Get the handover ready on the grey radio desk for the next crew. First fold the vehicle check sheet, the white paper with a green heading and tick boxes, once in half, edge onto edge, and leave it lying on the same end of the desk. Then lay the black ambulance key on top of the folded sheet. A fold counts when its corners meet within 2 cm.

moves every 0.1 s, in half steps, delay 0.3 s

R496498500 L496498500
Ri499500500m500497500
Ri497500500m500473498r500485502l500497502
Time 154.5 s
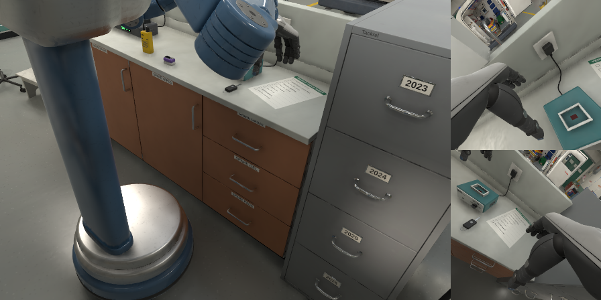C538 R543616531500600500565501576136t521485675i530648677m506649678r482650673l460647646e504548398 L518621657500600499435499424136t521515675i530352677m506351678r482350673l460353646e394604634

Ri494500500m501438479r501441491l502469509
Ri493500499m502425446r502417458l509424494
Rm503447440r503432425l510415454
Rm502479459r502471436l506448436
Rm501496485r501495468l501487452
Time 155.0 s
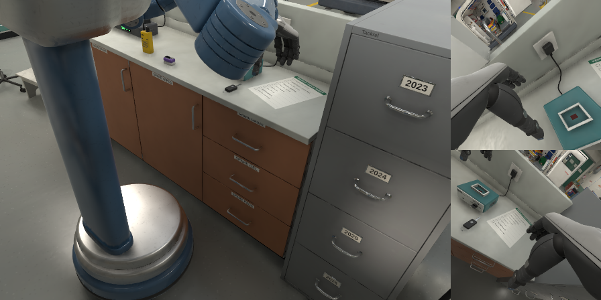C538 R543616531500600500565501576126t521485675i526648677m506614673r482624674l461637651e504548398 L517621657500600499435499424136t521515675i530352677m506351678r482350673l460353646e394604634

Rm500499491r501500493l500502483
Ri500501500r501500497l501502492
R506506513500502500500t500503501i500498500
R520522533501508498500t500507501i500494500
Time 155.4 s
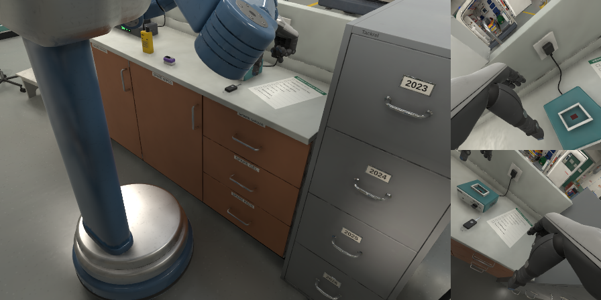C538 R543616531500600500565501576097t521484675i522643678m509562612r485557597l469553593e504548398 L517621657500600499435499424136t521515675i530352677m506351678r482350673l460353646e394604634

R533530547501510498500t500510501i500492500m500500499e578500548
R533532550501512498500t500510501i500491500e582492550
R531530546501510498500t500510500i500491500e569498548
R526528543501510498500t500510500i500490500
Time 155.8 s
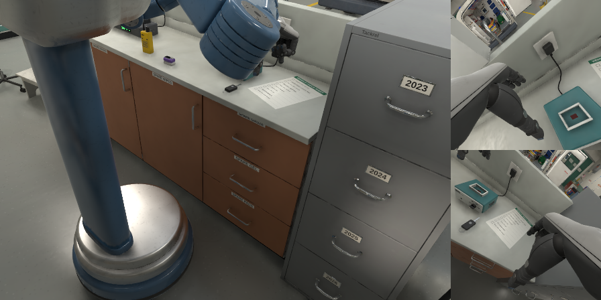C538 R545618534500600500567500574092t522488676i522640678m509562606r486557594l470555585e508549401 L517621657500600500435499424136t521515675i530352677m506351678r482350673l460353646e394604634

R525526540504510498500t500511500i500490500
R525526540504512498500t499510500i499490500e511562544
R527528541504510498500t500511500i500495500e496582546 L496496500
R530532548501512498500t500499500i500499500e494594557
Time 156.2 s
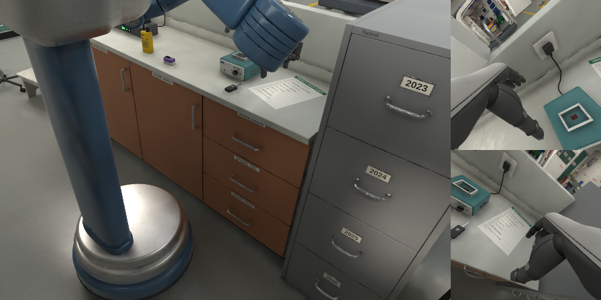C538 R552625544500600499572501569071t522502677i522627678m509562605r486557594l470555585e522550411 L518621657499600500435499424136t521515675i530352677m506351678r482350673l460353646e394604634

R538538555502514497500t501509500i501488500m500500498r499501498l500500498
R541544564504514498500t500500499i500498500m500501500r499500500l500501500
R546550569504516498500t500503500m500500501r500500501l500500501
R545556570502516497500l500500501
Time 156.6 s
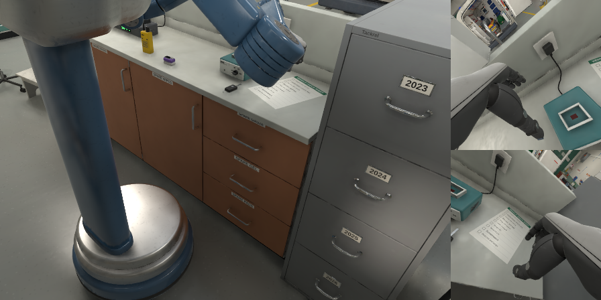C538 R558631552501600500577499563056t521513677i522619678m509562605r486557594l470555585e523564420 L517621657500600500435499424136t521515675i530352677m506351678r482350673l460353646e394604634

R542564567502514497500
R537572559502508497500t500501500
R531576546
R524574535502502497500
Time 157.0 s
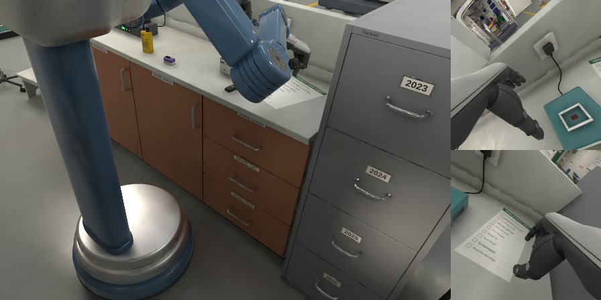C538 R567642566501600501583499555053t522515677i522616678m509562606r486557594l469556585e521582437 L518621657500600500435499424136t521515675i530352677m506351678r482350673l460353646e394604634

R517564526
R510548518e490522529
R504524509e496510514
hold
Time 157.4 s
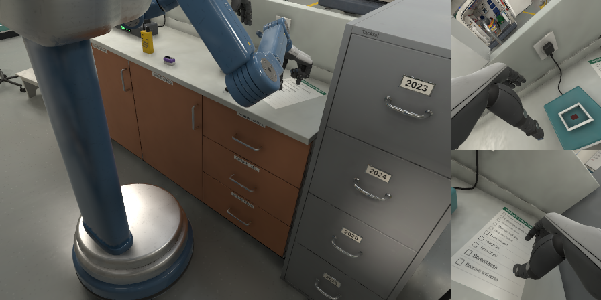C538 R574657577502600500585499552052t522516677i522617678m509562606r486557594l469556585e519593450 L517621657500600500435499424136t521515675i530352677m506351678r482350673l460353646e394604634

hold
hold
hold
R498496499
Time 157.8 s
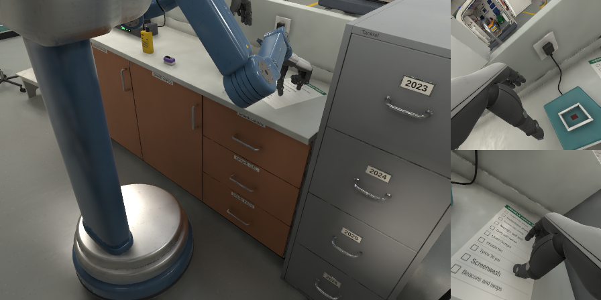C538 R576664580502600501586497552052t522516677i522617678m509562606r486557594l469556585e518596454 L517621657500600499435499424136t521515675i530352677m506351678r482350673l460353646e394604634

hold
R497494498
hold
hold
hold
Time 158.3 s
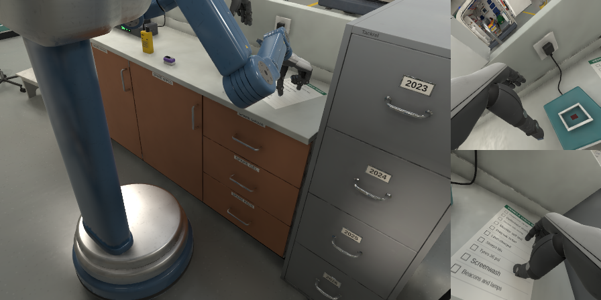C538 R576663579503600501586497552052t522516677i522617678m509562606r486557594l469556585e517596453 L517621657500600499435499424136t521515675i530352677m506351678r482350673l460353646e394604634

R497500501
R496502502
R495506504
R494508506
R492508505
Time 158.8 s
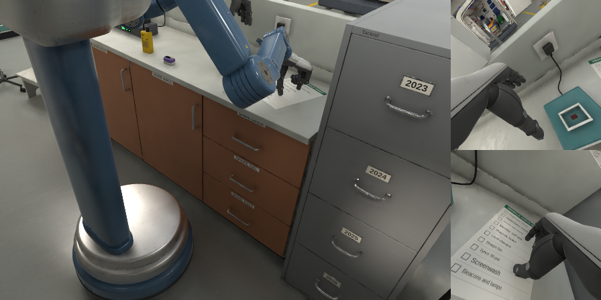C538 R576663579503600501586497552052t522516677i522617678m509562606r486557594l469556585e517596453 L517621657500600499435499424136t521515675i530352677m506351678r482350673l460353646e394604634

R494508503
R496508502
R496510502
R497496498
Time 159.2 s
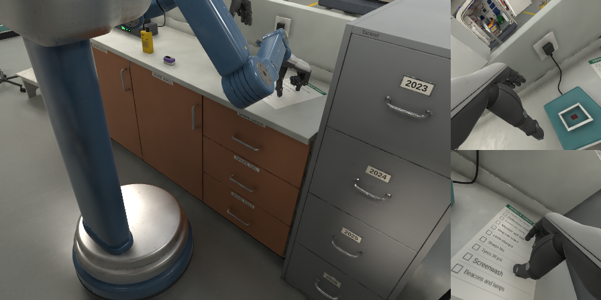C538 R575665580503600501586497552052t522516677i522617678m509562606r486557594l469556585e517597454 L517621657500600499435499424136t521515675i530352677m506351678r482350673l460353646e394604634

R498496496
hold
hold
hold
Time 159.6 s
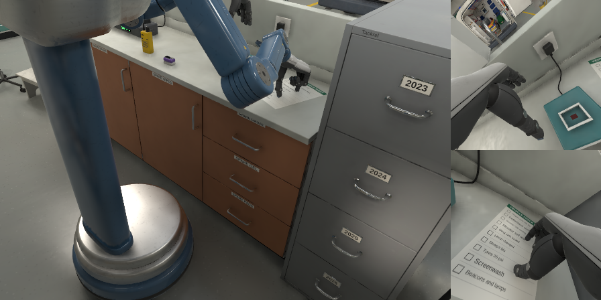C538 R575666581502600501586498552052t521516677i522617678m509562606r486557594l469556585e517597455 L517621657500600499435499424136t521515675i530352677m506351678r482350673l460353646e394604634

hold
R490498489
R479500469500498500500
R468502448500496500500
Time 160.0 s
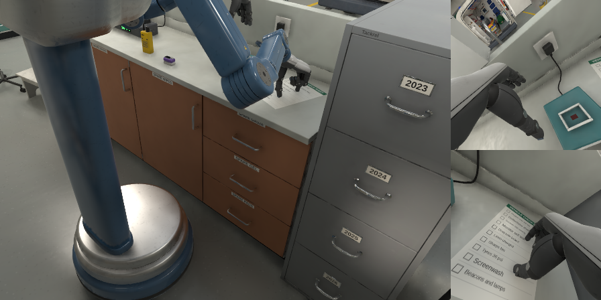C538 R575666580503600501586497552052t521516677i522617678m509562606r486557594l469556585e516597454 L517621657500600499435499424136t521515675i530352677m506351678r482350673l460353646e394604634

R458504433500494500500
R452504428500494500500
R451504425500494500500t499498500
R450506427500492500500
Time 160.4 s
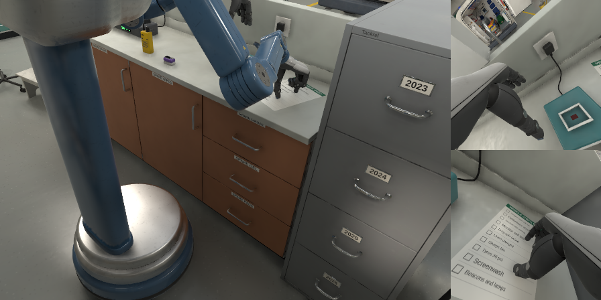C538 R572666575503600501585497553051t522517677i522617678m509562606r486557594l469556585e515595449 L518621657500600499435499424136t521515675i530352677m506351678r482350673l460353646e394604634

R450506427500492500500t499497500
R450506424498494499500
R450508424498494499500
R452508428500494500500t498496500
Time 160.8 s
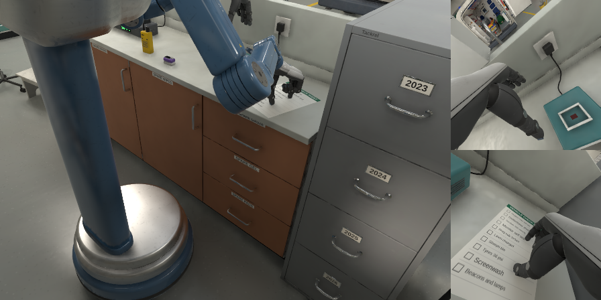C538 R563666561503600502583497556050t522518677i522617678m509562606r486557594l469556585e511588433 L517621657500600499435499424136t521515675i530352677m506351678r482350673l460353646e394604634

R454506431500494500500t498495500
R461506440500494500500
R467506450
R476506465t499496500
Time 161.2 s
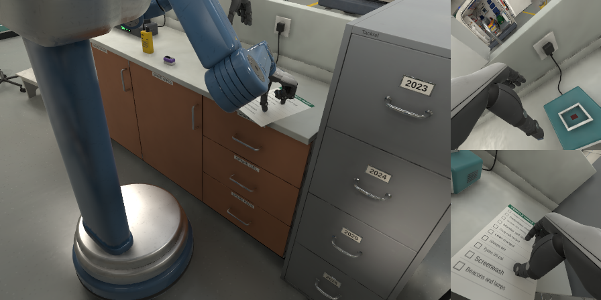C538 R554666547502600502580497560050t522518676i522617678m509562606r486557594l469556585e507579419 L517621657500600499435499424136t521515675i530352677m506351678r482350673l460353646e394604634

Rt500501500
R494500494498498499500t501502500
hold
Rt501502500
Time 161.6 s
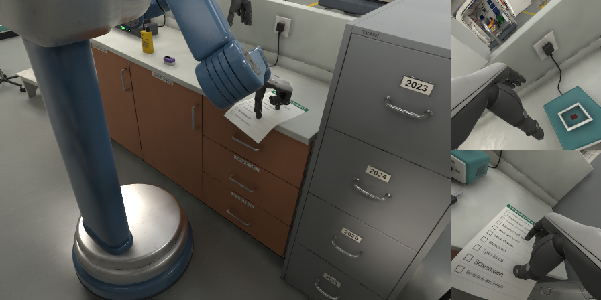C538 R548667537502600503579497562055t520513676i522618678m509562606r486557594l469556585e502572411 L518621657500600499435499424136t521515675i530352677m506351678r482350673l460353646e394604634

hold
hold
Ri499499500
hold
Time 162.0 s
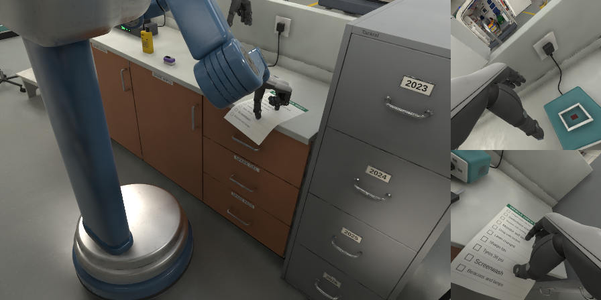C538 R548667536503600502578496562053t521515676i522618678m509562606r486557594l469556585e502571410 L517621657500600499435499424136t521515675i530352677m506351678r482350673l460353646e394604634

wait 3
R502500501i500498500
R513500510499502502500
R524500519
R530502524499504502500
R530502524i501503500
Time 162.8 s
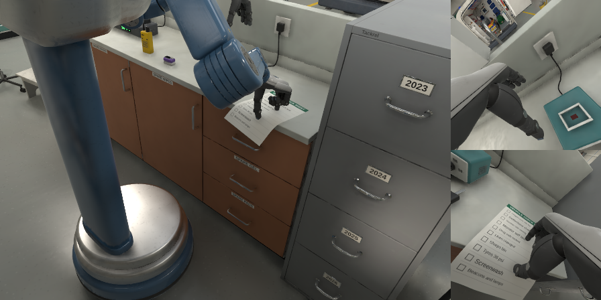C538 R548667536503600502578496563052t521516676i521617678m509562606r486557594l469556585e502571411 L517621657500600499435499424136t521515675i530352677m506351678r482350673l460353646e394604634

R529502522497502501500
R524500519t501510500i500504500
R513500513t501513500i500506500
Rt501511501i500498501
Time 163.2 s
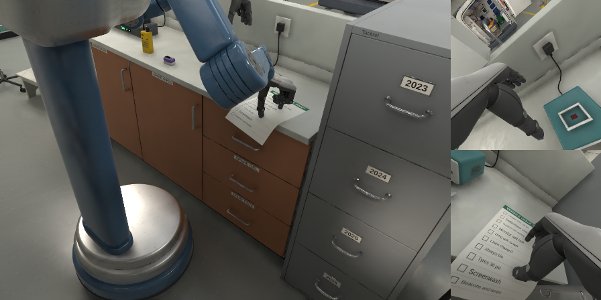C538 R553667540502600502579498561058t520508676i521614678m509562606r486557594l469556585e506574415 L517621657500600500435499424136t521515675i530352677m506351678r482350673l460353646e394604634

R507500504500502500500t502521500i501486499m500500497r500501497l501500497
Rt502535499i502472496m500499495r500500496l501501496
Rt504552495i504461491r500500496
Rm500500495r500500496l501501496
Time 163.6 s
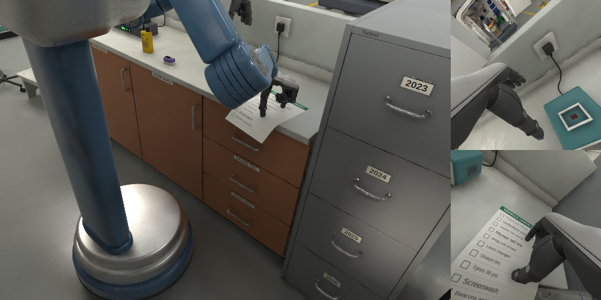C538 R555667542501600501579498561065t520502676i522614678m509562606r486557594l469556585e508575417 L517621657500600500435499424136t521515675i530352677m506351678r482350673l460353646e394604634

Rt502515500i497529504m500500503r500500503l500500503
R516498512t503512500i496541508m500500503r500500503l500498504
R523496520t503513500
R524500526t502512500i499518501m500501503r500500502l500500502
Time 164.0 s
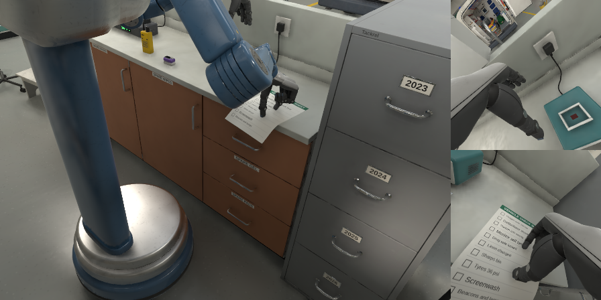C538 R554667541499600499579501561040t519507677i525576670m509561600r486557589l470557580e509574417 L517620657500600499435499424136t521515675i530352677m506351678r482350673l460353646e394604634

R521500527t502509500i500510500
R518500525
R510500515t502508500i500499500
Ri500496500 L496496500
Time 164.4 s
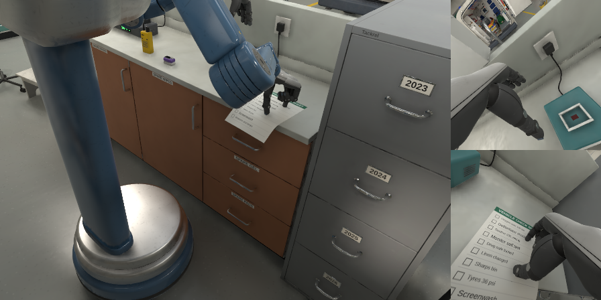C538 R558666545500600500579500561053t521514677i521616678m509561604r486557592l470555584e510576420 L518621657500600499436499424136t521515675i530352677m506351678r482350673l460353646e394604634

R499500502i500495500
hold
hold
R497498501500500500500t501505500
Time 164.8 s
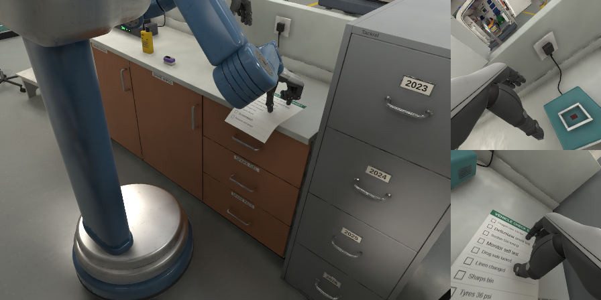C538 R561666548500600500580500561052t522518677i521620678m509562606r486557594l470556585e512578422 L517621657500600499435499424136t521515675i530352677m506351678r482350673l460353646e394604634

R497498501501500498500t501504500e479520504
Re454540503
R497498498t500496500e441550505
Rt500495500e441552509
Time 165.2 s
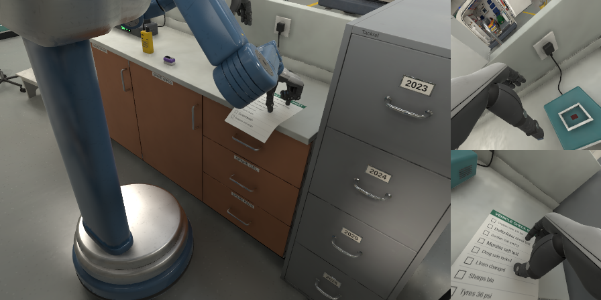C538 R561666548500600500579500561048t522520677i521617678m509562606r486557594l470556585e512578422 L517621657500600499435499424136t521515675i530352677m506351678r482350673l460353646e394604634

Rt499495500e444550513
Rt499496500e443550518
R498498499t499497500e444548520
R498498499t500499500e445548523
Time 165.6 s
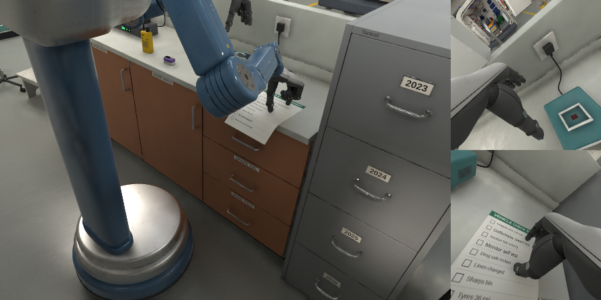C538 R561666548500600501579499561050t522518677i521617678m509562606r486557594l470556585e502585423 L517621657500600499435499424136t521515675i530352677m506351678r482350673l460353646e394604634

Re445546526
R498498499499500497500e445544530
Re446544533
Re446544536
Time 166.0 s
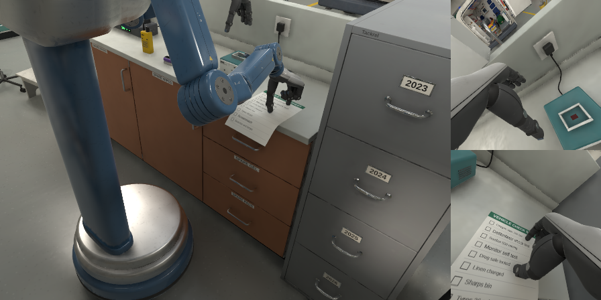C538 R561666548500600501579499561053t521515677i521617678m509562606r486557594l470556585e491595426 L517621657500600499435499424136t521515675i530352677m506351678r482350673l460353646e394604634

Rt500501500e447542539
R498498499e447540543
Re448540546
R498498499e448538548
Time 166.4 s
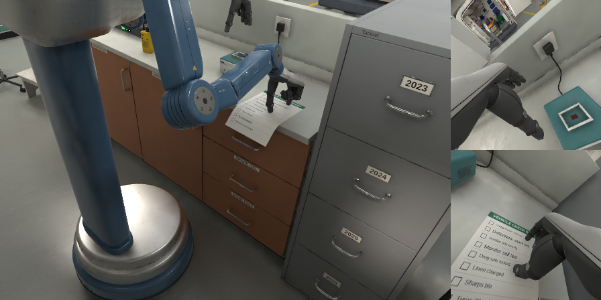C538 R561666548501600501579499561053t521515677i521617678m509562606r486557594l470556585e480603432 L517621657500600499435499424136t521515675i530352677m506351678r482350673l460353646e394604634

Re449536551 L497498498
R498498499e450534554
Re451532555
R498498499499502497500e454530559
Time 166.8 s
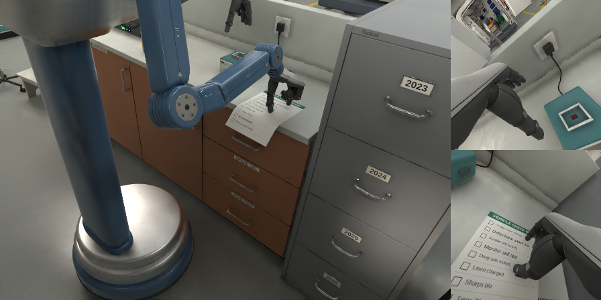C538 R561666548501600501579499561052t522516677i521617678m509562606r486557594l470556585e469611440 L517621657500600499435499424136t521515675i530352677m506351678r482350673l460353646e394604634

Re455528561
Re457526565
R497500498e459524566 L497498501
R495498497t500501500i500499500e464520560
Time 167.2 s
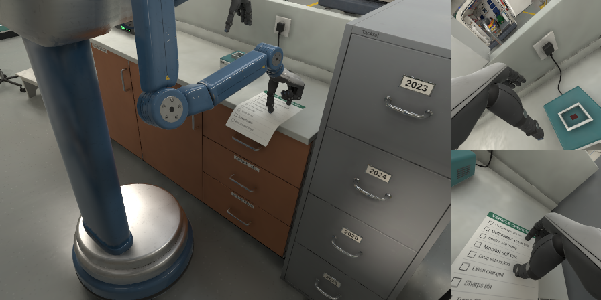C538 R561666548501600501579498561052t522516677i521617678m509562606r486557594l470556585e458617450 L517621657500600499435499424136t521515675i530352677m506351678r482350673l460353646e394604634

R487482490t500505500i500495500e484502507
R474464480502500497500t500508500i500492500e506480443
R462462466511502490500t500510500i500490500e484462398
R448478458522502483500t500510500i500490500e433456405
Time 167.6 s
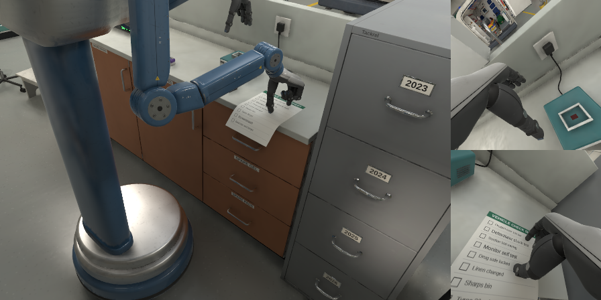C538 R560666548501600501579498561051t522517677i521617678m509562606r486557594l470556585e449621462 L517621657500600499435499424136t521515675i530352677m506351678r482350673l460353646e394604634

R436492451528502480500t500505499i501493499m500500499r499500499l501500499
R427498446530502476500t500498500i500499500m500501500r499500500
R424500444531504474500t500499500i500498500m500500501
R423502441531504474500t500501500m500500501
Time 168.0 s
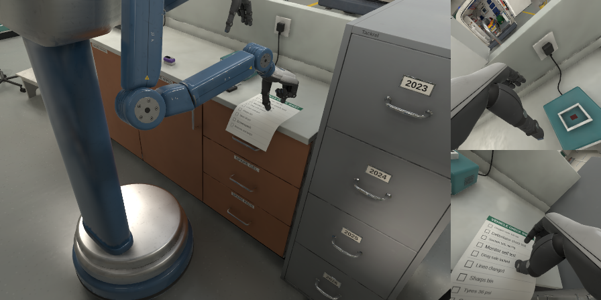C538 R554661541509599510580487559033t522528677i522605678m509562605r486557594l470556585e443615447 L518621656500600499435499424136t521515675i530352677m506351678r482350673l460353646e394604634

R425502442531504474500t501518497i502483497m500500497r500501498l500500498
R428502441531502474500t500501500i500499500m500500499r500500501l500499500
R428504441533502475500t499498501i499504501m500500501r500500501l500500501
R425504442533502475500
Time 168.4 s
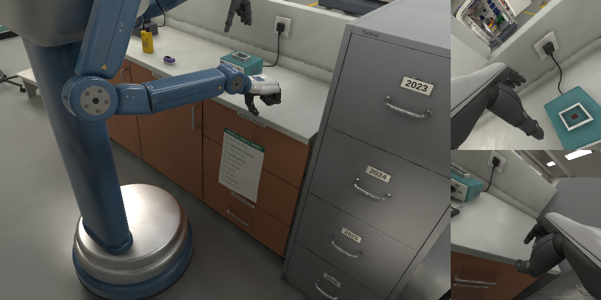C538 R540660531526592529576462552031t522529676i522602678m509562606r486557593l470556584e417601432 L517621657500600499435499424136t521515675i530352677m506351678r482350673l460353646e394604634

R429510444532504477500e501432436
R433516449530504476500e514454453
R447526460530502476500e530486473
R462536473532500477500
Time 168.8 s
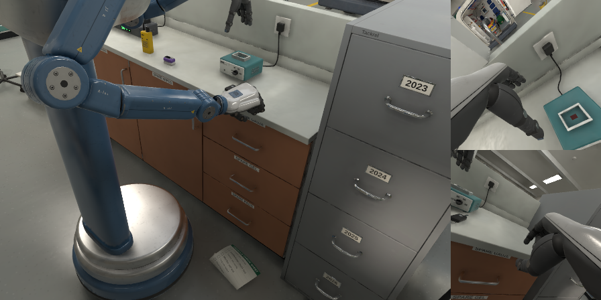C538 R527660521543578546568439540030t521531677i522602678m509562606r486557594l469556585e408583416 L518621657500600499435499424136t521515675i530352677m506351678r482350673l460353646e395604634

R480544486534500478500
R488552493533500480500
R495558497531500479500
R496560500531500479500
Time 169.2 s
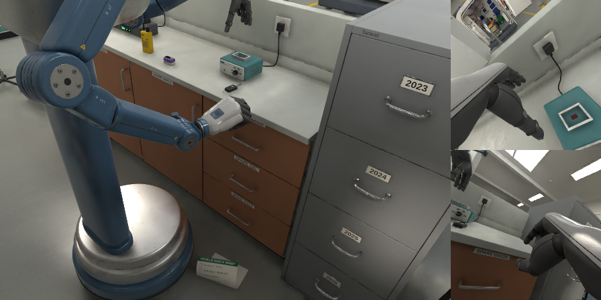C538 R518664514556558560557421523030t521531677i522602678m509562606r486557594l469556585e411578411 L517621657500600499435499424136t521515675i530352677m506351678r482350673l460353646e395604634

R497562501531502479500
R498562503531502479500e566588585
R500560504531500479500e581584587
R502556504527500481500e584576594
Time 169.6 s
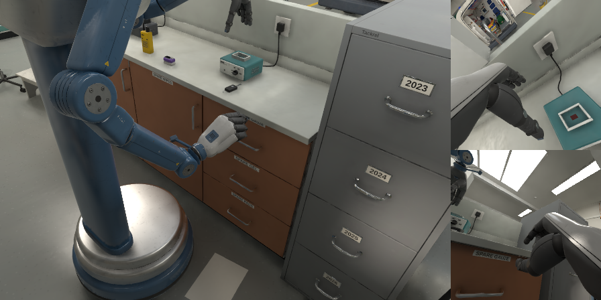C538 R518674513564534569544410504030t521531677i522602678m509562606r486557594l469556585e420592420 L518621657500600499435499424136t521515675i530352677m506351678r482350673l460353646e395604634

R503548502524500484500e568564593
R501538503519500488500e555552588
R501522503511500493500e536532561
R499508502e516512528
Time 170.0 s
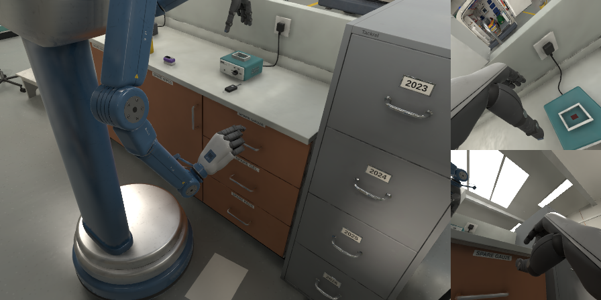C538 R518685514568509573530406484030t521531677i522602678m509562606r486557594l469556585e434609438 L517621657500600500435499424136t521515675i530352677m506351678r482350673l460353646e394604634

hold
hold
hold
R499502497490498506500t500498500i499502500
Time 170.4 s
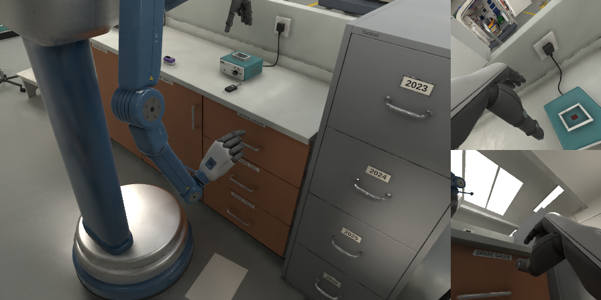C538 R519688514568500573525406477030t521531677i522602678m509562606r486557594l469556585e442617451 L518621657500600499435499424136t521515675i530352677m506351678r482350673l460353646e394604634

R499504495481496512500t500495500i499505500
R498506487474494517500t500492500i500508500
R496508486471492518500t500490500i500510500
R496510486468492518500t500490500i500510500
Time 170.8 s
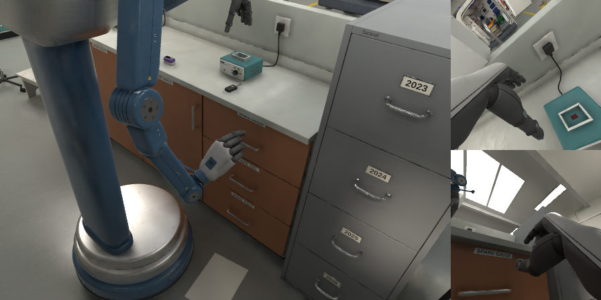C538 R519689514568505574528406481032t521530677i521603678m509562606r486557594l469556585e441616449 L518621657500600499435499424136t521515675i530352677m506351678r482350673l460353646e394604634

R495510488466492519500
R497510489466492519500
R497510489467492520500
R497510489467492520500
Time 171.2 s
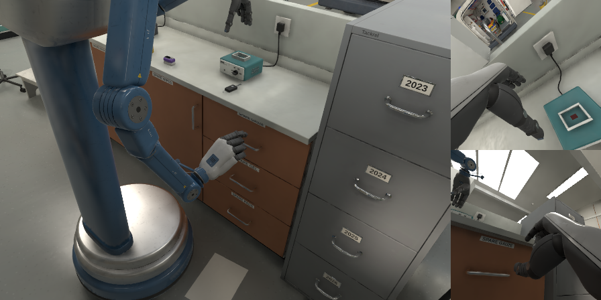C538 R519693512562528573540409501049t521518677i521616678m509562606r486557594l469556585e437608435 L517621657500600499435499424136t521515675i530352677m506351678r482350673l460353646e394604634

R498510487467492520500
R500510488467494520500
R501510491467494520500
R498510492467492520500
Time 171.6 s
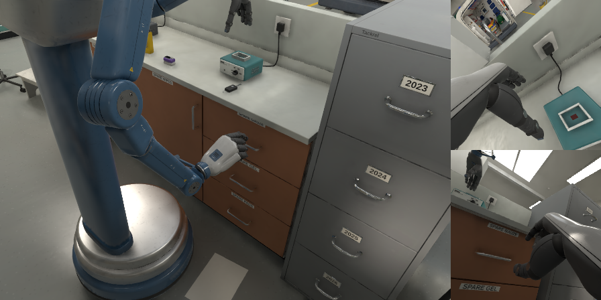C538 R518697509552553567552418524052t521516677i521617678m509562606r486557594l469556585e434597421 L517621657500600499435499424136t521515675i530352677m506351678r482350673l460353646e394604634

R500510493468492518500
R501512491468492518500
R501512491467492520500
R501512491467492520500
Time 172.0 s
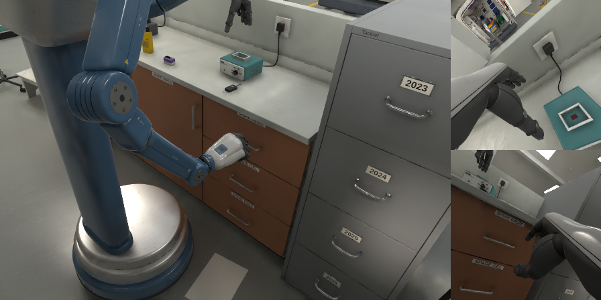C538 R517701507539573555561434544052t521516677i521617678m509562606r486557594l469556585e435588411 L517621657500600499435499424136t521515675i530352677m506351678r482350673l460353646e394604634

R500512493467494517500
R499514495468494518500
R501514494468494518500
R501514494467492520500
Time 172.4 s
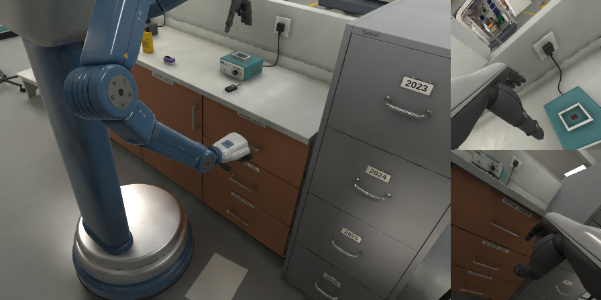C538 R517705504525589539566455560052t521516677i521617678m509562606r486557594l469556585e436583406 L517621657500600499435499424136t521515675i530352677m506351678r482350673l460353646e394604634

R501514494468492518500
R501514494469492517500
R501514494472494516500
R499512497476496514500e510524518
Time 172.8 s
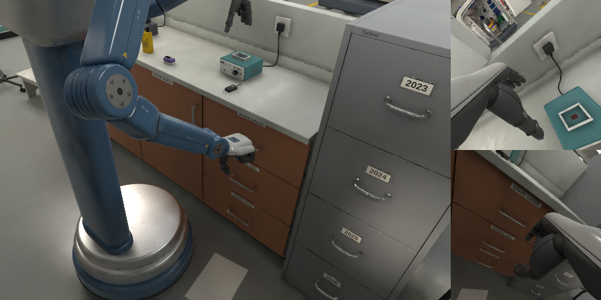C538 R517709502511598519567479571052t521516677i521617678m509562606r486557594l469556585e436583406 L517621657500600499435499424136t521515675i530352677m506351678r482350673l460353646e394604634

R499508497481496512500e509522517
R498504499489498507500e507514511
hold
R498498499
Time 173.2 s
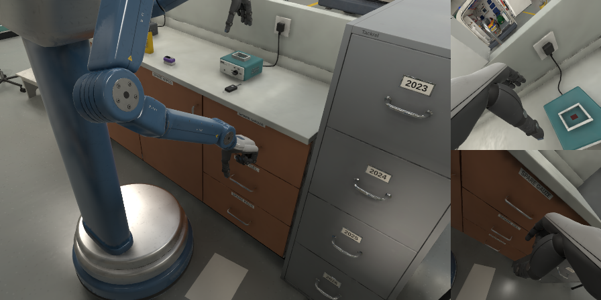C538 R517712500500600501566500575052t521516677i521617678m509562606r486557594l469556585e439586408 L518621657500600499435499424136t521515675i530352677m506351678r482350673l460353646e394604634

hold
hold
R497508498500498500500t500498500i500502500 L474500478501510498500e469502517
R495520497t500494500i500505500 L449502456502520497500e438512519
R495528497501496498500t500491500i500508500 L424506436503528495500e412522511
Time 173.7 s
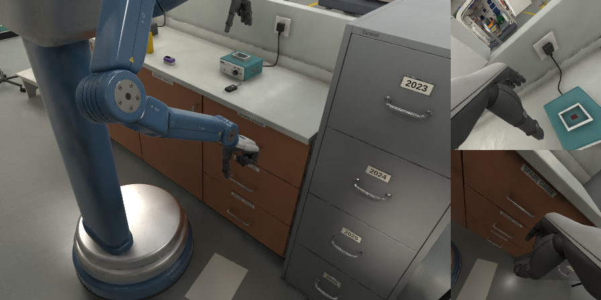C538 R517713500497600497565504576052t521516677i521617678m509562606r486557594l469556585e440588410 L517621657500600499435499424136t521515675i530352677m506351678r482350673l460353646e394604634

R492532498501496498500t500490500i500510500 L415506427501530494500e404526501
R493536496501496498500t500489500i500511500 L411508422500534496500
R492540493501496498500t500489500i500511500 L413510423502534497500
R494540494501494498500t500489500i500510500 L413510423502534497500
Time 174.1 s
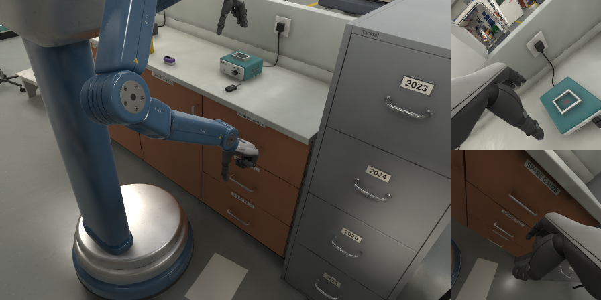C538 R516717500498600498563503577063t521509677i521624678m509562606r486557594l469556585e442588410 L508621648502600502426503433136t521515675i530351677m506351678r482350673l460353646e384607636

R496542495501494498500t500490500i500510500 L414512421500534496500
R493544496500494500500t500490499i500509498 L413516423500534496500
R491544495502496501500t501492498i501507498 L412522425500534496500e392490506
R493542496503496499500 L412528425499536497500
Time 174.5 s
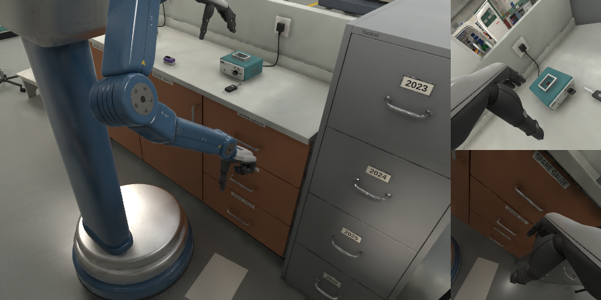C538 R515726499499600498561502579085t521494677i521639678m509562606r486557594l469556585e446590411 L491623633507600504412508452136t521515675i530351677m506351678r482350673l460353646e363611636

R492542493501494498500 L413532428498536496500
R493542496501494498500t500499500 L414538429498534496500
R491544495501494498500 L417542432497534494500
R493544496 L417546432497534494500
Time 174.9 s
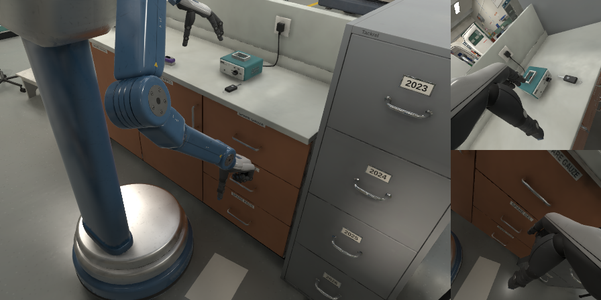C538 R514735498499600499558501581098t522485675i522647677m509562606r486557594l469556585e453592413 L475628618511599504404512475136t521515675i530351677m506351678r482350673l460353646e341609637

R494544494502496501500 L416548434496534495500
R493542496502494501500 L415550436498534496500
R496542495 L415550439499534495500
R493540496501496498500 L414552445497530494500
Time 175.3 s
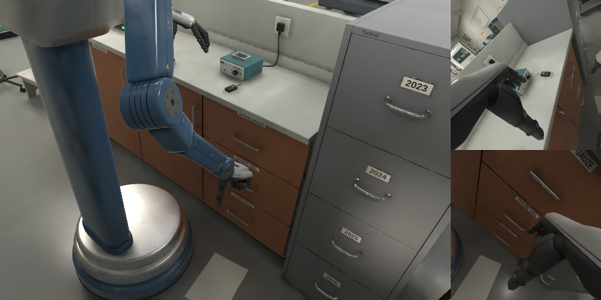C538 R513744497500600500555500583099t521484675i522647677m509562606r486557594l469556585e460595416 L459636605516599501401516498136t521515675i530351677m506351678r482350673l460353646e318603637

R493536496501496498500 L411554450496524495500
R494532494500494500500 L409558458497514498500
R494530494500496500500 L408560462
R496526495500496500500 L414560473
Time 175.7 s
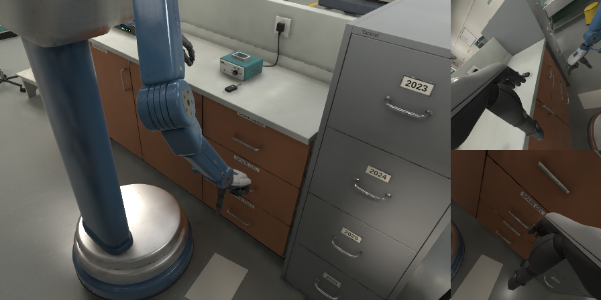C538 R512753496500600501552499585099t521484675i522647677m509562606r486557594l469556585e468597421 L443646593519598497404520519136t521515675i530351677m506351678r482350673l460353646e301593639

R492524498 L422554479
R497522498500498500500 L432546485
R497518498 L447536487
R498510499500498500500 L470520492
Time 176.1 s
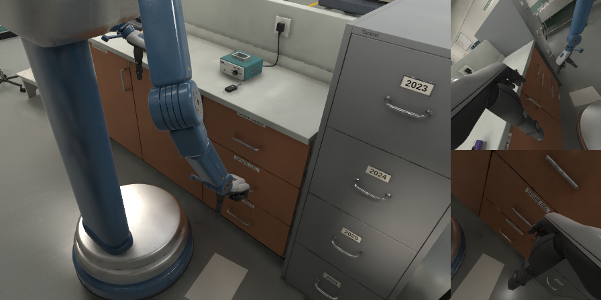C538 R512759495501600501549499587099t521484675i522647677m509562606r486557594l469556585e473600425 L426658586520598495405521523136t521515675i530351677m506351678r482350673l460353646e286584635

hold
hold
hold
hold
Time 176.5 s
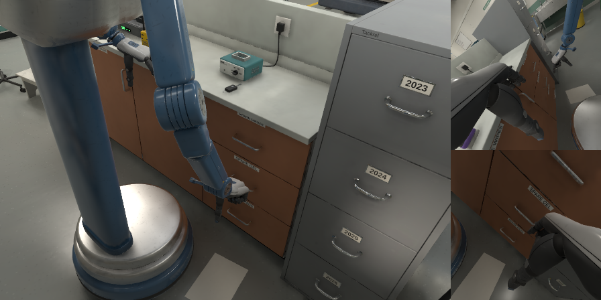C538 R511763495501600501549498587099t521484675i522647677m509562606r486557594l469556585e475602428 L417665584520598495405521523136t521515675i530351677m506351678r482350673l460353646e278579632

hold
hold
L496498500
hold
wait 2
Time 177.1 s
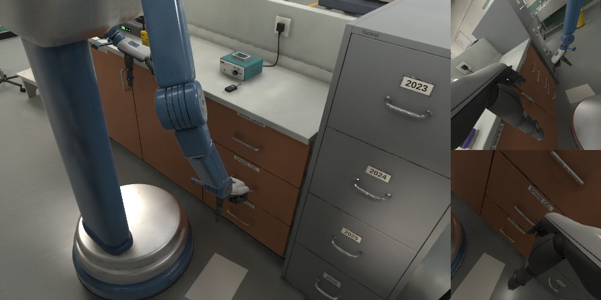C538 R511763495500600501549499587099t521484675i522647677m509562606r486557594l469556585e476602428 L417665584520598495405520523136t521515675i530351677m506351678r482350673l460353646e278579632

R498500499 L498500499
R498506499 L498504499
R500512500e502512501 L498512499e503512506
R500518500e501522498 L498520499e503522506
R498526499e499528495 L500528500e501530505
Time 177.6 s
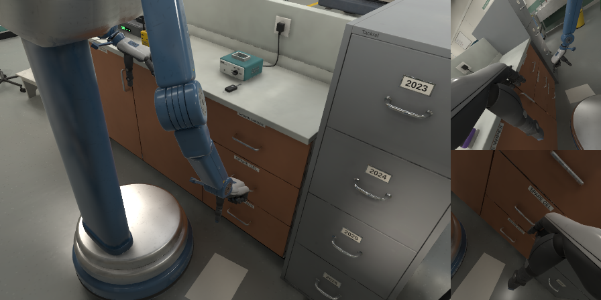C538 R511763495500600501549499587099t521484675i522647677m509562606r486557594l469556585e476602428 L417664584520598495405520523136t521515675i530351677m506351678r482350673l460353646e278579632

R498532499e499534497 L498532499e502534501
R498540499e500540500 L498538499e500540500
R500544500e502544501 L498544499e500544500
R498550499e503548506 L498550499e501548498
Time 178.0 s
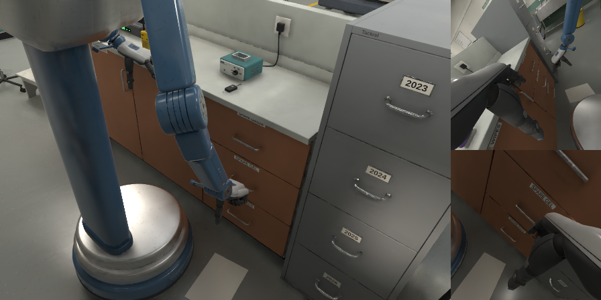C538 R511766495500600501549499587099t521484675i522647677m509562606r486557594l469556585e476606429 L417668584520598495405520523136t521515675i530351677m506351678r482350673l460353646e279582633

R498554499e504550509 L498556499e501548498
R498550499e502550508 L498552499e501548498
R502542501e499546502 L498544499e500544500
R500540500e499542497 L498540499e500544500
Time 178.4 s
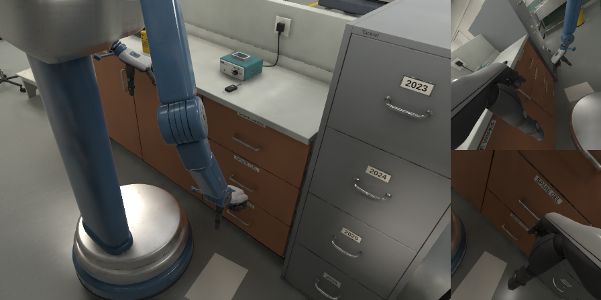C538 R511776495500600501549499587099t521484675i522647677m509562606r486557594l469556585e476614429 L417678584520598495405520523136t521515675i530351677m506351678r482350673l460353646e279591633

R500542500e499544497 L498540499e500544500
R500542500e498546499 L498542499e500546500
R500544500e500546500 L498544499e500546500
R498544499e500546500 L497546501e500546500
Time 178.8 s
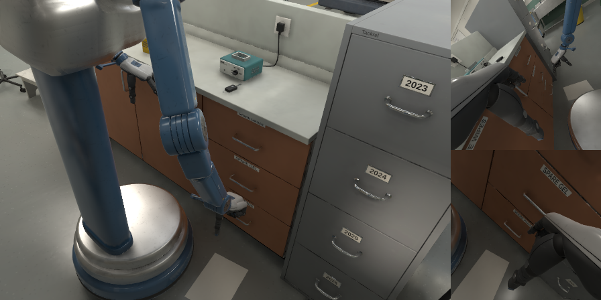C538 R511786495500600501549499587099t521484675i522647677m509562606r486557594l469556585e477624430 L417687584520598495405520523136t521515675i530351677m506351678r482350673l460353646e279600633

R500546500e501548503 L498546499e500546500
R500544500e500544500 L500544500e500546500
R500542500e499544497 L498542499e500546500
R498542499e499546497 L498544499e500546500
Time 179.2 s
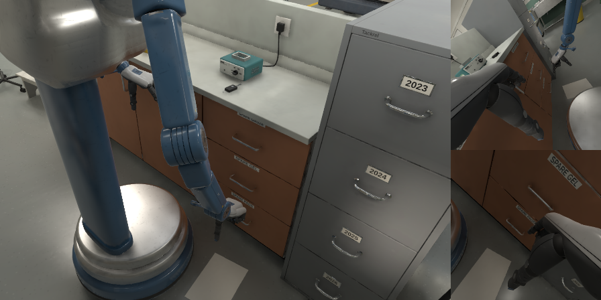C538 R511795495500600501548499587099t521484675i522647677m509562606r486557594l469556585e477633430 L417697584520598495405520523136t521515675i530351677m506351678r482350673l460353646e279610633

R498542499e498544499 L498544499e500546500
R500542500e500544500 L498542499e500544500
R500544500e501546503 L500544500e500544500
R500544500e501546503 L498544499e500544500
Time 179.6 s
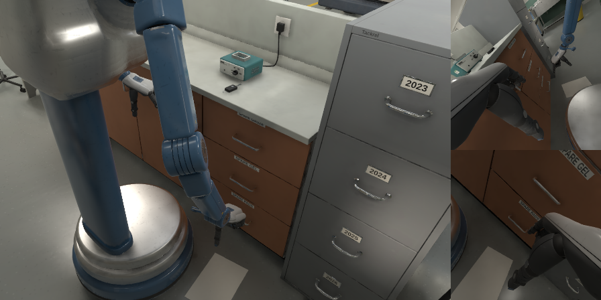C538 R511804495500600501549499587099t521484675i522647677m509562606r486557594l469556585e477642430 L417706584520598495405520523136t521515675i530351677m506351678r482350673l460353646e279619633

R498544499e499544502 L498544499e500544500
R500542500e498544499 L498540499e500544500
R498542499e499544497 L498542499e500544500
R500544500e500546500 L500544500e500546500
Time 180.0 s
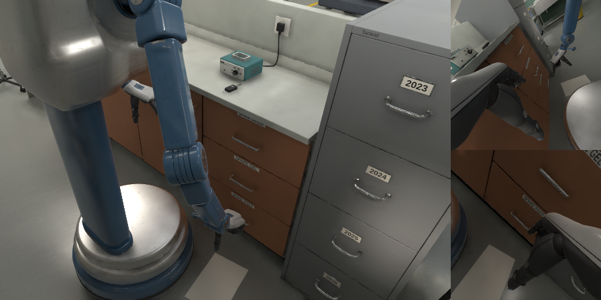C538 R511813495500600501549499587099t521484675i522647677m509562606r486557594l469556585e477651430 L417715584520598495405520523136t521515675i530351677m506351678r482350673l460353646e279628633

R500542500e500544500 L499544502e500546500
R500540500e498544499 L500542500e500544500
R500538500e499542497 L498540499e500542500
R498542499e500544500 L498542499e500544500
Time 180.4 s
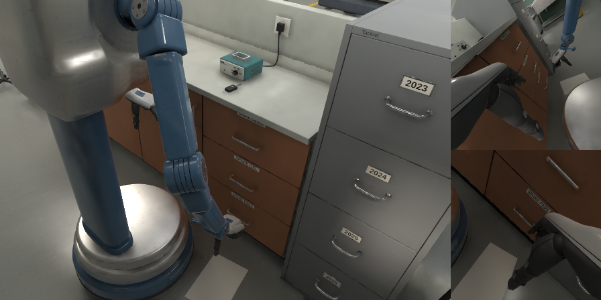C538 R511822495500600501549499587099t521484675i522647677m509562606r486557594l469556585e477660430 L417724584520598495405520523136t521515675i530351677m506351678r482350673l460353646e279637633

R500546500e501546503 L498544499e500546500
R498546499e501546503 L498546499e500546500
R500540500e499544497 L498542499e500544500
R500542500e498544499 L498544499e500544500
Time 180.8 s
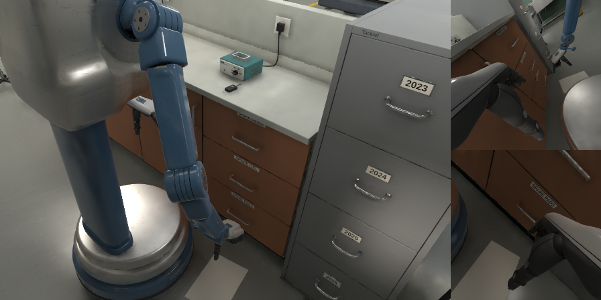C538 R511831495500600501549499587099t521484675i522647677m509562606r486557594l469556585e477669430 L417732584520598495405520523136t521515675i530351677m506351678r482350673l460353646e279645633

R500542500e500544500 L498542499e500544500
R499542502e500544500 L500542500e500544500
R500540500e499542497 L500540500e500544500
R498544499e500544500 L498544499e500546500
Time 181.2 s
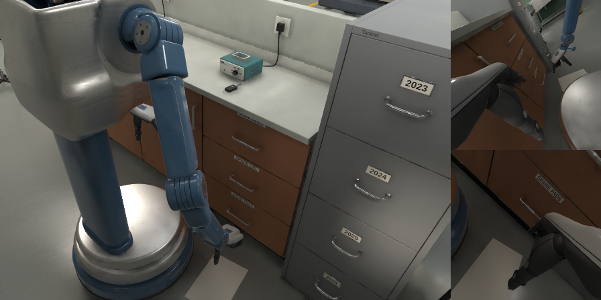C538 R511840495500600501549499587099t521484675i522647677m509562606r486557594l469556585e477678430 L417742584520598495405520523136t521515675i530351677m506351678r482350673l460353646e279654633

R500544500e500546500 L498544499e500546500
R500544500e500546500 L498544499e500546500
R500542500e498544499 L500544500e500546500
R498540499e499542497 L500540500e499544502
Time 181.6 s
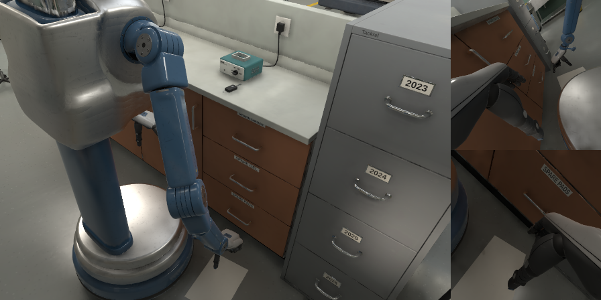C538 R511849495500600501549499587099t521484675i522647677m509562606r486557594l469556585e477687430 L417750584520598495405520523136t521515675i530351677m506351678r482350673l460353646e279663633

R500534500e497540494 L500536500e501542503
R500528500e495534488 L498528499e498536503
R500522500e497526494 L497522501e499528502
R498514499e499516497 L497514501e499516502
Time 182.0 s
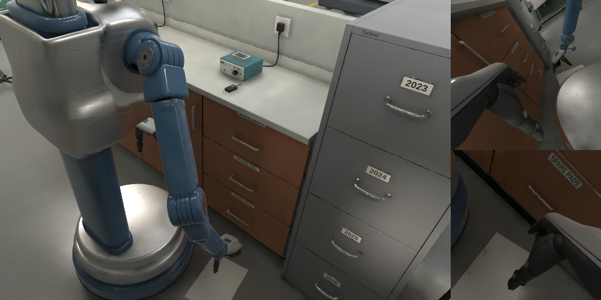C538 R511857495500600501549499587099t521484675i522647677m509562606r486557594l469556585e477696430 L417759584520598495405520523136t521515675i530351677m506351678r482350673l460353646e279673633

R500506500 Le500506500
hold
hold
hold
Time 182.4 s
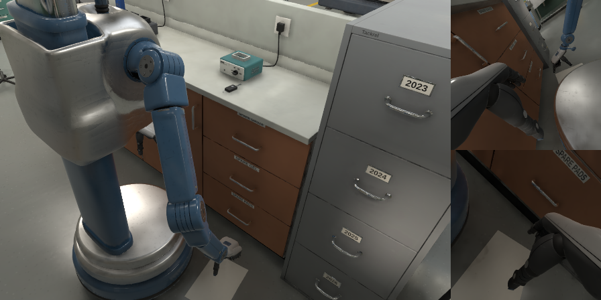C538 R511862495500600501549499587099t521484675i522647677m509562606r486557594l469556585e476701428 L417764584520598495405520523136t521515675i530351677m506351678r482350673l460353646e278678633

hold
Rm500500502
Ri503501500m499501521r500497509l501499502
Ri506501500m497525553r499507544l503494523
Ri507501500m497569565r496549574l498520559
Rm498580544r492580564l490570562
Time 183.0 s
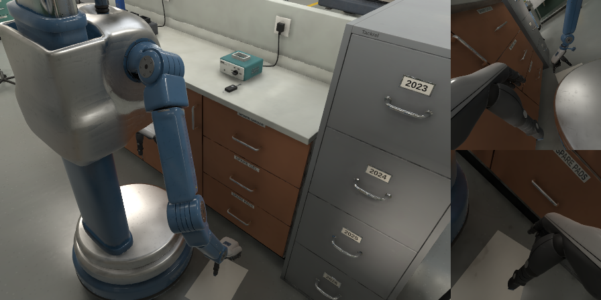C538 R511863495500600501549499587099t521484675i522647677m509562606r486557594l469556585e476702428 L417764584520598495405520523136t521515675i530351677m506351678r482350673l460353646e278678633

Rm500548516r497573529l489588533
Rm500524500r503539503l492563501
Rm500511499r503520497l499527491
Rm500508499r502512498l500510495
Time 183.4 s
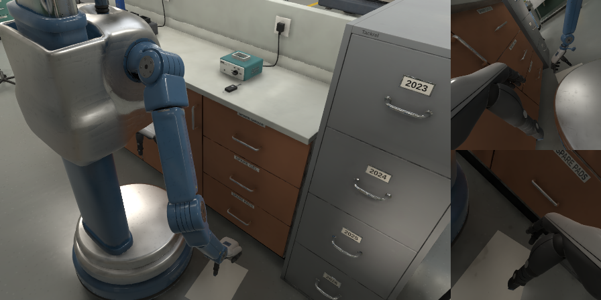C538 R511863495500600501549499587129t521484675i529644678m505624677r479602671l467579648e476702429 L417764584520598495405520523136t521515675i530351677m506351678r482350673l460353646e278678633

R498506499 L500506500
R498518499e499520502 L500520500e503520499
R500536500l500502499e499536502 L498536499e500538500
R500550500e501550503 L498550499e501550498
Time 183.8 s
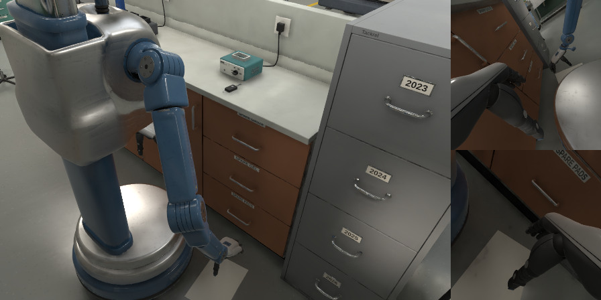C538 R511863495500600501549499587136t522484675i529644678m505649678r482647673l461643648e476702428 L417764584520598495405520523136t521515675i530351677m506351678r482350673l460353646e278678633

R500554500e504552509 L498554499e501550498
R500550500e501548505 L500550500e501548498
R502544501e499546502 L500546500e500546500
R500542500e498544499 L500542500e500544500
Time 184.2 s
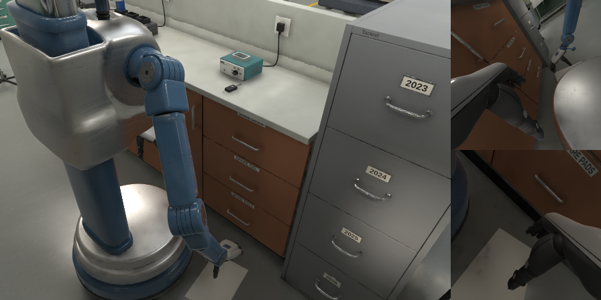C538 R511869495501600501549499587136t522484675i529644678m505649678r482649672l460647646e476708429 L417771584519598495405520523136t521515675i530351677m506351678r482350673l460353646e279684633

R500538500e499542495 L498538499e499544502
R500526500e496534486 L498526499e498538503
hold
hold
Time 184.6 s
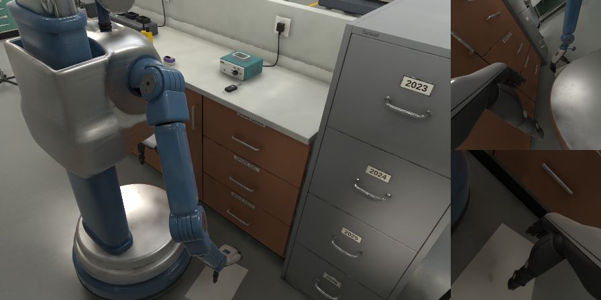C538 R511879495500600501549499587136t522484675i529644678m505649678r482650672l460647646e477718430 L417781584520598495405520523136t521515675i530351677m506351678r482350673l460353646e279694633

hold
L500500500
hold
hold
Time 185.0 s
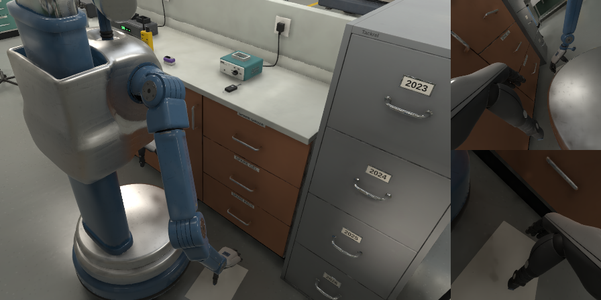C538 R511882495500600501549499587136t522484675i529644678m506649678r482650672l460647646e476722428 L417784584520598495405520523136t521515675i530351677m506351678r482350673l460353646e278699633

R500502500
R500508500
R500512500
R500512500497500501500
R501510503
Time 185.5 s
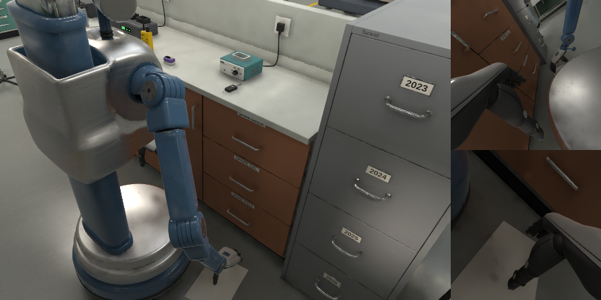C538 R511883495500600501549499587136t522484675i529644678m506649678r482650672l460647646e476722429 L417784584520598495405520523136t521515675i530351677m506351678r482350673l460353646e279699633

R501510503
R498512499
R498512499
R500512500
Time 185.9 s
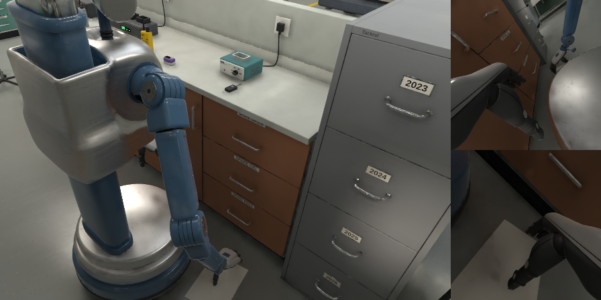C538 R511885495500600500549500587136t522484675i529644678m506649678r482650672l460647646e477723431 L417784584520598495405520523136t521515675i530351677m506351678r482350673l460353646e278699633

R503510499
R500510500
R499512497
R500512500
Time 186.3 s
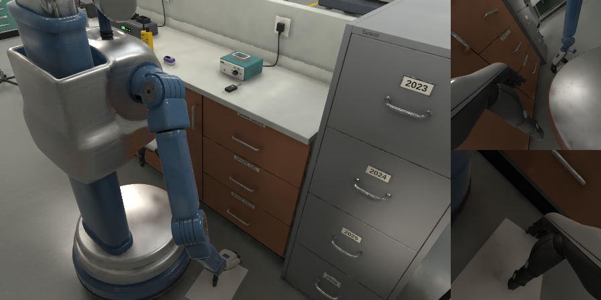C538 R511888495500600500549500587136t522484675i529644678m506649678r482650672l460647646e478725434 L417784584520598495405520523136t521515675i530351677m506351678r482350673l460353646e278699633

R502510501
R497510501
R498512499
R500512500
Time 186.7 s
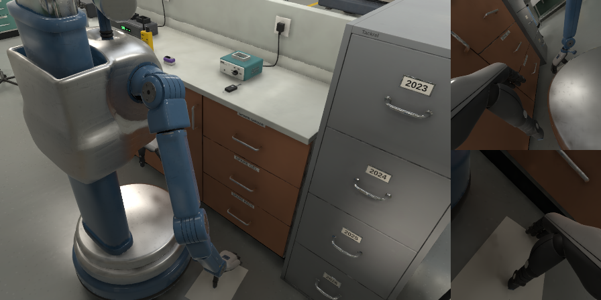C538 R511890495500600500549500587136t522484675i529644678m506649678r482650672l460647646e478726436 L417784584520598495405520523136t521515675i530351677m506351678r482350673l460353646e278699633

R500498500
Rm500501501
hold
hold
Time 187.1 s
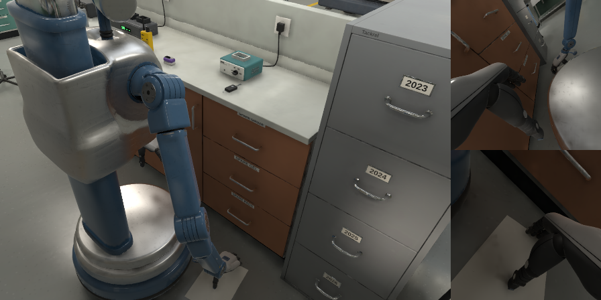C538 R511892495501600501549499587136t522483675i529644678m506648677r482650672l460647646e479728439 L417784584520598495405520523136t521515675i530351677m506351678r482350673l460353646e279698633

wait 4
R500502500m499502500
hold
Rt500502501i500502499m500499500r500498500l500498501
Rt500508502i500499500m500498500r500494500l500496502
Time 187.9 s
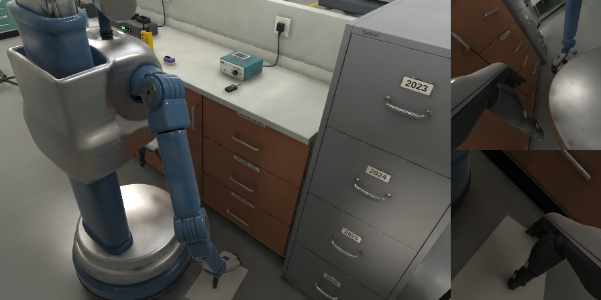C538 R511892495501600501549499587136t522484675i529644678m506649678r482650672l460647646e478727438 L417784584520598495405520523136t521515675i530351677m506351678r482350673l460353646e278699633

R500504500t500518505i500494502m500494501r500493500l500495503
Rt500524505i500492502m500491501r500494500l500496502
Rt500514504i500496501m500494501
R499504502t500505501i501500500m500497500r500498500l500498501
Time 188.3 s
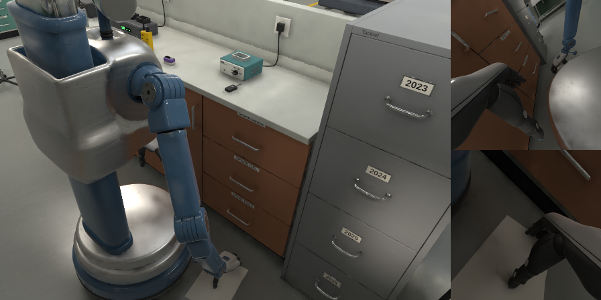C538 R511892495501600501549499587135t521487676i529640679m506648678r482645672l460644647e479727438 L417784584520598495405520523136t521515675i530351677m506351678r482350673l460353646e278699633

R499504502t500507501i500498500m500497500r500498500
Rt501512502i500496500m500495500
R498502499t501520503i500491501m500493501r500498500l500499501
Rt501526503i500488501m500491501l500498501
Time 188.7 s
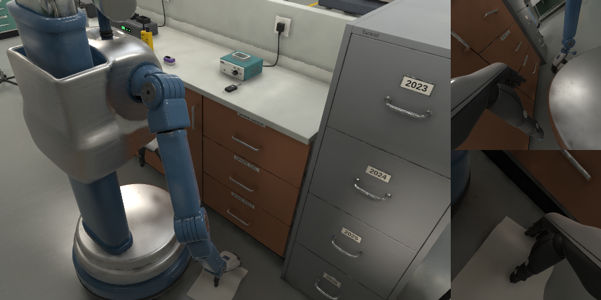C538 R511891495500600500549500587123t521496678i529637680m506644678r482641672l460640649e479727438 L417784584520598495405520523136t521515675i530351677m506351678r482350673l460353646e279699633

Rt501524502i500489501r500498500
Rt501520500m500495500r500498500
R499504502t501517499i500494500m500497500r500497501l500501500
Ri500494500m500497500l500499500
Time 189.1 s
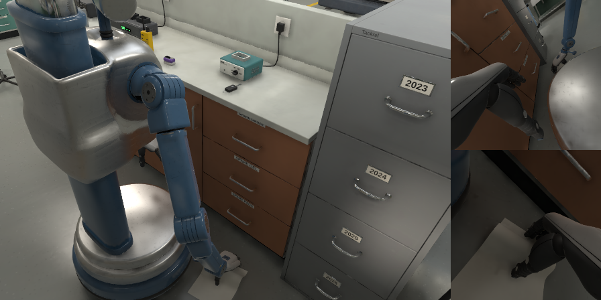C538 R511891495500600499549501587102t521509681i529629681m506636679r483638672l461637651e479727437 L417784584520598495405520523136t521515675i530351677m506351678r482350673l460353646e279699633

R499502502t501512498i500493499m500497499r500497500
Rt501512498i500493499m500496499r500496500l500498501
Rt501511498i500493499m500495500r500495500l500497502
Rt501512497i500492499m500491500r500493500l500494503
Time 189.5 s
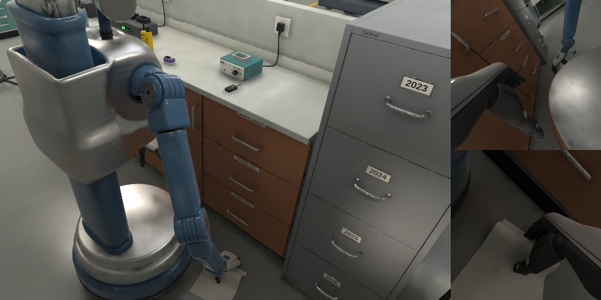C538 R511891494499600499549501587087t521519680i529624681m506631679r483635673l461635652e479727437 L417784584520598495405520523136t521515675i530351677m506351678r482350673l460353646e279699633

Rt501508497i500493498r500494500l500494502
Rt500495499i500501499m500497500r500497500l500498501
Rt499478501i501511500m500504500r500501500l500501500
Rt499473501i501515500m500506500l500502499
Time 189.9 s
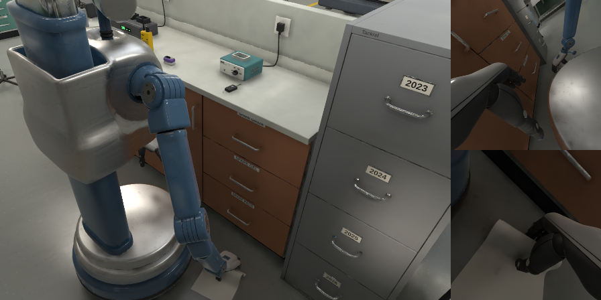C538 R511891495500600500549500587064t522533677i529614679m506623678r483628673l461630654e479727437 L417784584520598495405520523136t521515675i530351677m506351678r482350673l460353646e278699633

R498500499t500477500
Rt500486499
Rt500497499
R500502500t500499500
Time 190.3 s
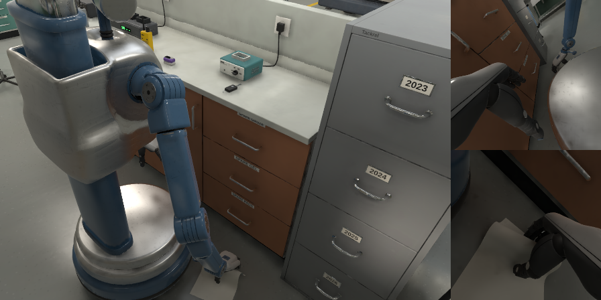C538 R511891495500600500549500587094t521511677i530625678m506626678r483628673l461628655e479727437 L417784584520598495405520523136t521515675i530351677m506351678r482350673l460353646e278699633

R500504500t500507500i500497500m500498500r500497500l499502500
R500504500t500513501i499493500m500496500r500494500l499499500
Rt500514500
Rt500510500m500495500r500495500l500497500
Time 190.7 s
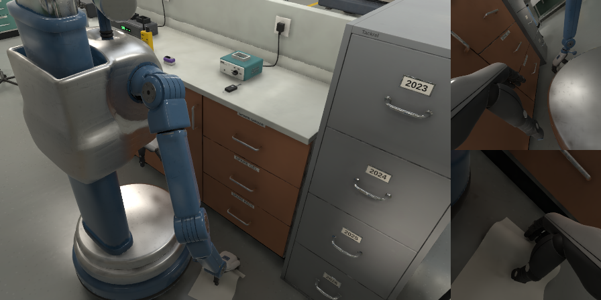C538 R511892495500600500549500587103t521503677i530627678m506627677r483628673l462626655e479727438 L417784584520598495405520523136t521515675i530351677m506351678r482350673l460353646e279699633

Rt501513500i500495500m500494500r500496500l500497500
Rt500508500m500494500r500495500l500496500
Rt500506500i500496500r500496500l500496500
Rm500496500r500496500l500496500
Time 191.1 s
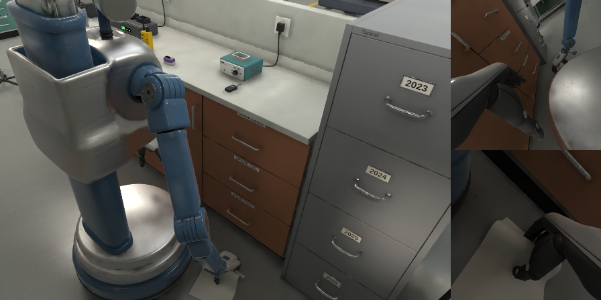C538 R511891495500600500548500587091t521511677i529622678m506624677r483621673l461623655e479727438 L417784584520598495405520523136t521515675i530351677m506351678r482350673l460353646e279699633

Rt500503500r500497500
Rt500502500l500498500
Rr499498500
Rt500502500
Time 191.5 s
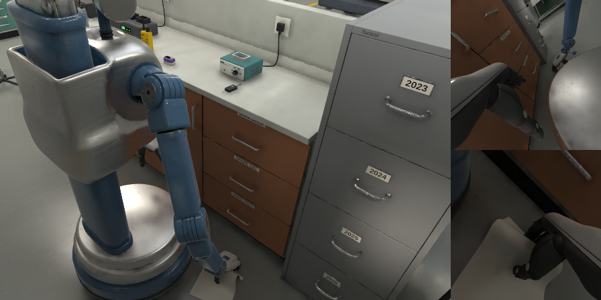C538 R511891495500600500549500587085t521513677i529619678m506619677r483615673l461618655e479727438 L417784584520598495405520523136t521515675i530351677m506351678r482350673l460353646e278699633

Rt500502500
Ri500499500m499500500r500503500l500503500
R498502499t500504500i500498500m499499500r500504500l500504500
Rt501511500i500495500m500498500r500501500l500500499
Rt501523498i500489499m500494499r500498500l500497500
Rt502532496i500484499m500491499r500496500l500497500
Rt502529495i500484498m500490499r500494500l500495500
Rt501514498i500488499m500490500r500492500l500492500
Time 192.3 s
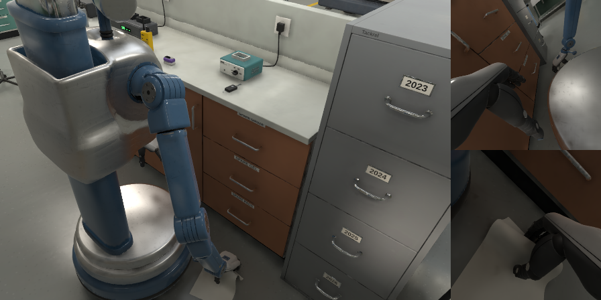C538 R511891495500600500549500587079t521516677i529616678m506617677r482616673l461618655e479727438 L417784584520598495405520523136t521515675i530351677m506351678r482350673l460353646e279699633

R500502500t499499501m500492500r500490500l500490500
R500502500t499493503i500498501m500495501r500490500l500490500
Rt499493502m500497501r500491500l500492500
R498504499t499494502m500497501r500494500l500494500
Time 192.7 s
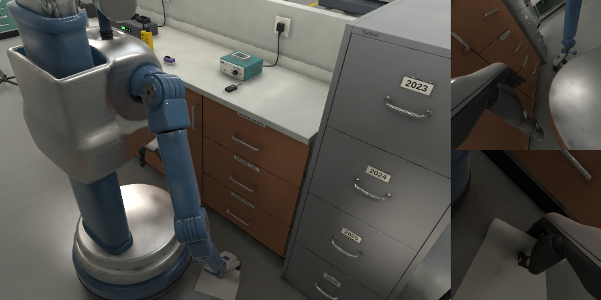C538 R511892495500600500549500587034t523547673i529599676m506604677r482608673l461610655e479727438 L417784584520598495405520523136t521515675i530351677m506351678r482350673l460353646e278699633

R498504499t499495501m500498500r500498500l500498500
Rt499490502i501506501m500503501r500505500l500505500
Rt499484502i501511501m500508501r500512500l500512500
Rt499481502i500513501m500510501r500513500l501513500
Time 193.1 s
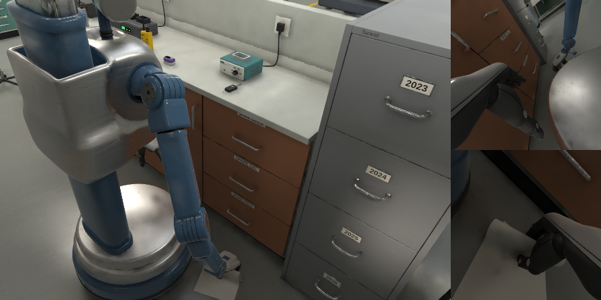C538 R511892495501600501549499587037t522541675i529598677m506601678r482597673l460600655e479727438 L417784584520598495405520523136t521515675i530351677m506351678r482350673l460353646e278698633

R499504497t499481501i500511500m500510500
Rt500483501i500508500m500507500l500504500
R498502496t500485501m500505500
Rt500487500i500503500
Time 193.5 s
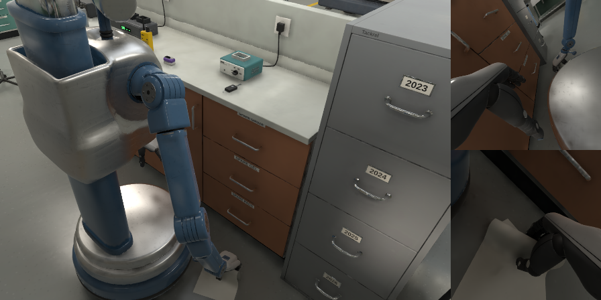C538 R511891495500600500549500587055t522531676i530608678m506608678r482610673l461613655e479727438 L417784584520598495405520523136t521515675i530351677m506351678r482350673l460353646e279699633

Rt499500500i500497500m500497500r500498500l500498500
R498504499t500506500i500495500m500496500l500497500
Rt500507500m500495500
Ri500496500
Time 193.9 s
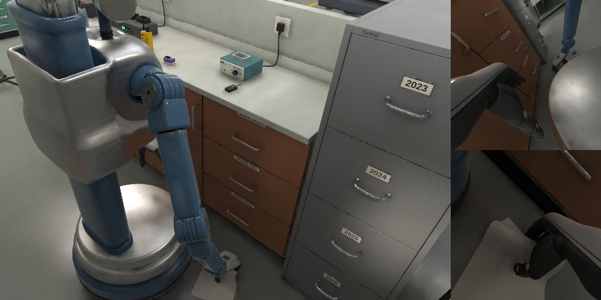C538 R511891495500600500549500587076t521517676i530614678m506614678r482611673l461615655e479727438 L417784584520598495405520523136t521515675i530351677m506351678r482350673l460353646e279699633

R500502500t500506500
Rt500502500i500499500m500500501r500499500l500499500
Rt501511499i500495500m500497500r500495500l500496500
Rt501523497i500489499m500494499l500495500
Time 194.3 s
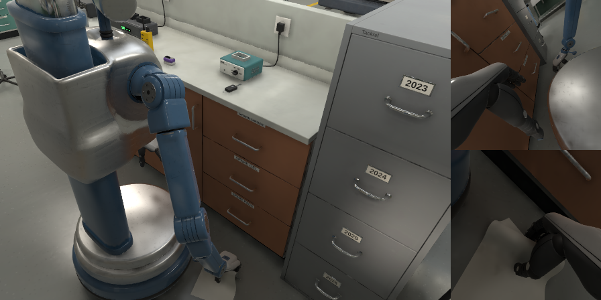C538 R511891495500600500549500587070t521519677i530611678m506609678r482609673l461612655e479727438 L417784584520598495405520523136t521515675i530351677m506351678r482350673l460353646e279699633

Rt502532494i500484497m500491498r500495500l500496500
Rt501521496i500486498m500491499r500495500l500495500
R500502500t500505500i500493500m500493500r500492500l500492500
Rt499494503i500499501r500492500l501491500
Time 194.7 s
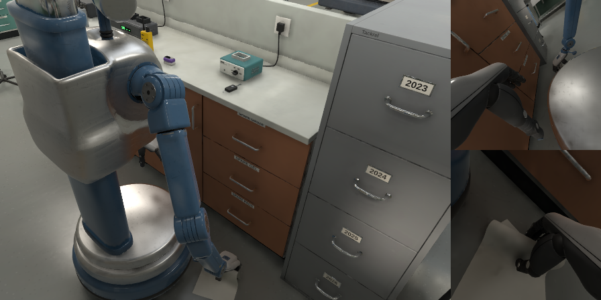C538 R511891495500600500549500587047t522536675i530603678m506605677r482605673l461608655e479727438 L417784584520598495405520523136t521515675i530351677m506351678r482350673l460353646e278699633

R500502500t499492503m500497501r500493500l501493500
Ri500501501m500497501r500494500l500494500
Rt499495501
Rt499495501m500498500r500497500l500497500
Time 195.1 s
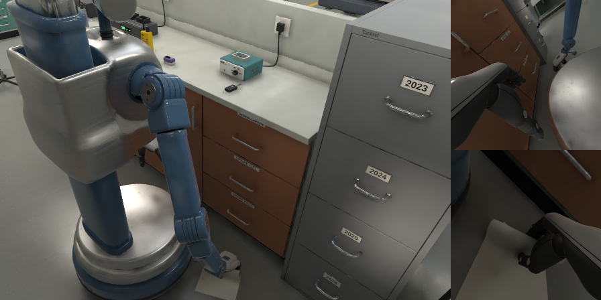C538 R511892495500600500549500587028t522546674i530592676m506597677r482596673l461598655e479727438 L417784584520598495405520523136t521515675i530351677m506351678r482350673l460353646e278699633

R498504496t499495501i500502501m500499500r500499500l500499500
Rt500492502i500506501m500503501r500506500l500506500
Rt499487502i500511501m500508501r500513500l500513500
Rt499485502i500513501m500510501r500514500l500514500
R498504499t499485501i500511500m500509500
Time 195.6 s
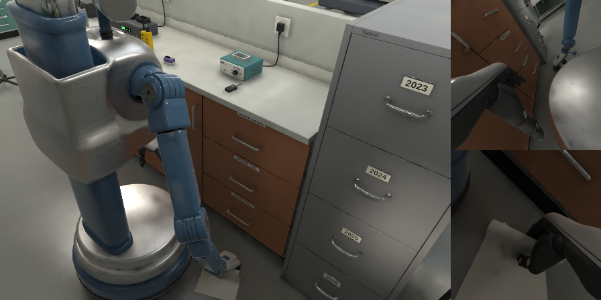C538 R511892495501600501548499587030t522543675i530592677m506595677r482590673l461593655e479727438 L417784584520598495405520523136t521515675i530351677m506351678r482350673l460353646e279699633

Rt500485501i500508500m500507500
R498502496t500487501m500505500
R498502496t500488501
Rt500499501i500498500m500497500r500497500l500498500
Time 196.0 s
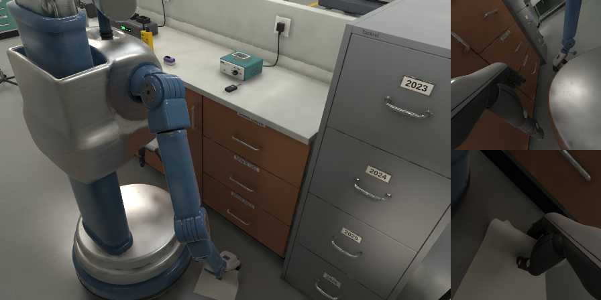C538 R511891495500600500549500587048t521535676i530604678m506604678r482605673l461608655e479727438 L417784584520598495405520523136t521515675i530351677m506351678r482350673l460353646e279699633

Rt500503500i500496500
Rt500504500i500496500m500495500
Rt500504500i500499500m500499500r500498500l501497500
Rt501516497i500493499m500497499r500498500
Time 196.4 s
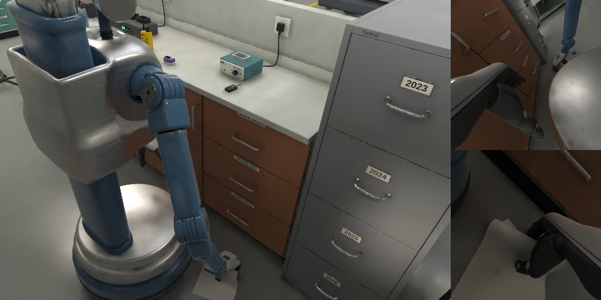C538 R511891495500600500549500587060t521526676i530608678m506607678r482605673l460608655e479727438 L417784584520598495405520523136t521515675i530351677m506351678r482350673l460353646e278699633

Rt502528494i500487498m500494498r500498500l500497500
Rt502530492i500485497m500492498r500497500l500497500
R498502499t501520495i500487498m500492499r500496500l500496500
Rt500506499m500494500r500494500l500494500
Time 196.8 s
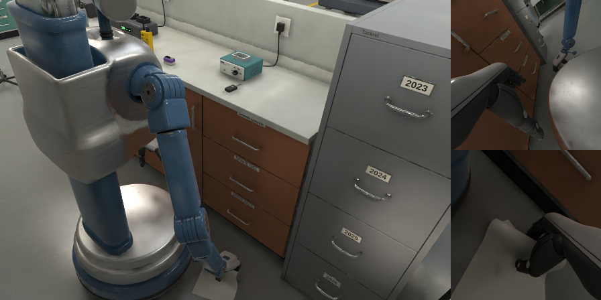C538 R511891495500600500549500587051t522532676i530603678m506603677r482602673l461605655e479727437 L417784584520598495405520523136t521515675i530351677m506351678r482350673l460353646e279699633

R501500503t499495503i500499501m500497501r500494500l500494500
R500502500t499490504i500502501r500493500l500494500
R500504500t499489504m500499501l500495500
Rt499491503i500504502r500496500
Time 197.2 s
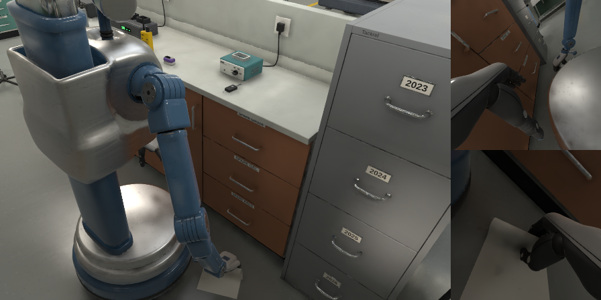C538 R511892495500600500549500587008t523561669i530587675m506593676r482597673l461600655e479727438 L417784584520598495405520523136t521515675i530351677m506351678r482350673l460353646e278699633

Rt499493502i500505502m500500501l500498500
Rt499493502m500501501r500499500
R499504497t499491503i500507502m500503502r500503500l500503500
Rt499488503i500509502m500505502r500507500l500507500
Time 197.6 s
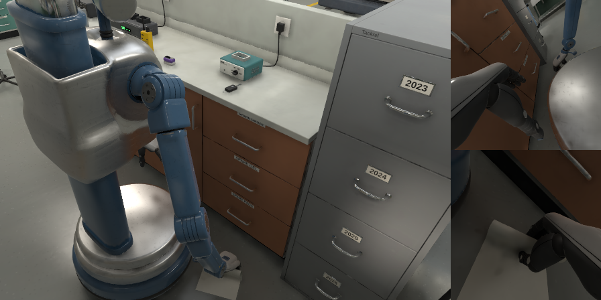C538 R511892495500600500548499587016t522551673i529587676m506591676r482590673l461593655e479728439 L417784584520598495405520523136t521515675i530351677m506351678r482350673l460353646e279698633

R499502497t499487503i500509502m500506501r500508500l500508500
Rt499486502i501508501
Rt499486502i501507501m500504501
Rt499487502m499503501
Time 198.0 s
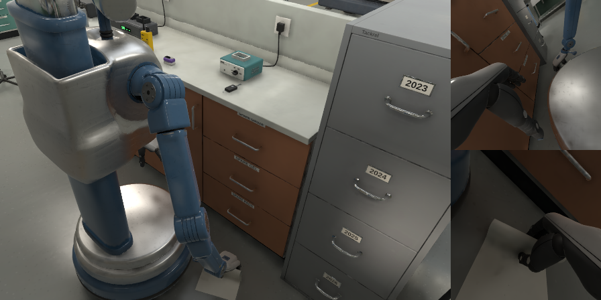C538 R511892495500600500549499587022t522548675i529590677m506592677r482592673l461596655e479727438 L417784584520598495405520523136t521515675i530351677m506351678r482350673l460353646e279699633

Rt499487502i500504501
R498504496t500497501i500499500m500498500r500497500l500497500
Rt500502500m500498500r500495500l500495500
R498504496t501515496i499492498m500495498
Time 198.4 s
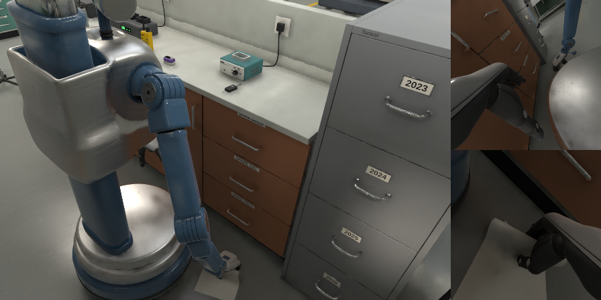C538 R511891495500600500549500587036t522540676i530597678m506597678r482598673l461601655e479727438 L417784584520598495405520523136t521515675i530351677m506351678r482350673l460353646e278699633

Rt502526493i499486497m500493498
R498502499t503527492i499486497m501493498r500499500l501499500
Ri500489498m501494499r500498500l501497500
R500500500t501508498i500493498m500495499r500495500l500495500
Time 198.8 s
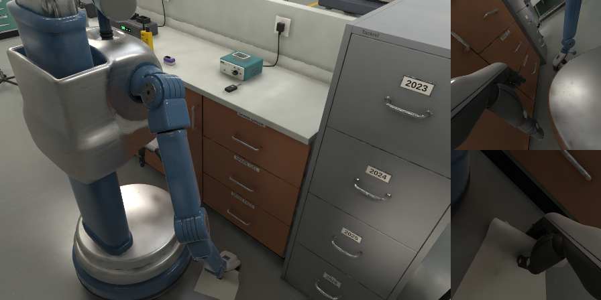C538 R511891495500600500549500587032t522542675i530596677m505595677r482593673l460596655e479727438 L417784584520598495405520523136t521515675i530351677m506351678r482350673l460353646e279699633

R502502501t500502500i500496499m500497500l500495500
R500504500t499496502i500499500m500499501r500496500l500496500
R500504500t498492504i500501501m500501501r500497500l500497500
Rt498490504i500503501m500501501
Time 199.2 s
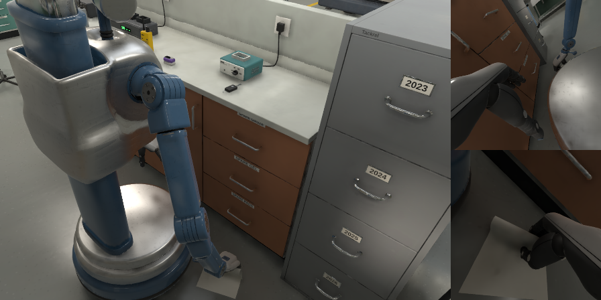C538 R511892495500600500549500587000t524565669i529583675m506587675r482590673l461593655e479727438 L417784584520598495405520523136t521515675i530351677m506351678r482350673l460353646e278699633

Rt499491503i500504502r500498500l500498500
Rt499493502r500498500
Rt499492503i500505503m500502502
hold
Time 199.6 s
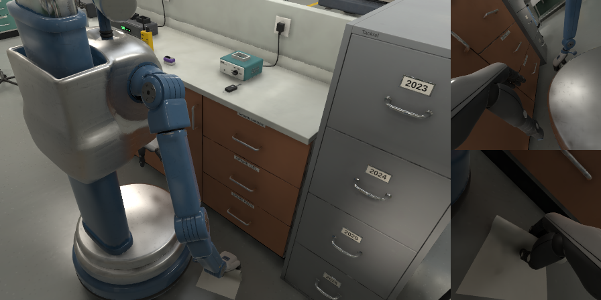C538 R511892495500600501549499587004t522558673i529582675m506585676r482586673l461588655e479728439 L417784584520598495405520523136t521515675i530351677m506351678r482350673l460353646e278698633

Rt499493502l500499500
Rm500501501r500498500l500498500
hold
R500500500t500498501i501503501m500500501
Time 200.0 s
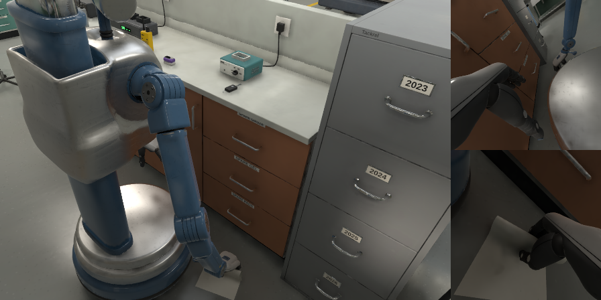C538 R511892495500600500549499587007t522555674i529582676m506585677r482584673l461587655e479727438 L417784584520598495405520523136t521515675i530351677m506351678r482350673l460353646e278699633

R500504500t500504500i500501500m500499500
Rt501510498i500497499m500498499
Rm500497499
Rt501509497i500497499r500499500l500499500
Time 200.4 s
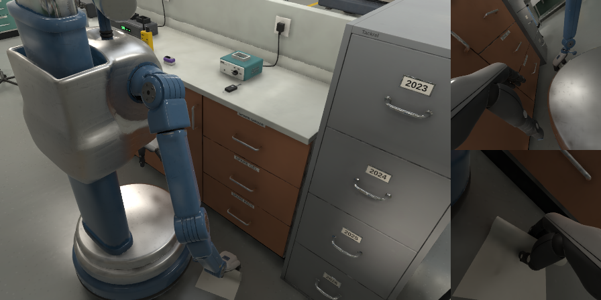C538 R511892495500600500549500587011t522552675i530583677m506585677r482582673l461585655e479727438 L417784584520598495405520523136t521515675i530351677m506351678r482350673l460353646e278699633

Rt500505498i500498500m500498500l500498500
R498502499r500498500
hold
hold
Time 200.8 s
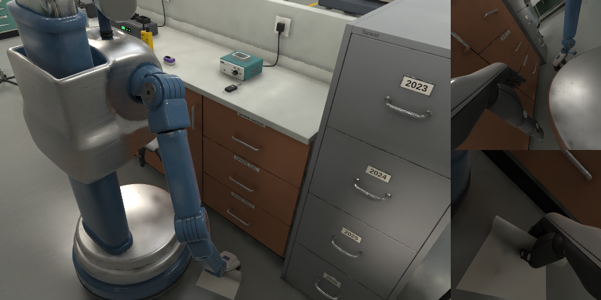C538 R511892495500600500549500587000t522560673i529580676m506582676r482582673l461585655e479727438 L417784584520598495405520523136t521515675i530351677m506351678r482350673l460353646e279699633

R498502499i500498500
R498500499m500499500
R498498499l500499500
R498492499t501505499
R500484500i500497499m500499500r500499500
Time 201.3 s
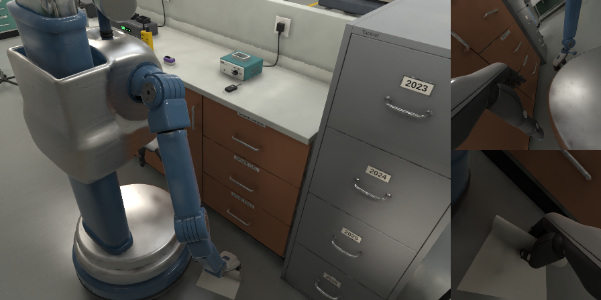C538 R511892495500600500549499587000t522560673i529579676m506581676r482580673l461583655e479727438 L417784584520598495405520523136t521515675i530351677m506351678r482350673l460353646e278699633

R500476500
R500468500t500505499i500496499m500498500r500498500l501499500
R502456501
R501446498t500506498l500499500
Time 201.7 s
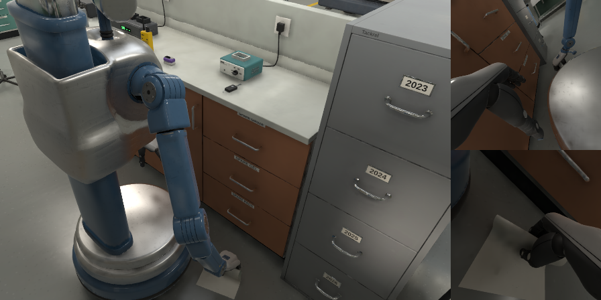C538 R511890495500600500549500587000t522561674i530580677m506581677r482580673l460582655e478726436 L417784584520598495405520523136t521515675i530351677m506351678r482350673l460353646e279699633

R501438498i500494498m500498499r500498500l500498500
R500430500
R500426500
R500424500
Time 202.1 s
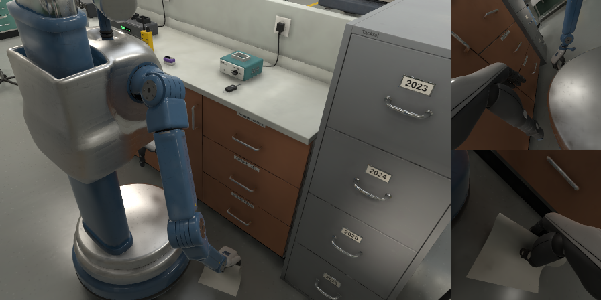C538 R511881495500600500548500587000t522562674i530580677m506580677r482578673l461581655e475722428 L417784584520598495405520523136t521515675i530351677m506351678r482350673l460353646e279699633

R500430500
R499440502
R500458500
R500480500
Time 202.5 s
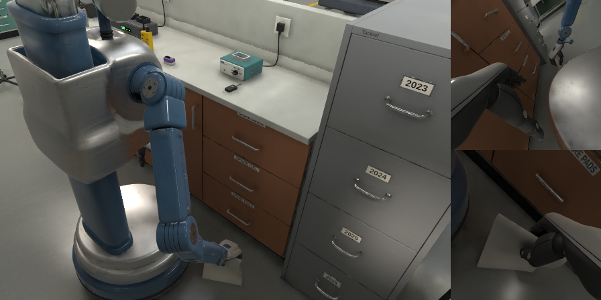C538 R511866495500600500549500587000t522562674i530580677m506579676r482577673l461580655e469714417 L417784584520598495405520523136t521515675i530351677m506351678r482350673l460353646e279699633

hold
hold
hold
hold
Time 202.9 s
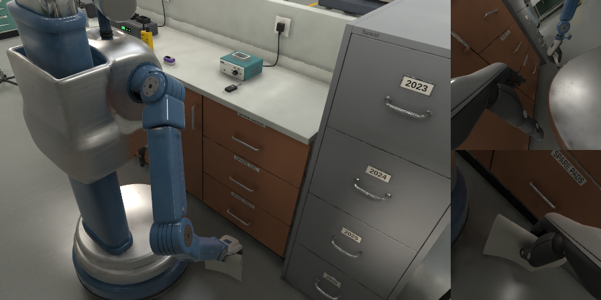C538 R511859495500600500549500587000t522562674i530580677m506579676r482577673l461580655e466709412 L417784584520598495405520523136t521515675i530351677m506351678r482350673l460353646e279699633

hold
hold
R500500500
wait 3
R500498500 L500498500
R500494500e499496502 L500492500e500494500
R500486500e499488502 L500486500e500486500
R500478500e500478500 L498478499e500478500
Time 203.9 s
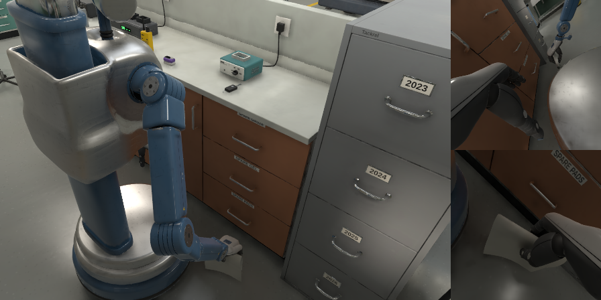C538 R511860495500600500549500587000t522562674i530580677m506579676r482577673l461580655e466709412 L417784584520598495405520523136t521515675i530351677m506351678r482350673l460353646e279699633

R500472500e502472501 L498474499e500472500
R500466500e502466501 L498466499e500466500
R500458500e500460500 L500458500e500460500
R500452500e498456499 L500452500e500456500
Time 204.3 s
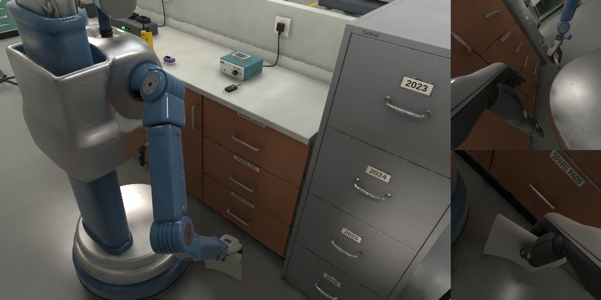C538 R511857495500600500549500587000t522562674i530580677m506579676r482577673l461580655e466707412 L417782584520598495405520523136t521515675i530351677m506351678r482350673l460353646e279696633

R500446500e498452496 L500446500e499452502
R499444502e496450495 L498444499e499450502
R500446500e498452496 L500448500e499452502
R500450500e499452497 L500450500e500454500
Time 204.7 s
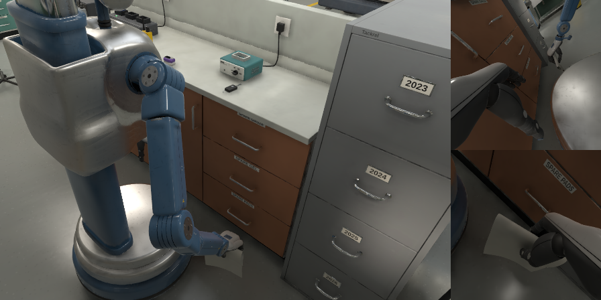C538 R511849495500600500549500587000t522562674i530580677m506579676r482577673l461580655e466699412 L417774584520598495405520523136t521515675i530351677m506351678r482350673l460353646e278689633

R498454499e500454500 L500454500e500456500
R500454500e502456501 L498454499e500454500
R500454500e500456500 L497456501e500454500
R500456500e502456501 L497458501e500456500
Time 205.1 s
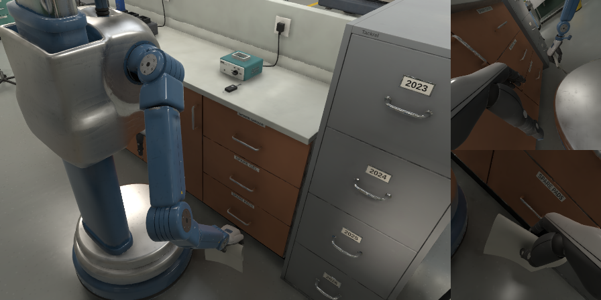C538 R511839495500600500549500587000t522562674i530580677m506579676r482577673l461580655e466689411 L417763584520598495405520523136t521515675i530351677m506351678r482350673l460353646e278679634

R498456499e500456500 L500456500e500456500
R500456500e502456501 L500456500e501456498
R500454500e500454500 L500452500e500456500
R500454500e500456500 L498454499e500456500
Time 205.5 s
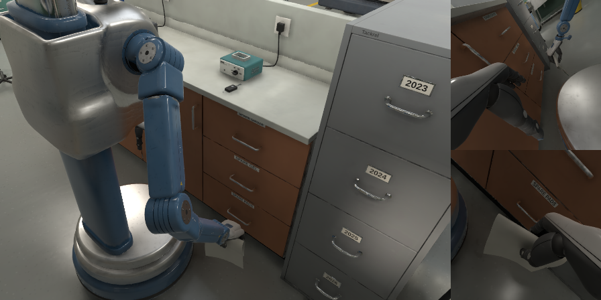C538 R511830495500600500549500587000t522562674i530580677m506579676r482577673l461580655e466681411 L417754584520598495405520523136t521515675i530351677m506351678r482350673l460353646e278670634

R498456499e500456500 L498456499e500456500
R500456500e502456501 L498458499e501456498
R500454500e500454500 L500454500e500456500
R500452500e500454500 L500452500e500456500
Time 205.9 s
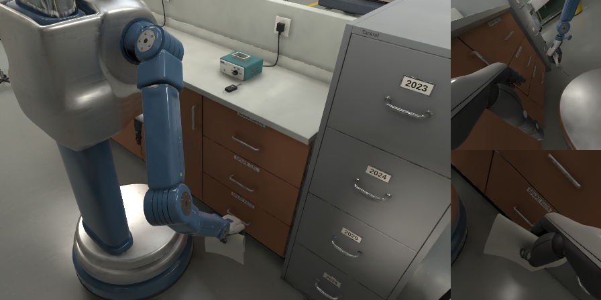C538 R511821495500600500549500587000t522562674i530580677m506579676r482577673l461580655e466672411 L417745584520598495405520523136t521515675i530351677m506351678r482350673l460353646e278661634

R498454499e500456500 L500454500e500456500
R500456500e502456501 L498456499e500456500
R500452500e500456500 L498454499e500456500
R500452500e500456500 L498454499e500454500
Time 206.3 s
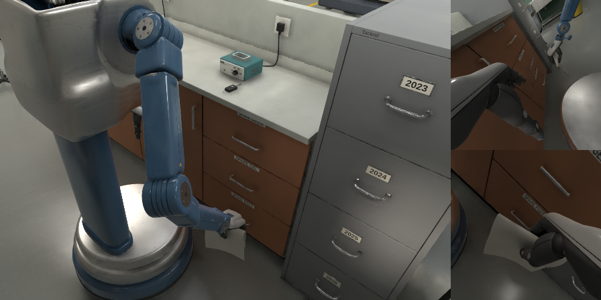C538 R511812495500600500549500587000t522562674i530580677m506579676r482577673l461580655e466663411 L417736584520598495405520523136t521515675i530351677m506351678r482350673l460353646e278652634

R498454499e500456500 L500456500e500454500
R500454500e502456501 L500454500e500454500
R500454500e502456501 L500454500e500454500
R500452500e500454500 L498452499e500454500
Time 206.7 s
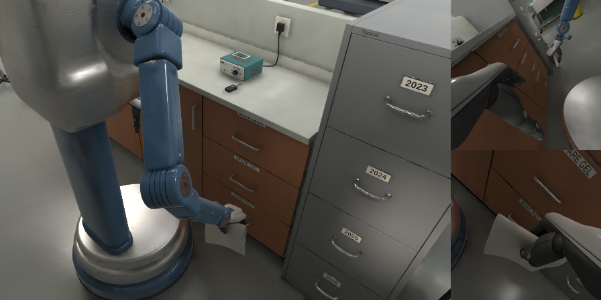C538 R511803495500600500549500587000t522562674i530580677m506579676r482577673l461580655e466653411 L417727584520598495405520523136t521515675i530351677m506351678r482350673l460353646e278643634

R498456499e502456501 L497456501e500454500
R500454500e500456500 L498454499e500454500
R500454500e500456500 L498454499e500454500
R499452502e500454500 L500452500e500456500
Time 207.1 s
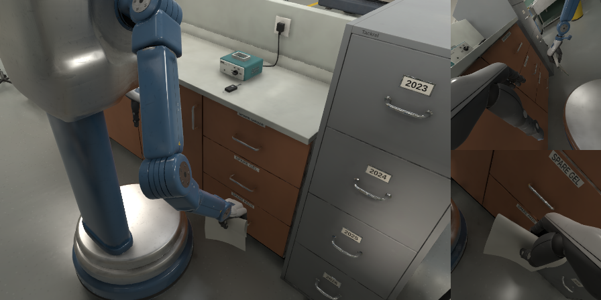C538 R511794495500600500549500587000t522562674i530580677m506579676r482577673l461580655e466644411 L417718584520598495405520523136t521515675i530351677m506351678r482350673l460353646e278634634

R498454499e500456500 L499454502e500456500
R498456499e500456500 L500456500e500456500
R500456500e500456500 L498456499e500456500
R500454500e500456500 L498454499e500456500
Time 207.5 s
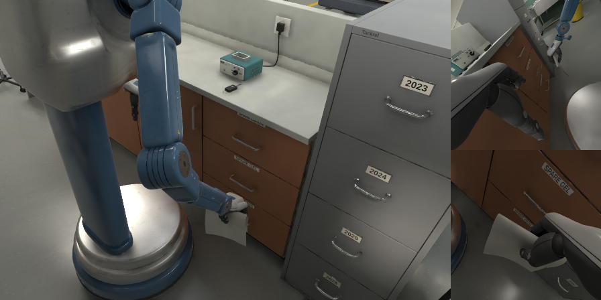C538 R511785495500600500549500587000t522562674i530580677m506579676r482577673l461580655e466635411 L417709584520598495405520523136t521515675i530351677m506351678r482350673l460353646e278625634

R500454500e500456500 L498456499e500456500
R498452499e500454500 L498454499e500456500
R498454499e502456501 L498456499e500456500
R500456500e502456501 L500454500e500456500
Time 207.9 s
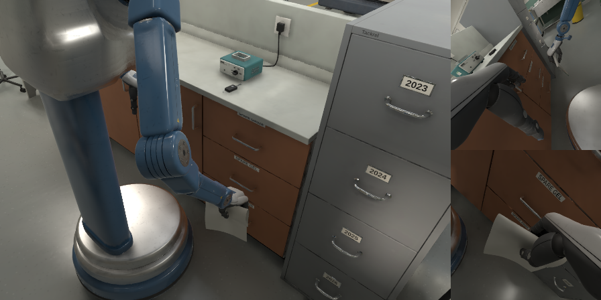C538 R511776495500600500549500587000t522562674i530580677m506579676r482577673l461580655e466627411 L417700584520598495405520523136t521515675i530351677m506351678r482350673l460353646e278616634

R500458500e502458504 L500458500e501456498
R500462500e503458506 L500462500e501456498
R498468499e504466505 L497470501e501462498
R497476501e502476504 L497478501e499474497
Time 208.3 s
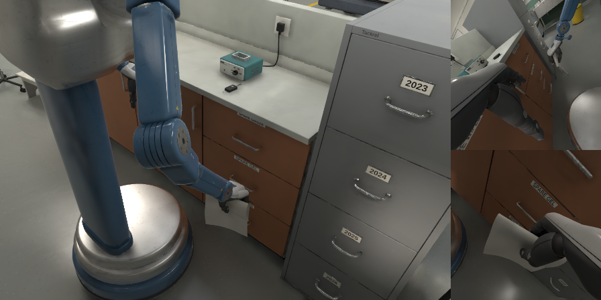C538 R511767495500600500549500587000t522562674i530580677m506579676r482577673l461580655e466618411 L417692584520598495405520523136t521515675i530351677m506351678r482350673l460353646e278607634

R499484502e500486500 L498484499e498486499
R500490500e500492500 L498490499
hold
hold
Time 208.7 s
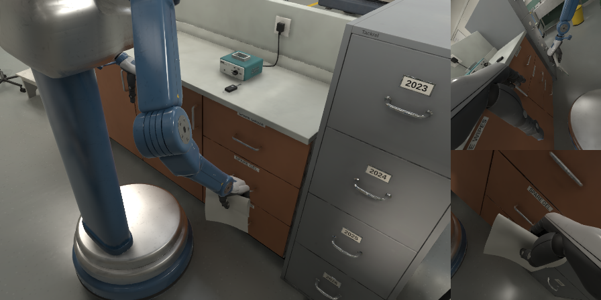C538 R511761495500600500549500587000t522562674i530580677m506579676r482577673l461580655e466610412 L417685584519598495405520523136t521515675i530351677m506351678r482350673l460353646e279599633

hold
hold
R498492499 L500492500
R498480499e498482499 L500480500e500484500
R498466499e500466500 L498464499e500466500
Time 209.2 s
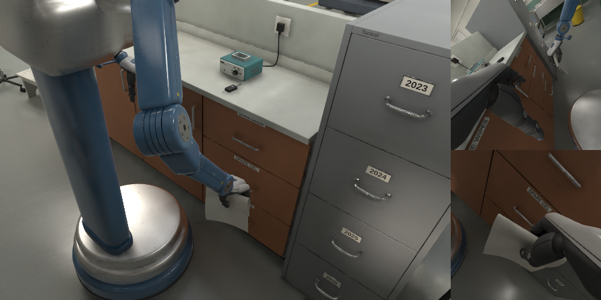C538 R511760495500600500549500587000t522562674i530580677m506579676r482577673l461580655e467610412 L417685584520598495405520523136t521515675i530351677m506351678r482350673l460353646e278598633

R499452502e500454500 L498452499e500452500
R499442502e496450495 L498444499e499450502
R500442500e497448494 L500442500e499450502
R498448499e499452497 L498448499e499452502
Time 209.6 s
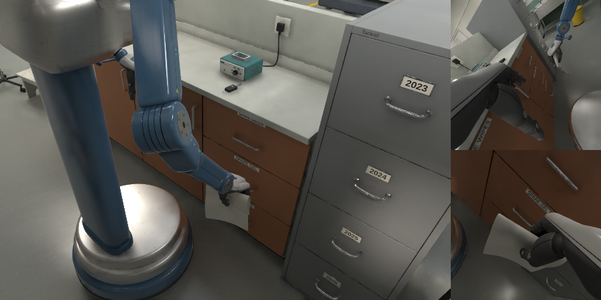C538 R511756495500600500549500587000t522562674i530580677m506579676r482577673l461580655e466606412 L417681584520598495405520523136t521515675i530351677m506351678r482350673l460353646e278595633

R498456499e502456501 L498456499e500456500
R500452500e498454499 L498454499e500456500
R500452500e500454500 L498454499e500456500
R498452499e500454500 L498452499e500454500
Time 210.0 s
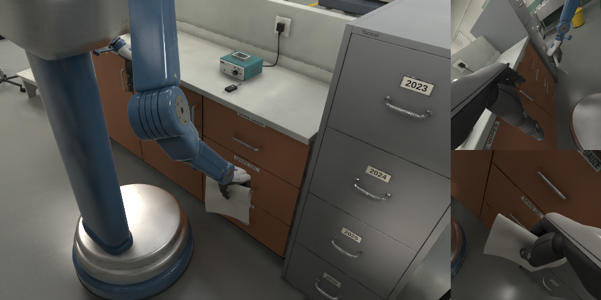C538 R511746495500600500549500587000t522562674i530580677m506579676r482577673l461580655e466596411 L417670584520598495405520523136t521515675i530351677m506351678r482350673l460353646e278585634

R498456499e502456501 L497456501e500454500
R498454499e500456500 L500454500e500456500
R500456500e502458501 L498458499e500456500
R500464500e504460505 L500464500e502460497
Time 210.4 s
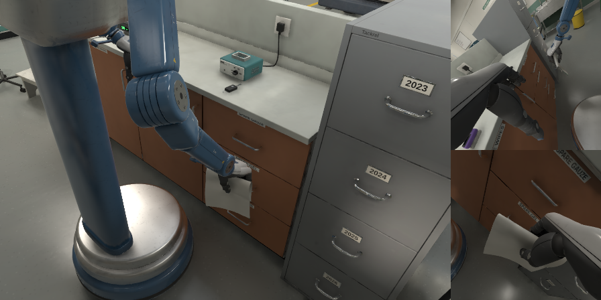C538 R511736495500600500549500587000t522562674i530580677m506579676r482577673l461580655e466587411 L417661584519598495405520523136t521515675i530351677m506351678r482350673l460353646e278576634

R500478500e507474509 L497478501e502470497
hold
L498498499
hold
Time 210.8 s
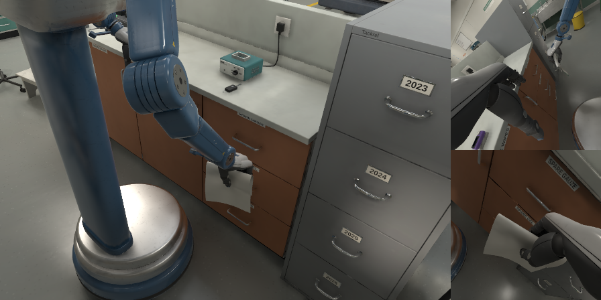C538 R511728495500600500549500587000t522562674i530580677m506579676r482577673l461580655e466579411 L417653584520598495405520523136t521515675i530351677m506351678r482350673l460353646e278568633

hold
R498498499
R498494499
R501470503500502500500
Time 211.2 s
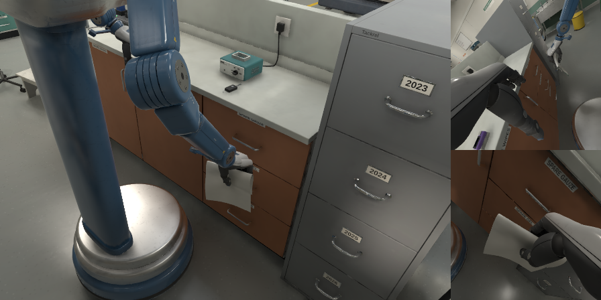C538 R511727495500600500549500587000t522562674i530580677m506579676r482577673l461580655e466577412 L417652584520598495405520523136t521515675i530351677m506351678r482350673l460353646e279566633

R501440505500504500500
R502414508500508500500
R501402510500508500500
R503394511500508500500
R504394509500508500500
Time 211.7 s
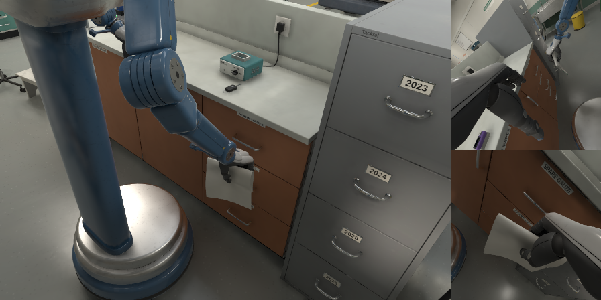C538 R512722495500600500550500587000t522562674i530580677m506579676r482577673l461580655e463575410 L417652584519598495405520523136t521515675i530351677m506351678r482350673l460353646e279566633

R504394509498510499500
R503396511498510499500
R503396511500510500500
R504396509500508500500
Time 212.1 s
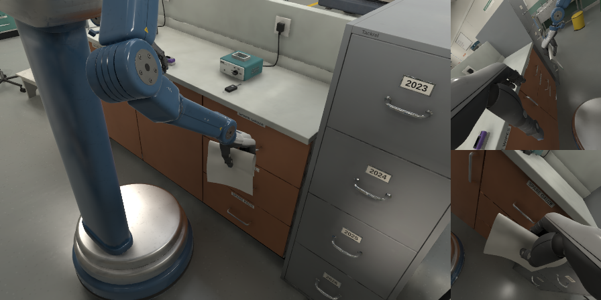C538 R512702497500600500555500584000t522562674i530580677m506579676r482577673l461580655e451568403 L417652584520598495405520523136t521515675i530351677m506351678r482350673l460353646e278566633

R506396510500508500500
R506396513500508500500
R510398518500510500500
R516400524499510502500
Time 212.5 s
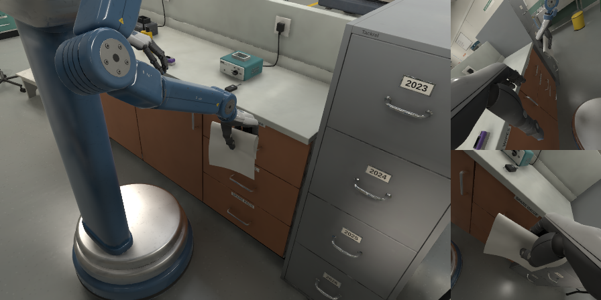C538 R513681499500600500560500580000t522562674i530580677m506579676r482577673l461580655e439563400 L417652584520598495405520523136t521515675i530351677m506351678r482350673l460353646e279566633

R523402532496510502500
R529404538494512506500
R535408544494512506500
R540412547494512506500
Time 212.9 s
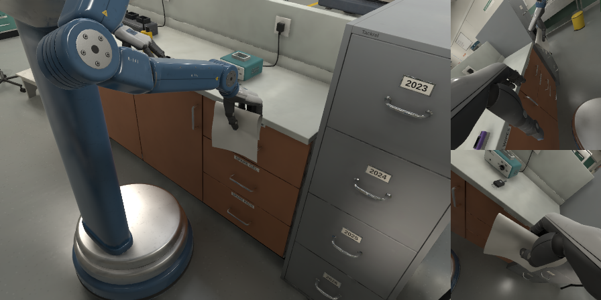C538 R515661502500600500565500576000t522562674i530580677m506579676r482577673l461580655e433560399 L417652584520598495405520523136t521515675i530351677m506351678r482350673l460353646e279566633

R544420551493514508500
R549430559493514508500
R556448570493512508500
R561464578494512506500
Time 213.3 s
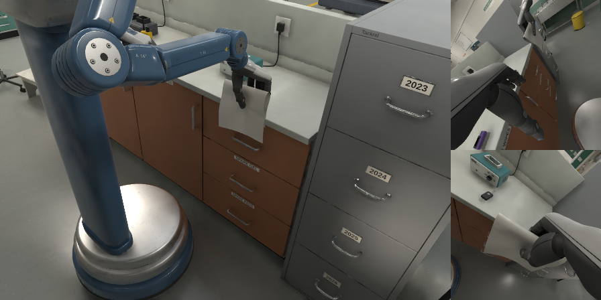C538 R522643510496600496571505570000t522562674i530580677m506579676r482577673l461580655e438566403 L417652584520598495405520523136t521515675i530351677m506351678r482350673l460353646e278566633

R563482581494512506500
R563494581495510504500
R563502581495510504500
R562506580497510505500
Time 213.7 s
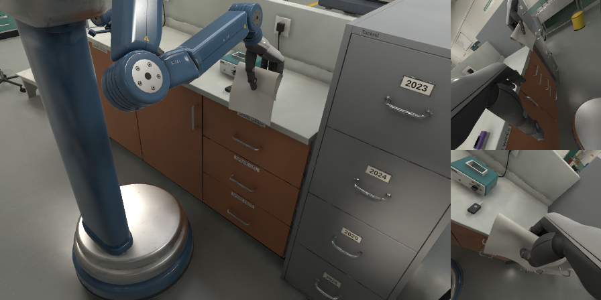C538 R532632523491599493577512563000t522562674i530580677m506579676r482577673l461580655e457581415 L417652584520598495405520523136t521515675i530351677m506351678r482350673l460353646e278566633

R562512580497510505500
R561522578498510503500
R559538569501506498500
R553552559504502493500
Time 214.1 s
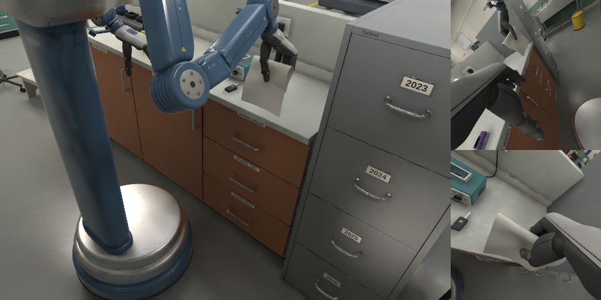C538 R545632540486598490581518556000t522562674i530580677m506579676r482577673l461580655e476593434 L417652584520598495405520523136t521515675i530351677m506351678r482350673l460353646e278566633

R547564551506500490500
R544570544510500487500
R535570535512500484500
R529564526514500480500
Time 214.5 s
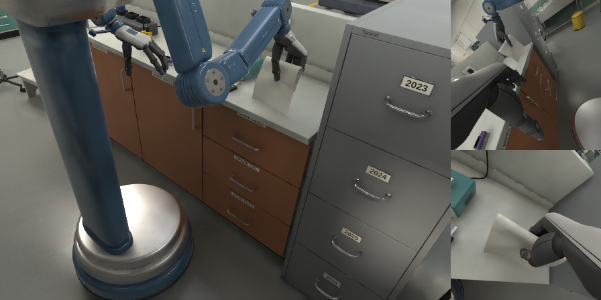C538 R557639554484598489583520553000t522562674i530580677m506579676r482577673l461580655e487598450 L417652584520598495405520523136t521515675i530351677m506351678r482350673l460353646e278566633

R519552518512500479500
R514540511511502481500
R507522504
hold
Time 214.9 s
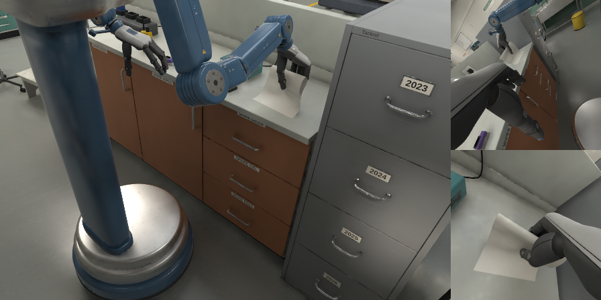C538 R566653563492600495584510554000t522562674i530580677m506579676r482577673l461580655e485601456 L417652584520598495405520523136t521515675i530351677m506351678r482350673l460353646e278566633

hold
hold
hold
hold
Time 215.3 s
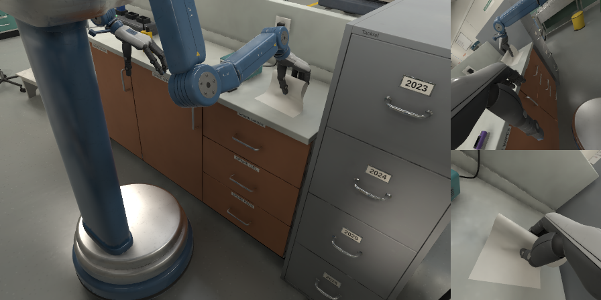C538 R569658565500600499585501553000t522562674i530580677m506579676r482577673l461580655e481603456 L417652584520598495405520523136t521515675i530351677m506351678r482350673l460353646e278566633

hold
hold
R498496496
hold
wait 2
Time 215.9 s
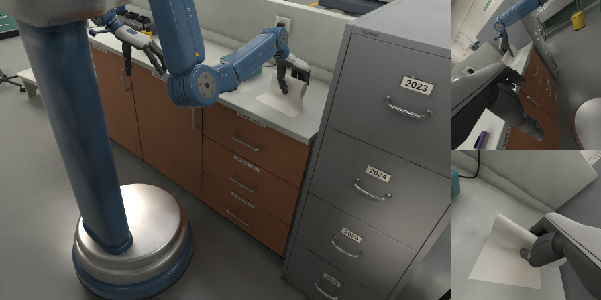C538 R569659565500600499585500553000t522562674i530580677m506579676r482577673l461580655e480603456 L417652584520598495405520523136t521515675i530351677m506351678r482350673l460353646e278566633

hold
R498504499501500498500
R498508499
R497512498501500498500
R498510499502500497500
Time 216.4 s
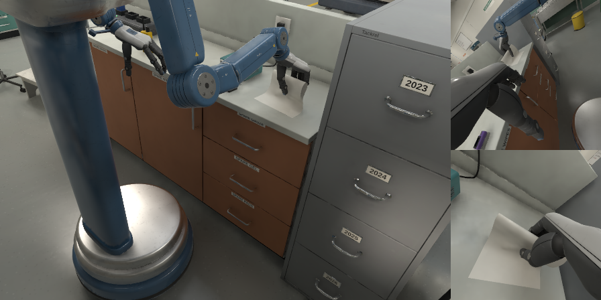C538 R569658565500600499585500553000t522562674i530580677m506579676r482577673l461580655e480603456 L417652584520598495405520523136t521515675i530351677m506351678r482350673l460353646e278566633

R498510499
R498510499
R498510499
R498510499
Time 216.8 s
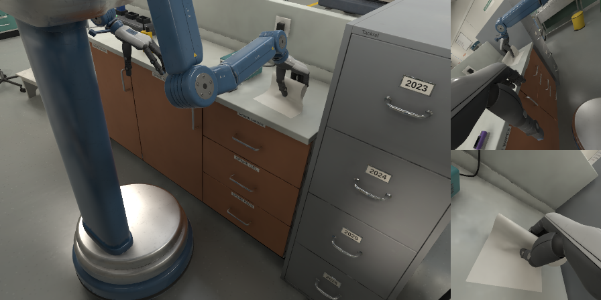C538 R569661565502600500585498553000t522561674i530580677m506579676r482577673l461580655e479603456 L417652584520598495405520523136t521515675i530351677m506351678r482350673l460353646e278566633

R498510499
R498510499
R498512499
R499510497
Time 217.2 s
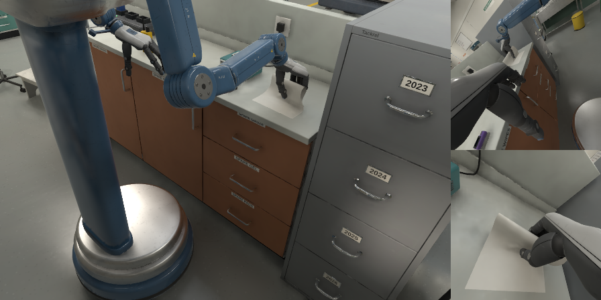C538 R569663565502600500585498553000t522561674i530580677m506579676r482577673l461580655e478603456 L417652584520598495405520523136t521515675i530351677m506351678r482350673l460353646e278566633

R499510497
R498510499
R498512499
R498512499
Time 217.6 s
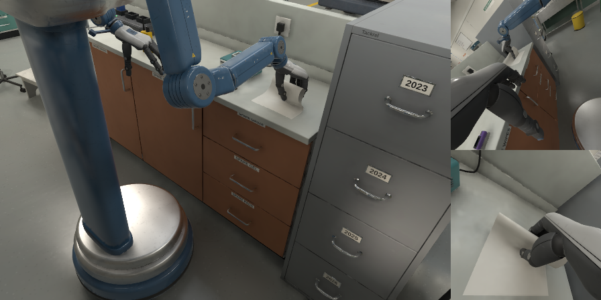C538 R569666565502600501585498553000t522562674i530580677m506579676r482577673l461580655e478604456 L417652584520598495405520523136t521515675i530351677m506351678r482350673l460353646e278566633

R499498497
hold
hold
R498500499
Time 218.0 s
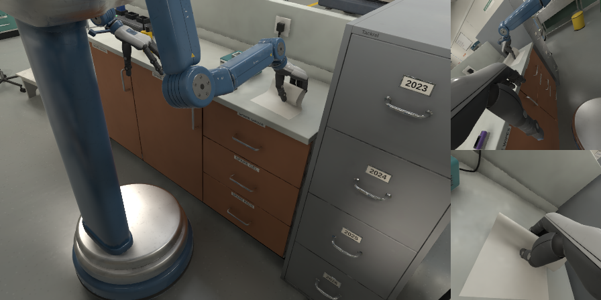C538 R569667565503600501585497553000t522561674i530579677m506579676r482577673l461580655e477604456 L417652584520598495405520523136t521515675i530351677m506351678r482350673l460353646e278566633

hold
R497498498
hold
Rt500505499i499496499r500501500l500501500
Rt500498501i499499500m500502501r500504500l500504500
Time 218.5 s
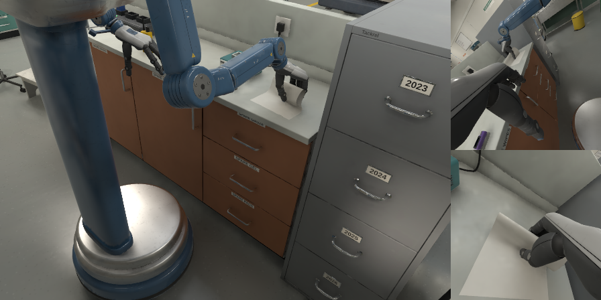C538 R569667565502600501585498553000t522561674i530580677m506579676r482577673l461580655e477604456 L417652584520598495405520523136t521515675i530351677m506351678r482350673l460353646e278566633

Rt499490502i500503501m500504501r500507499l500507500
Rt499488502i500504501m500505501r500507499l500507500
Rt500488502i500505501r500504500
Rt500491502
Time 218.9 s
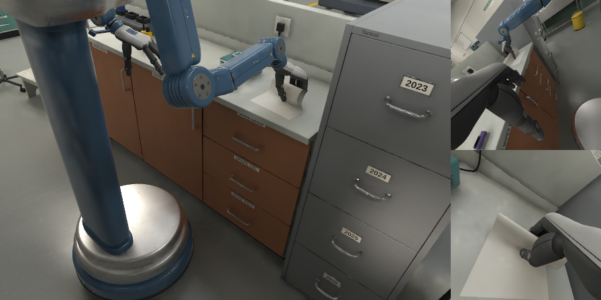C538 R569666565502600501585498553000t522560675i529580677m506580677r482579673l461582655e477604456 L417652584520598495405520523136t521515675i530351677m506351678r482350673l460353646e278566633

Rt500490502i500503500m500503501r500503500l500503500
Rt500490501m500503500
Rt500491501
Rt500493501
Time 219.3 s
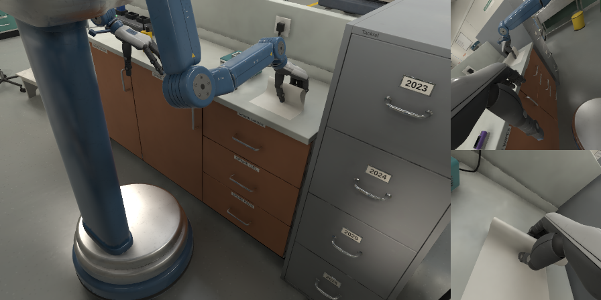C538 R569666565502600501585498553013t521550676i529585678m506584678r482585673l461588655e477604456 L417652584520598495405520523136t521515675i530351677m506351678r482350673l460353646e278566633

Rt500492501i500503500m500503500r500503500l500503500
Rt500492501
Ri500503500
hold
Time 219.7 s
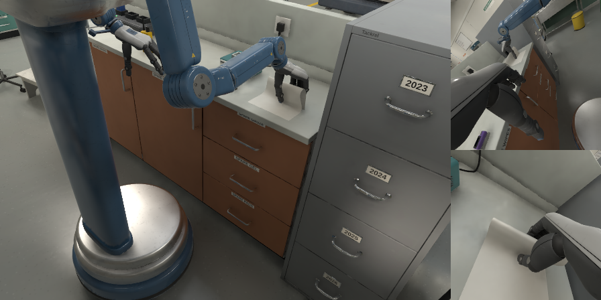C538 R569666565502600501585498553022t521544676i530587678m506587678r482588672l461591655e478604456 L417652584520598495405520523136t521515675i530351677m506351678r482350673l460353646e278566633

Rt500493500i500503500m500503500r500504500l500503500
Ri500503500
hold
Rt500496501m500501500
Rt500494501i500503500m500504500r500503500l500504500
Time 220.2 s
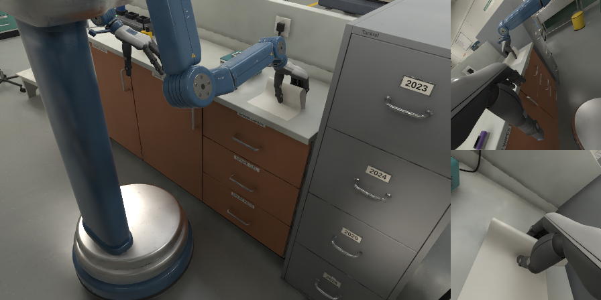C538 R569666565502600501585498553030t521539677i530591678m506590678r482591672l461594655e478604456 L417652584520598495405520523136t521515675i530351677m506351678r482350673l460353646e278566633

hold
Rt500492500i500504500m500505500r500504500l500505500
Rt500492500i500504500r500503500l500504500
hold
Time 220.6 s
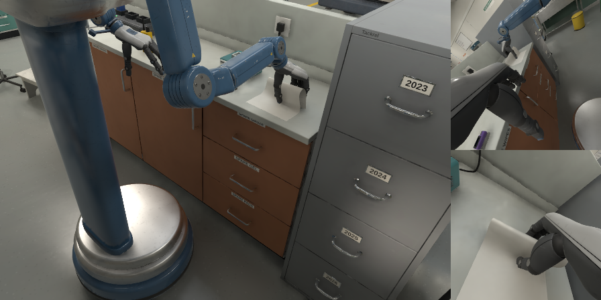C538 R569666565502600501585498553038t521536677i530594678m506595678r482596672l461598655e478604456 L417652584520598495405520523136t521515675i530351677m506351678r482350673l460353646e278566633

Rm500501500
Rt500494501i500503500m500504500r500504500l500503500
hold
Rt501493501i500505500m500505500r500505500l500504500
Rt501493500l500504500
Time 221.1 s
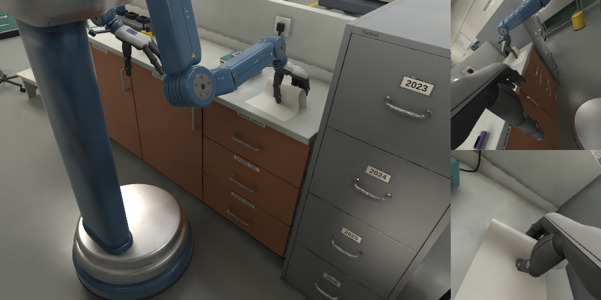C538 R569666565502600501585498553047t521530676i530599678m506599678r482599672l461603655e478604456 L417652584520598495405520523136t521515675i530351677m506351678r482350673l460353646e278566633

hold
hold
Rt500494500i500503500m500503500r500504500l500503500
hold
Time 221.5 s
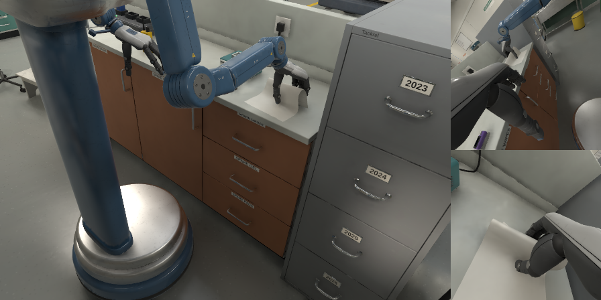C538 R569666565502600500585498553057t522526677i530604678m506604678r482605672l461607656e478604456 L417652584520598495405520523136t521515675i530351677m506351678r482350673l460353646e278566633

Rt500494500i500504500m500504500r501504500l500504500
Rt500494500i500504500m500504500r501503500l500504500
hold
Rt500497501r500502500
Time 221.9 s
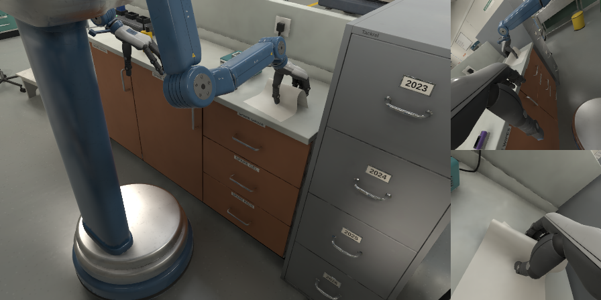C538 R569666565502600500585498553064t522522676i530607678m506607678r482608673l461611656e478604456 L417652584520598495405520523136t521515675i530351677m506351678r482350673l460353646e278566633

Rt500496501i500503500m500503500r500504500l500503499
Ri500503500m500503500
Rt500494500i500504500m500504500r500504500l500504500
Rt500494500i500504500m500504500r500504500l500504500
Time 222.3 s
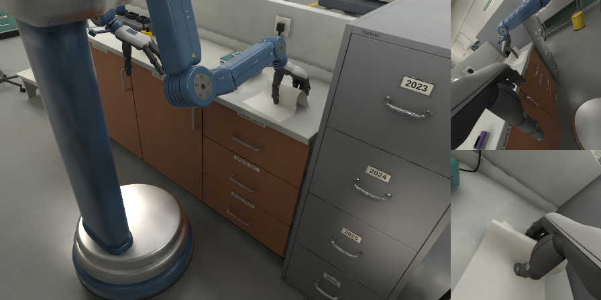C538 R569666565502600500585498553071t522519677i530611678m506611678r483611672l461615656e478604456 L417652584520598495405520523136t521515675i530351677m506351678r482350673l460353646e278566633

hold
hold
Rt500494499i500503500m500503500r500503500l501503500
Ri500503500m500503500
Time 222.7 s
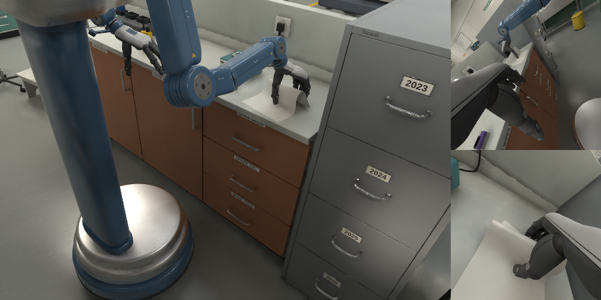C538 R569666565502600500585498553080t521515677i530616678m506616678r483617672l460620655e478604457 L417652584520598495405520523136t521515675i530351677m506351678r482350673l460353646e278566633

Rl500502500
hold
Rt500500501
Rt500501501
hold
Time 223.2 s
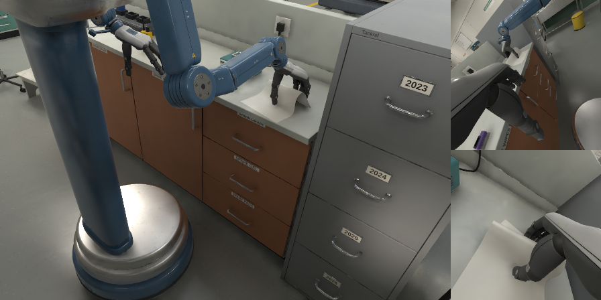C538 R569666565502600500585498553088t521510676i530619678m506619678r483620672l461623655e478604456 L417652584520598495405520523136t521515675i530351677m506351678r482350673l460353646e278566633

Rt500501500i500499500r500499500l500499500
Rt500508500i500496500m500498500r500496500l500495500
R498498499500500500500t501514500i500493500m500497500r500494500l500494500
Rt501517500i500493500m500496500
Rt501515499i500492500m500494500r500494500l500495500
Rt500512498i500491499m500492499r500493500l500493500
Rt500510498i500491499m500491499r500491500l500492500
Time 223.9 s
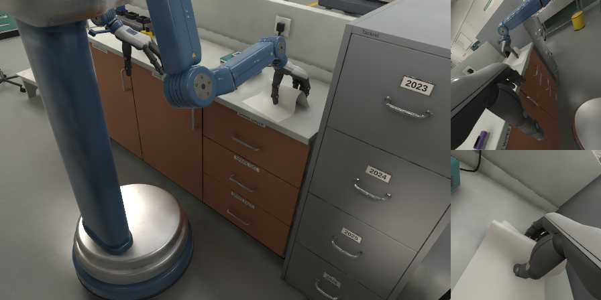C538 R568666565501600500585499553075t522520677i530614678m506617678r483615672l461617655e478604457 L417652584520598495405520523136t521515675i530351677m506351678r482350673l460353646e278566633

Rt500506499
Rt500494501i500505501m500503501r500503501l500504501
Rt499480502i500517501m500514501r500515501l500515501
Rt499474502i500521501m500518501r500518500l501517500
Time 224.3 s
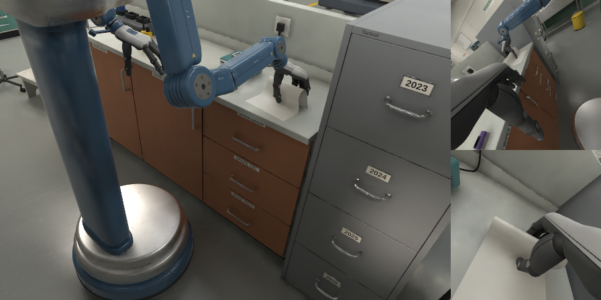C538 R569666565501600500585499553049t522535675i530603677m506607677r483606673l461609655e478604457 L417652584520598495405520523136t521515675i530351677m506351678r482350673l460353646e278566633

Rt499481501i500515500r500514499l501509499
Rt500487500l500505499
Rt500493499
hold
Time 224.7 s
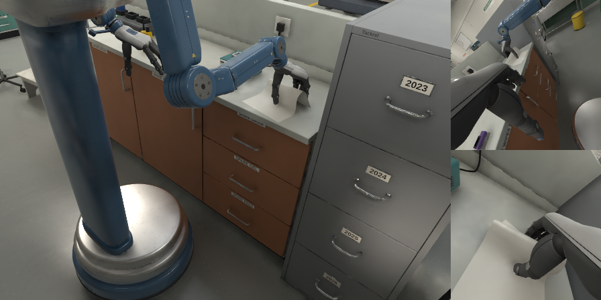C538 R569666565501600500585499553087t521513677i530622679m506622678r483621673l461626655e478604457 L417652584520598495405520523136t521515675i530351677m506351678r482350673l460353646e278566633

Ri500503500m500503500r500503500l500504499
hold
Ri500503500m500503500r500503500
Rt500498501i500504500m500504500r500504500l500503499
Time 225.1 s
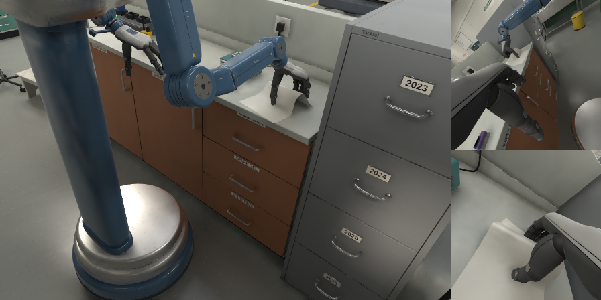C538 R569666565501600500585499553100t521504676i530625678m506625678r482626673l460629654e478604457 L417652584520598495405520523136t521515675i530351677m506351678r482350673l460353646e278566633

hold
hold
Rt500498500i500502500m500502500r500503500l500503499
Rt500497500i500503500m500503500r500503500l500503499
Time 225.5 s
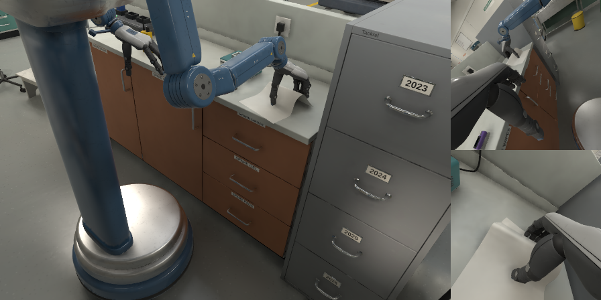C538 R569666565501600500585499553106t521503677i530630678m506630678r482631673l461632653e478604457 L417652584520598495405520523136t521515675i530351677m506351678r482350673l460353646e278566633

Rt500496500i500504500m500504500r500504500l500504498
Rt500495500i500504500m500505500r500504500l500504498
hold
hold
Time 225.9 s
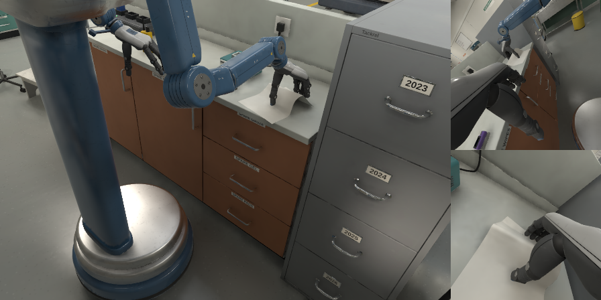C538 R569666565501600500585499553112t521500677i530633678m506633678r482634673l461635652e478604457 L417652584520598495405520523136t521515675i530351677m506351678r482350673l460353646e278566633

Rt501497500i500504500m500503500r500504500l500503499
hold
Rt500497500i500503500m500503500r500504500l500502499
Rt500497500i500503500m500504500r500504500l500502499
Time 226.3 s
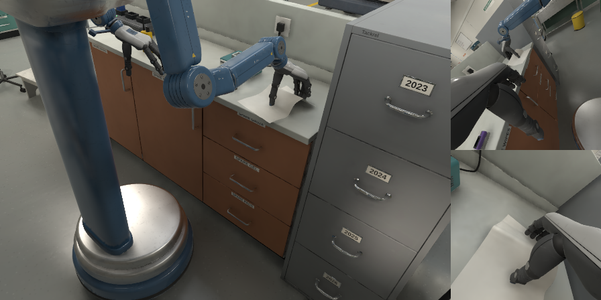C538 R569666565501600500585499553121t521495677i530637678m505637678r482638673l461639650e478604457 L417652584520598495405520523136t521515675i530351677m506351678r482350673l460353646e278566633

Rr500503500
hold
Rt500497499i499503499m500503499r500503500l500502499
Rl500502499
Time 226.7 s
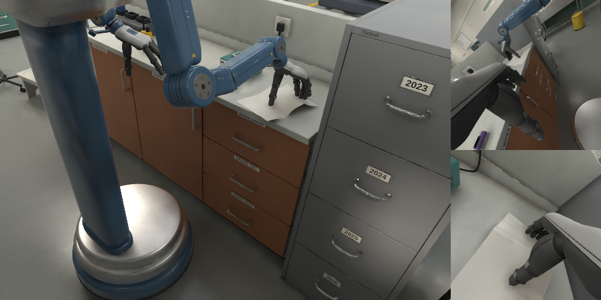C538 R569666565501600500585499553131t521490677i530643678m505642678r482643673l460642648e478604457 L417652584520598495405520523136t521515675i530351677m506351678r482350673l460353646e278566633

Rt500497499m500503500r500503500l500502499
Rt500496499i500503499m500504500r500504500l500503498
hold
hold
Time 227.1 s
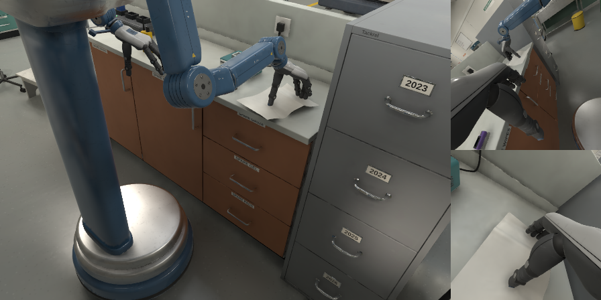C538 R569666565501600500585499553136t521488676i530646677m505645677r482646673l460644647e478604457 L417652584520598495405520523136t521515675i530351677m506351678r482350673l460353646e278566633

hold
hold
hold
hold
hold
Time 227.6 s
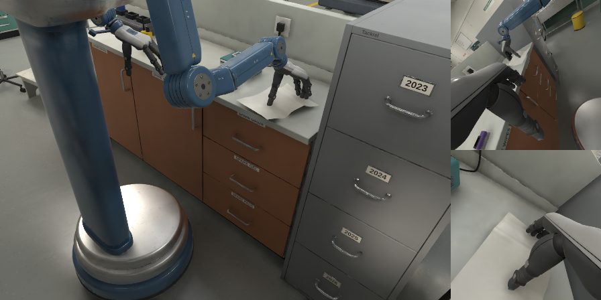C538 R569666565501600500585499553136t521484675i530648677m505649678r482650673l461644648e478604457 L417652584520598495405520523136t521515675i530351677m506351678r482350673l460353646e278566633

R499502497
R498504496
R494506490
R492504482
R488504470
R485504463
R483502462
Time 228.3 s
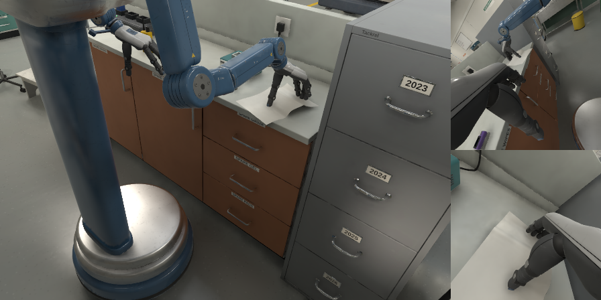C538 R568667564501600500585499553136t521484675i530648677m505649678r482650673l461644648e477604456 L417652584520598495405520523136t521515675i530351677m506351678r482350673l460353646e278566633

R485502463
R487504471
R491504481t500501500
R494504490501498498500
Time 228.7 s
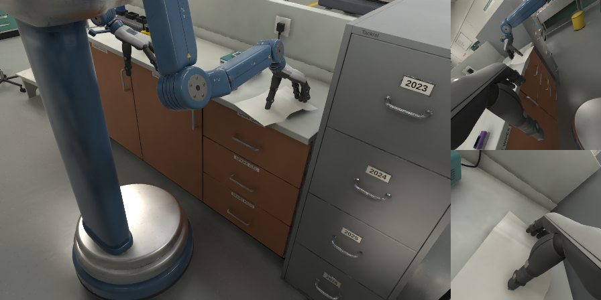C538 R566667557501600500585499553136t521484675i530648677m505649677r482650673l461644648e475602451 L417652584520598495405520523136t521515675i530351677m506351678r482350673l460353646e278566633

R497504494
Rm501499501
hold
hold
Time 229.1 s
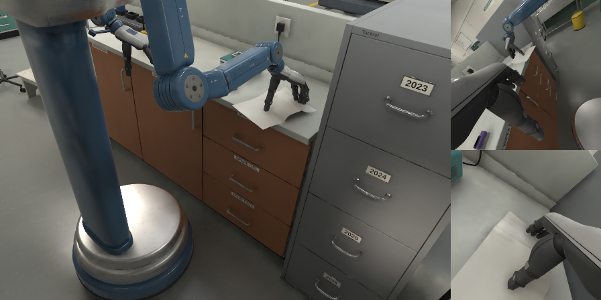C538 R564667555501600500584499554136t522484675i530648677m505649677r482650673l461644648e473601447 L417652584520598495405520523136t521515675i530351677m506351678r482350673l460353646e278566633

hold
Rt499501500
R499496497m500499500
R499490497t498502500
R498476496t499501500
R492462493t500499500
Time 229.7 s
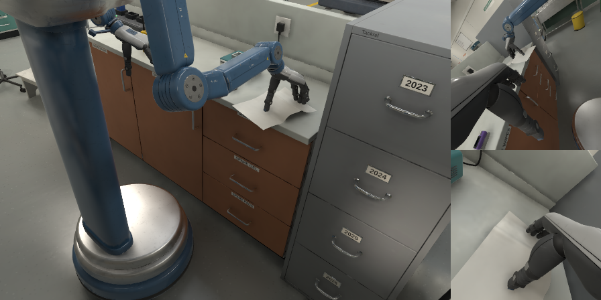C538 R564667554502600500584498554136t522484675i530648677m506649678r482650673l461644648e473601447 L417652584520598495405520523136t521515675i530351677m506351678r482350673l460353646e278566633

R486450489m500501500
R477448484
R471454483
R471466483
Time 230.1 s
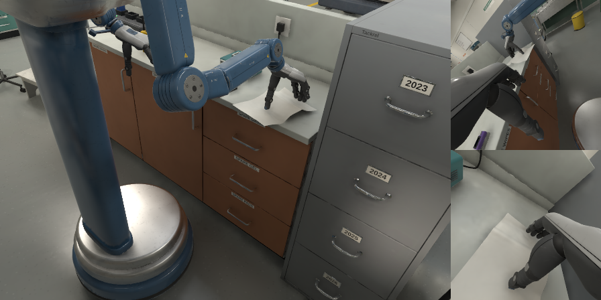C538 R564663554502600501584498554136t521485675i530648677m506649678r482650673l461644648e473600445 L417652584520598495405520523136t521515675i530351677m506351678r482350673l460353646e278566633

R476482486
R488492493
hold
hold
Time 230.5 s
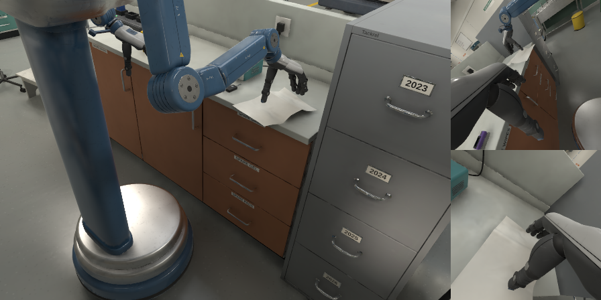C538 R559654551502600501584498554136t521484675i530648677m506649678r482650673l461644648e470598440 L417652584520598495405520523136t521515675i530351677m506351678r482350673l460353646e278566633

hold
hold
Rm500497500
Ri497500500m499474497r500485501l499500500
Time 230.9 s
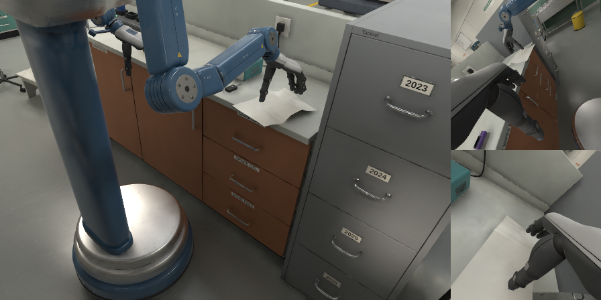C538 R558653550502600501584498554136t521484675i530648677m506649678r482650673l461644648e469598440 L417652584520598495405520523136t521515675i530351677m506351678r482350673l460353646e278566633

Ri494500500m500433476r501440491l502469508
R498498499i493500500m502422442r502417458l508427492
Rm503449436r503432425l510417452
Rm502482458r501472439l505452431
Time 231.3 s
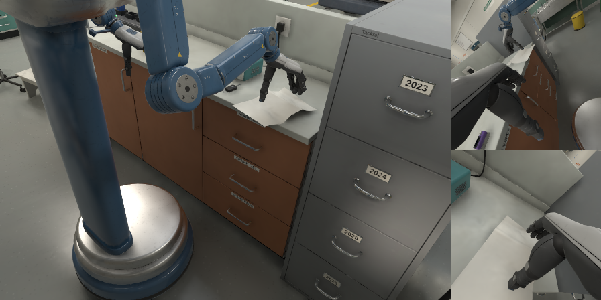C538 R558653550502600501584498554134t521484675i528649677m505630676r482638674l461641649e469598440 L417652584520598495405520523136t521515675i530351677m506351678r482350673l460353646e278566633

Rm501497485r501495473l501489455
Rm501499495l500501484
Rr501500497l501500497
Rr501500497l501500497
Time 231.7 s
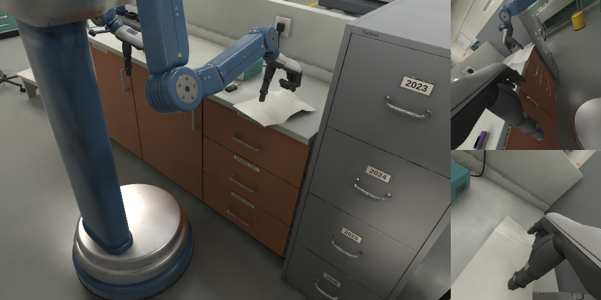C538 R558653550502600501584498554099t521484675i522646677m508562609r485557600l470553595e469598440 L417652584520598495405520523136t521515675i530351677m506351678r482350673l460353646e278566633

Rr501500497l501500497
Rr500500497l501501498
Rl500501498
Rr500500498
hold
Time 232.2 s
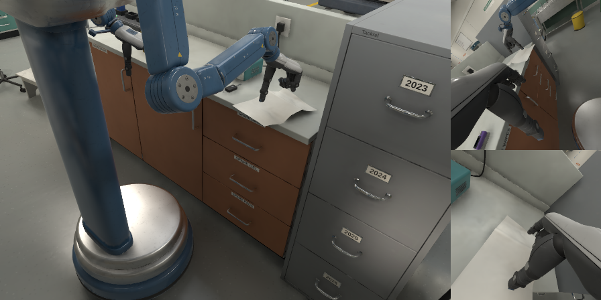C538 R558653550502600501584498554098t521484675i522646677m509561606r486557597l470554586e469598440 L417652584520598495405520523136t521515675i530351677m506351678r482350673l460353646e278566633

Rr500500499
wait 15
Re510494494
Re530482481
R498498499e549472468
Re558466465
R498498499502500501500e560462466
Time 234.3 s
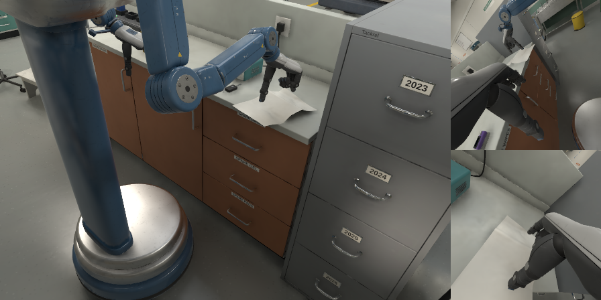C538 R558653550502600501584498554098t521484675i522646677m509561606r486557594l470555585e470597439 L417652584520598495405520523136t521515675i530351677m506351678r482350673l460353646e278566633

Re560460468
Re560458473
R497498501e561458475
Re561458480
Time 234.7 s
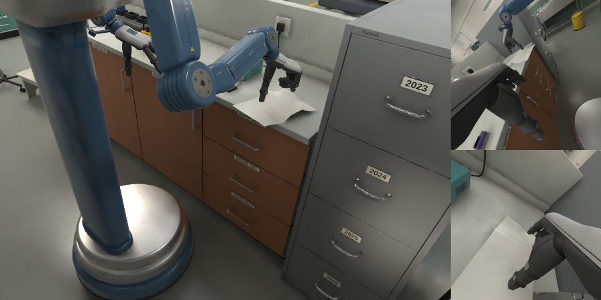C538 R558653550502600500584498554098t521484675i522646677m509561606r486557594l470555585e480591433 L417652584520598495405520523136t521515675i530351677m506351678r482350673l460353646e278566633

Re561458483
Re560456484
Re561454487
Re559456491
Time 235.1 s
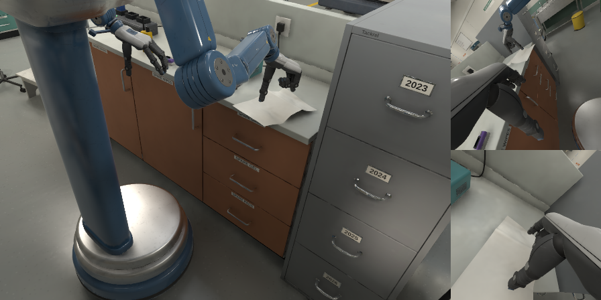C538 R558654550502600501585498553098t521484675i522646677m509561606r486557594l470555585e492583428 L417652584520598495405520523136t521515675i530351677m506351678r482350673l460353646e278566633

R496498500e557456494
Re556456496
Re555454497
Re553456501
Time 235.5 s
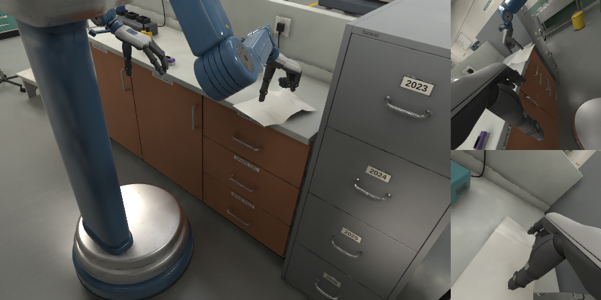C538 R558653550502600501585498553098t521484675i522646677m509561606r486557594l470555585e503574425 L417652584520598495405520523136t521515675i530351677m506351678r482350673l460353646e278566633

Re551456504
Re550458506
Re547458507
Re546460509
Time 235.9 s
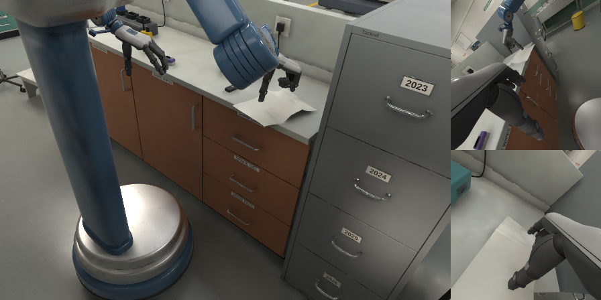C538 R558654550502600501585498553098t521484675i522646677m509561606r486557594l470555585e514566424 L417652584520598495405520523136t521515675i530351677m506351678r482350673l460353646e278566633

Re543462509
R496498500e540464512
Re539464513
R495496497t500507502i499498501e533466510
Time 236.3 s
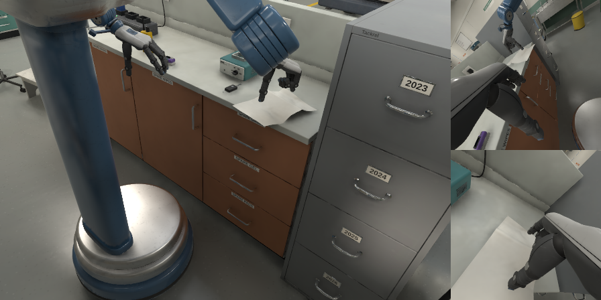C538 R558653550503600501585497553098t521484675i522646677m509561606r486557594l470555585e523557426 L417652584520598495405520523136t521515675i530351677m506351678r482350673l460353646e278566633

R480498486506502494500t500511502i499494501e510478492
R458496473513504487500t500513501i499491501e481490470
R438498459519506479500t500512500i500491500e463496457
R428498453524508475500t500510500i500491500e448506451
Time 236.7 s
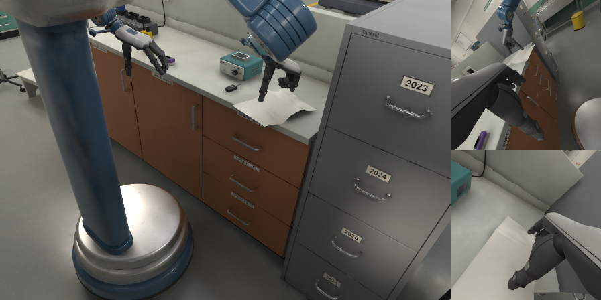C538 R558653550503600501585497553097t521486675i522646677m509561606r486557594l470555585e530550428 L417652584519598495405520523136t521515675i530351677m506351678r482350673l460353646e278566633

R424498451525508473500t500510500i500490500e433518452
R423500450524510470500t500510500i500490500e420530451
R424500451524510470500t500511500i500490500
R424502451524510470500t500510500i500490500
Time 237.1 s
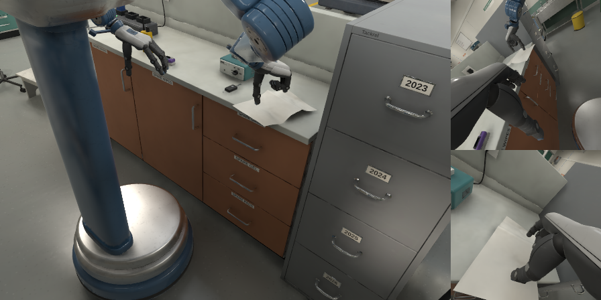C538 R549653544515598512585480548074t521502677i521633678m509561606r486557594l470555585e525548420 L417652584519598495405520523136t521515675i530351677m506351678r482350673l460353646e278566633

R427502450524510470500t500510500i500490500
R427504450526510471500t500509500i500489500
R431508452526510471500t500509500i500489500e407540480
R435512457526510471500t500509500i500489500e415546491
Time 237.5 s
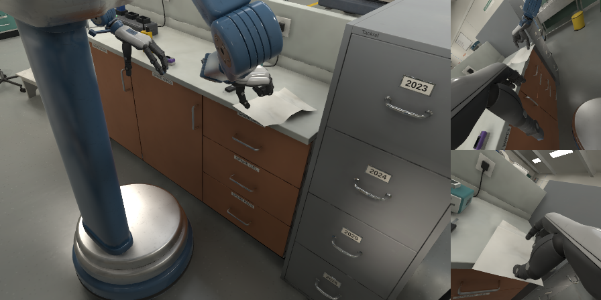C538 R535652535535590527582457538054t521515677i521620678m509561606r486557594l470555585e509554411 L417652584520598495405520523136t521515675i530351677m506351678r482350673l460353646e278566633

R450524466526510471500t500509500i500489500
R468536476526508471500t500508500i500495500
R486548489528508472500t500503500i500496500
R496556495527506474500i500497500
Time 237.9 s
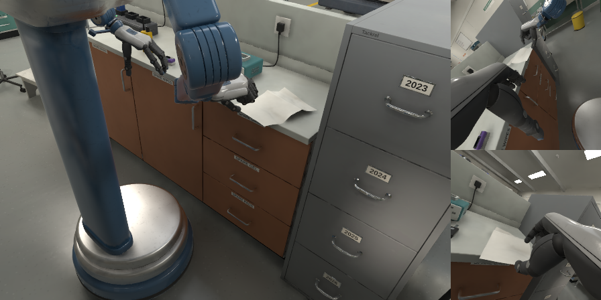C538 R523652526554575539573436523035t521527677i521606678m509561606r486557594l470555585e491561406 L417652584520598495405520523136t521515675i530351677m506351678r482350673l460353646e279566633

R502560501525506477500t501504499i501492499m500500498r500500498l501500498
R505558503524506479500t500501500i500498500m500501500r500501500l501500500
R505548503520506482500t500501500i500501500
R503538502515504486500r500500501l500500501
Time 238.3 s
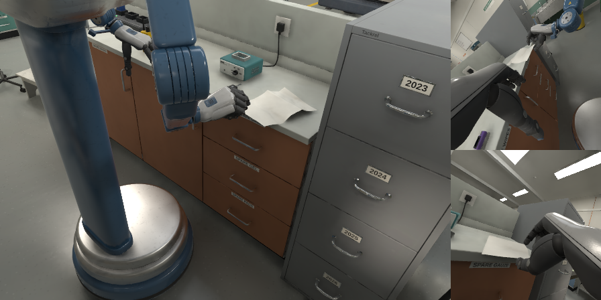C538 R519660524568554548559420506026t521533677i521599678m509561605r486557594l470555585e477575413 L417652584520598495405520523136t521515675i530351677m506351678r482350673l460353646e278566633

R502522501
hold
R501500498499502502500
hold
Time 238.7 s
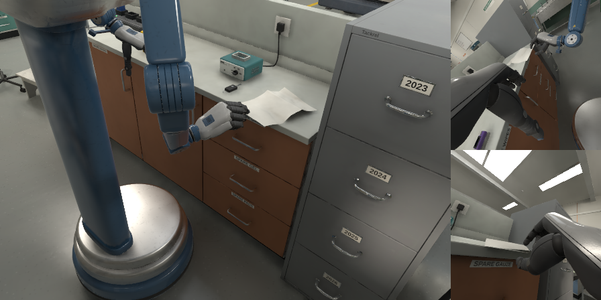C538 R521669525576536554547412492024t521535677i522598678m509562605r486557594l470555585e470588425 L417652584520598495405520523136t521515675i530351677m506351678r482350673l460353646e278566633

R498498499500500500500
hold
hold
R509500505t500503500i500497500
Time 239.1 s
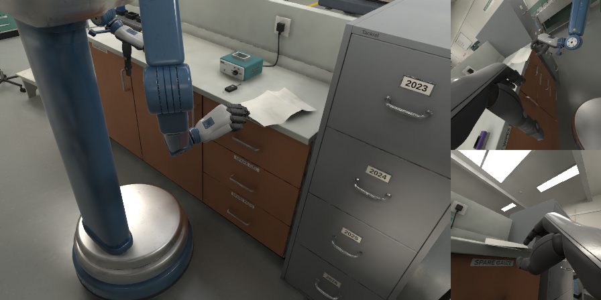C538 R521670525577536553547412491024t521535677i522598678m509562605r486557594l470555585e469590427 L417652584520598495405520523136t521515675i530351677m506351678r482350673l460353646e278566633

R518500513t500505500i500495500
R528498519t500505500
R530498520t500504500i500496500
R528498519t500503499i500496499m500500499r500500499l500500499
R527498518t499500500i499499500m499500500r499500500l501500500
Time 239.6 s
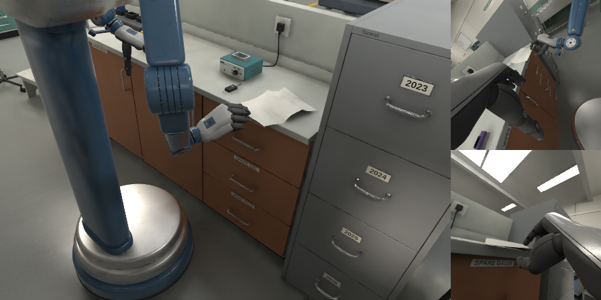C538 R523670526577535553547412491020t522537677i522595678m509562605r486557594l470555585e470590427 L417652584520598495405520523136t521515675i530351677m506351678r482350673l460353646e278566633

R522498513t500503500i500497500l501500500
R517498510i500497500
R509498505t500504500i500495500
Rt500504500i500495500
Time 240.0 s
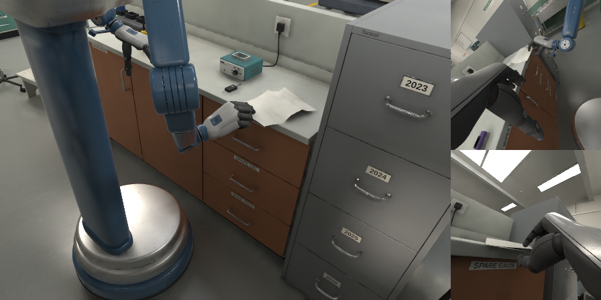C538 R528670531577535553547412491014t522542676i522591678m509562605r486557594l470555584e472591430 L417652584520598495405520523136t521515675i530351677m506351678r482350673l460353646e278566633

Ri500495500
Rt499504500i500495500
Rt499504500i500495500
Rt500504500i501495500
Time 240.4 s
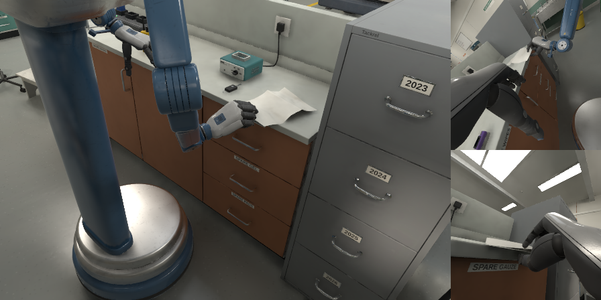C538 R531670532577536553547412491008t522545676i522587678m508562605r485557594l470555584e474591430 L417652584520598495405520523136t521515675i530351677m506351678r482350673l460353646e278566633

Rt500504500i500495500
Rt500504500i500495500
Rt500504500i501495500
Rt500504500i501494499
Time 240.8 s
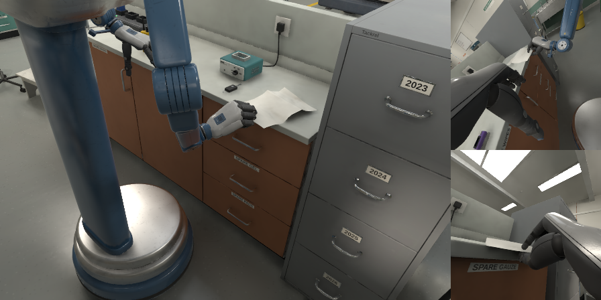C538 R531670532577536553547412491000t521550676i523580678m508562605r485557594l470555584e474591430 L417652584520598495405520523136t521515675i530351677m506351678r482350673l460353646e278566633

Rt500504500i501494499
Rt500505500
Rt500506500
Rt500505498i501494498
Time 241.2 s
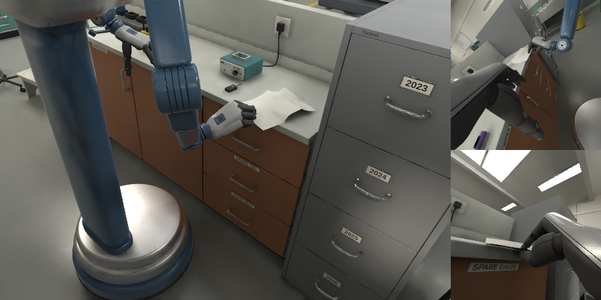C538 R531670532577536553547412491000t521554677i523575679m508562605r485557594l470555584e474591430 L417652584520598495405520523136t521515675i530351677m506351678r482350673l460353646e278566633

Rt501511496i502487496m501500497r500501497l500501498
R498492499495500501500t501517494i503481493m501500495r500500496l501500496 L515496502501502503500e515510506
R500480500489498503500t501519494i503481493r500500496l501500496 L543490509499508506500e544530516
R501470498483494506500m500500495r500500496l501501496 L570484516499514509500e573548529
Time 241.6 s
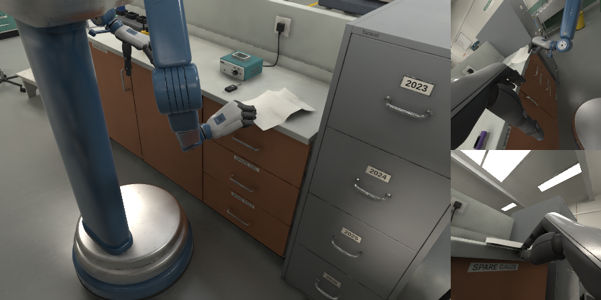C538 R531670532577536553547412491000t521555678i523575679m508562605r485557594l470555584e474591430 L417652584520598495405520523136t521515675i530351677m506351678r482350673l460353646e278566633

R503466499480492507500m500500496r500501496l501501496 L584480519498516511500e592552540
R504462500479492508500m500500496r500501496 L588478519500516512500
R506460506480494514500m500500496r500501496l500501497 L592478522499516513500
R508460510483498518500m500500496r500501496l500501497 L593478523497516512500
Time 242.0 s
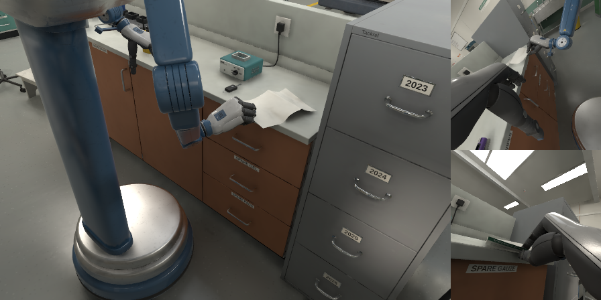C538 R531667532575541552549413497000t522554678i524572678m509562600r486557589l470556580e476588426 L424651586516599494405517527136t521516675i530351677m506351678r482350673l460353646e286571636

R510458511485500521500m500500496r500501496l500501497 L600476524497518512500
R512456512484500523500m500500496r500501497l500501497 L602474523496518514500
R512456514483500525500m500501497r500502497 L607474523498520515500
R512458514482500527500m500502498l500501499 L607476523498520515500
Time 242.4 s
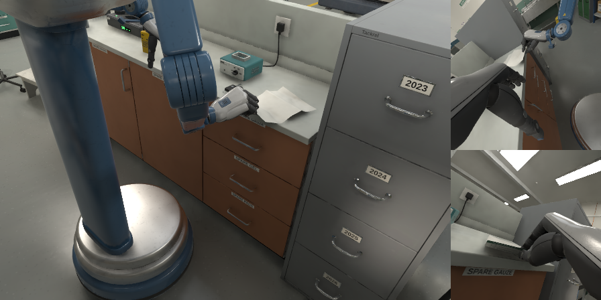C538 R533661533569555547557419512000t521554677i524572678m509562594r486558584l470558576e482578417 L442647590506600492408508538136t521516675i530351677m506351678r482350673l460353646e309580646

R513460513483500525500r499502499 L607476523499518513500
R512462512483498525500r499502499 L606474525499518513500
R511466513483500525500 L604476524499518513500
R511466513483500525500e556464503 L604474524499518513500
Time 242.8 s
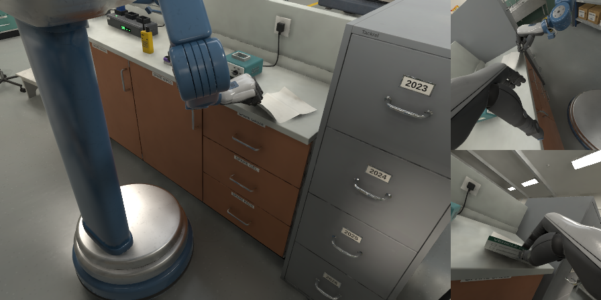C538 R535654535558572539571432520000t521555677i524572678m509564590r486560580l469559573e489569412 L463643594493599491414499551136t521516675i530351677m506351678r482350673l460353646e339584655

R512468514483500525500 L604478524500518512500
R515468514482500527500 L607478523498518511500
R514472515482500527500 L607486523499516509500
R512472514482500527500 L604492524500512507500
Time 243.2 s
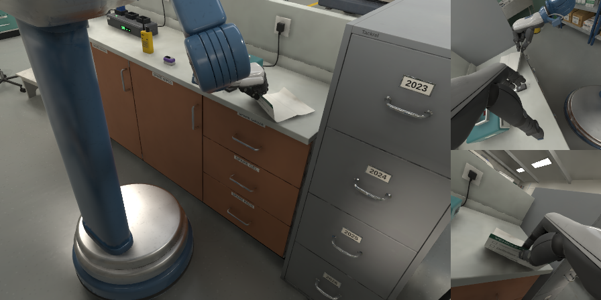C538 R537648537544585530581449527000t521555677i524572678m509564589r486561579l469559572e498562410 L484638599481598491422491562136t521516675i530351677m506351678r482350673l460353646e369581658

R512476512484500523500 L595504524
R510478511485500521500 L587510521
R507482511487500518500 L571514517
R507484509489500514500 L556512515
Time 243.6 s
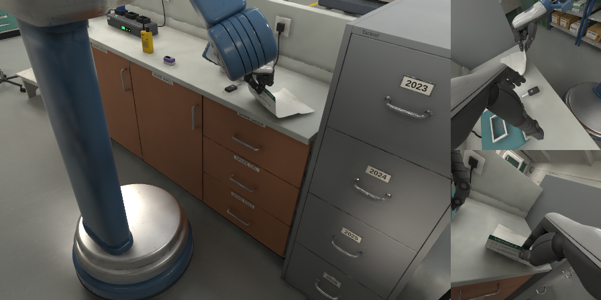C538 R540644540527594519589468532000t520555677i524572678m509564589r486561579l469559572e510555413 L505636604472596493431485571136t521516675i530351677m506351678r482350673l460353646e397574655

L532508509
R499494502498500503500 L511504504
hold
hold
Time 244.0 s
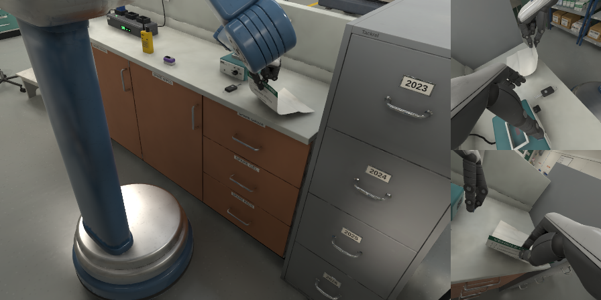C538 R541641541515598510592483534000t520555677i524572678m509564589r486561579l469559572e517552416 L521638608471595493432485572136t521516675i530351677m506351678r482350673l460353646e412570649

hold
L496498500500500500500
hold
Lt505497501i500497499
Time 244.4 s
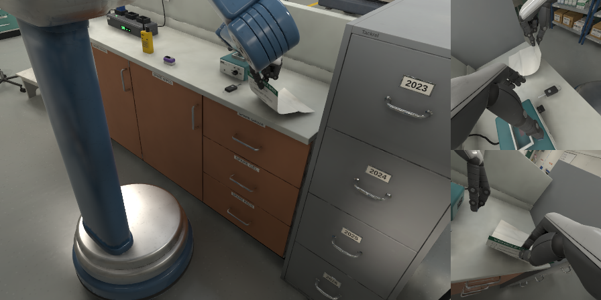C538 R542640541513599509593485534000t520555677i524572678m509564589r486561579l469559572e518552417 L523639608472596493432485571136t521516675i530351677m506351678r482350673l460353646e413570648

Lt543471503i502486494m500489499r500497499
Lt578429486i504466481m500474495r498483494l497495497
Lt575392458i506458472m500454484r496471488l491486490
Lt524380436i506461470m501448471r495460477l487478481
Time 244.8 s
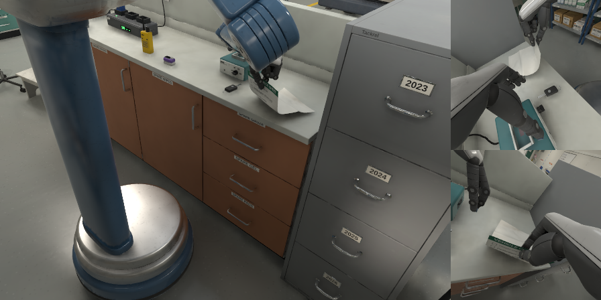C538 R542640541513599509593485534000t520555677i524572678m509564589r486561579l469559572e518552417 L523639608472596493432485571136t523515676i530351677m506351678r482350673l460353646e413570648

L497498501t477408445i504478480m501470482r495464474l487478479
Lm500486488l492485484
Li501495494m500492492r498490490l496493491
Lt493495497l498497495
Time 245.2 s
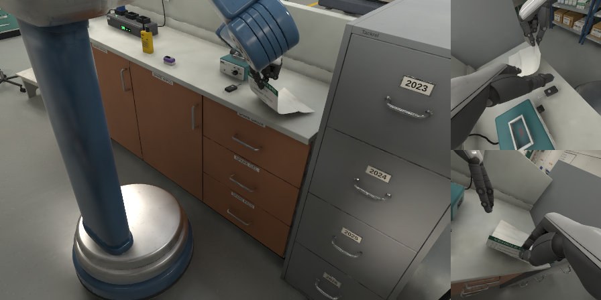C538 R542640541513599509593485534000t520555677i524572678m509564589r486561579l469559572e518552417 L523639608472596493432485571075t612402636i536310652m506301661r478318659l452341638e413570648

L500508493i501493491r500498498
L507528481t498499500
L513552466
L519568456
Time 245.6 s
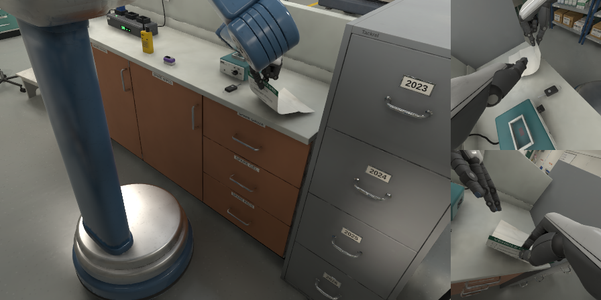C538 R542640541513599509593485534000t520555677i524572678m509564589r486561579l469559572e518552417 L523639608472596493432485571039t580353606i537302645m506283646r475295639l445329626e413570648

L521576457
L517576463e535504460
L508572475e532492477
L503562490e525486489
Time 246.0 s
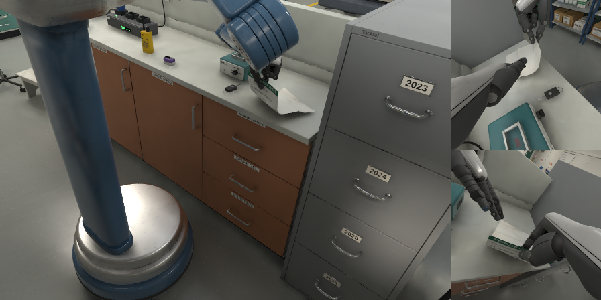C538 R542640541513599509593484534000t520555677i524572678m509564589r486561579l469559572e518552417 L526648603471595493432485571039t578352606i538301643m506282645r475294638l444329626e417573642

L498548499e519488491
L498530503e515490495
L497518501e512492495
L497514498e513494494
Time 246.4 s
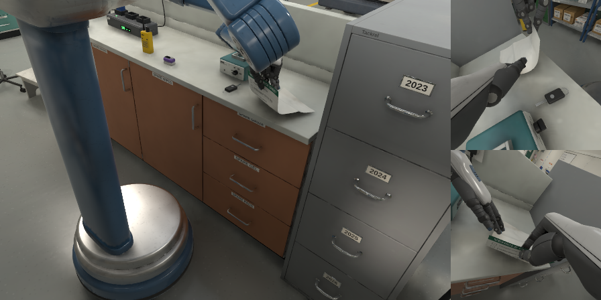C538 R542640541513599509593485534000t520555677i524572678m509564589r486561579l469559572e518552417 L529663597471595493432484572039t578352606i538301643m506282645r475294638l444329626e423572636

L496514500e511494493
Lm499501502
Lm499502503r499502502
hold
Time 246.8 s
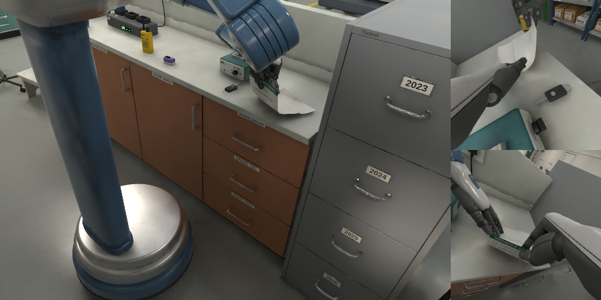C538 R542640542513599509593484534000t520555677i524572678m509564589r486561579l469559572e518552417 L529668597472596493432486572040t578352606i538301643m507281643r476293637l444329626e425571636

Lm498503504r498503503
Lm498503504
Lm498504504r498503503
Lm498504504
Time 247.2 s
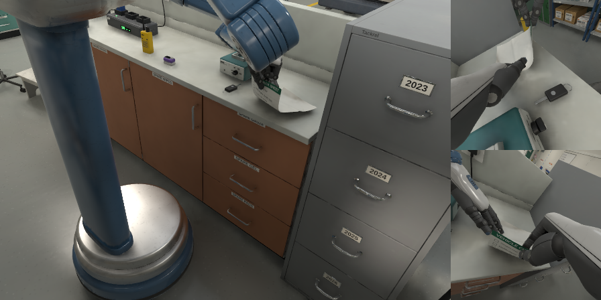C538 R542640541513599509593485534000t520555677i524572678m509564589r486561579l469559572e518552417 L529669597474596492431488572040t578352606i538301643m507280643r476293637l444329626e424571637

R515500506495502504500 Lm498503503
R543506521490504513500 Lm498503503
R575512535485506521500e529530549
R593516543482508527500e510562562 Lm499504503r500502503
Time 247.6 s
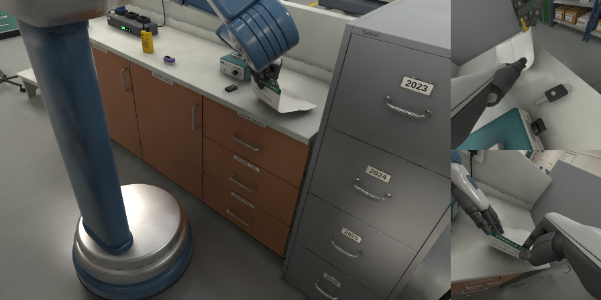C538 R542640541513599509593485534000t520555677i524572678m509564589r486561579l469559572e518552417 L529669597475596491431488572040t578352606i538301643m506281644r475294638l444329626e424571637

R598522546482508531500e488596576 Lm499504504
R592532545482506531500e475614597 Lr500503503
R584546542482504531500e491598611
R577556543481502528500e518568620 Lm498503504
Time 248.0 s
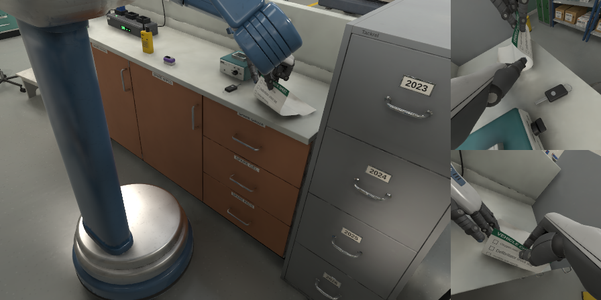C538 R554643547501600500595500532000t520555677i524572678m509564589r486561579l469559572e522559425 L529669597475596492431488572040t578352606i538301643m506282643r475294638l444329626e424571636

R572562540482500527500
R566562539483500525500 Lm498504505
R556554531486500520500
R546542525488500516500
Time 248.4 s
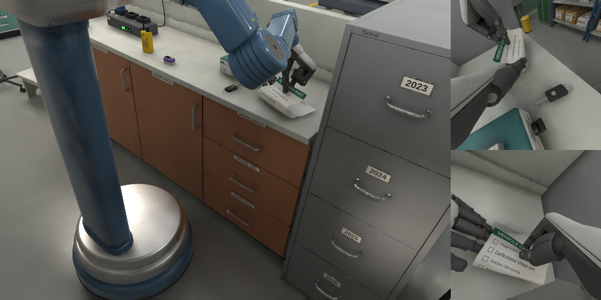C538 R570652555477596487593526527000t520555677i524572678m509564589r486561579l469559572e521577446 L529669597475596492431488572040t578352606i538301643m506282644r475295638l444329626e424571637

R529530515493500508500
R511516504t503519494
R499510497499502497500 Lr500501502
R496506495
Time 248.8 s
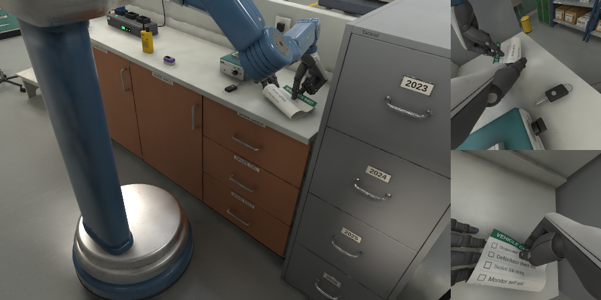C538 R581663562460589477586545524000t520555677i524572678m509564589r486561579l469559572e528581468 L530669597475596491431489572040t578352606i538301643m506282645r475295639l444329626e424571637

R495508497 Lr500501502
hold
hold
hold
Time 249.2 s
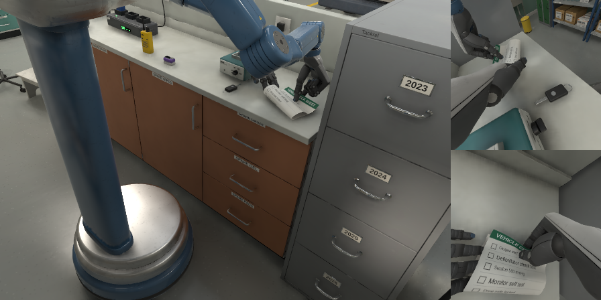C538 R583665563458588476585547523000t520555677i524572678m509564589r486561579l469559572e528582471 L529669597475596491431488572040t578352606i538301643m506282644r475295639l444329626e424571637

R495502497
R495496497
R489492498500498500500 Lr500501501
R484490500500494500500
R479494499500494500500
R481498500500494500500
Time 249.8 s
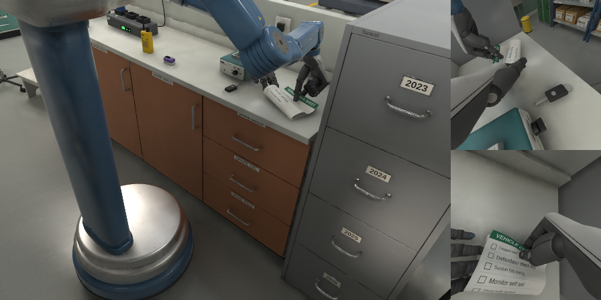C538 R583665563459588476586546523000t520555677i524572678m509564589r486561579l469559572e528582471 L529669597475596491431489572040t578352606i538301643m506282645r475294639l444329626e424571637

R488504500t502514496i502488496m500500499 Lr499501501
R496506500t502511497i501492497
R497508501m500499500
R497508501i501491497
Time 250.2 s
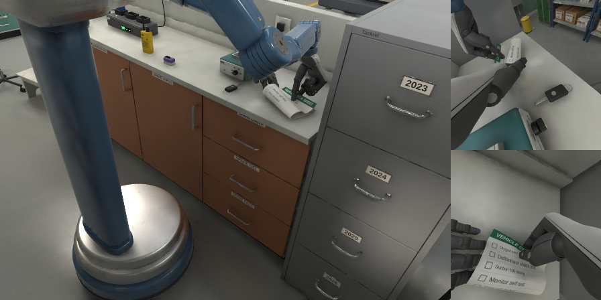C538 R580665563460588475585546526000t520555677i524572678m509564589r486561579l469559572e528582469 L529669597475596491431489572040t578352606i538301643m506282645r475294639l444329626e424571637

Rt503514496i502490496m500500501
R496506500t503516495i502488496
Rt502517495i502487496 Lr500501501
Rt503519494i503486495 Lm499504505
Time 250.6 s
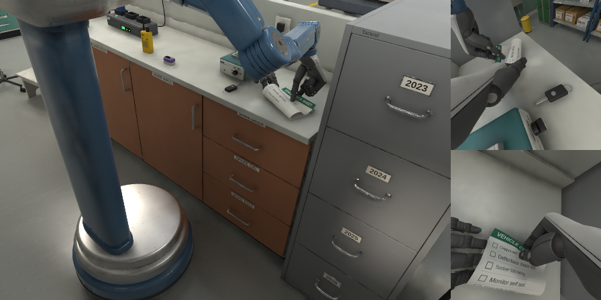C538 R580665563460588475585546527000t520554678i524571678m509564589r486561579l469559572e527582470 L529669597475596491431488572040t578352606i538301643m506282645r474294639l444329626e424571637

Rt503520494i503484494m500500499
Lr501501501
Lm499504504
hold
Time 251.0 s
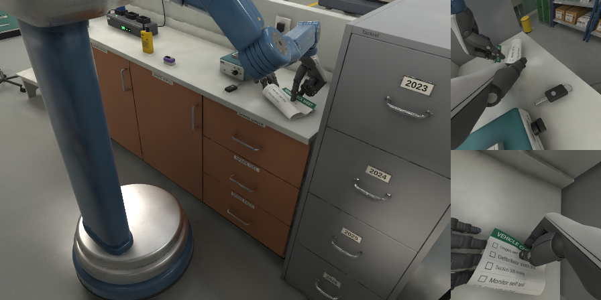C538 R580665563460588475585546527000t520555677i524572678m509564590r486561579l469559572e527582470 L529669597475596491431488572040t578352606i538301643m506282644r475294638l444329626e424571637

L488494509r500501500
L476480521504498505500e495480527
L462468540505498503500e476478553
L450464557507500500500r500499499e454480566
L447458547512502491500m501498497e441484569
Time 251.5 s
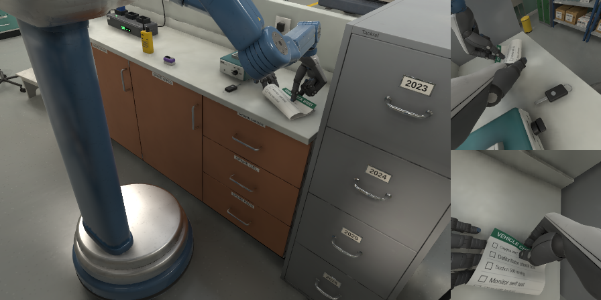C538 R580665563460588475585546527000t520555677i524572678m509564589r486561579l469559572e527582470 L529669597474596491431488572039t578352606i538301643m506283645r475295639l444329626e424571637

L452444518519504483500m501497497r500499500
L468436476521504480500m501497497
L486446445519504483500
L509466422513504489500
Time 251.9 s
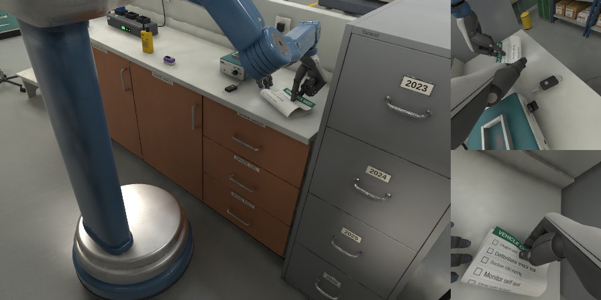C538 R580665563460588475585546527000t520555677i524572678m509564589r486561579l469559572e527582469 L521663607477597497430486570038t578352606i538301643m505285648r475295638l444329626e413568651

L531486407
L540498396
L545500392
L543500391e567508433
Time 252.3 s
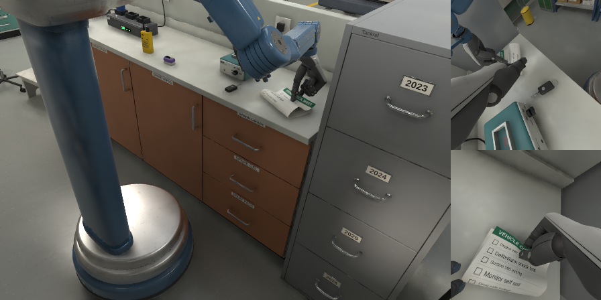C538 R580665563460588475585546527000t520555677i524572678m509564589r486561579l469559572e527582470 L518652599490599510430485570039t578352606i538301643m506283645r475294638l444329626e408565658

L542500393e565506429
L539508398e558508425
L537520406e549514420
L525544429e534520427
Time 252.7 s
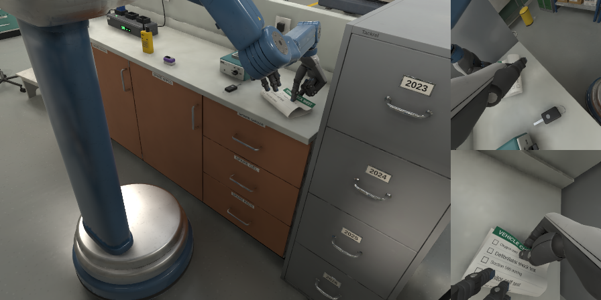C538 R580665563460588475585546527000t520555677i524572678m509564589r486561579l469559572e527582470 L528653578488599511431484570039t578352606i538301643m506283645r475294638l444329626e421567645

L512566463e515526444
L500576493e500526461
L495566504
L495542504
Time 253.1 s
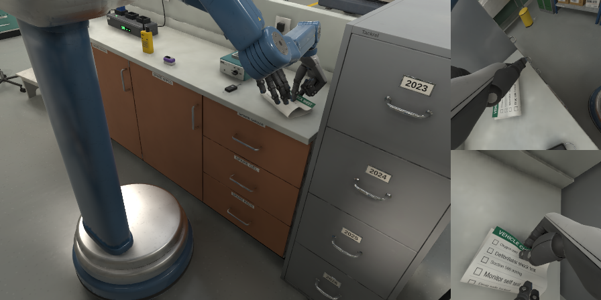C538 R580665563460588475585546527000t520555677i524572678m509564589r486561579l469559572e527582470 L535657559488599511431484570039t578352606i538300643m506282645r475294638l444329626e431569630

L496522502
L494496506
L494468503
L485452521m501503504
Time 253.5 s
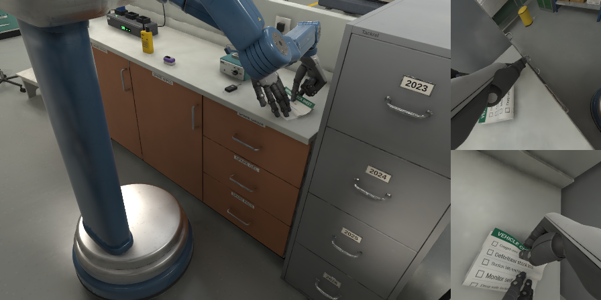C538 R580665563460588475585546527000t520555677i524572678m509564589r486561579l469559572e527582470 L536669557489599510431485570041t578352606i538300643m506280642r475294638l444329626e431574624

L470456547m500501501
L453474579
L443488592m500499499e449490575
L442496598m500499499e446488572
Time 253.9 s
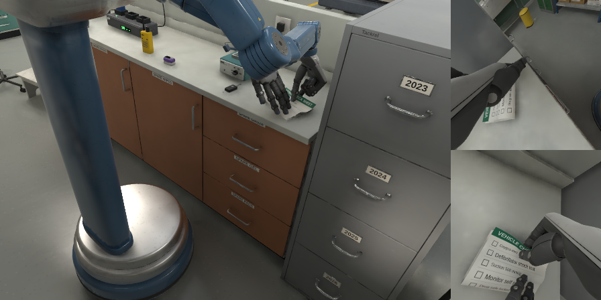C538 R580665563460588475585546527000t520555677i524572678m509564589r486561579l469559572e527582470 L535665558490599510431486571039t578352606i538300643m506282645r475294638l444329626e429573627

L443498597e445488565
L450508584e451494548
L461528563e465502528
L475544539
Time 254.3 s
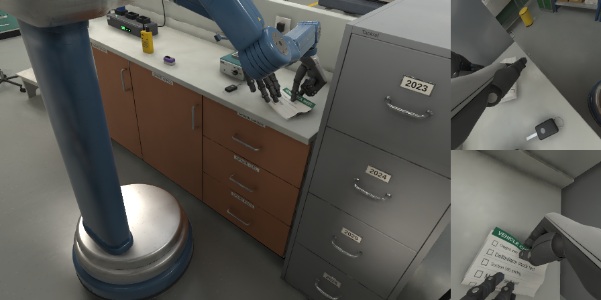C538 R580665563460588475585546527000t520555677i524572678m509564589r486561579l469559572e527582470 L526662575491599511431486571040t578352606i538300643m506282645r475294638l444329626e419571643

L488546516
L494534506
hold
Lm500503503
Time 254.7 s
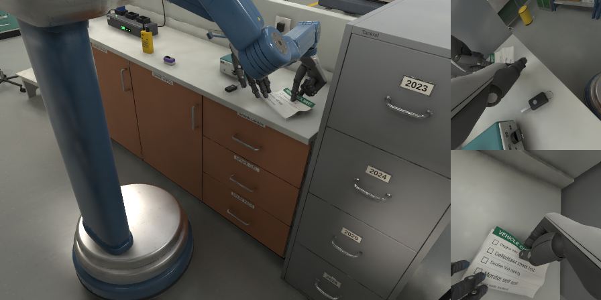C538 R580665563460588475585546527000t520555677i524572678m509564589r486561579l469559572e527582470 L518666588490599510431486571040t578352606i538300643m506282645r475294638l444329626e410572650

L496504502m500504505
Lm500505506
hold
Lm499506506
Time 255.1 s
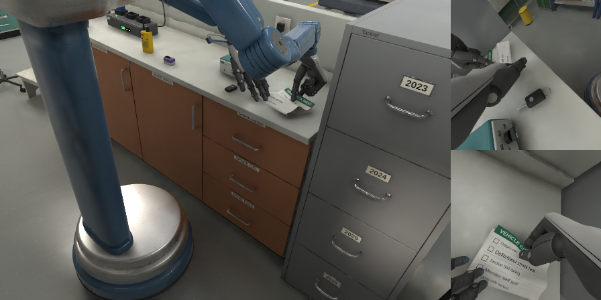C538 R580665563460588475585546527000t520555677i524572678m509564589r486561579l469559572e527582470 L518670589491599509430487571041t578352606i538300643m506279641r475294638l444329626e409573649

Lm499506507
Rt502518494i502484494m500500501 Lm499506507
R494504499t502510496i501493497m500499505r500498503l501498503 Lm499506507
R494502499t502498499i499507500m500497511r500498505l502496506 Lm499506507
R494500499t502491499i498515500m500499509r500497512l501497510 Lm499507508
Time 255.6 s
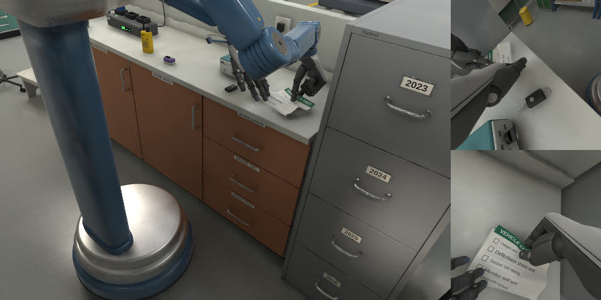C538 R580665563460588475585546527000t520555677i524572678m509564589r486561579l469559572e527582470 L518670589491599509431487571040t578352606i538300643m506281642r475294638l444329626e409573649

R497498501501500498500t502490500i498516500m499500509r500498510
R509492508505502491500i498516501m500500503l500500505 Lm499507508
R522486513508504486500t500498500i498515502m500500503r500500503l501500502
R529484517510506483500i498513502m500500503
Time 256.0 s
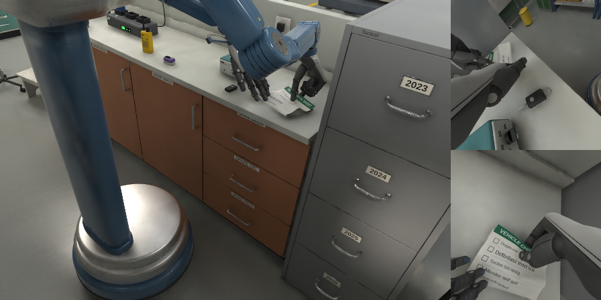C538 R580665563460588475584546527000t521552676i524575677m509562599r486558586l470556579e527582469 L518670589492599509431488571040t578352606i538300643m506281643r475294638l444329626e409573649

R528476516512506479500t500497500i498512501 L494496503m500507508
R514452508512500479500t500494500i499506500 L494470503
R497424501515496479500t500490500 L489440507
R485402498516492477500t500489500i500504500 L478416517m500502502
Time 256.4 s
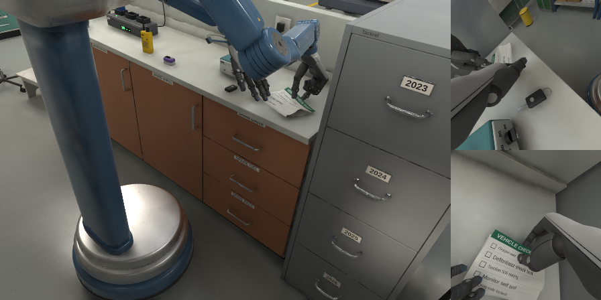C538 R584663566466592480588538527010t522546676i522592678m509562604r486557594l470555584e527582468 L518670589492599509431488571040t578352606i538300643m506282644r475294638l444329626e409573649

R472404500516486477500e501468436 L463408532m500496495
R468432502512476484500 L448416548m500494494
R466466503507466492500 L440426558m500495495e452458562
R465488505504462498500 L436434565e446458561
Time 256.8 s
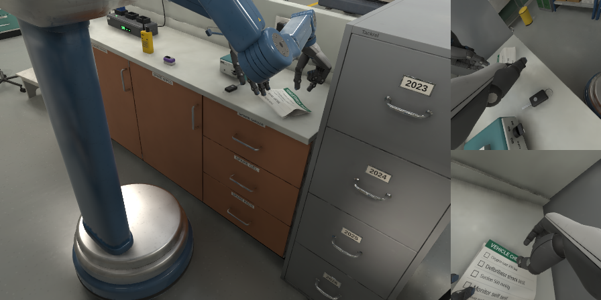C538 R587651567481598489592522531023t521536676i521598678m509562605r486557594l470555584e526579459 L517660590490599510431486571037t578352606i538300643m506288652r475294638l444329626e407570654

R464492506504460498500 L435436564499496502500e439460557
R460496504502460497500 L427446561499488502500
R456498504502460497500 L416460560499478502500
R451498504504460498500 L407472559499470502500
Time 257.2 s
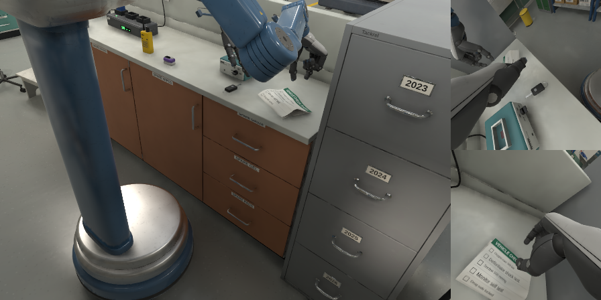C538 R581642568492599492585511551028t521532676i521601678m509562605r486557594l470555584e527573449 L506645601491599511431486571040t578352606i538300643m506282645r475294638l444329626e396562666

R451498504505462496500 L404478560499466502500
R454500503504462498500 L404480560499464502500
R456500504504460498500 L405482558499464502500
R456500504504460498500 L405482558498464499500
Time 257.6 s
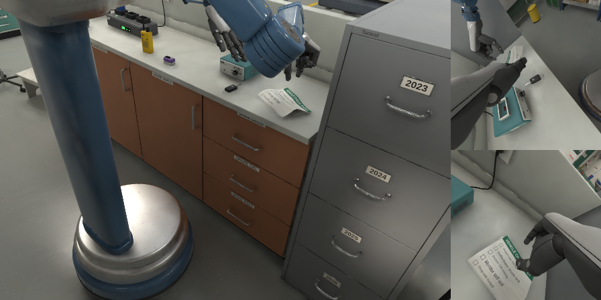C538 R574642569497600492568508573028t521532676i521601678m509562605r486557594l470555584e529567443 L491637613490599509422487561040t578352606i538300643m506282645r475294638l444329626e377558676

R456500504504462498500 L405482558498464499500e386476509
R454500503502462497500 L405480558500466500500
R456498504502462497500 L406480556500466500500
R456498504504460498500 L410484554500468500500
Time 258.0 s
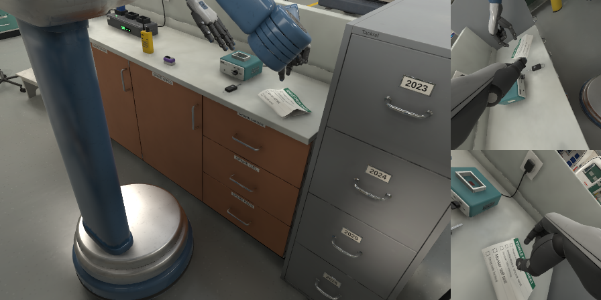C538 R565642571502600494546505589028t521532676i521601678m509562605r486557594l470555584e531561439 L472633624490599505409489540040t578352606i538300643m506282645r475294638l444329626e352556679

R456500504504460498500 L419486550500470500500
R456500504504462498500 L434488540499476502500
R456500504504462498500 L451490529499482502500
R459500503504462498500 L472494516
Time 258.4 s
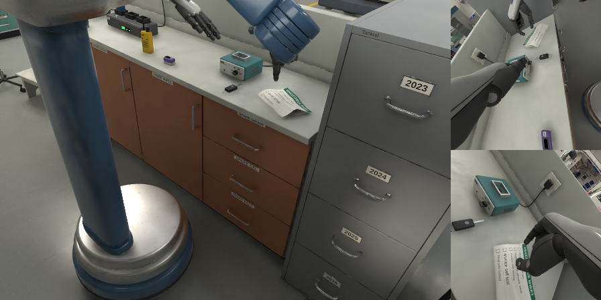C538 R557642572507600496521502598028t521532676i521601678m509562605r486557594l470555584e535555437 L455629636491600502402490517040t578352606i538300643m506282645r475294638l444329626e328550679

R459500503502462497500
R459500503502462497500
R458498505504460498500
R457498502504460498500
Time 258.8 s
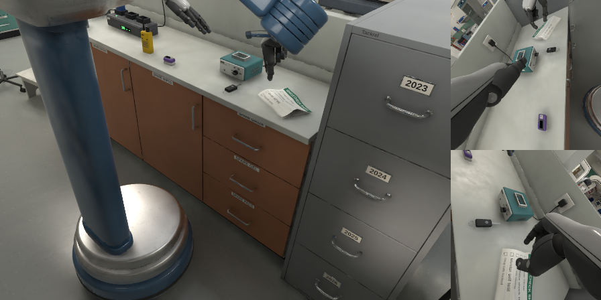C538 R549642573511599501494500600028t521532676i521601678m509562605r486557594l470555584e538550437 L444627642491600500400491504040t578352606i538300643m506282645r475294638l444329626e316545677

R455500501502460497500 L497498498
R456500504502462497500
R456500504502462497500
R459502503501462498500
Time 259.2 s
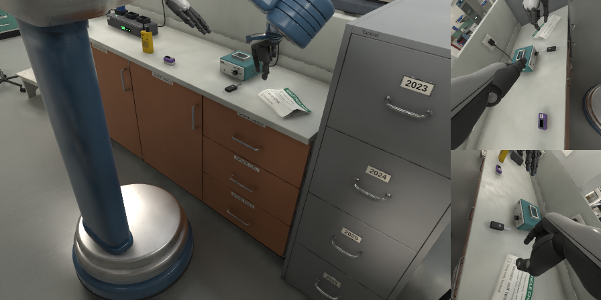C538 R541642574513599506467499594028t521532676i521601678m509562605r486557594l470555584e541547439 L445627642490599500401490504040t578352606i538300643m506282645r475294638l444329626e316545677

R460504504502462497500
R458510505501464498500
R449518507501470498500
R438536510500482500500
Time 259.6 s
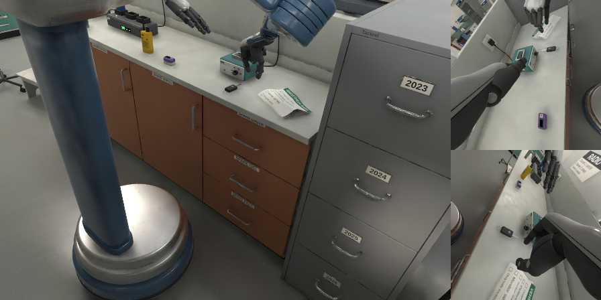C538 R532643575514598511443499582028t521532676i521601678m509562605r486557594l470555584e542548442 L444627642490599500401490504040t578352606i538300643m506282645r475294638l444329626e316545677

R435548513
R440550511
R455536509
R476520502
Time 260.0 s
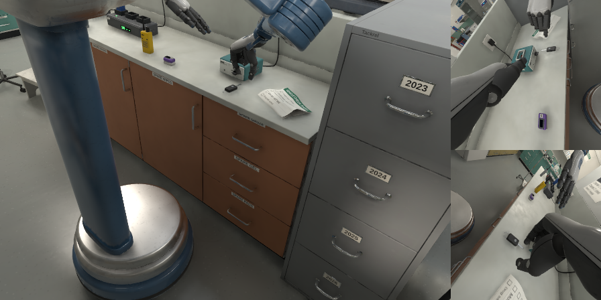C538 R523647577513598515427500568028t521532676i521601678m509562605r486557594l470555584e542553446 L445627642490599500401490504040t578352606i538300643m506282645r475294638l444329626e316545677

hold
hold
hold
R489516519
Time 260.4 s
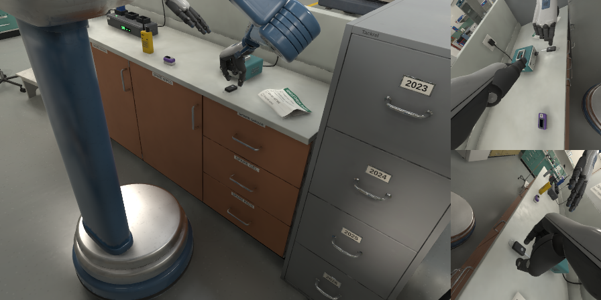C538 R513655579513598514427500568028t521532676i521601678m509562605r486557594l470555584e538560449 L444627642490599500401490504040t578352606i538300643m506282645r475294638l444329626e316545677

R479536536500498500500
R479550536
R492548521
R499532506
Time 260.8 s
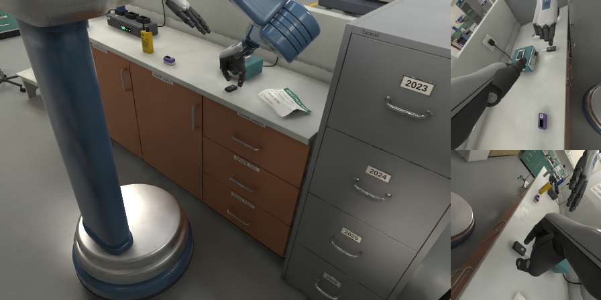C538 R513656580513598515427500568029t521532676i521601678m509562605r486557594l470555584e538561450 L444627642490599500401490504040t578352606i538300643m506282645r475294638l444329626e316545677

R498512499503500499500
hold
Rt500502500i500498500
Rt500505500i500495500
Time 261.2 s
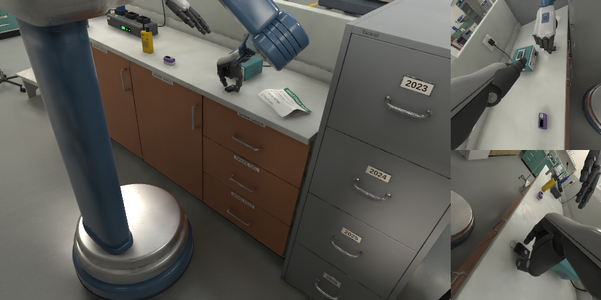C538 R511666586512598514426500567029t521532676i521601678m509562605r486557594l470555584e535569456 L444627642490599500401490504040t578352606i538300643m506282645r475294638l444329626e316545677

Rt500508500i500491500
Rt500511500i500489500
Rt501510500i501489500
Rt500508500i500494500
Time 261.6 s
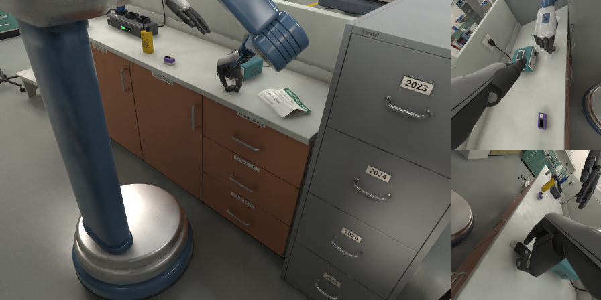C538 R511666585513598515426499567026t521533676i521599678m509562605r486557594l470555584e535569455 L444627642490599500401490504040t578352606i538300643m506282645r475294638l444329626e316545677

Rt501501499i501496498
Rt501504498i501493497m500500497r500500497l500500498
Rt501508497i501489496m500499495r500500496l501500496
Ri501491498m500500495r500500496
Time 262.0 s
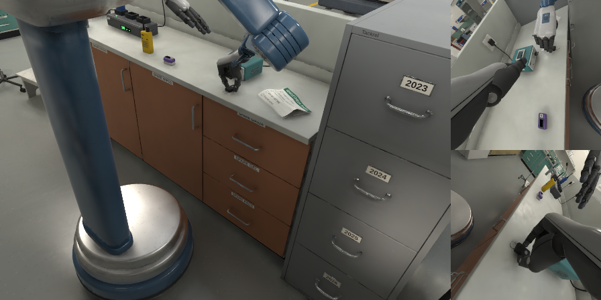C538 R511666585513598515426499567014t521541677i522591679m509562605r486557594l470555584e535569455 L444627642490599500401490504040t578352606i538300643m506282645r475294638l444329626e316545677

Rt501510498m500500495r500500496l501501496
Rt501509498m500500496r500500496l501501496
Rm500500496r500501496
Rm500500496r500501496l500501497
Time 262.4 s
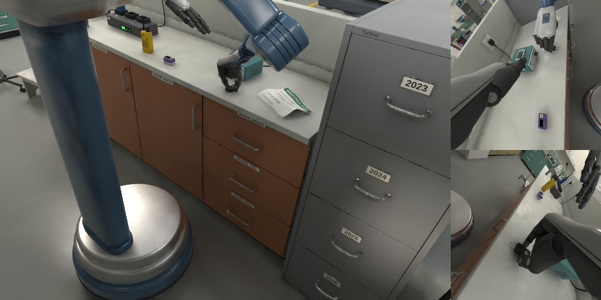C538 R511666585513598515426499567014t521540676i522589678m509562601r486557590l470556581e535569455 L444627642490599500401490504040t578352606i538300643m506282645r475294638l444329626e316545677

Rt502510498m500500496r500501496l500501497
Rm500500496r499501496l500501497
Rm500500496r499501497l500501497
hold
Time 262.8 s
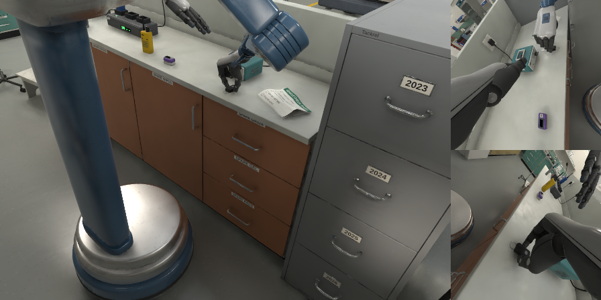C538 R511666585513598515426499567014t521541676i522589678m509562596r486558585l470557576e535569455 L444627642490599500401490504040t578352606i538300643m506282645r475294638l444329626e316545677

Rt501509498m500501497r500502498l500501499
hold
hold
R496470495
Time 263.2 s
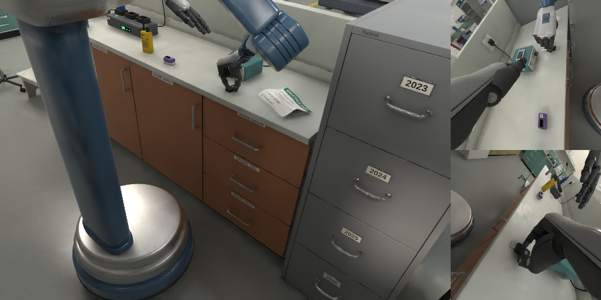C538 R511666585513598515426499567014t521541676i522589678m509562591r486559581l469558573e535569455 L444627642490599500401490504040t578352606i538300643m506282645r475294638l444329626e316545677

R494440490
R506418482500504500500
R524422475500510500500
R553442469500520500500
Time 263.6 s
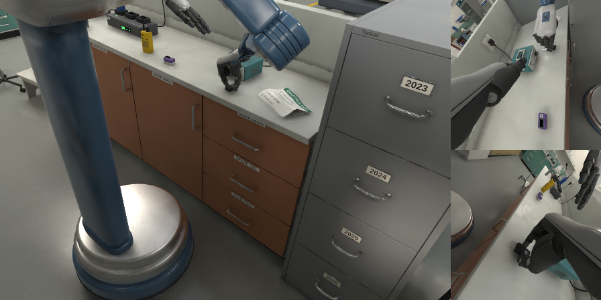C538 R511663585513598515426499567014t521541676i522589678m509563589r486560580l469559572e535568455 L444627642490599500401490504040t578352606i538300643m506282645r475294638l444329626e316545677

R577468464499530502500
R591486460499536502500
R598490460500538500500
R599490461501536498500
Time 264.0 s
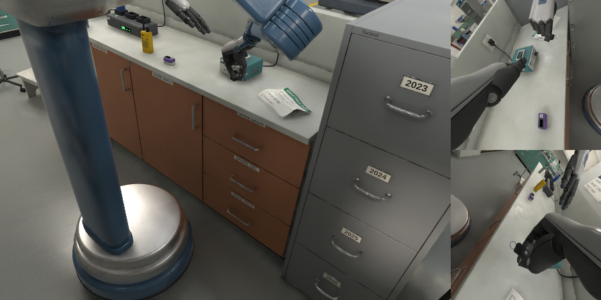C538 R518649580515598514433499574014t521541676i522589678m509563589r486560580l469559572e539558448 L444627642490600500401490504040t578352606i538300643m506282645r475294638l444329626e316545677

R598490460501536498500
R598492460498536499500
R597492462498536499500
R596494464499536497500
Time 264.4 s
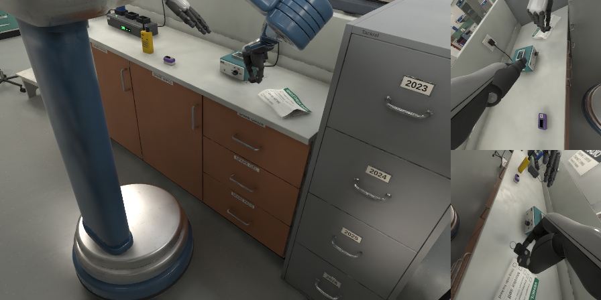C538 R538647572516598510454499589014t521541676i522589678m509563589r486560580l469559572e540549439 L445627642490599500401490504040t578352606i538300643m506282645r475294638l444329626e316545677

R590500465501536498500
R577522468499528497500
R558546476499520497500
R530568485499512497500
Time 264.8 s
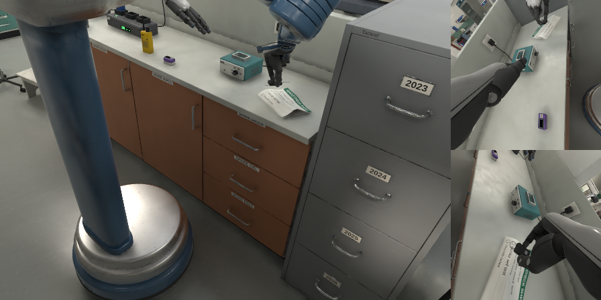C538 R558647564518598505478499598014t521541676i522589678m509563589r486560580l469559572e541541434 L444627642490599500401490504040t578352606i538300643m506282645r475294638l444329626e316545677

R510574494
R498566499
R496548500
R496524500
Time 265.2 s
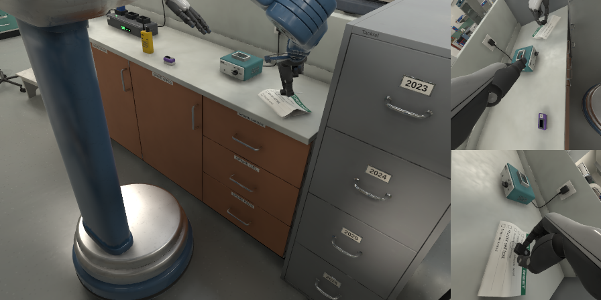C538 R569656560518598503491499600014t521541676i522589678m509563589r486560580l469559572e539544434 L445627642490599500401490504040t578352606i538300643m506282645r475294638l444329626e316545677

hold
hold
R496498500
hold
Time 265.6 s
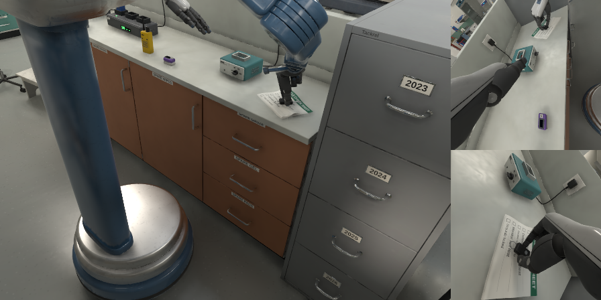C538 R569665560519598503491499600014t521541676i522589678m509563589r486560580l469559572e537550436 L445627642490599500401490504040t578352606i538300643m506282645r475294638l444329626e316545677

hold
hold
R496496502
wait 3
R496500500
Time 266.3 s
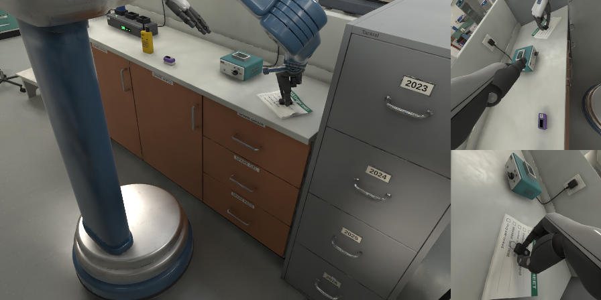C538 R569665560519598502491499600014t521541676i522589678m509563589r486560580l469559572e537551436 L445627642490599500401490504040t578352606i538300643m506282645r475294638l444329626e316545677

R497502498t502507498i501494498r500501499
Rt500502500i500498500
Rt500499500i500501500r500499500
Rr500499500
Rt500499500
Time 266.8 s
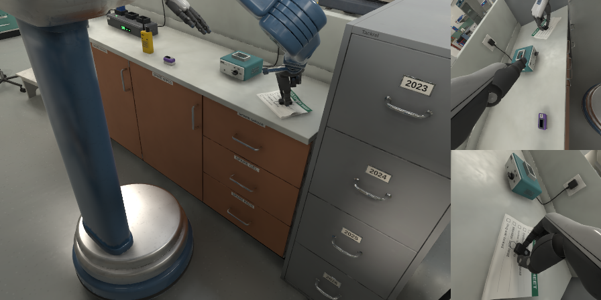C538 R568666560519598502491499600014t521541676i522590678m509563589r486560580l469559572e537551436 L445627642490599500401490504040t578352606i538300643m506282645r475294638l444329626e316545677

R497498501t500499500i500501500
Rt500497500i500503500
Rt500492500i500508500m500498504r500499502l501498503
Rt500490500i499509500m500498508r500499505l500499505
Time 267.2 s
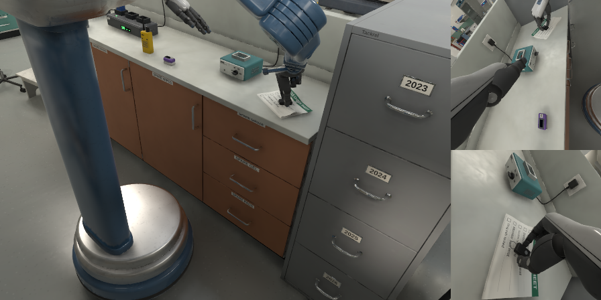C538 R568666560519598502491499600017t521539676i522591678m509563589r486560580l469559572e537551436 L444627642490599500401490504040t578352606i538300643m506282645r475294638l444329626e316545677

Rt501490500m499499512r500499505l501496506
Rr500498509l501498507
Rm500501507l501499506
Ri500499500m500500503r500499506
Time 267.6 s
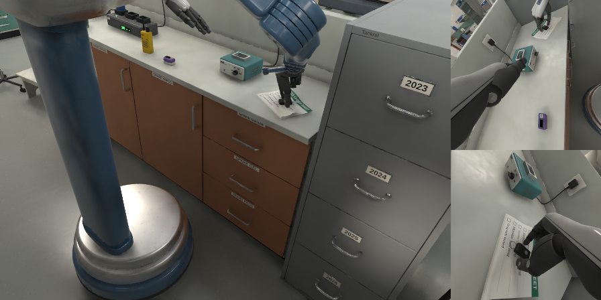C538 R568666560519598502491499600029t521531676i521600678m509561595r486559584l469558576e537551436 L445627642490599500401490504040t578352606i538300643m506282645r475294638l444329626e316545677

Rt500500501m500500504r499500504l500500503
R497492498t500501501i500502500
R497466498
R497436498t500501500
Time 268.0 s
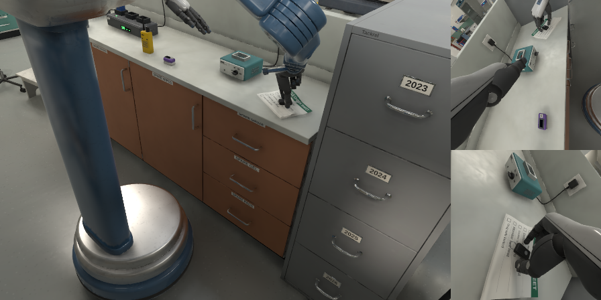C538 R568666560519598502491499600034t521527676i521602678m509561603r486557592l470556583e537551436 L445627642490599500401490504040t578352606i538300643m506282645r475294638l444329626e316545677

R495410492500502500500l501500500
R491402483499504502500t500501500
R486408473494516506500
R482420464489526510500
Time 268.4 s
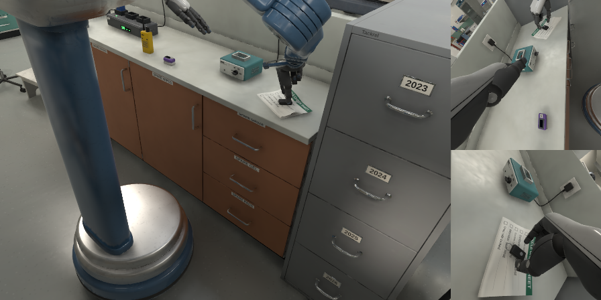C538 R568658560520598503491499600034t522528677i521604678m509561606r486557594l469555585e538548435 L445627642490599500401490504040t578352606i538300643m506282645r475294638l444329626e316545677

R480430458488532512500
R481436457491530511500
R482448459492526509500
R484460468492520509500
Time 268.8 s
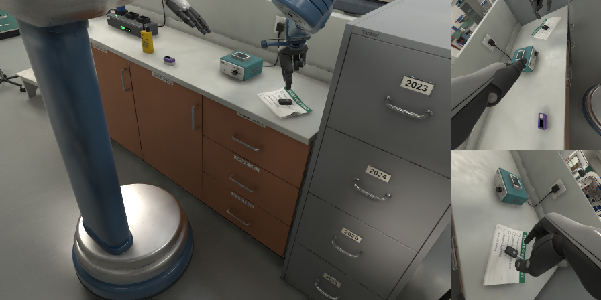C538 R566641553515599496504503600033t522529677i521604678m509561606r486557594l470555585e540533428 L444627642490599500401490504040t578352606i538300643m506282645r475294638l444329626e316545677

R491476481494512506500
R495488492
hold
hold
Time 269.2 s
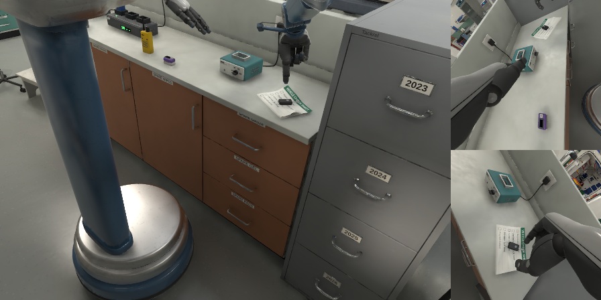C538 R563631546508599490520508598033t522529677i521604678m509561606r486557594l470555585e542519424 L444627642490599500401490504040t578352606i538300643m506282645r475294638l444329626e316545677

hold
hold
R496496495
hold
hold
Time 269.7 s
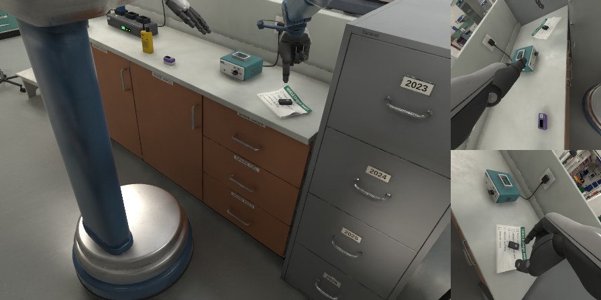C538 R563631546507599489521509597033t522529677i521604678m509561606r486557594l470555585e542517424 L445627642490599500401490504040t578352606i538300643m506282645r475294638l444329626e316545677

hold
R506526510503490499500t500503500i500497500
R513554522505480499500i500498500
R518578529510472499500t500506499i501494499m500500498r500501498l500500498
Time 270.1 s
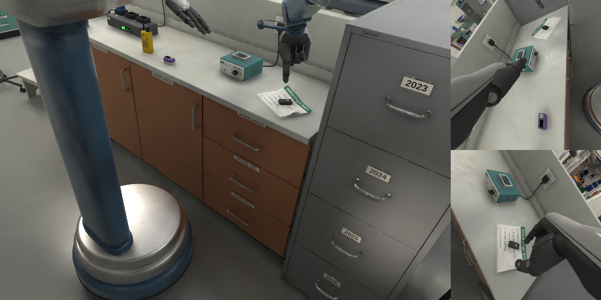C538 R563631545507599489521509597033t522529677i521604678m509561606r486557594l470555585e542516424 L445627642490599500401490504040t578352606i538300643m506282645r475294638l444329626e316545677

R523580532510468499500t500502500i500498500m500501500r501500500l501500500
R523580532510468499500t500502500i500498500
R521574531510472499500t500505499i500495499m500500499r500500499l500500499
R512550519508482498500t499500500i500499500m500500501r499500500l500500501
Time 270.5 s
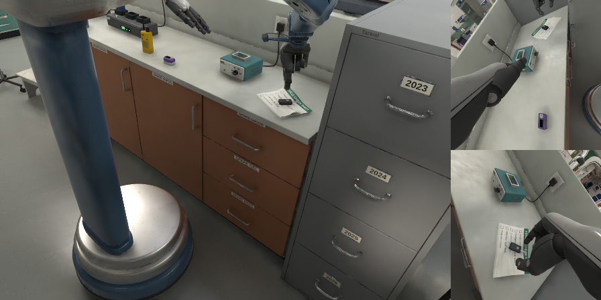C538 R566642550509599494506505600026t522533677i522600678m509561604r486557593l470555584e541527426 L444627642490599500401490504040t578352606i538300643m506282645r475294638l444329626e316545677

Rm500500501l500500501
Rr500500501
Rt500499500
hold
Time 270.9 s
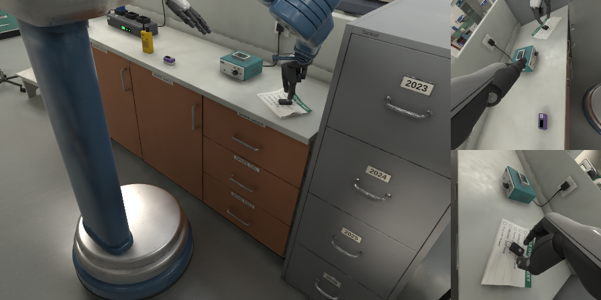C538 R570655556509600501489500599024t521535676i522598678m509562605r486557593l470555584e540541433 L445627642490599500401490504040t578352606i538300643m506282645r475294638l444329626e316545677

R497498501
R499500502
R497516510
R495534516
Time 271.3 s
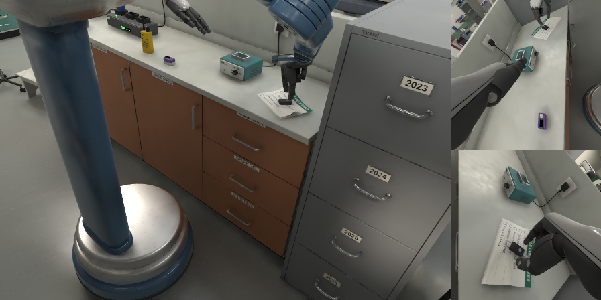C538 R569655555510600501489500599026t521534677i522600678m509562605r486557594l470555585e540541433 L444627642490599500401490504040t578352606i538300643m506282645r475294638l444329626e316545677

R493546517
R495544509
R496528502
hold
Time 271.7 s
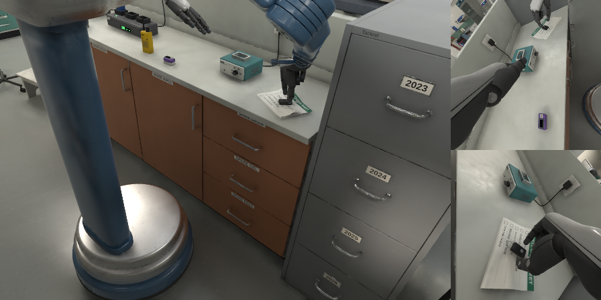C538 R569660558509600501489500599026t521533677i522600678m509562605r486557594l470555585e539545435 L445627642490599500401490504040t578352606i538300643m506282645r475294638l444329626e316545677

R498498499
Rt500502500i499499500
Rt500505500i499495500
Rt500508500i499492500
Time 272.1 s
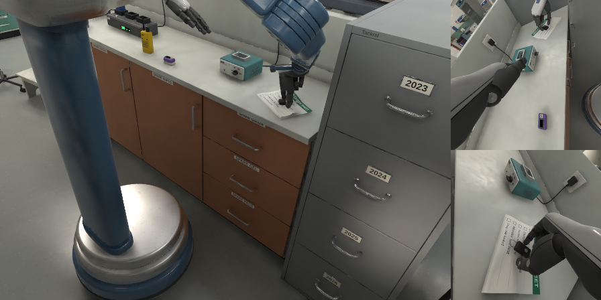C538 R569665558510600501489500599026t521533677i522600678m509562605r486557594l470555585e538550437 L445627642490599500401490504040t578352606i538300643m506282645r475294638l444329626e316545677

Rt500510500i500490500
Rt500505500i500494500
Rt500499500i500498500
Rt500503498i501494498m500500499r500500499l500500499
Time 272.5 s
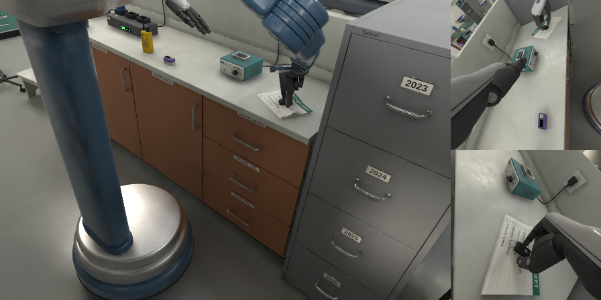C538 R569665558510600501489500599017t521540677i521594678m509562605r486557594l470555585e538550437 L444627642490599500401490504040t578352606i538300643m506282645r475294638l444329626e316545677

Rt501507498i502491498m500500496r500500496l501500496
Rt501511497i501490497m500499495
Rm500500495r500500496l501501496
Rm500500495r500500496l501501496
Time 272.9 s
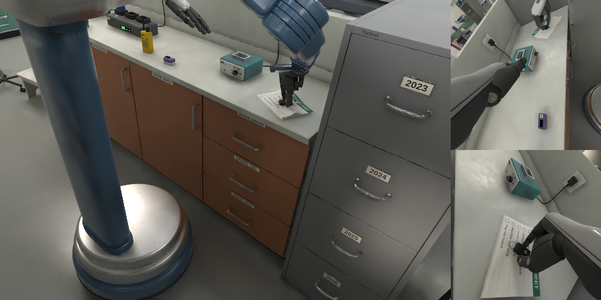C538 R569665558510600501489500599014t521541676i522591678m509562605r486557593l469555584e538550437 L445627642490599500401490504040t578352606i538300643m506282645r475294638l444329626e316545677

Rm500500496r500500496
Rt501510498m500500496r500501496l501501497
Ri501490498m500500496r500501496l500501497
Rm500500496r500501496l500501497
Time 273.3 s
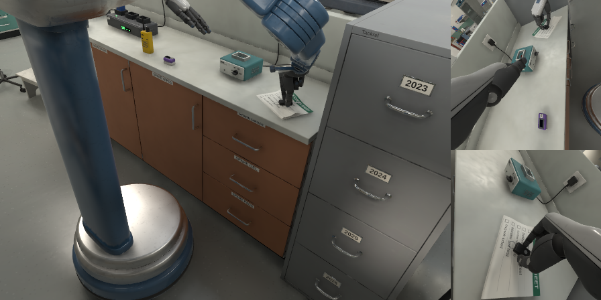C538 R569665558510600501489500599013t521542676i521590678m509562598r486557588l470556579e538550437 L445627642490599500401490504040t578352606i538300643m506282645r475294638l444329626e316545677

Rm500500496r499501496l500501497
Rm500501496l500501497
Rr499502498l500501498
Rm500502498l500501499
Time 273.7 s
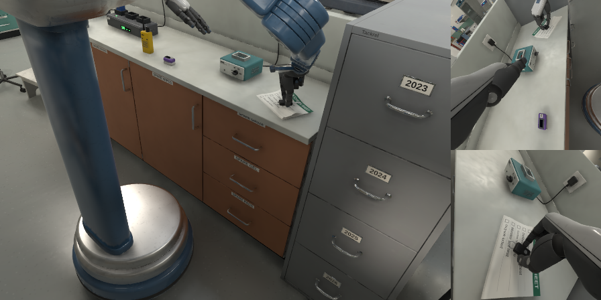C538 R569665558510600501489500599013t521542676i521590678m510562593r486558583l470558575e538550437 L445627642490599500401490504040t578352606i538300643m506282645r475294638l444329626e316545677

hold
R497498501r500502499
hold
hold
R497496501
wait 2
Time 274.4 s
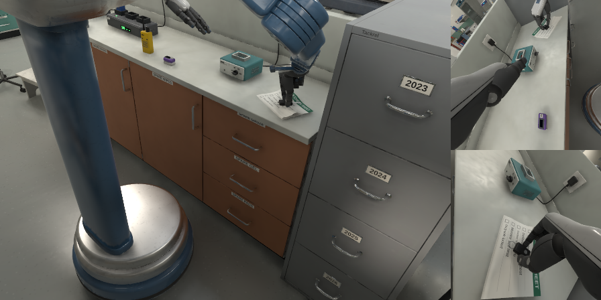C538 R569665559510600501489500599014t521542676i521590678m510564589r486561580l469559572e538551437 L445627642490599500401490504040t578352606i538300643m506282645r475294638l444329626e316545677

hold
R493474500
R489450503
R487434502
R486438501
R490458501
R495480501
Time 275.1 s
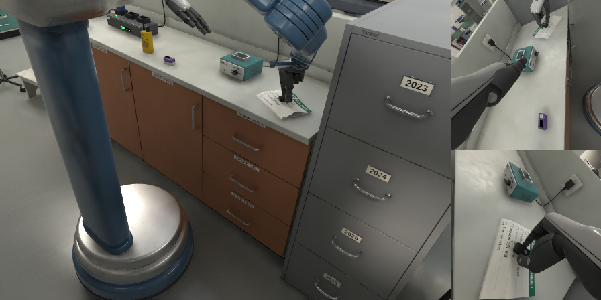C538 R568660559510599502489500599014t521542676i521590678m510564589r486561580l469559572e539548436 L445627642490599500401490504040t578352606i538300643m506282645r475294638l444329626e316545677

hold
hold
hold
R499498502502510501500
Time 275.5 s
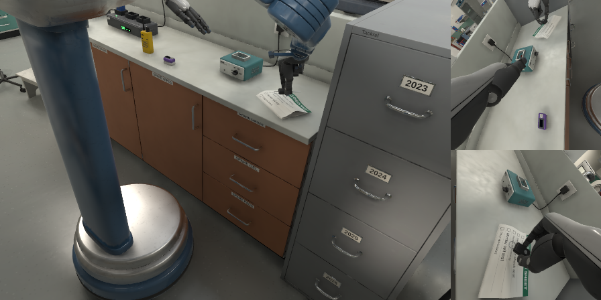C538 R567653559510599501489500599014t521542676i521590678m510564589r486561580l469559572e540542434 L444627642490599500401490504040t578352606i538300643m506282645r475294638l444329626e316545677

R502500504502522501500
R505502508500532500500
R505502508498536499500
R506500510499538497500
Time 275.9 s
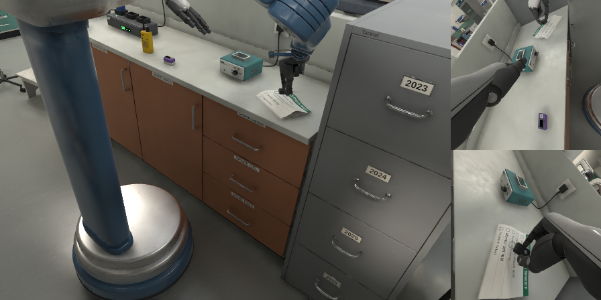C538 R567653559509600502493499600014t521542676i521590678m510564589r486561580l469559572e540543434 L445627642490599500401490504040t578352606i538300643m506282645r475294638l444329626e316545677

R507500509501540498500
R509502508501540498500
R508502507499540497500
R507502509499538497500
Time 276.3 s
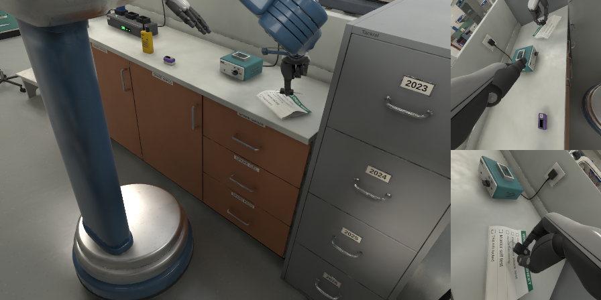C538 R569654561509600499518500598014t521542676i521590678m510564589r486561580l469559572e536549433 L445627642490599500401490504040t578352606i538300643m506282645r475294638l444329626e316545677

R507502509499540497500
R509502508499540497500
R509502508498540499500
R509502508498540499500
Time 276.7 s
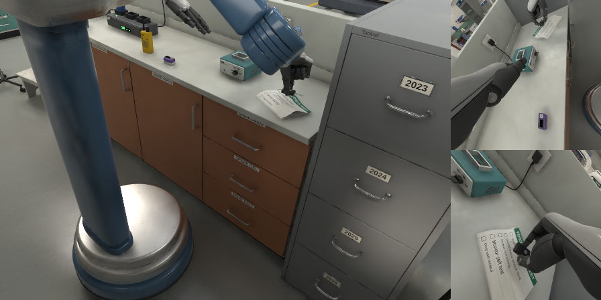C538 R571655562508600497544499590014t521542676i521590678m510564589r486561580l469559572e527561433 L444627642490599500401490504040t578352606i538300643m506282645r475294638l444329626e316545677

R508502507498540496500
R506504506498540496500
R506506506499538497500
R506516506498530499500
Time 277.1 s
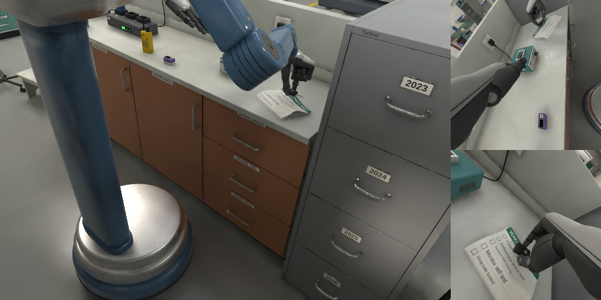C538 R574656564506600495568500574014t521542676i521590678m510564589r486561580l469559572e517574438 L444627642490599500401490504040t578352606i538300643m506282645r475294638l444329626e316545677

R506530506498520499500
R502540504498510499500
R500540500
R498526499i502489497
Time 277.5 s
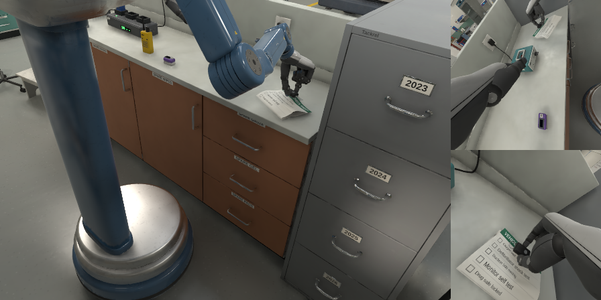C538 R575658565505600493583500556014t521542676i521590678m510564589r486561580l469559572e509586445 L444627642490599500401490504040t578352606i538300643m506282645r475294638l444329626e316545677

R497508498499500497500
R497498498
R497498498
hold
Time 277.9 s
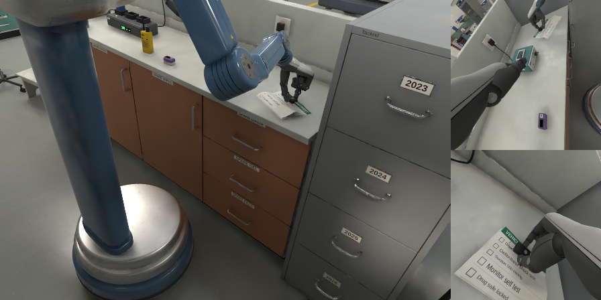C538 R576665566505600492584500554014t521542676i522590678m510564589r486561580l469559572e506589449 L444627642490599500401490504040t578352606i538300643m506282645r475294638l444329626e316545677

hold
hold
hold
R499498497
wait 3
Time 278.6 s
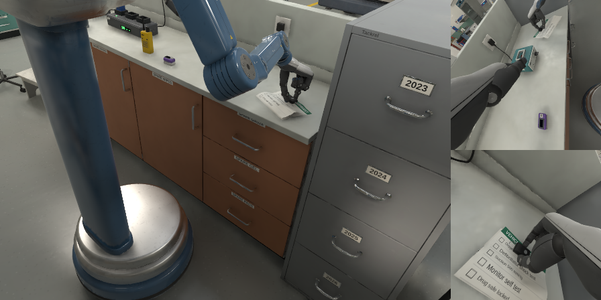C538 R576665565506599492585499553014t521542676i522590678m510564589r486561580l469559572e505590449 L444627642490599500401490504040t578352606i538300643m506282645r475294638l444329626e316545677

Rt501509498i501491497m499499501r500500501l500500501
Rt500504499i500497499m500497505r500497504l501499502
Rt500498500i500503500m499500509r500499507l501498506
Rt500496500i500505500m500499509r500498508l501498506
Rt500495500i499505500
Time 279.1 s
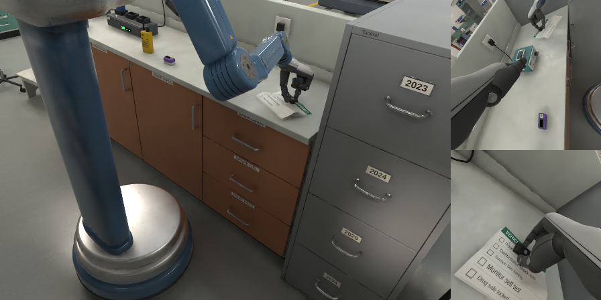C538 R576665565506599492585499553014t521542676i522590678m509563590r486561580l469559573e505590449 L444627642490599500401490504040t578352606i538300643m506282645r475294638l444329626e316545677

Rt500497500i499503500m500500503r500500503l500499502
Ri499500500m500500503r500500503l500500502
R498496499i500499500m500500503r500500503l500500502
R498484499t500499500i500501500m500500503r500500503l500500502
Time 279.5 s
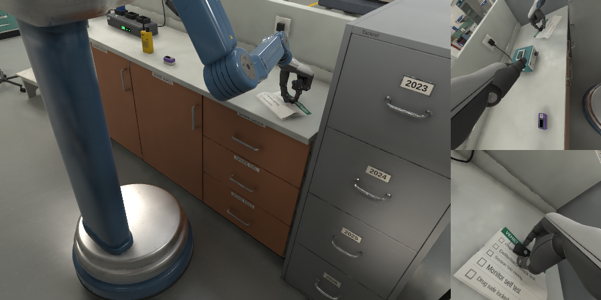C538 R576665565506599492585499553020t521537676i521596678m509562600r486558589l469557579e505590449 L444627642490599500401490504040t578352606i538300643m506282645r475294638l444329626e316545677

R498466499i500501500m499500503r500499502l501500502
R497440498t500497500i500503500m499500503r500499502l501500502
R493418496t500493501i500506500l501499502
R487406487e525472477
R479406476
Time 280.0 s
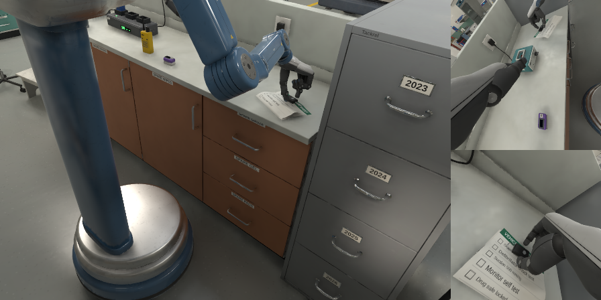C538 R576663565506599492585499553022t521536676i521597678m509562603r486558593l469557582e506589448 L444627642490599500401490504040t578352606i538300643m506282645r475294638l444329626e316545677

R473418470t501499500
R473434470
R480456479
R490478489
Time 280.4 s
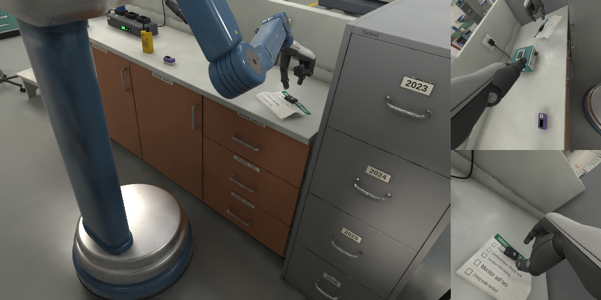C538 R574646563507599492585498553031t521530677i522603678m508562605r486557594l470556584e509584443 L444627642490599500401490504040t578352606i538300643m506282645r475294638l444329626e316545677

hold
hold
hold
hold
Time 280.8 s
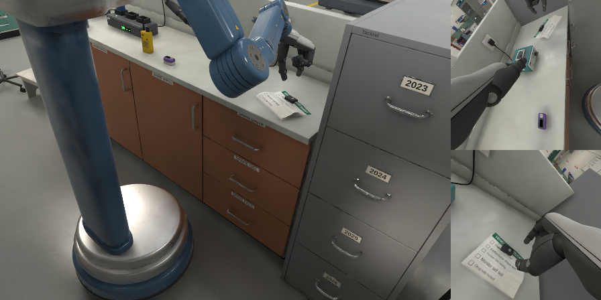C538 R570636559506600492585499553031t522530677i522603678m508562605r486557594l470556584e510580438 L444627642490599500401490504040t578352606i538300643m506282645r475294638l444329626e316545677

hold
hold
hold
hold
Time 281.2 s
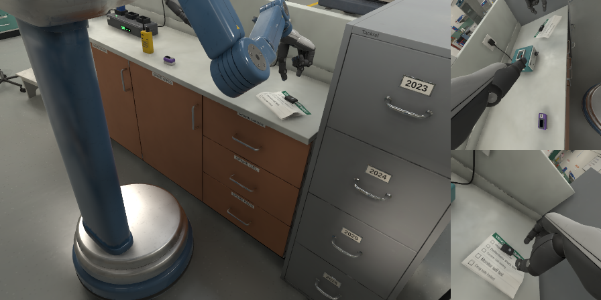C538 R570637559506599492585499553031t522530677i522603678m508562605r486557594l470556584e510580438 L445627642490599500401490504040t578352606i538300643m506282645r475294638l444329626e316545677

hold
hold
R498496499
hold
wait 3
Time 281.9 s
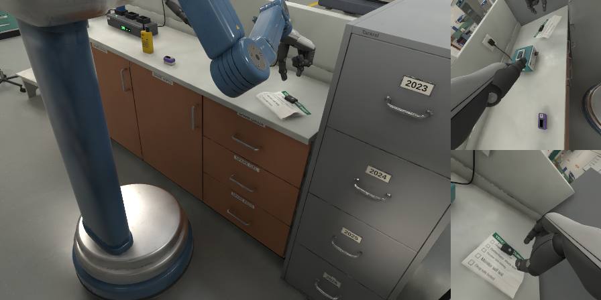C538 R570636559506599492585499553031t522530677i522603678m508562605r486557594l470556584e510580438 L444627642490599500401490504040t578352606i538300643m506282645r475294638l444329626e316545677

hold
hold
hold
hold
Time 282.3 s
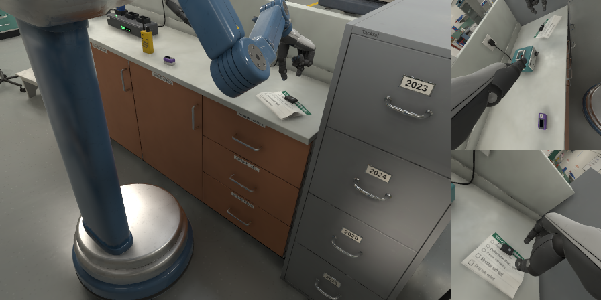C538 R570636559506599492585499553031t522530677i522603678m508562605r486557594l470556584e510580438 L444627642490599500401490504040t578352606i538300643m506282645r475294638l444329626e316545677

done
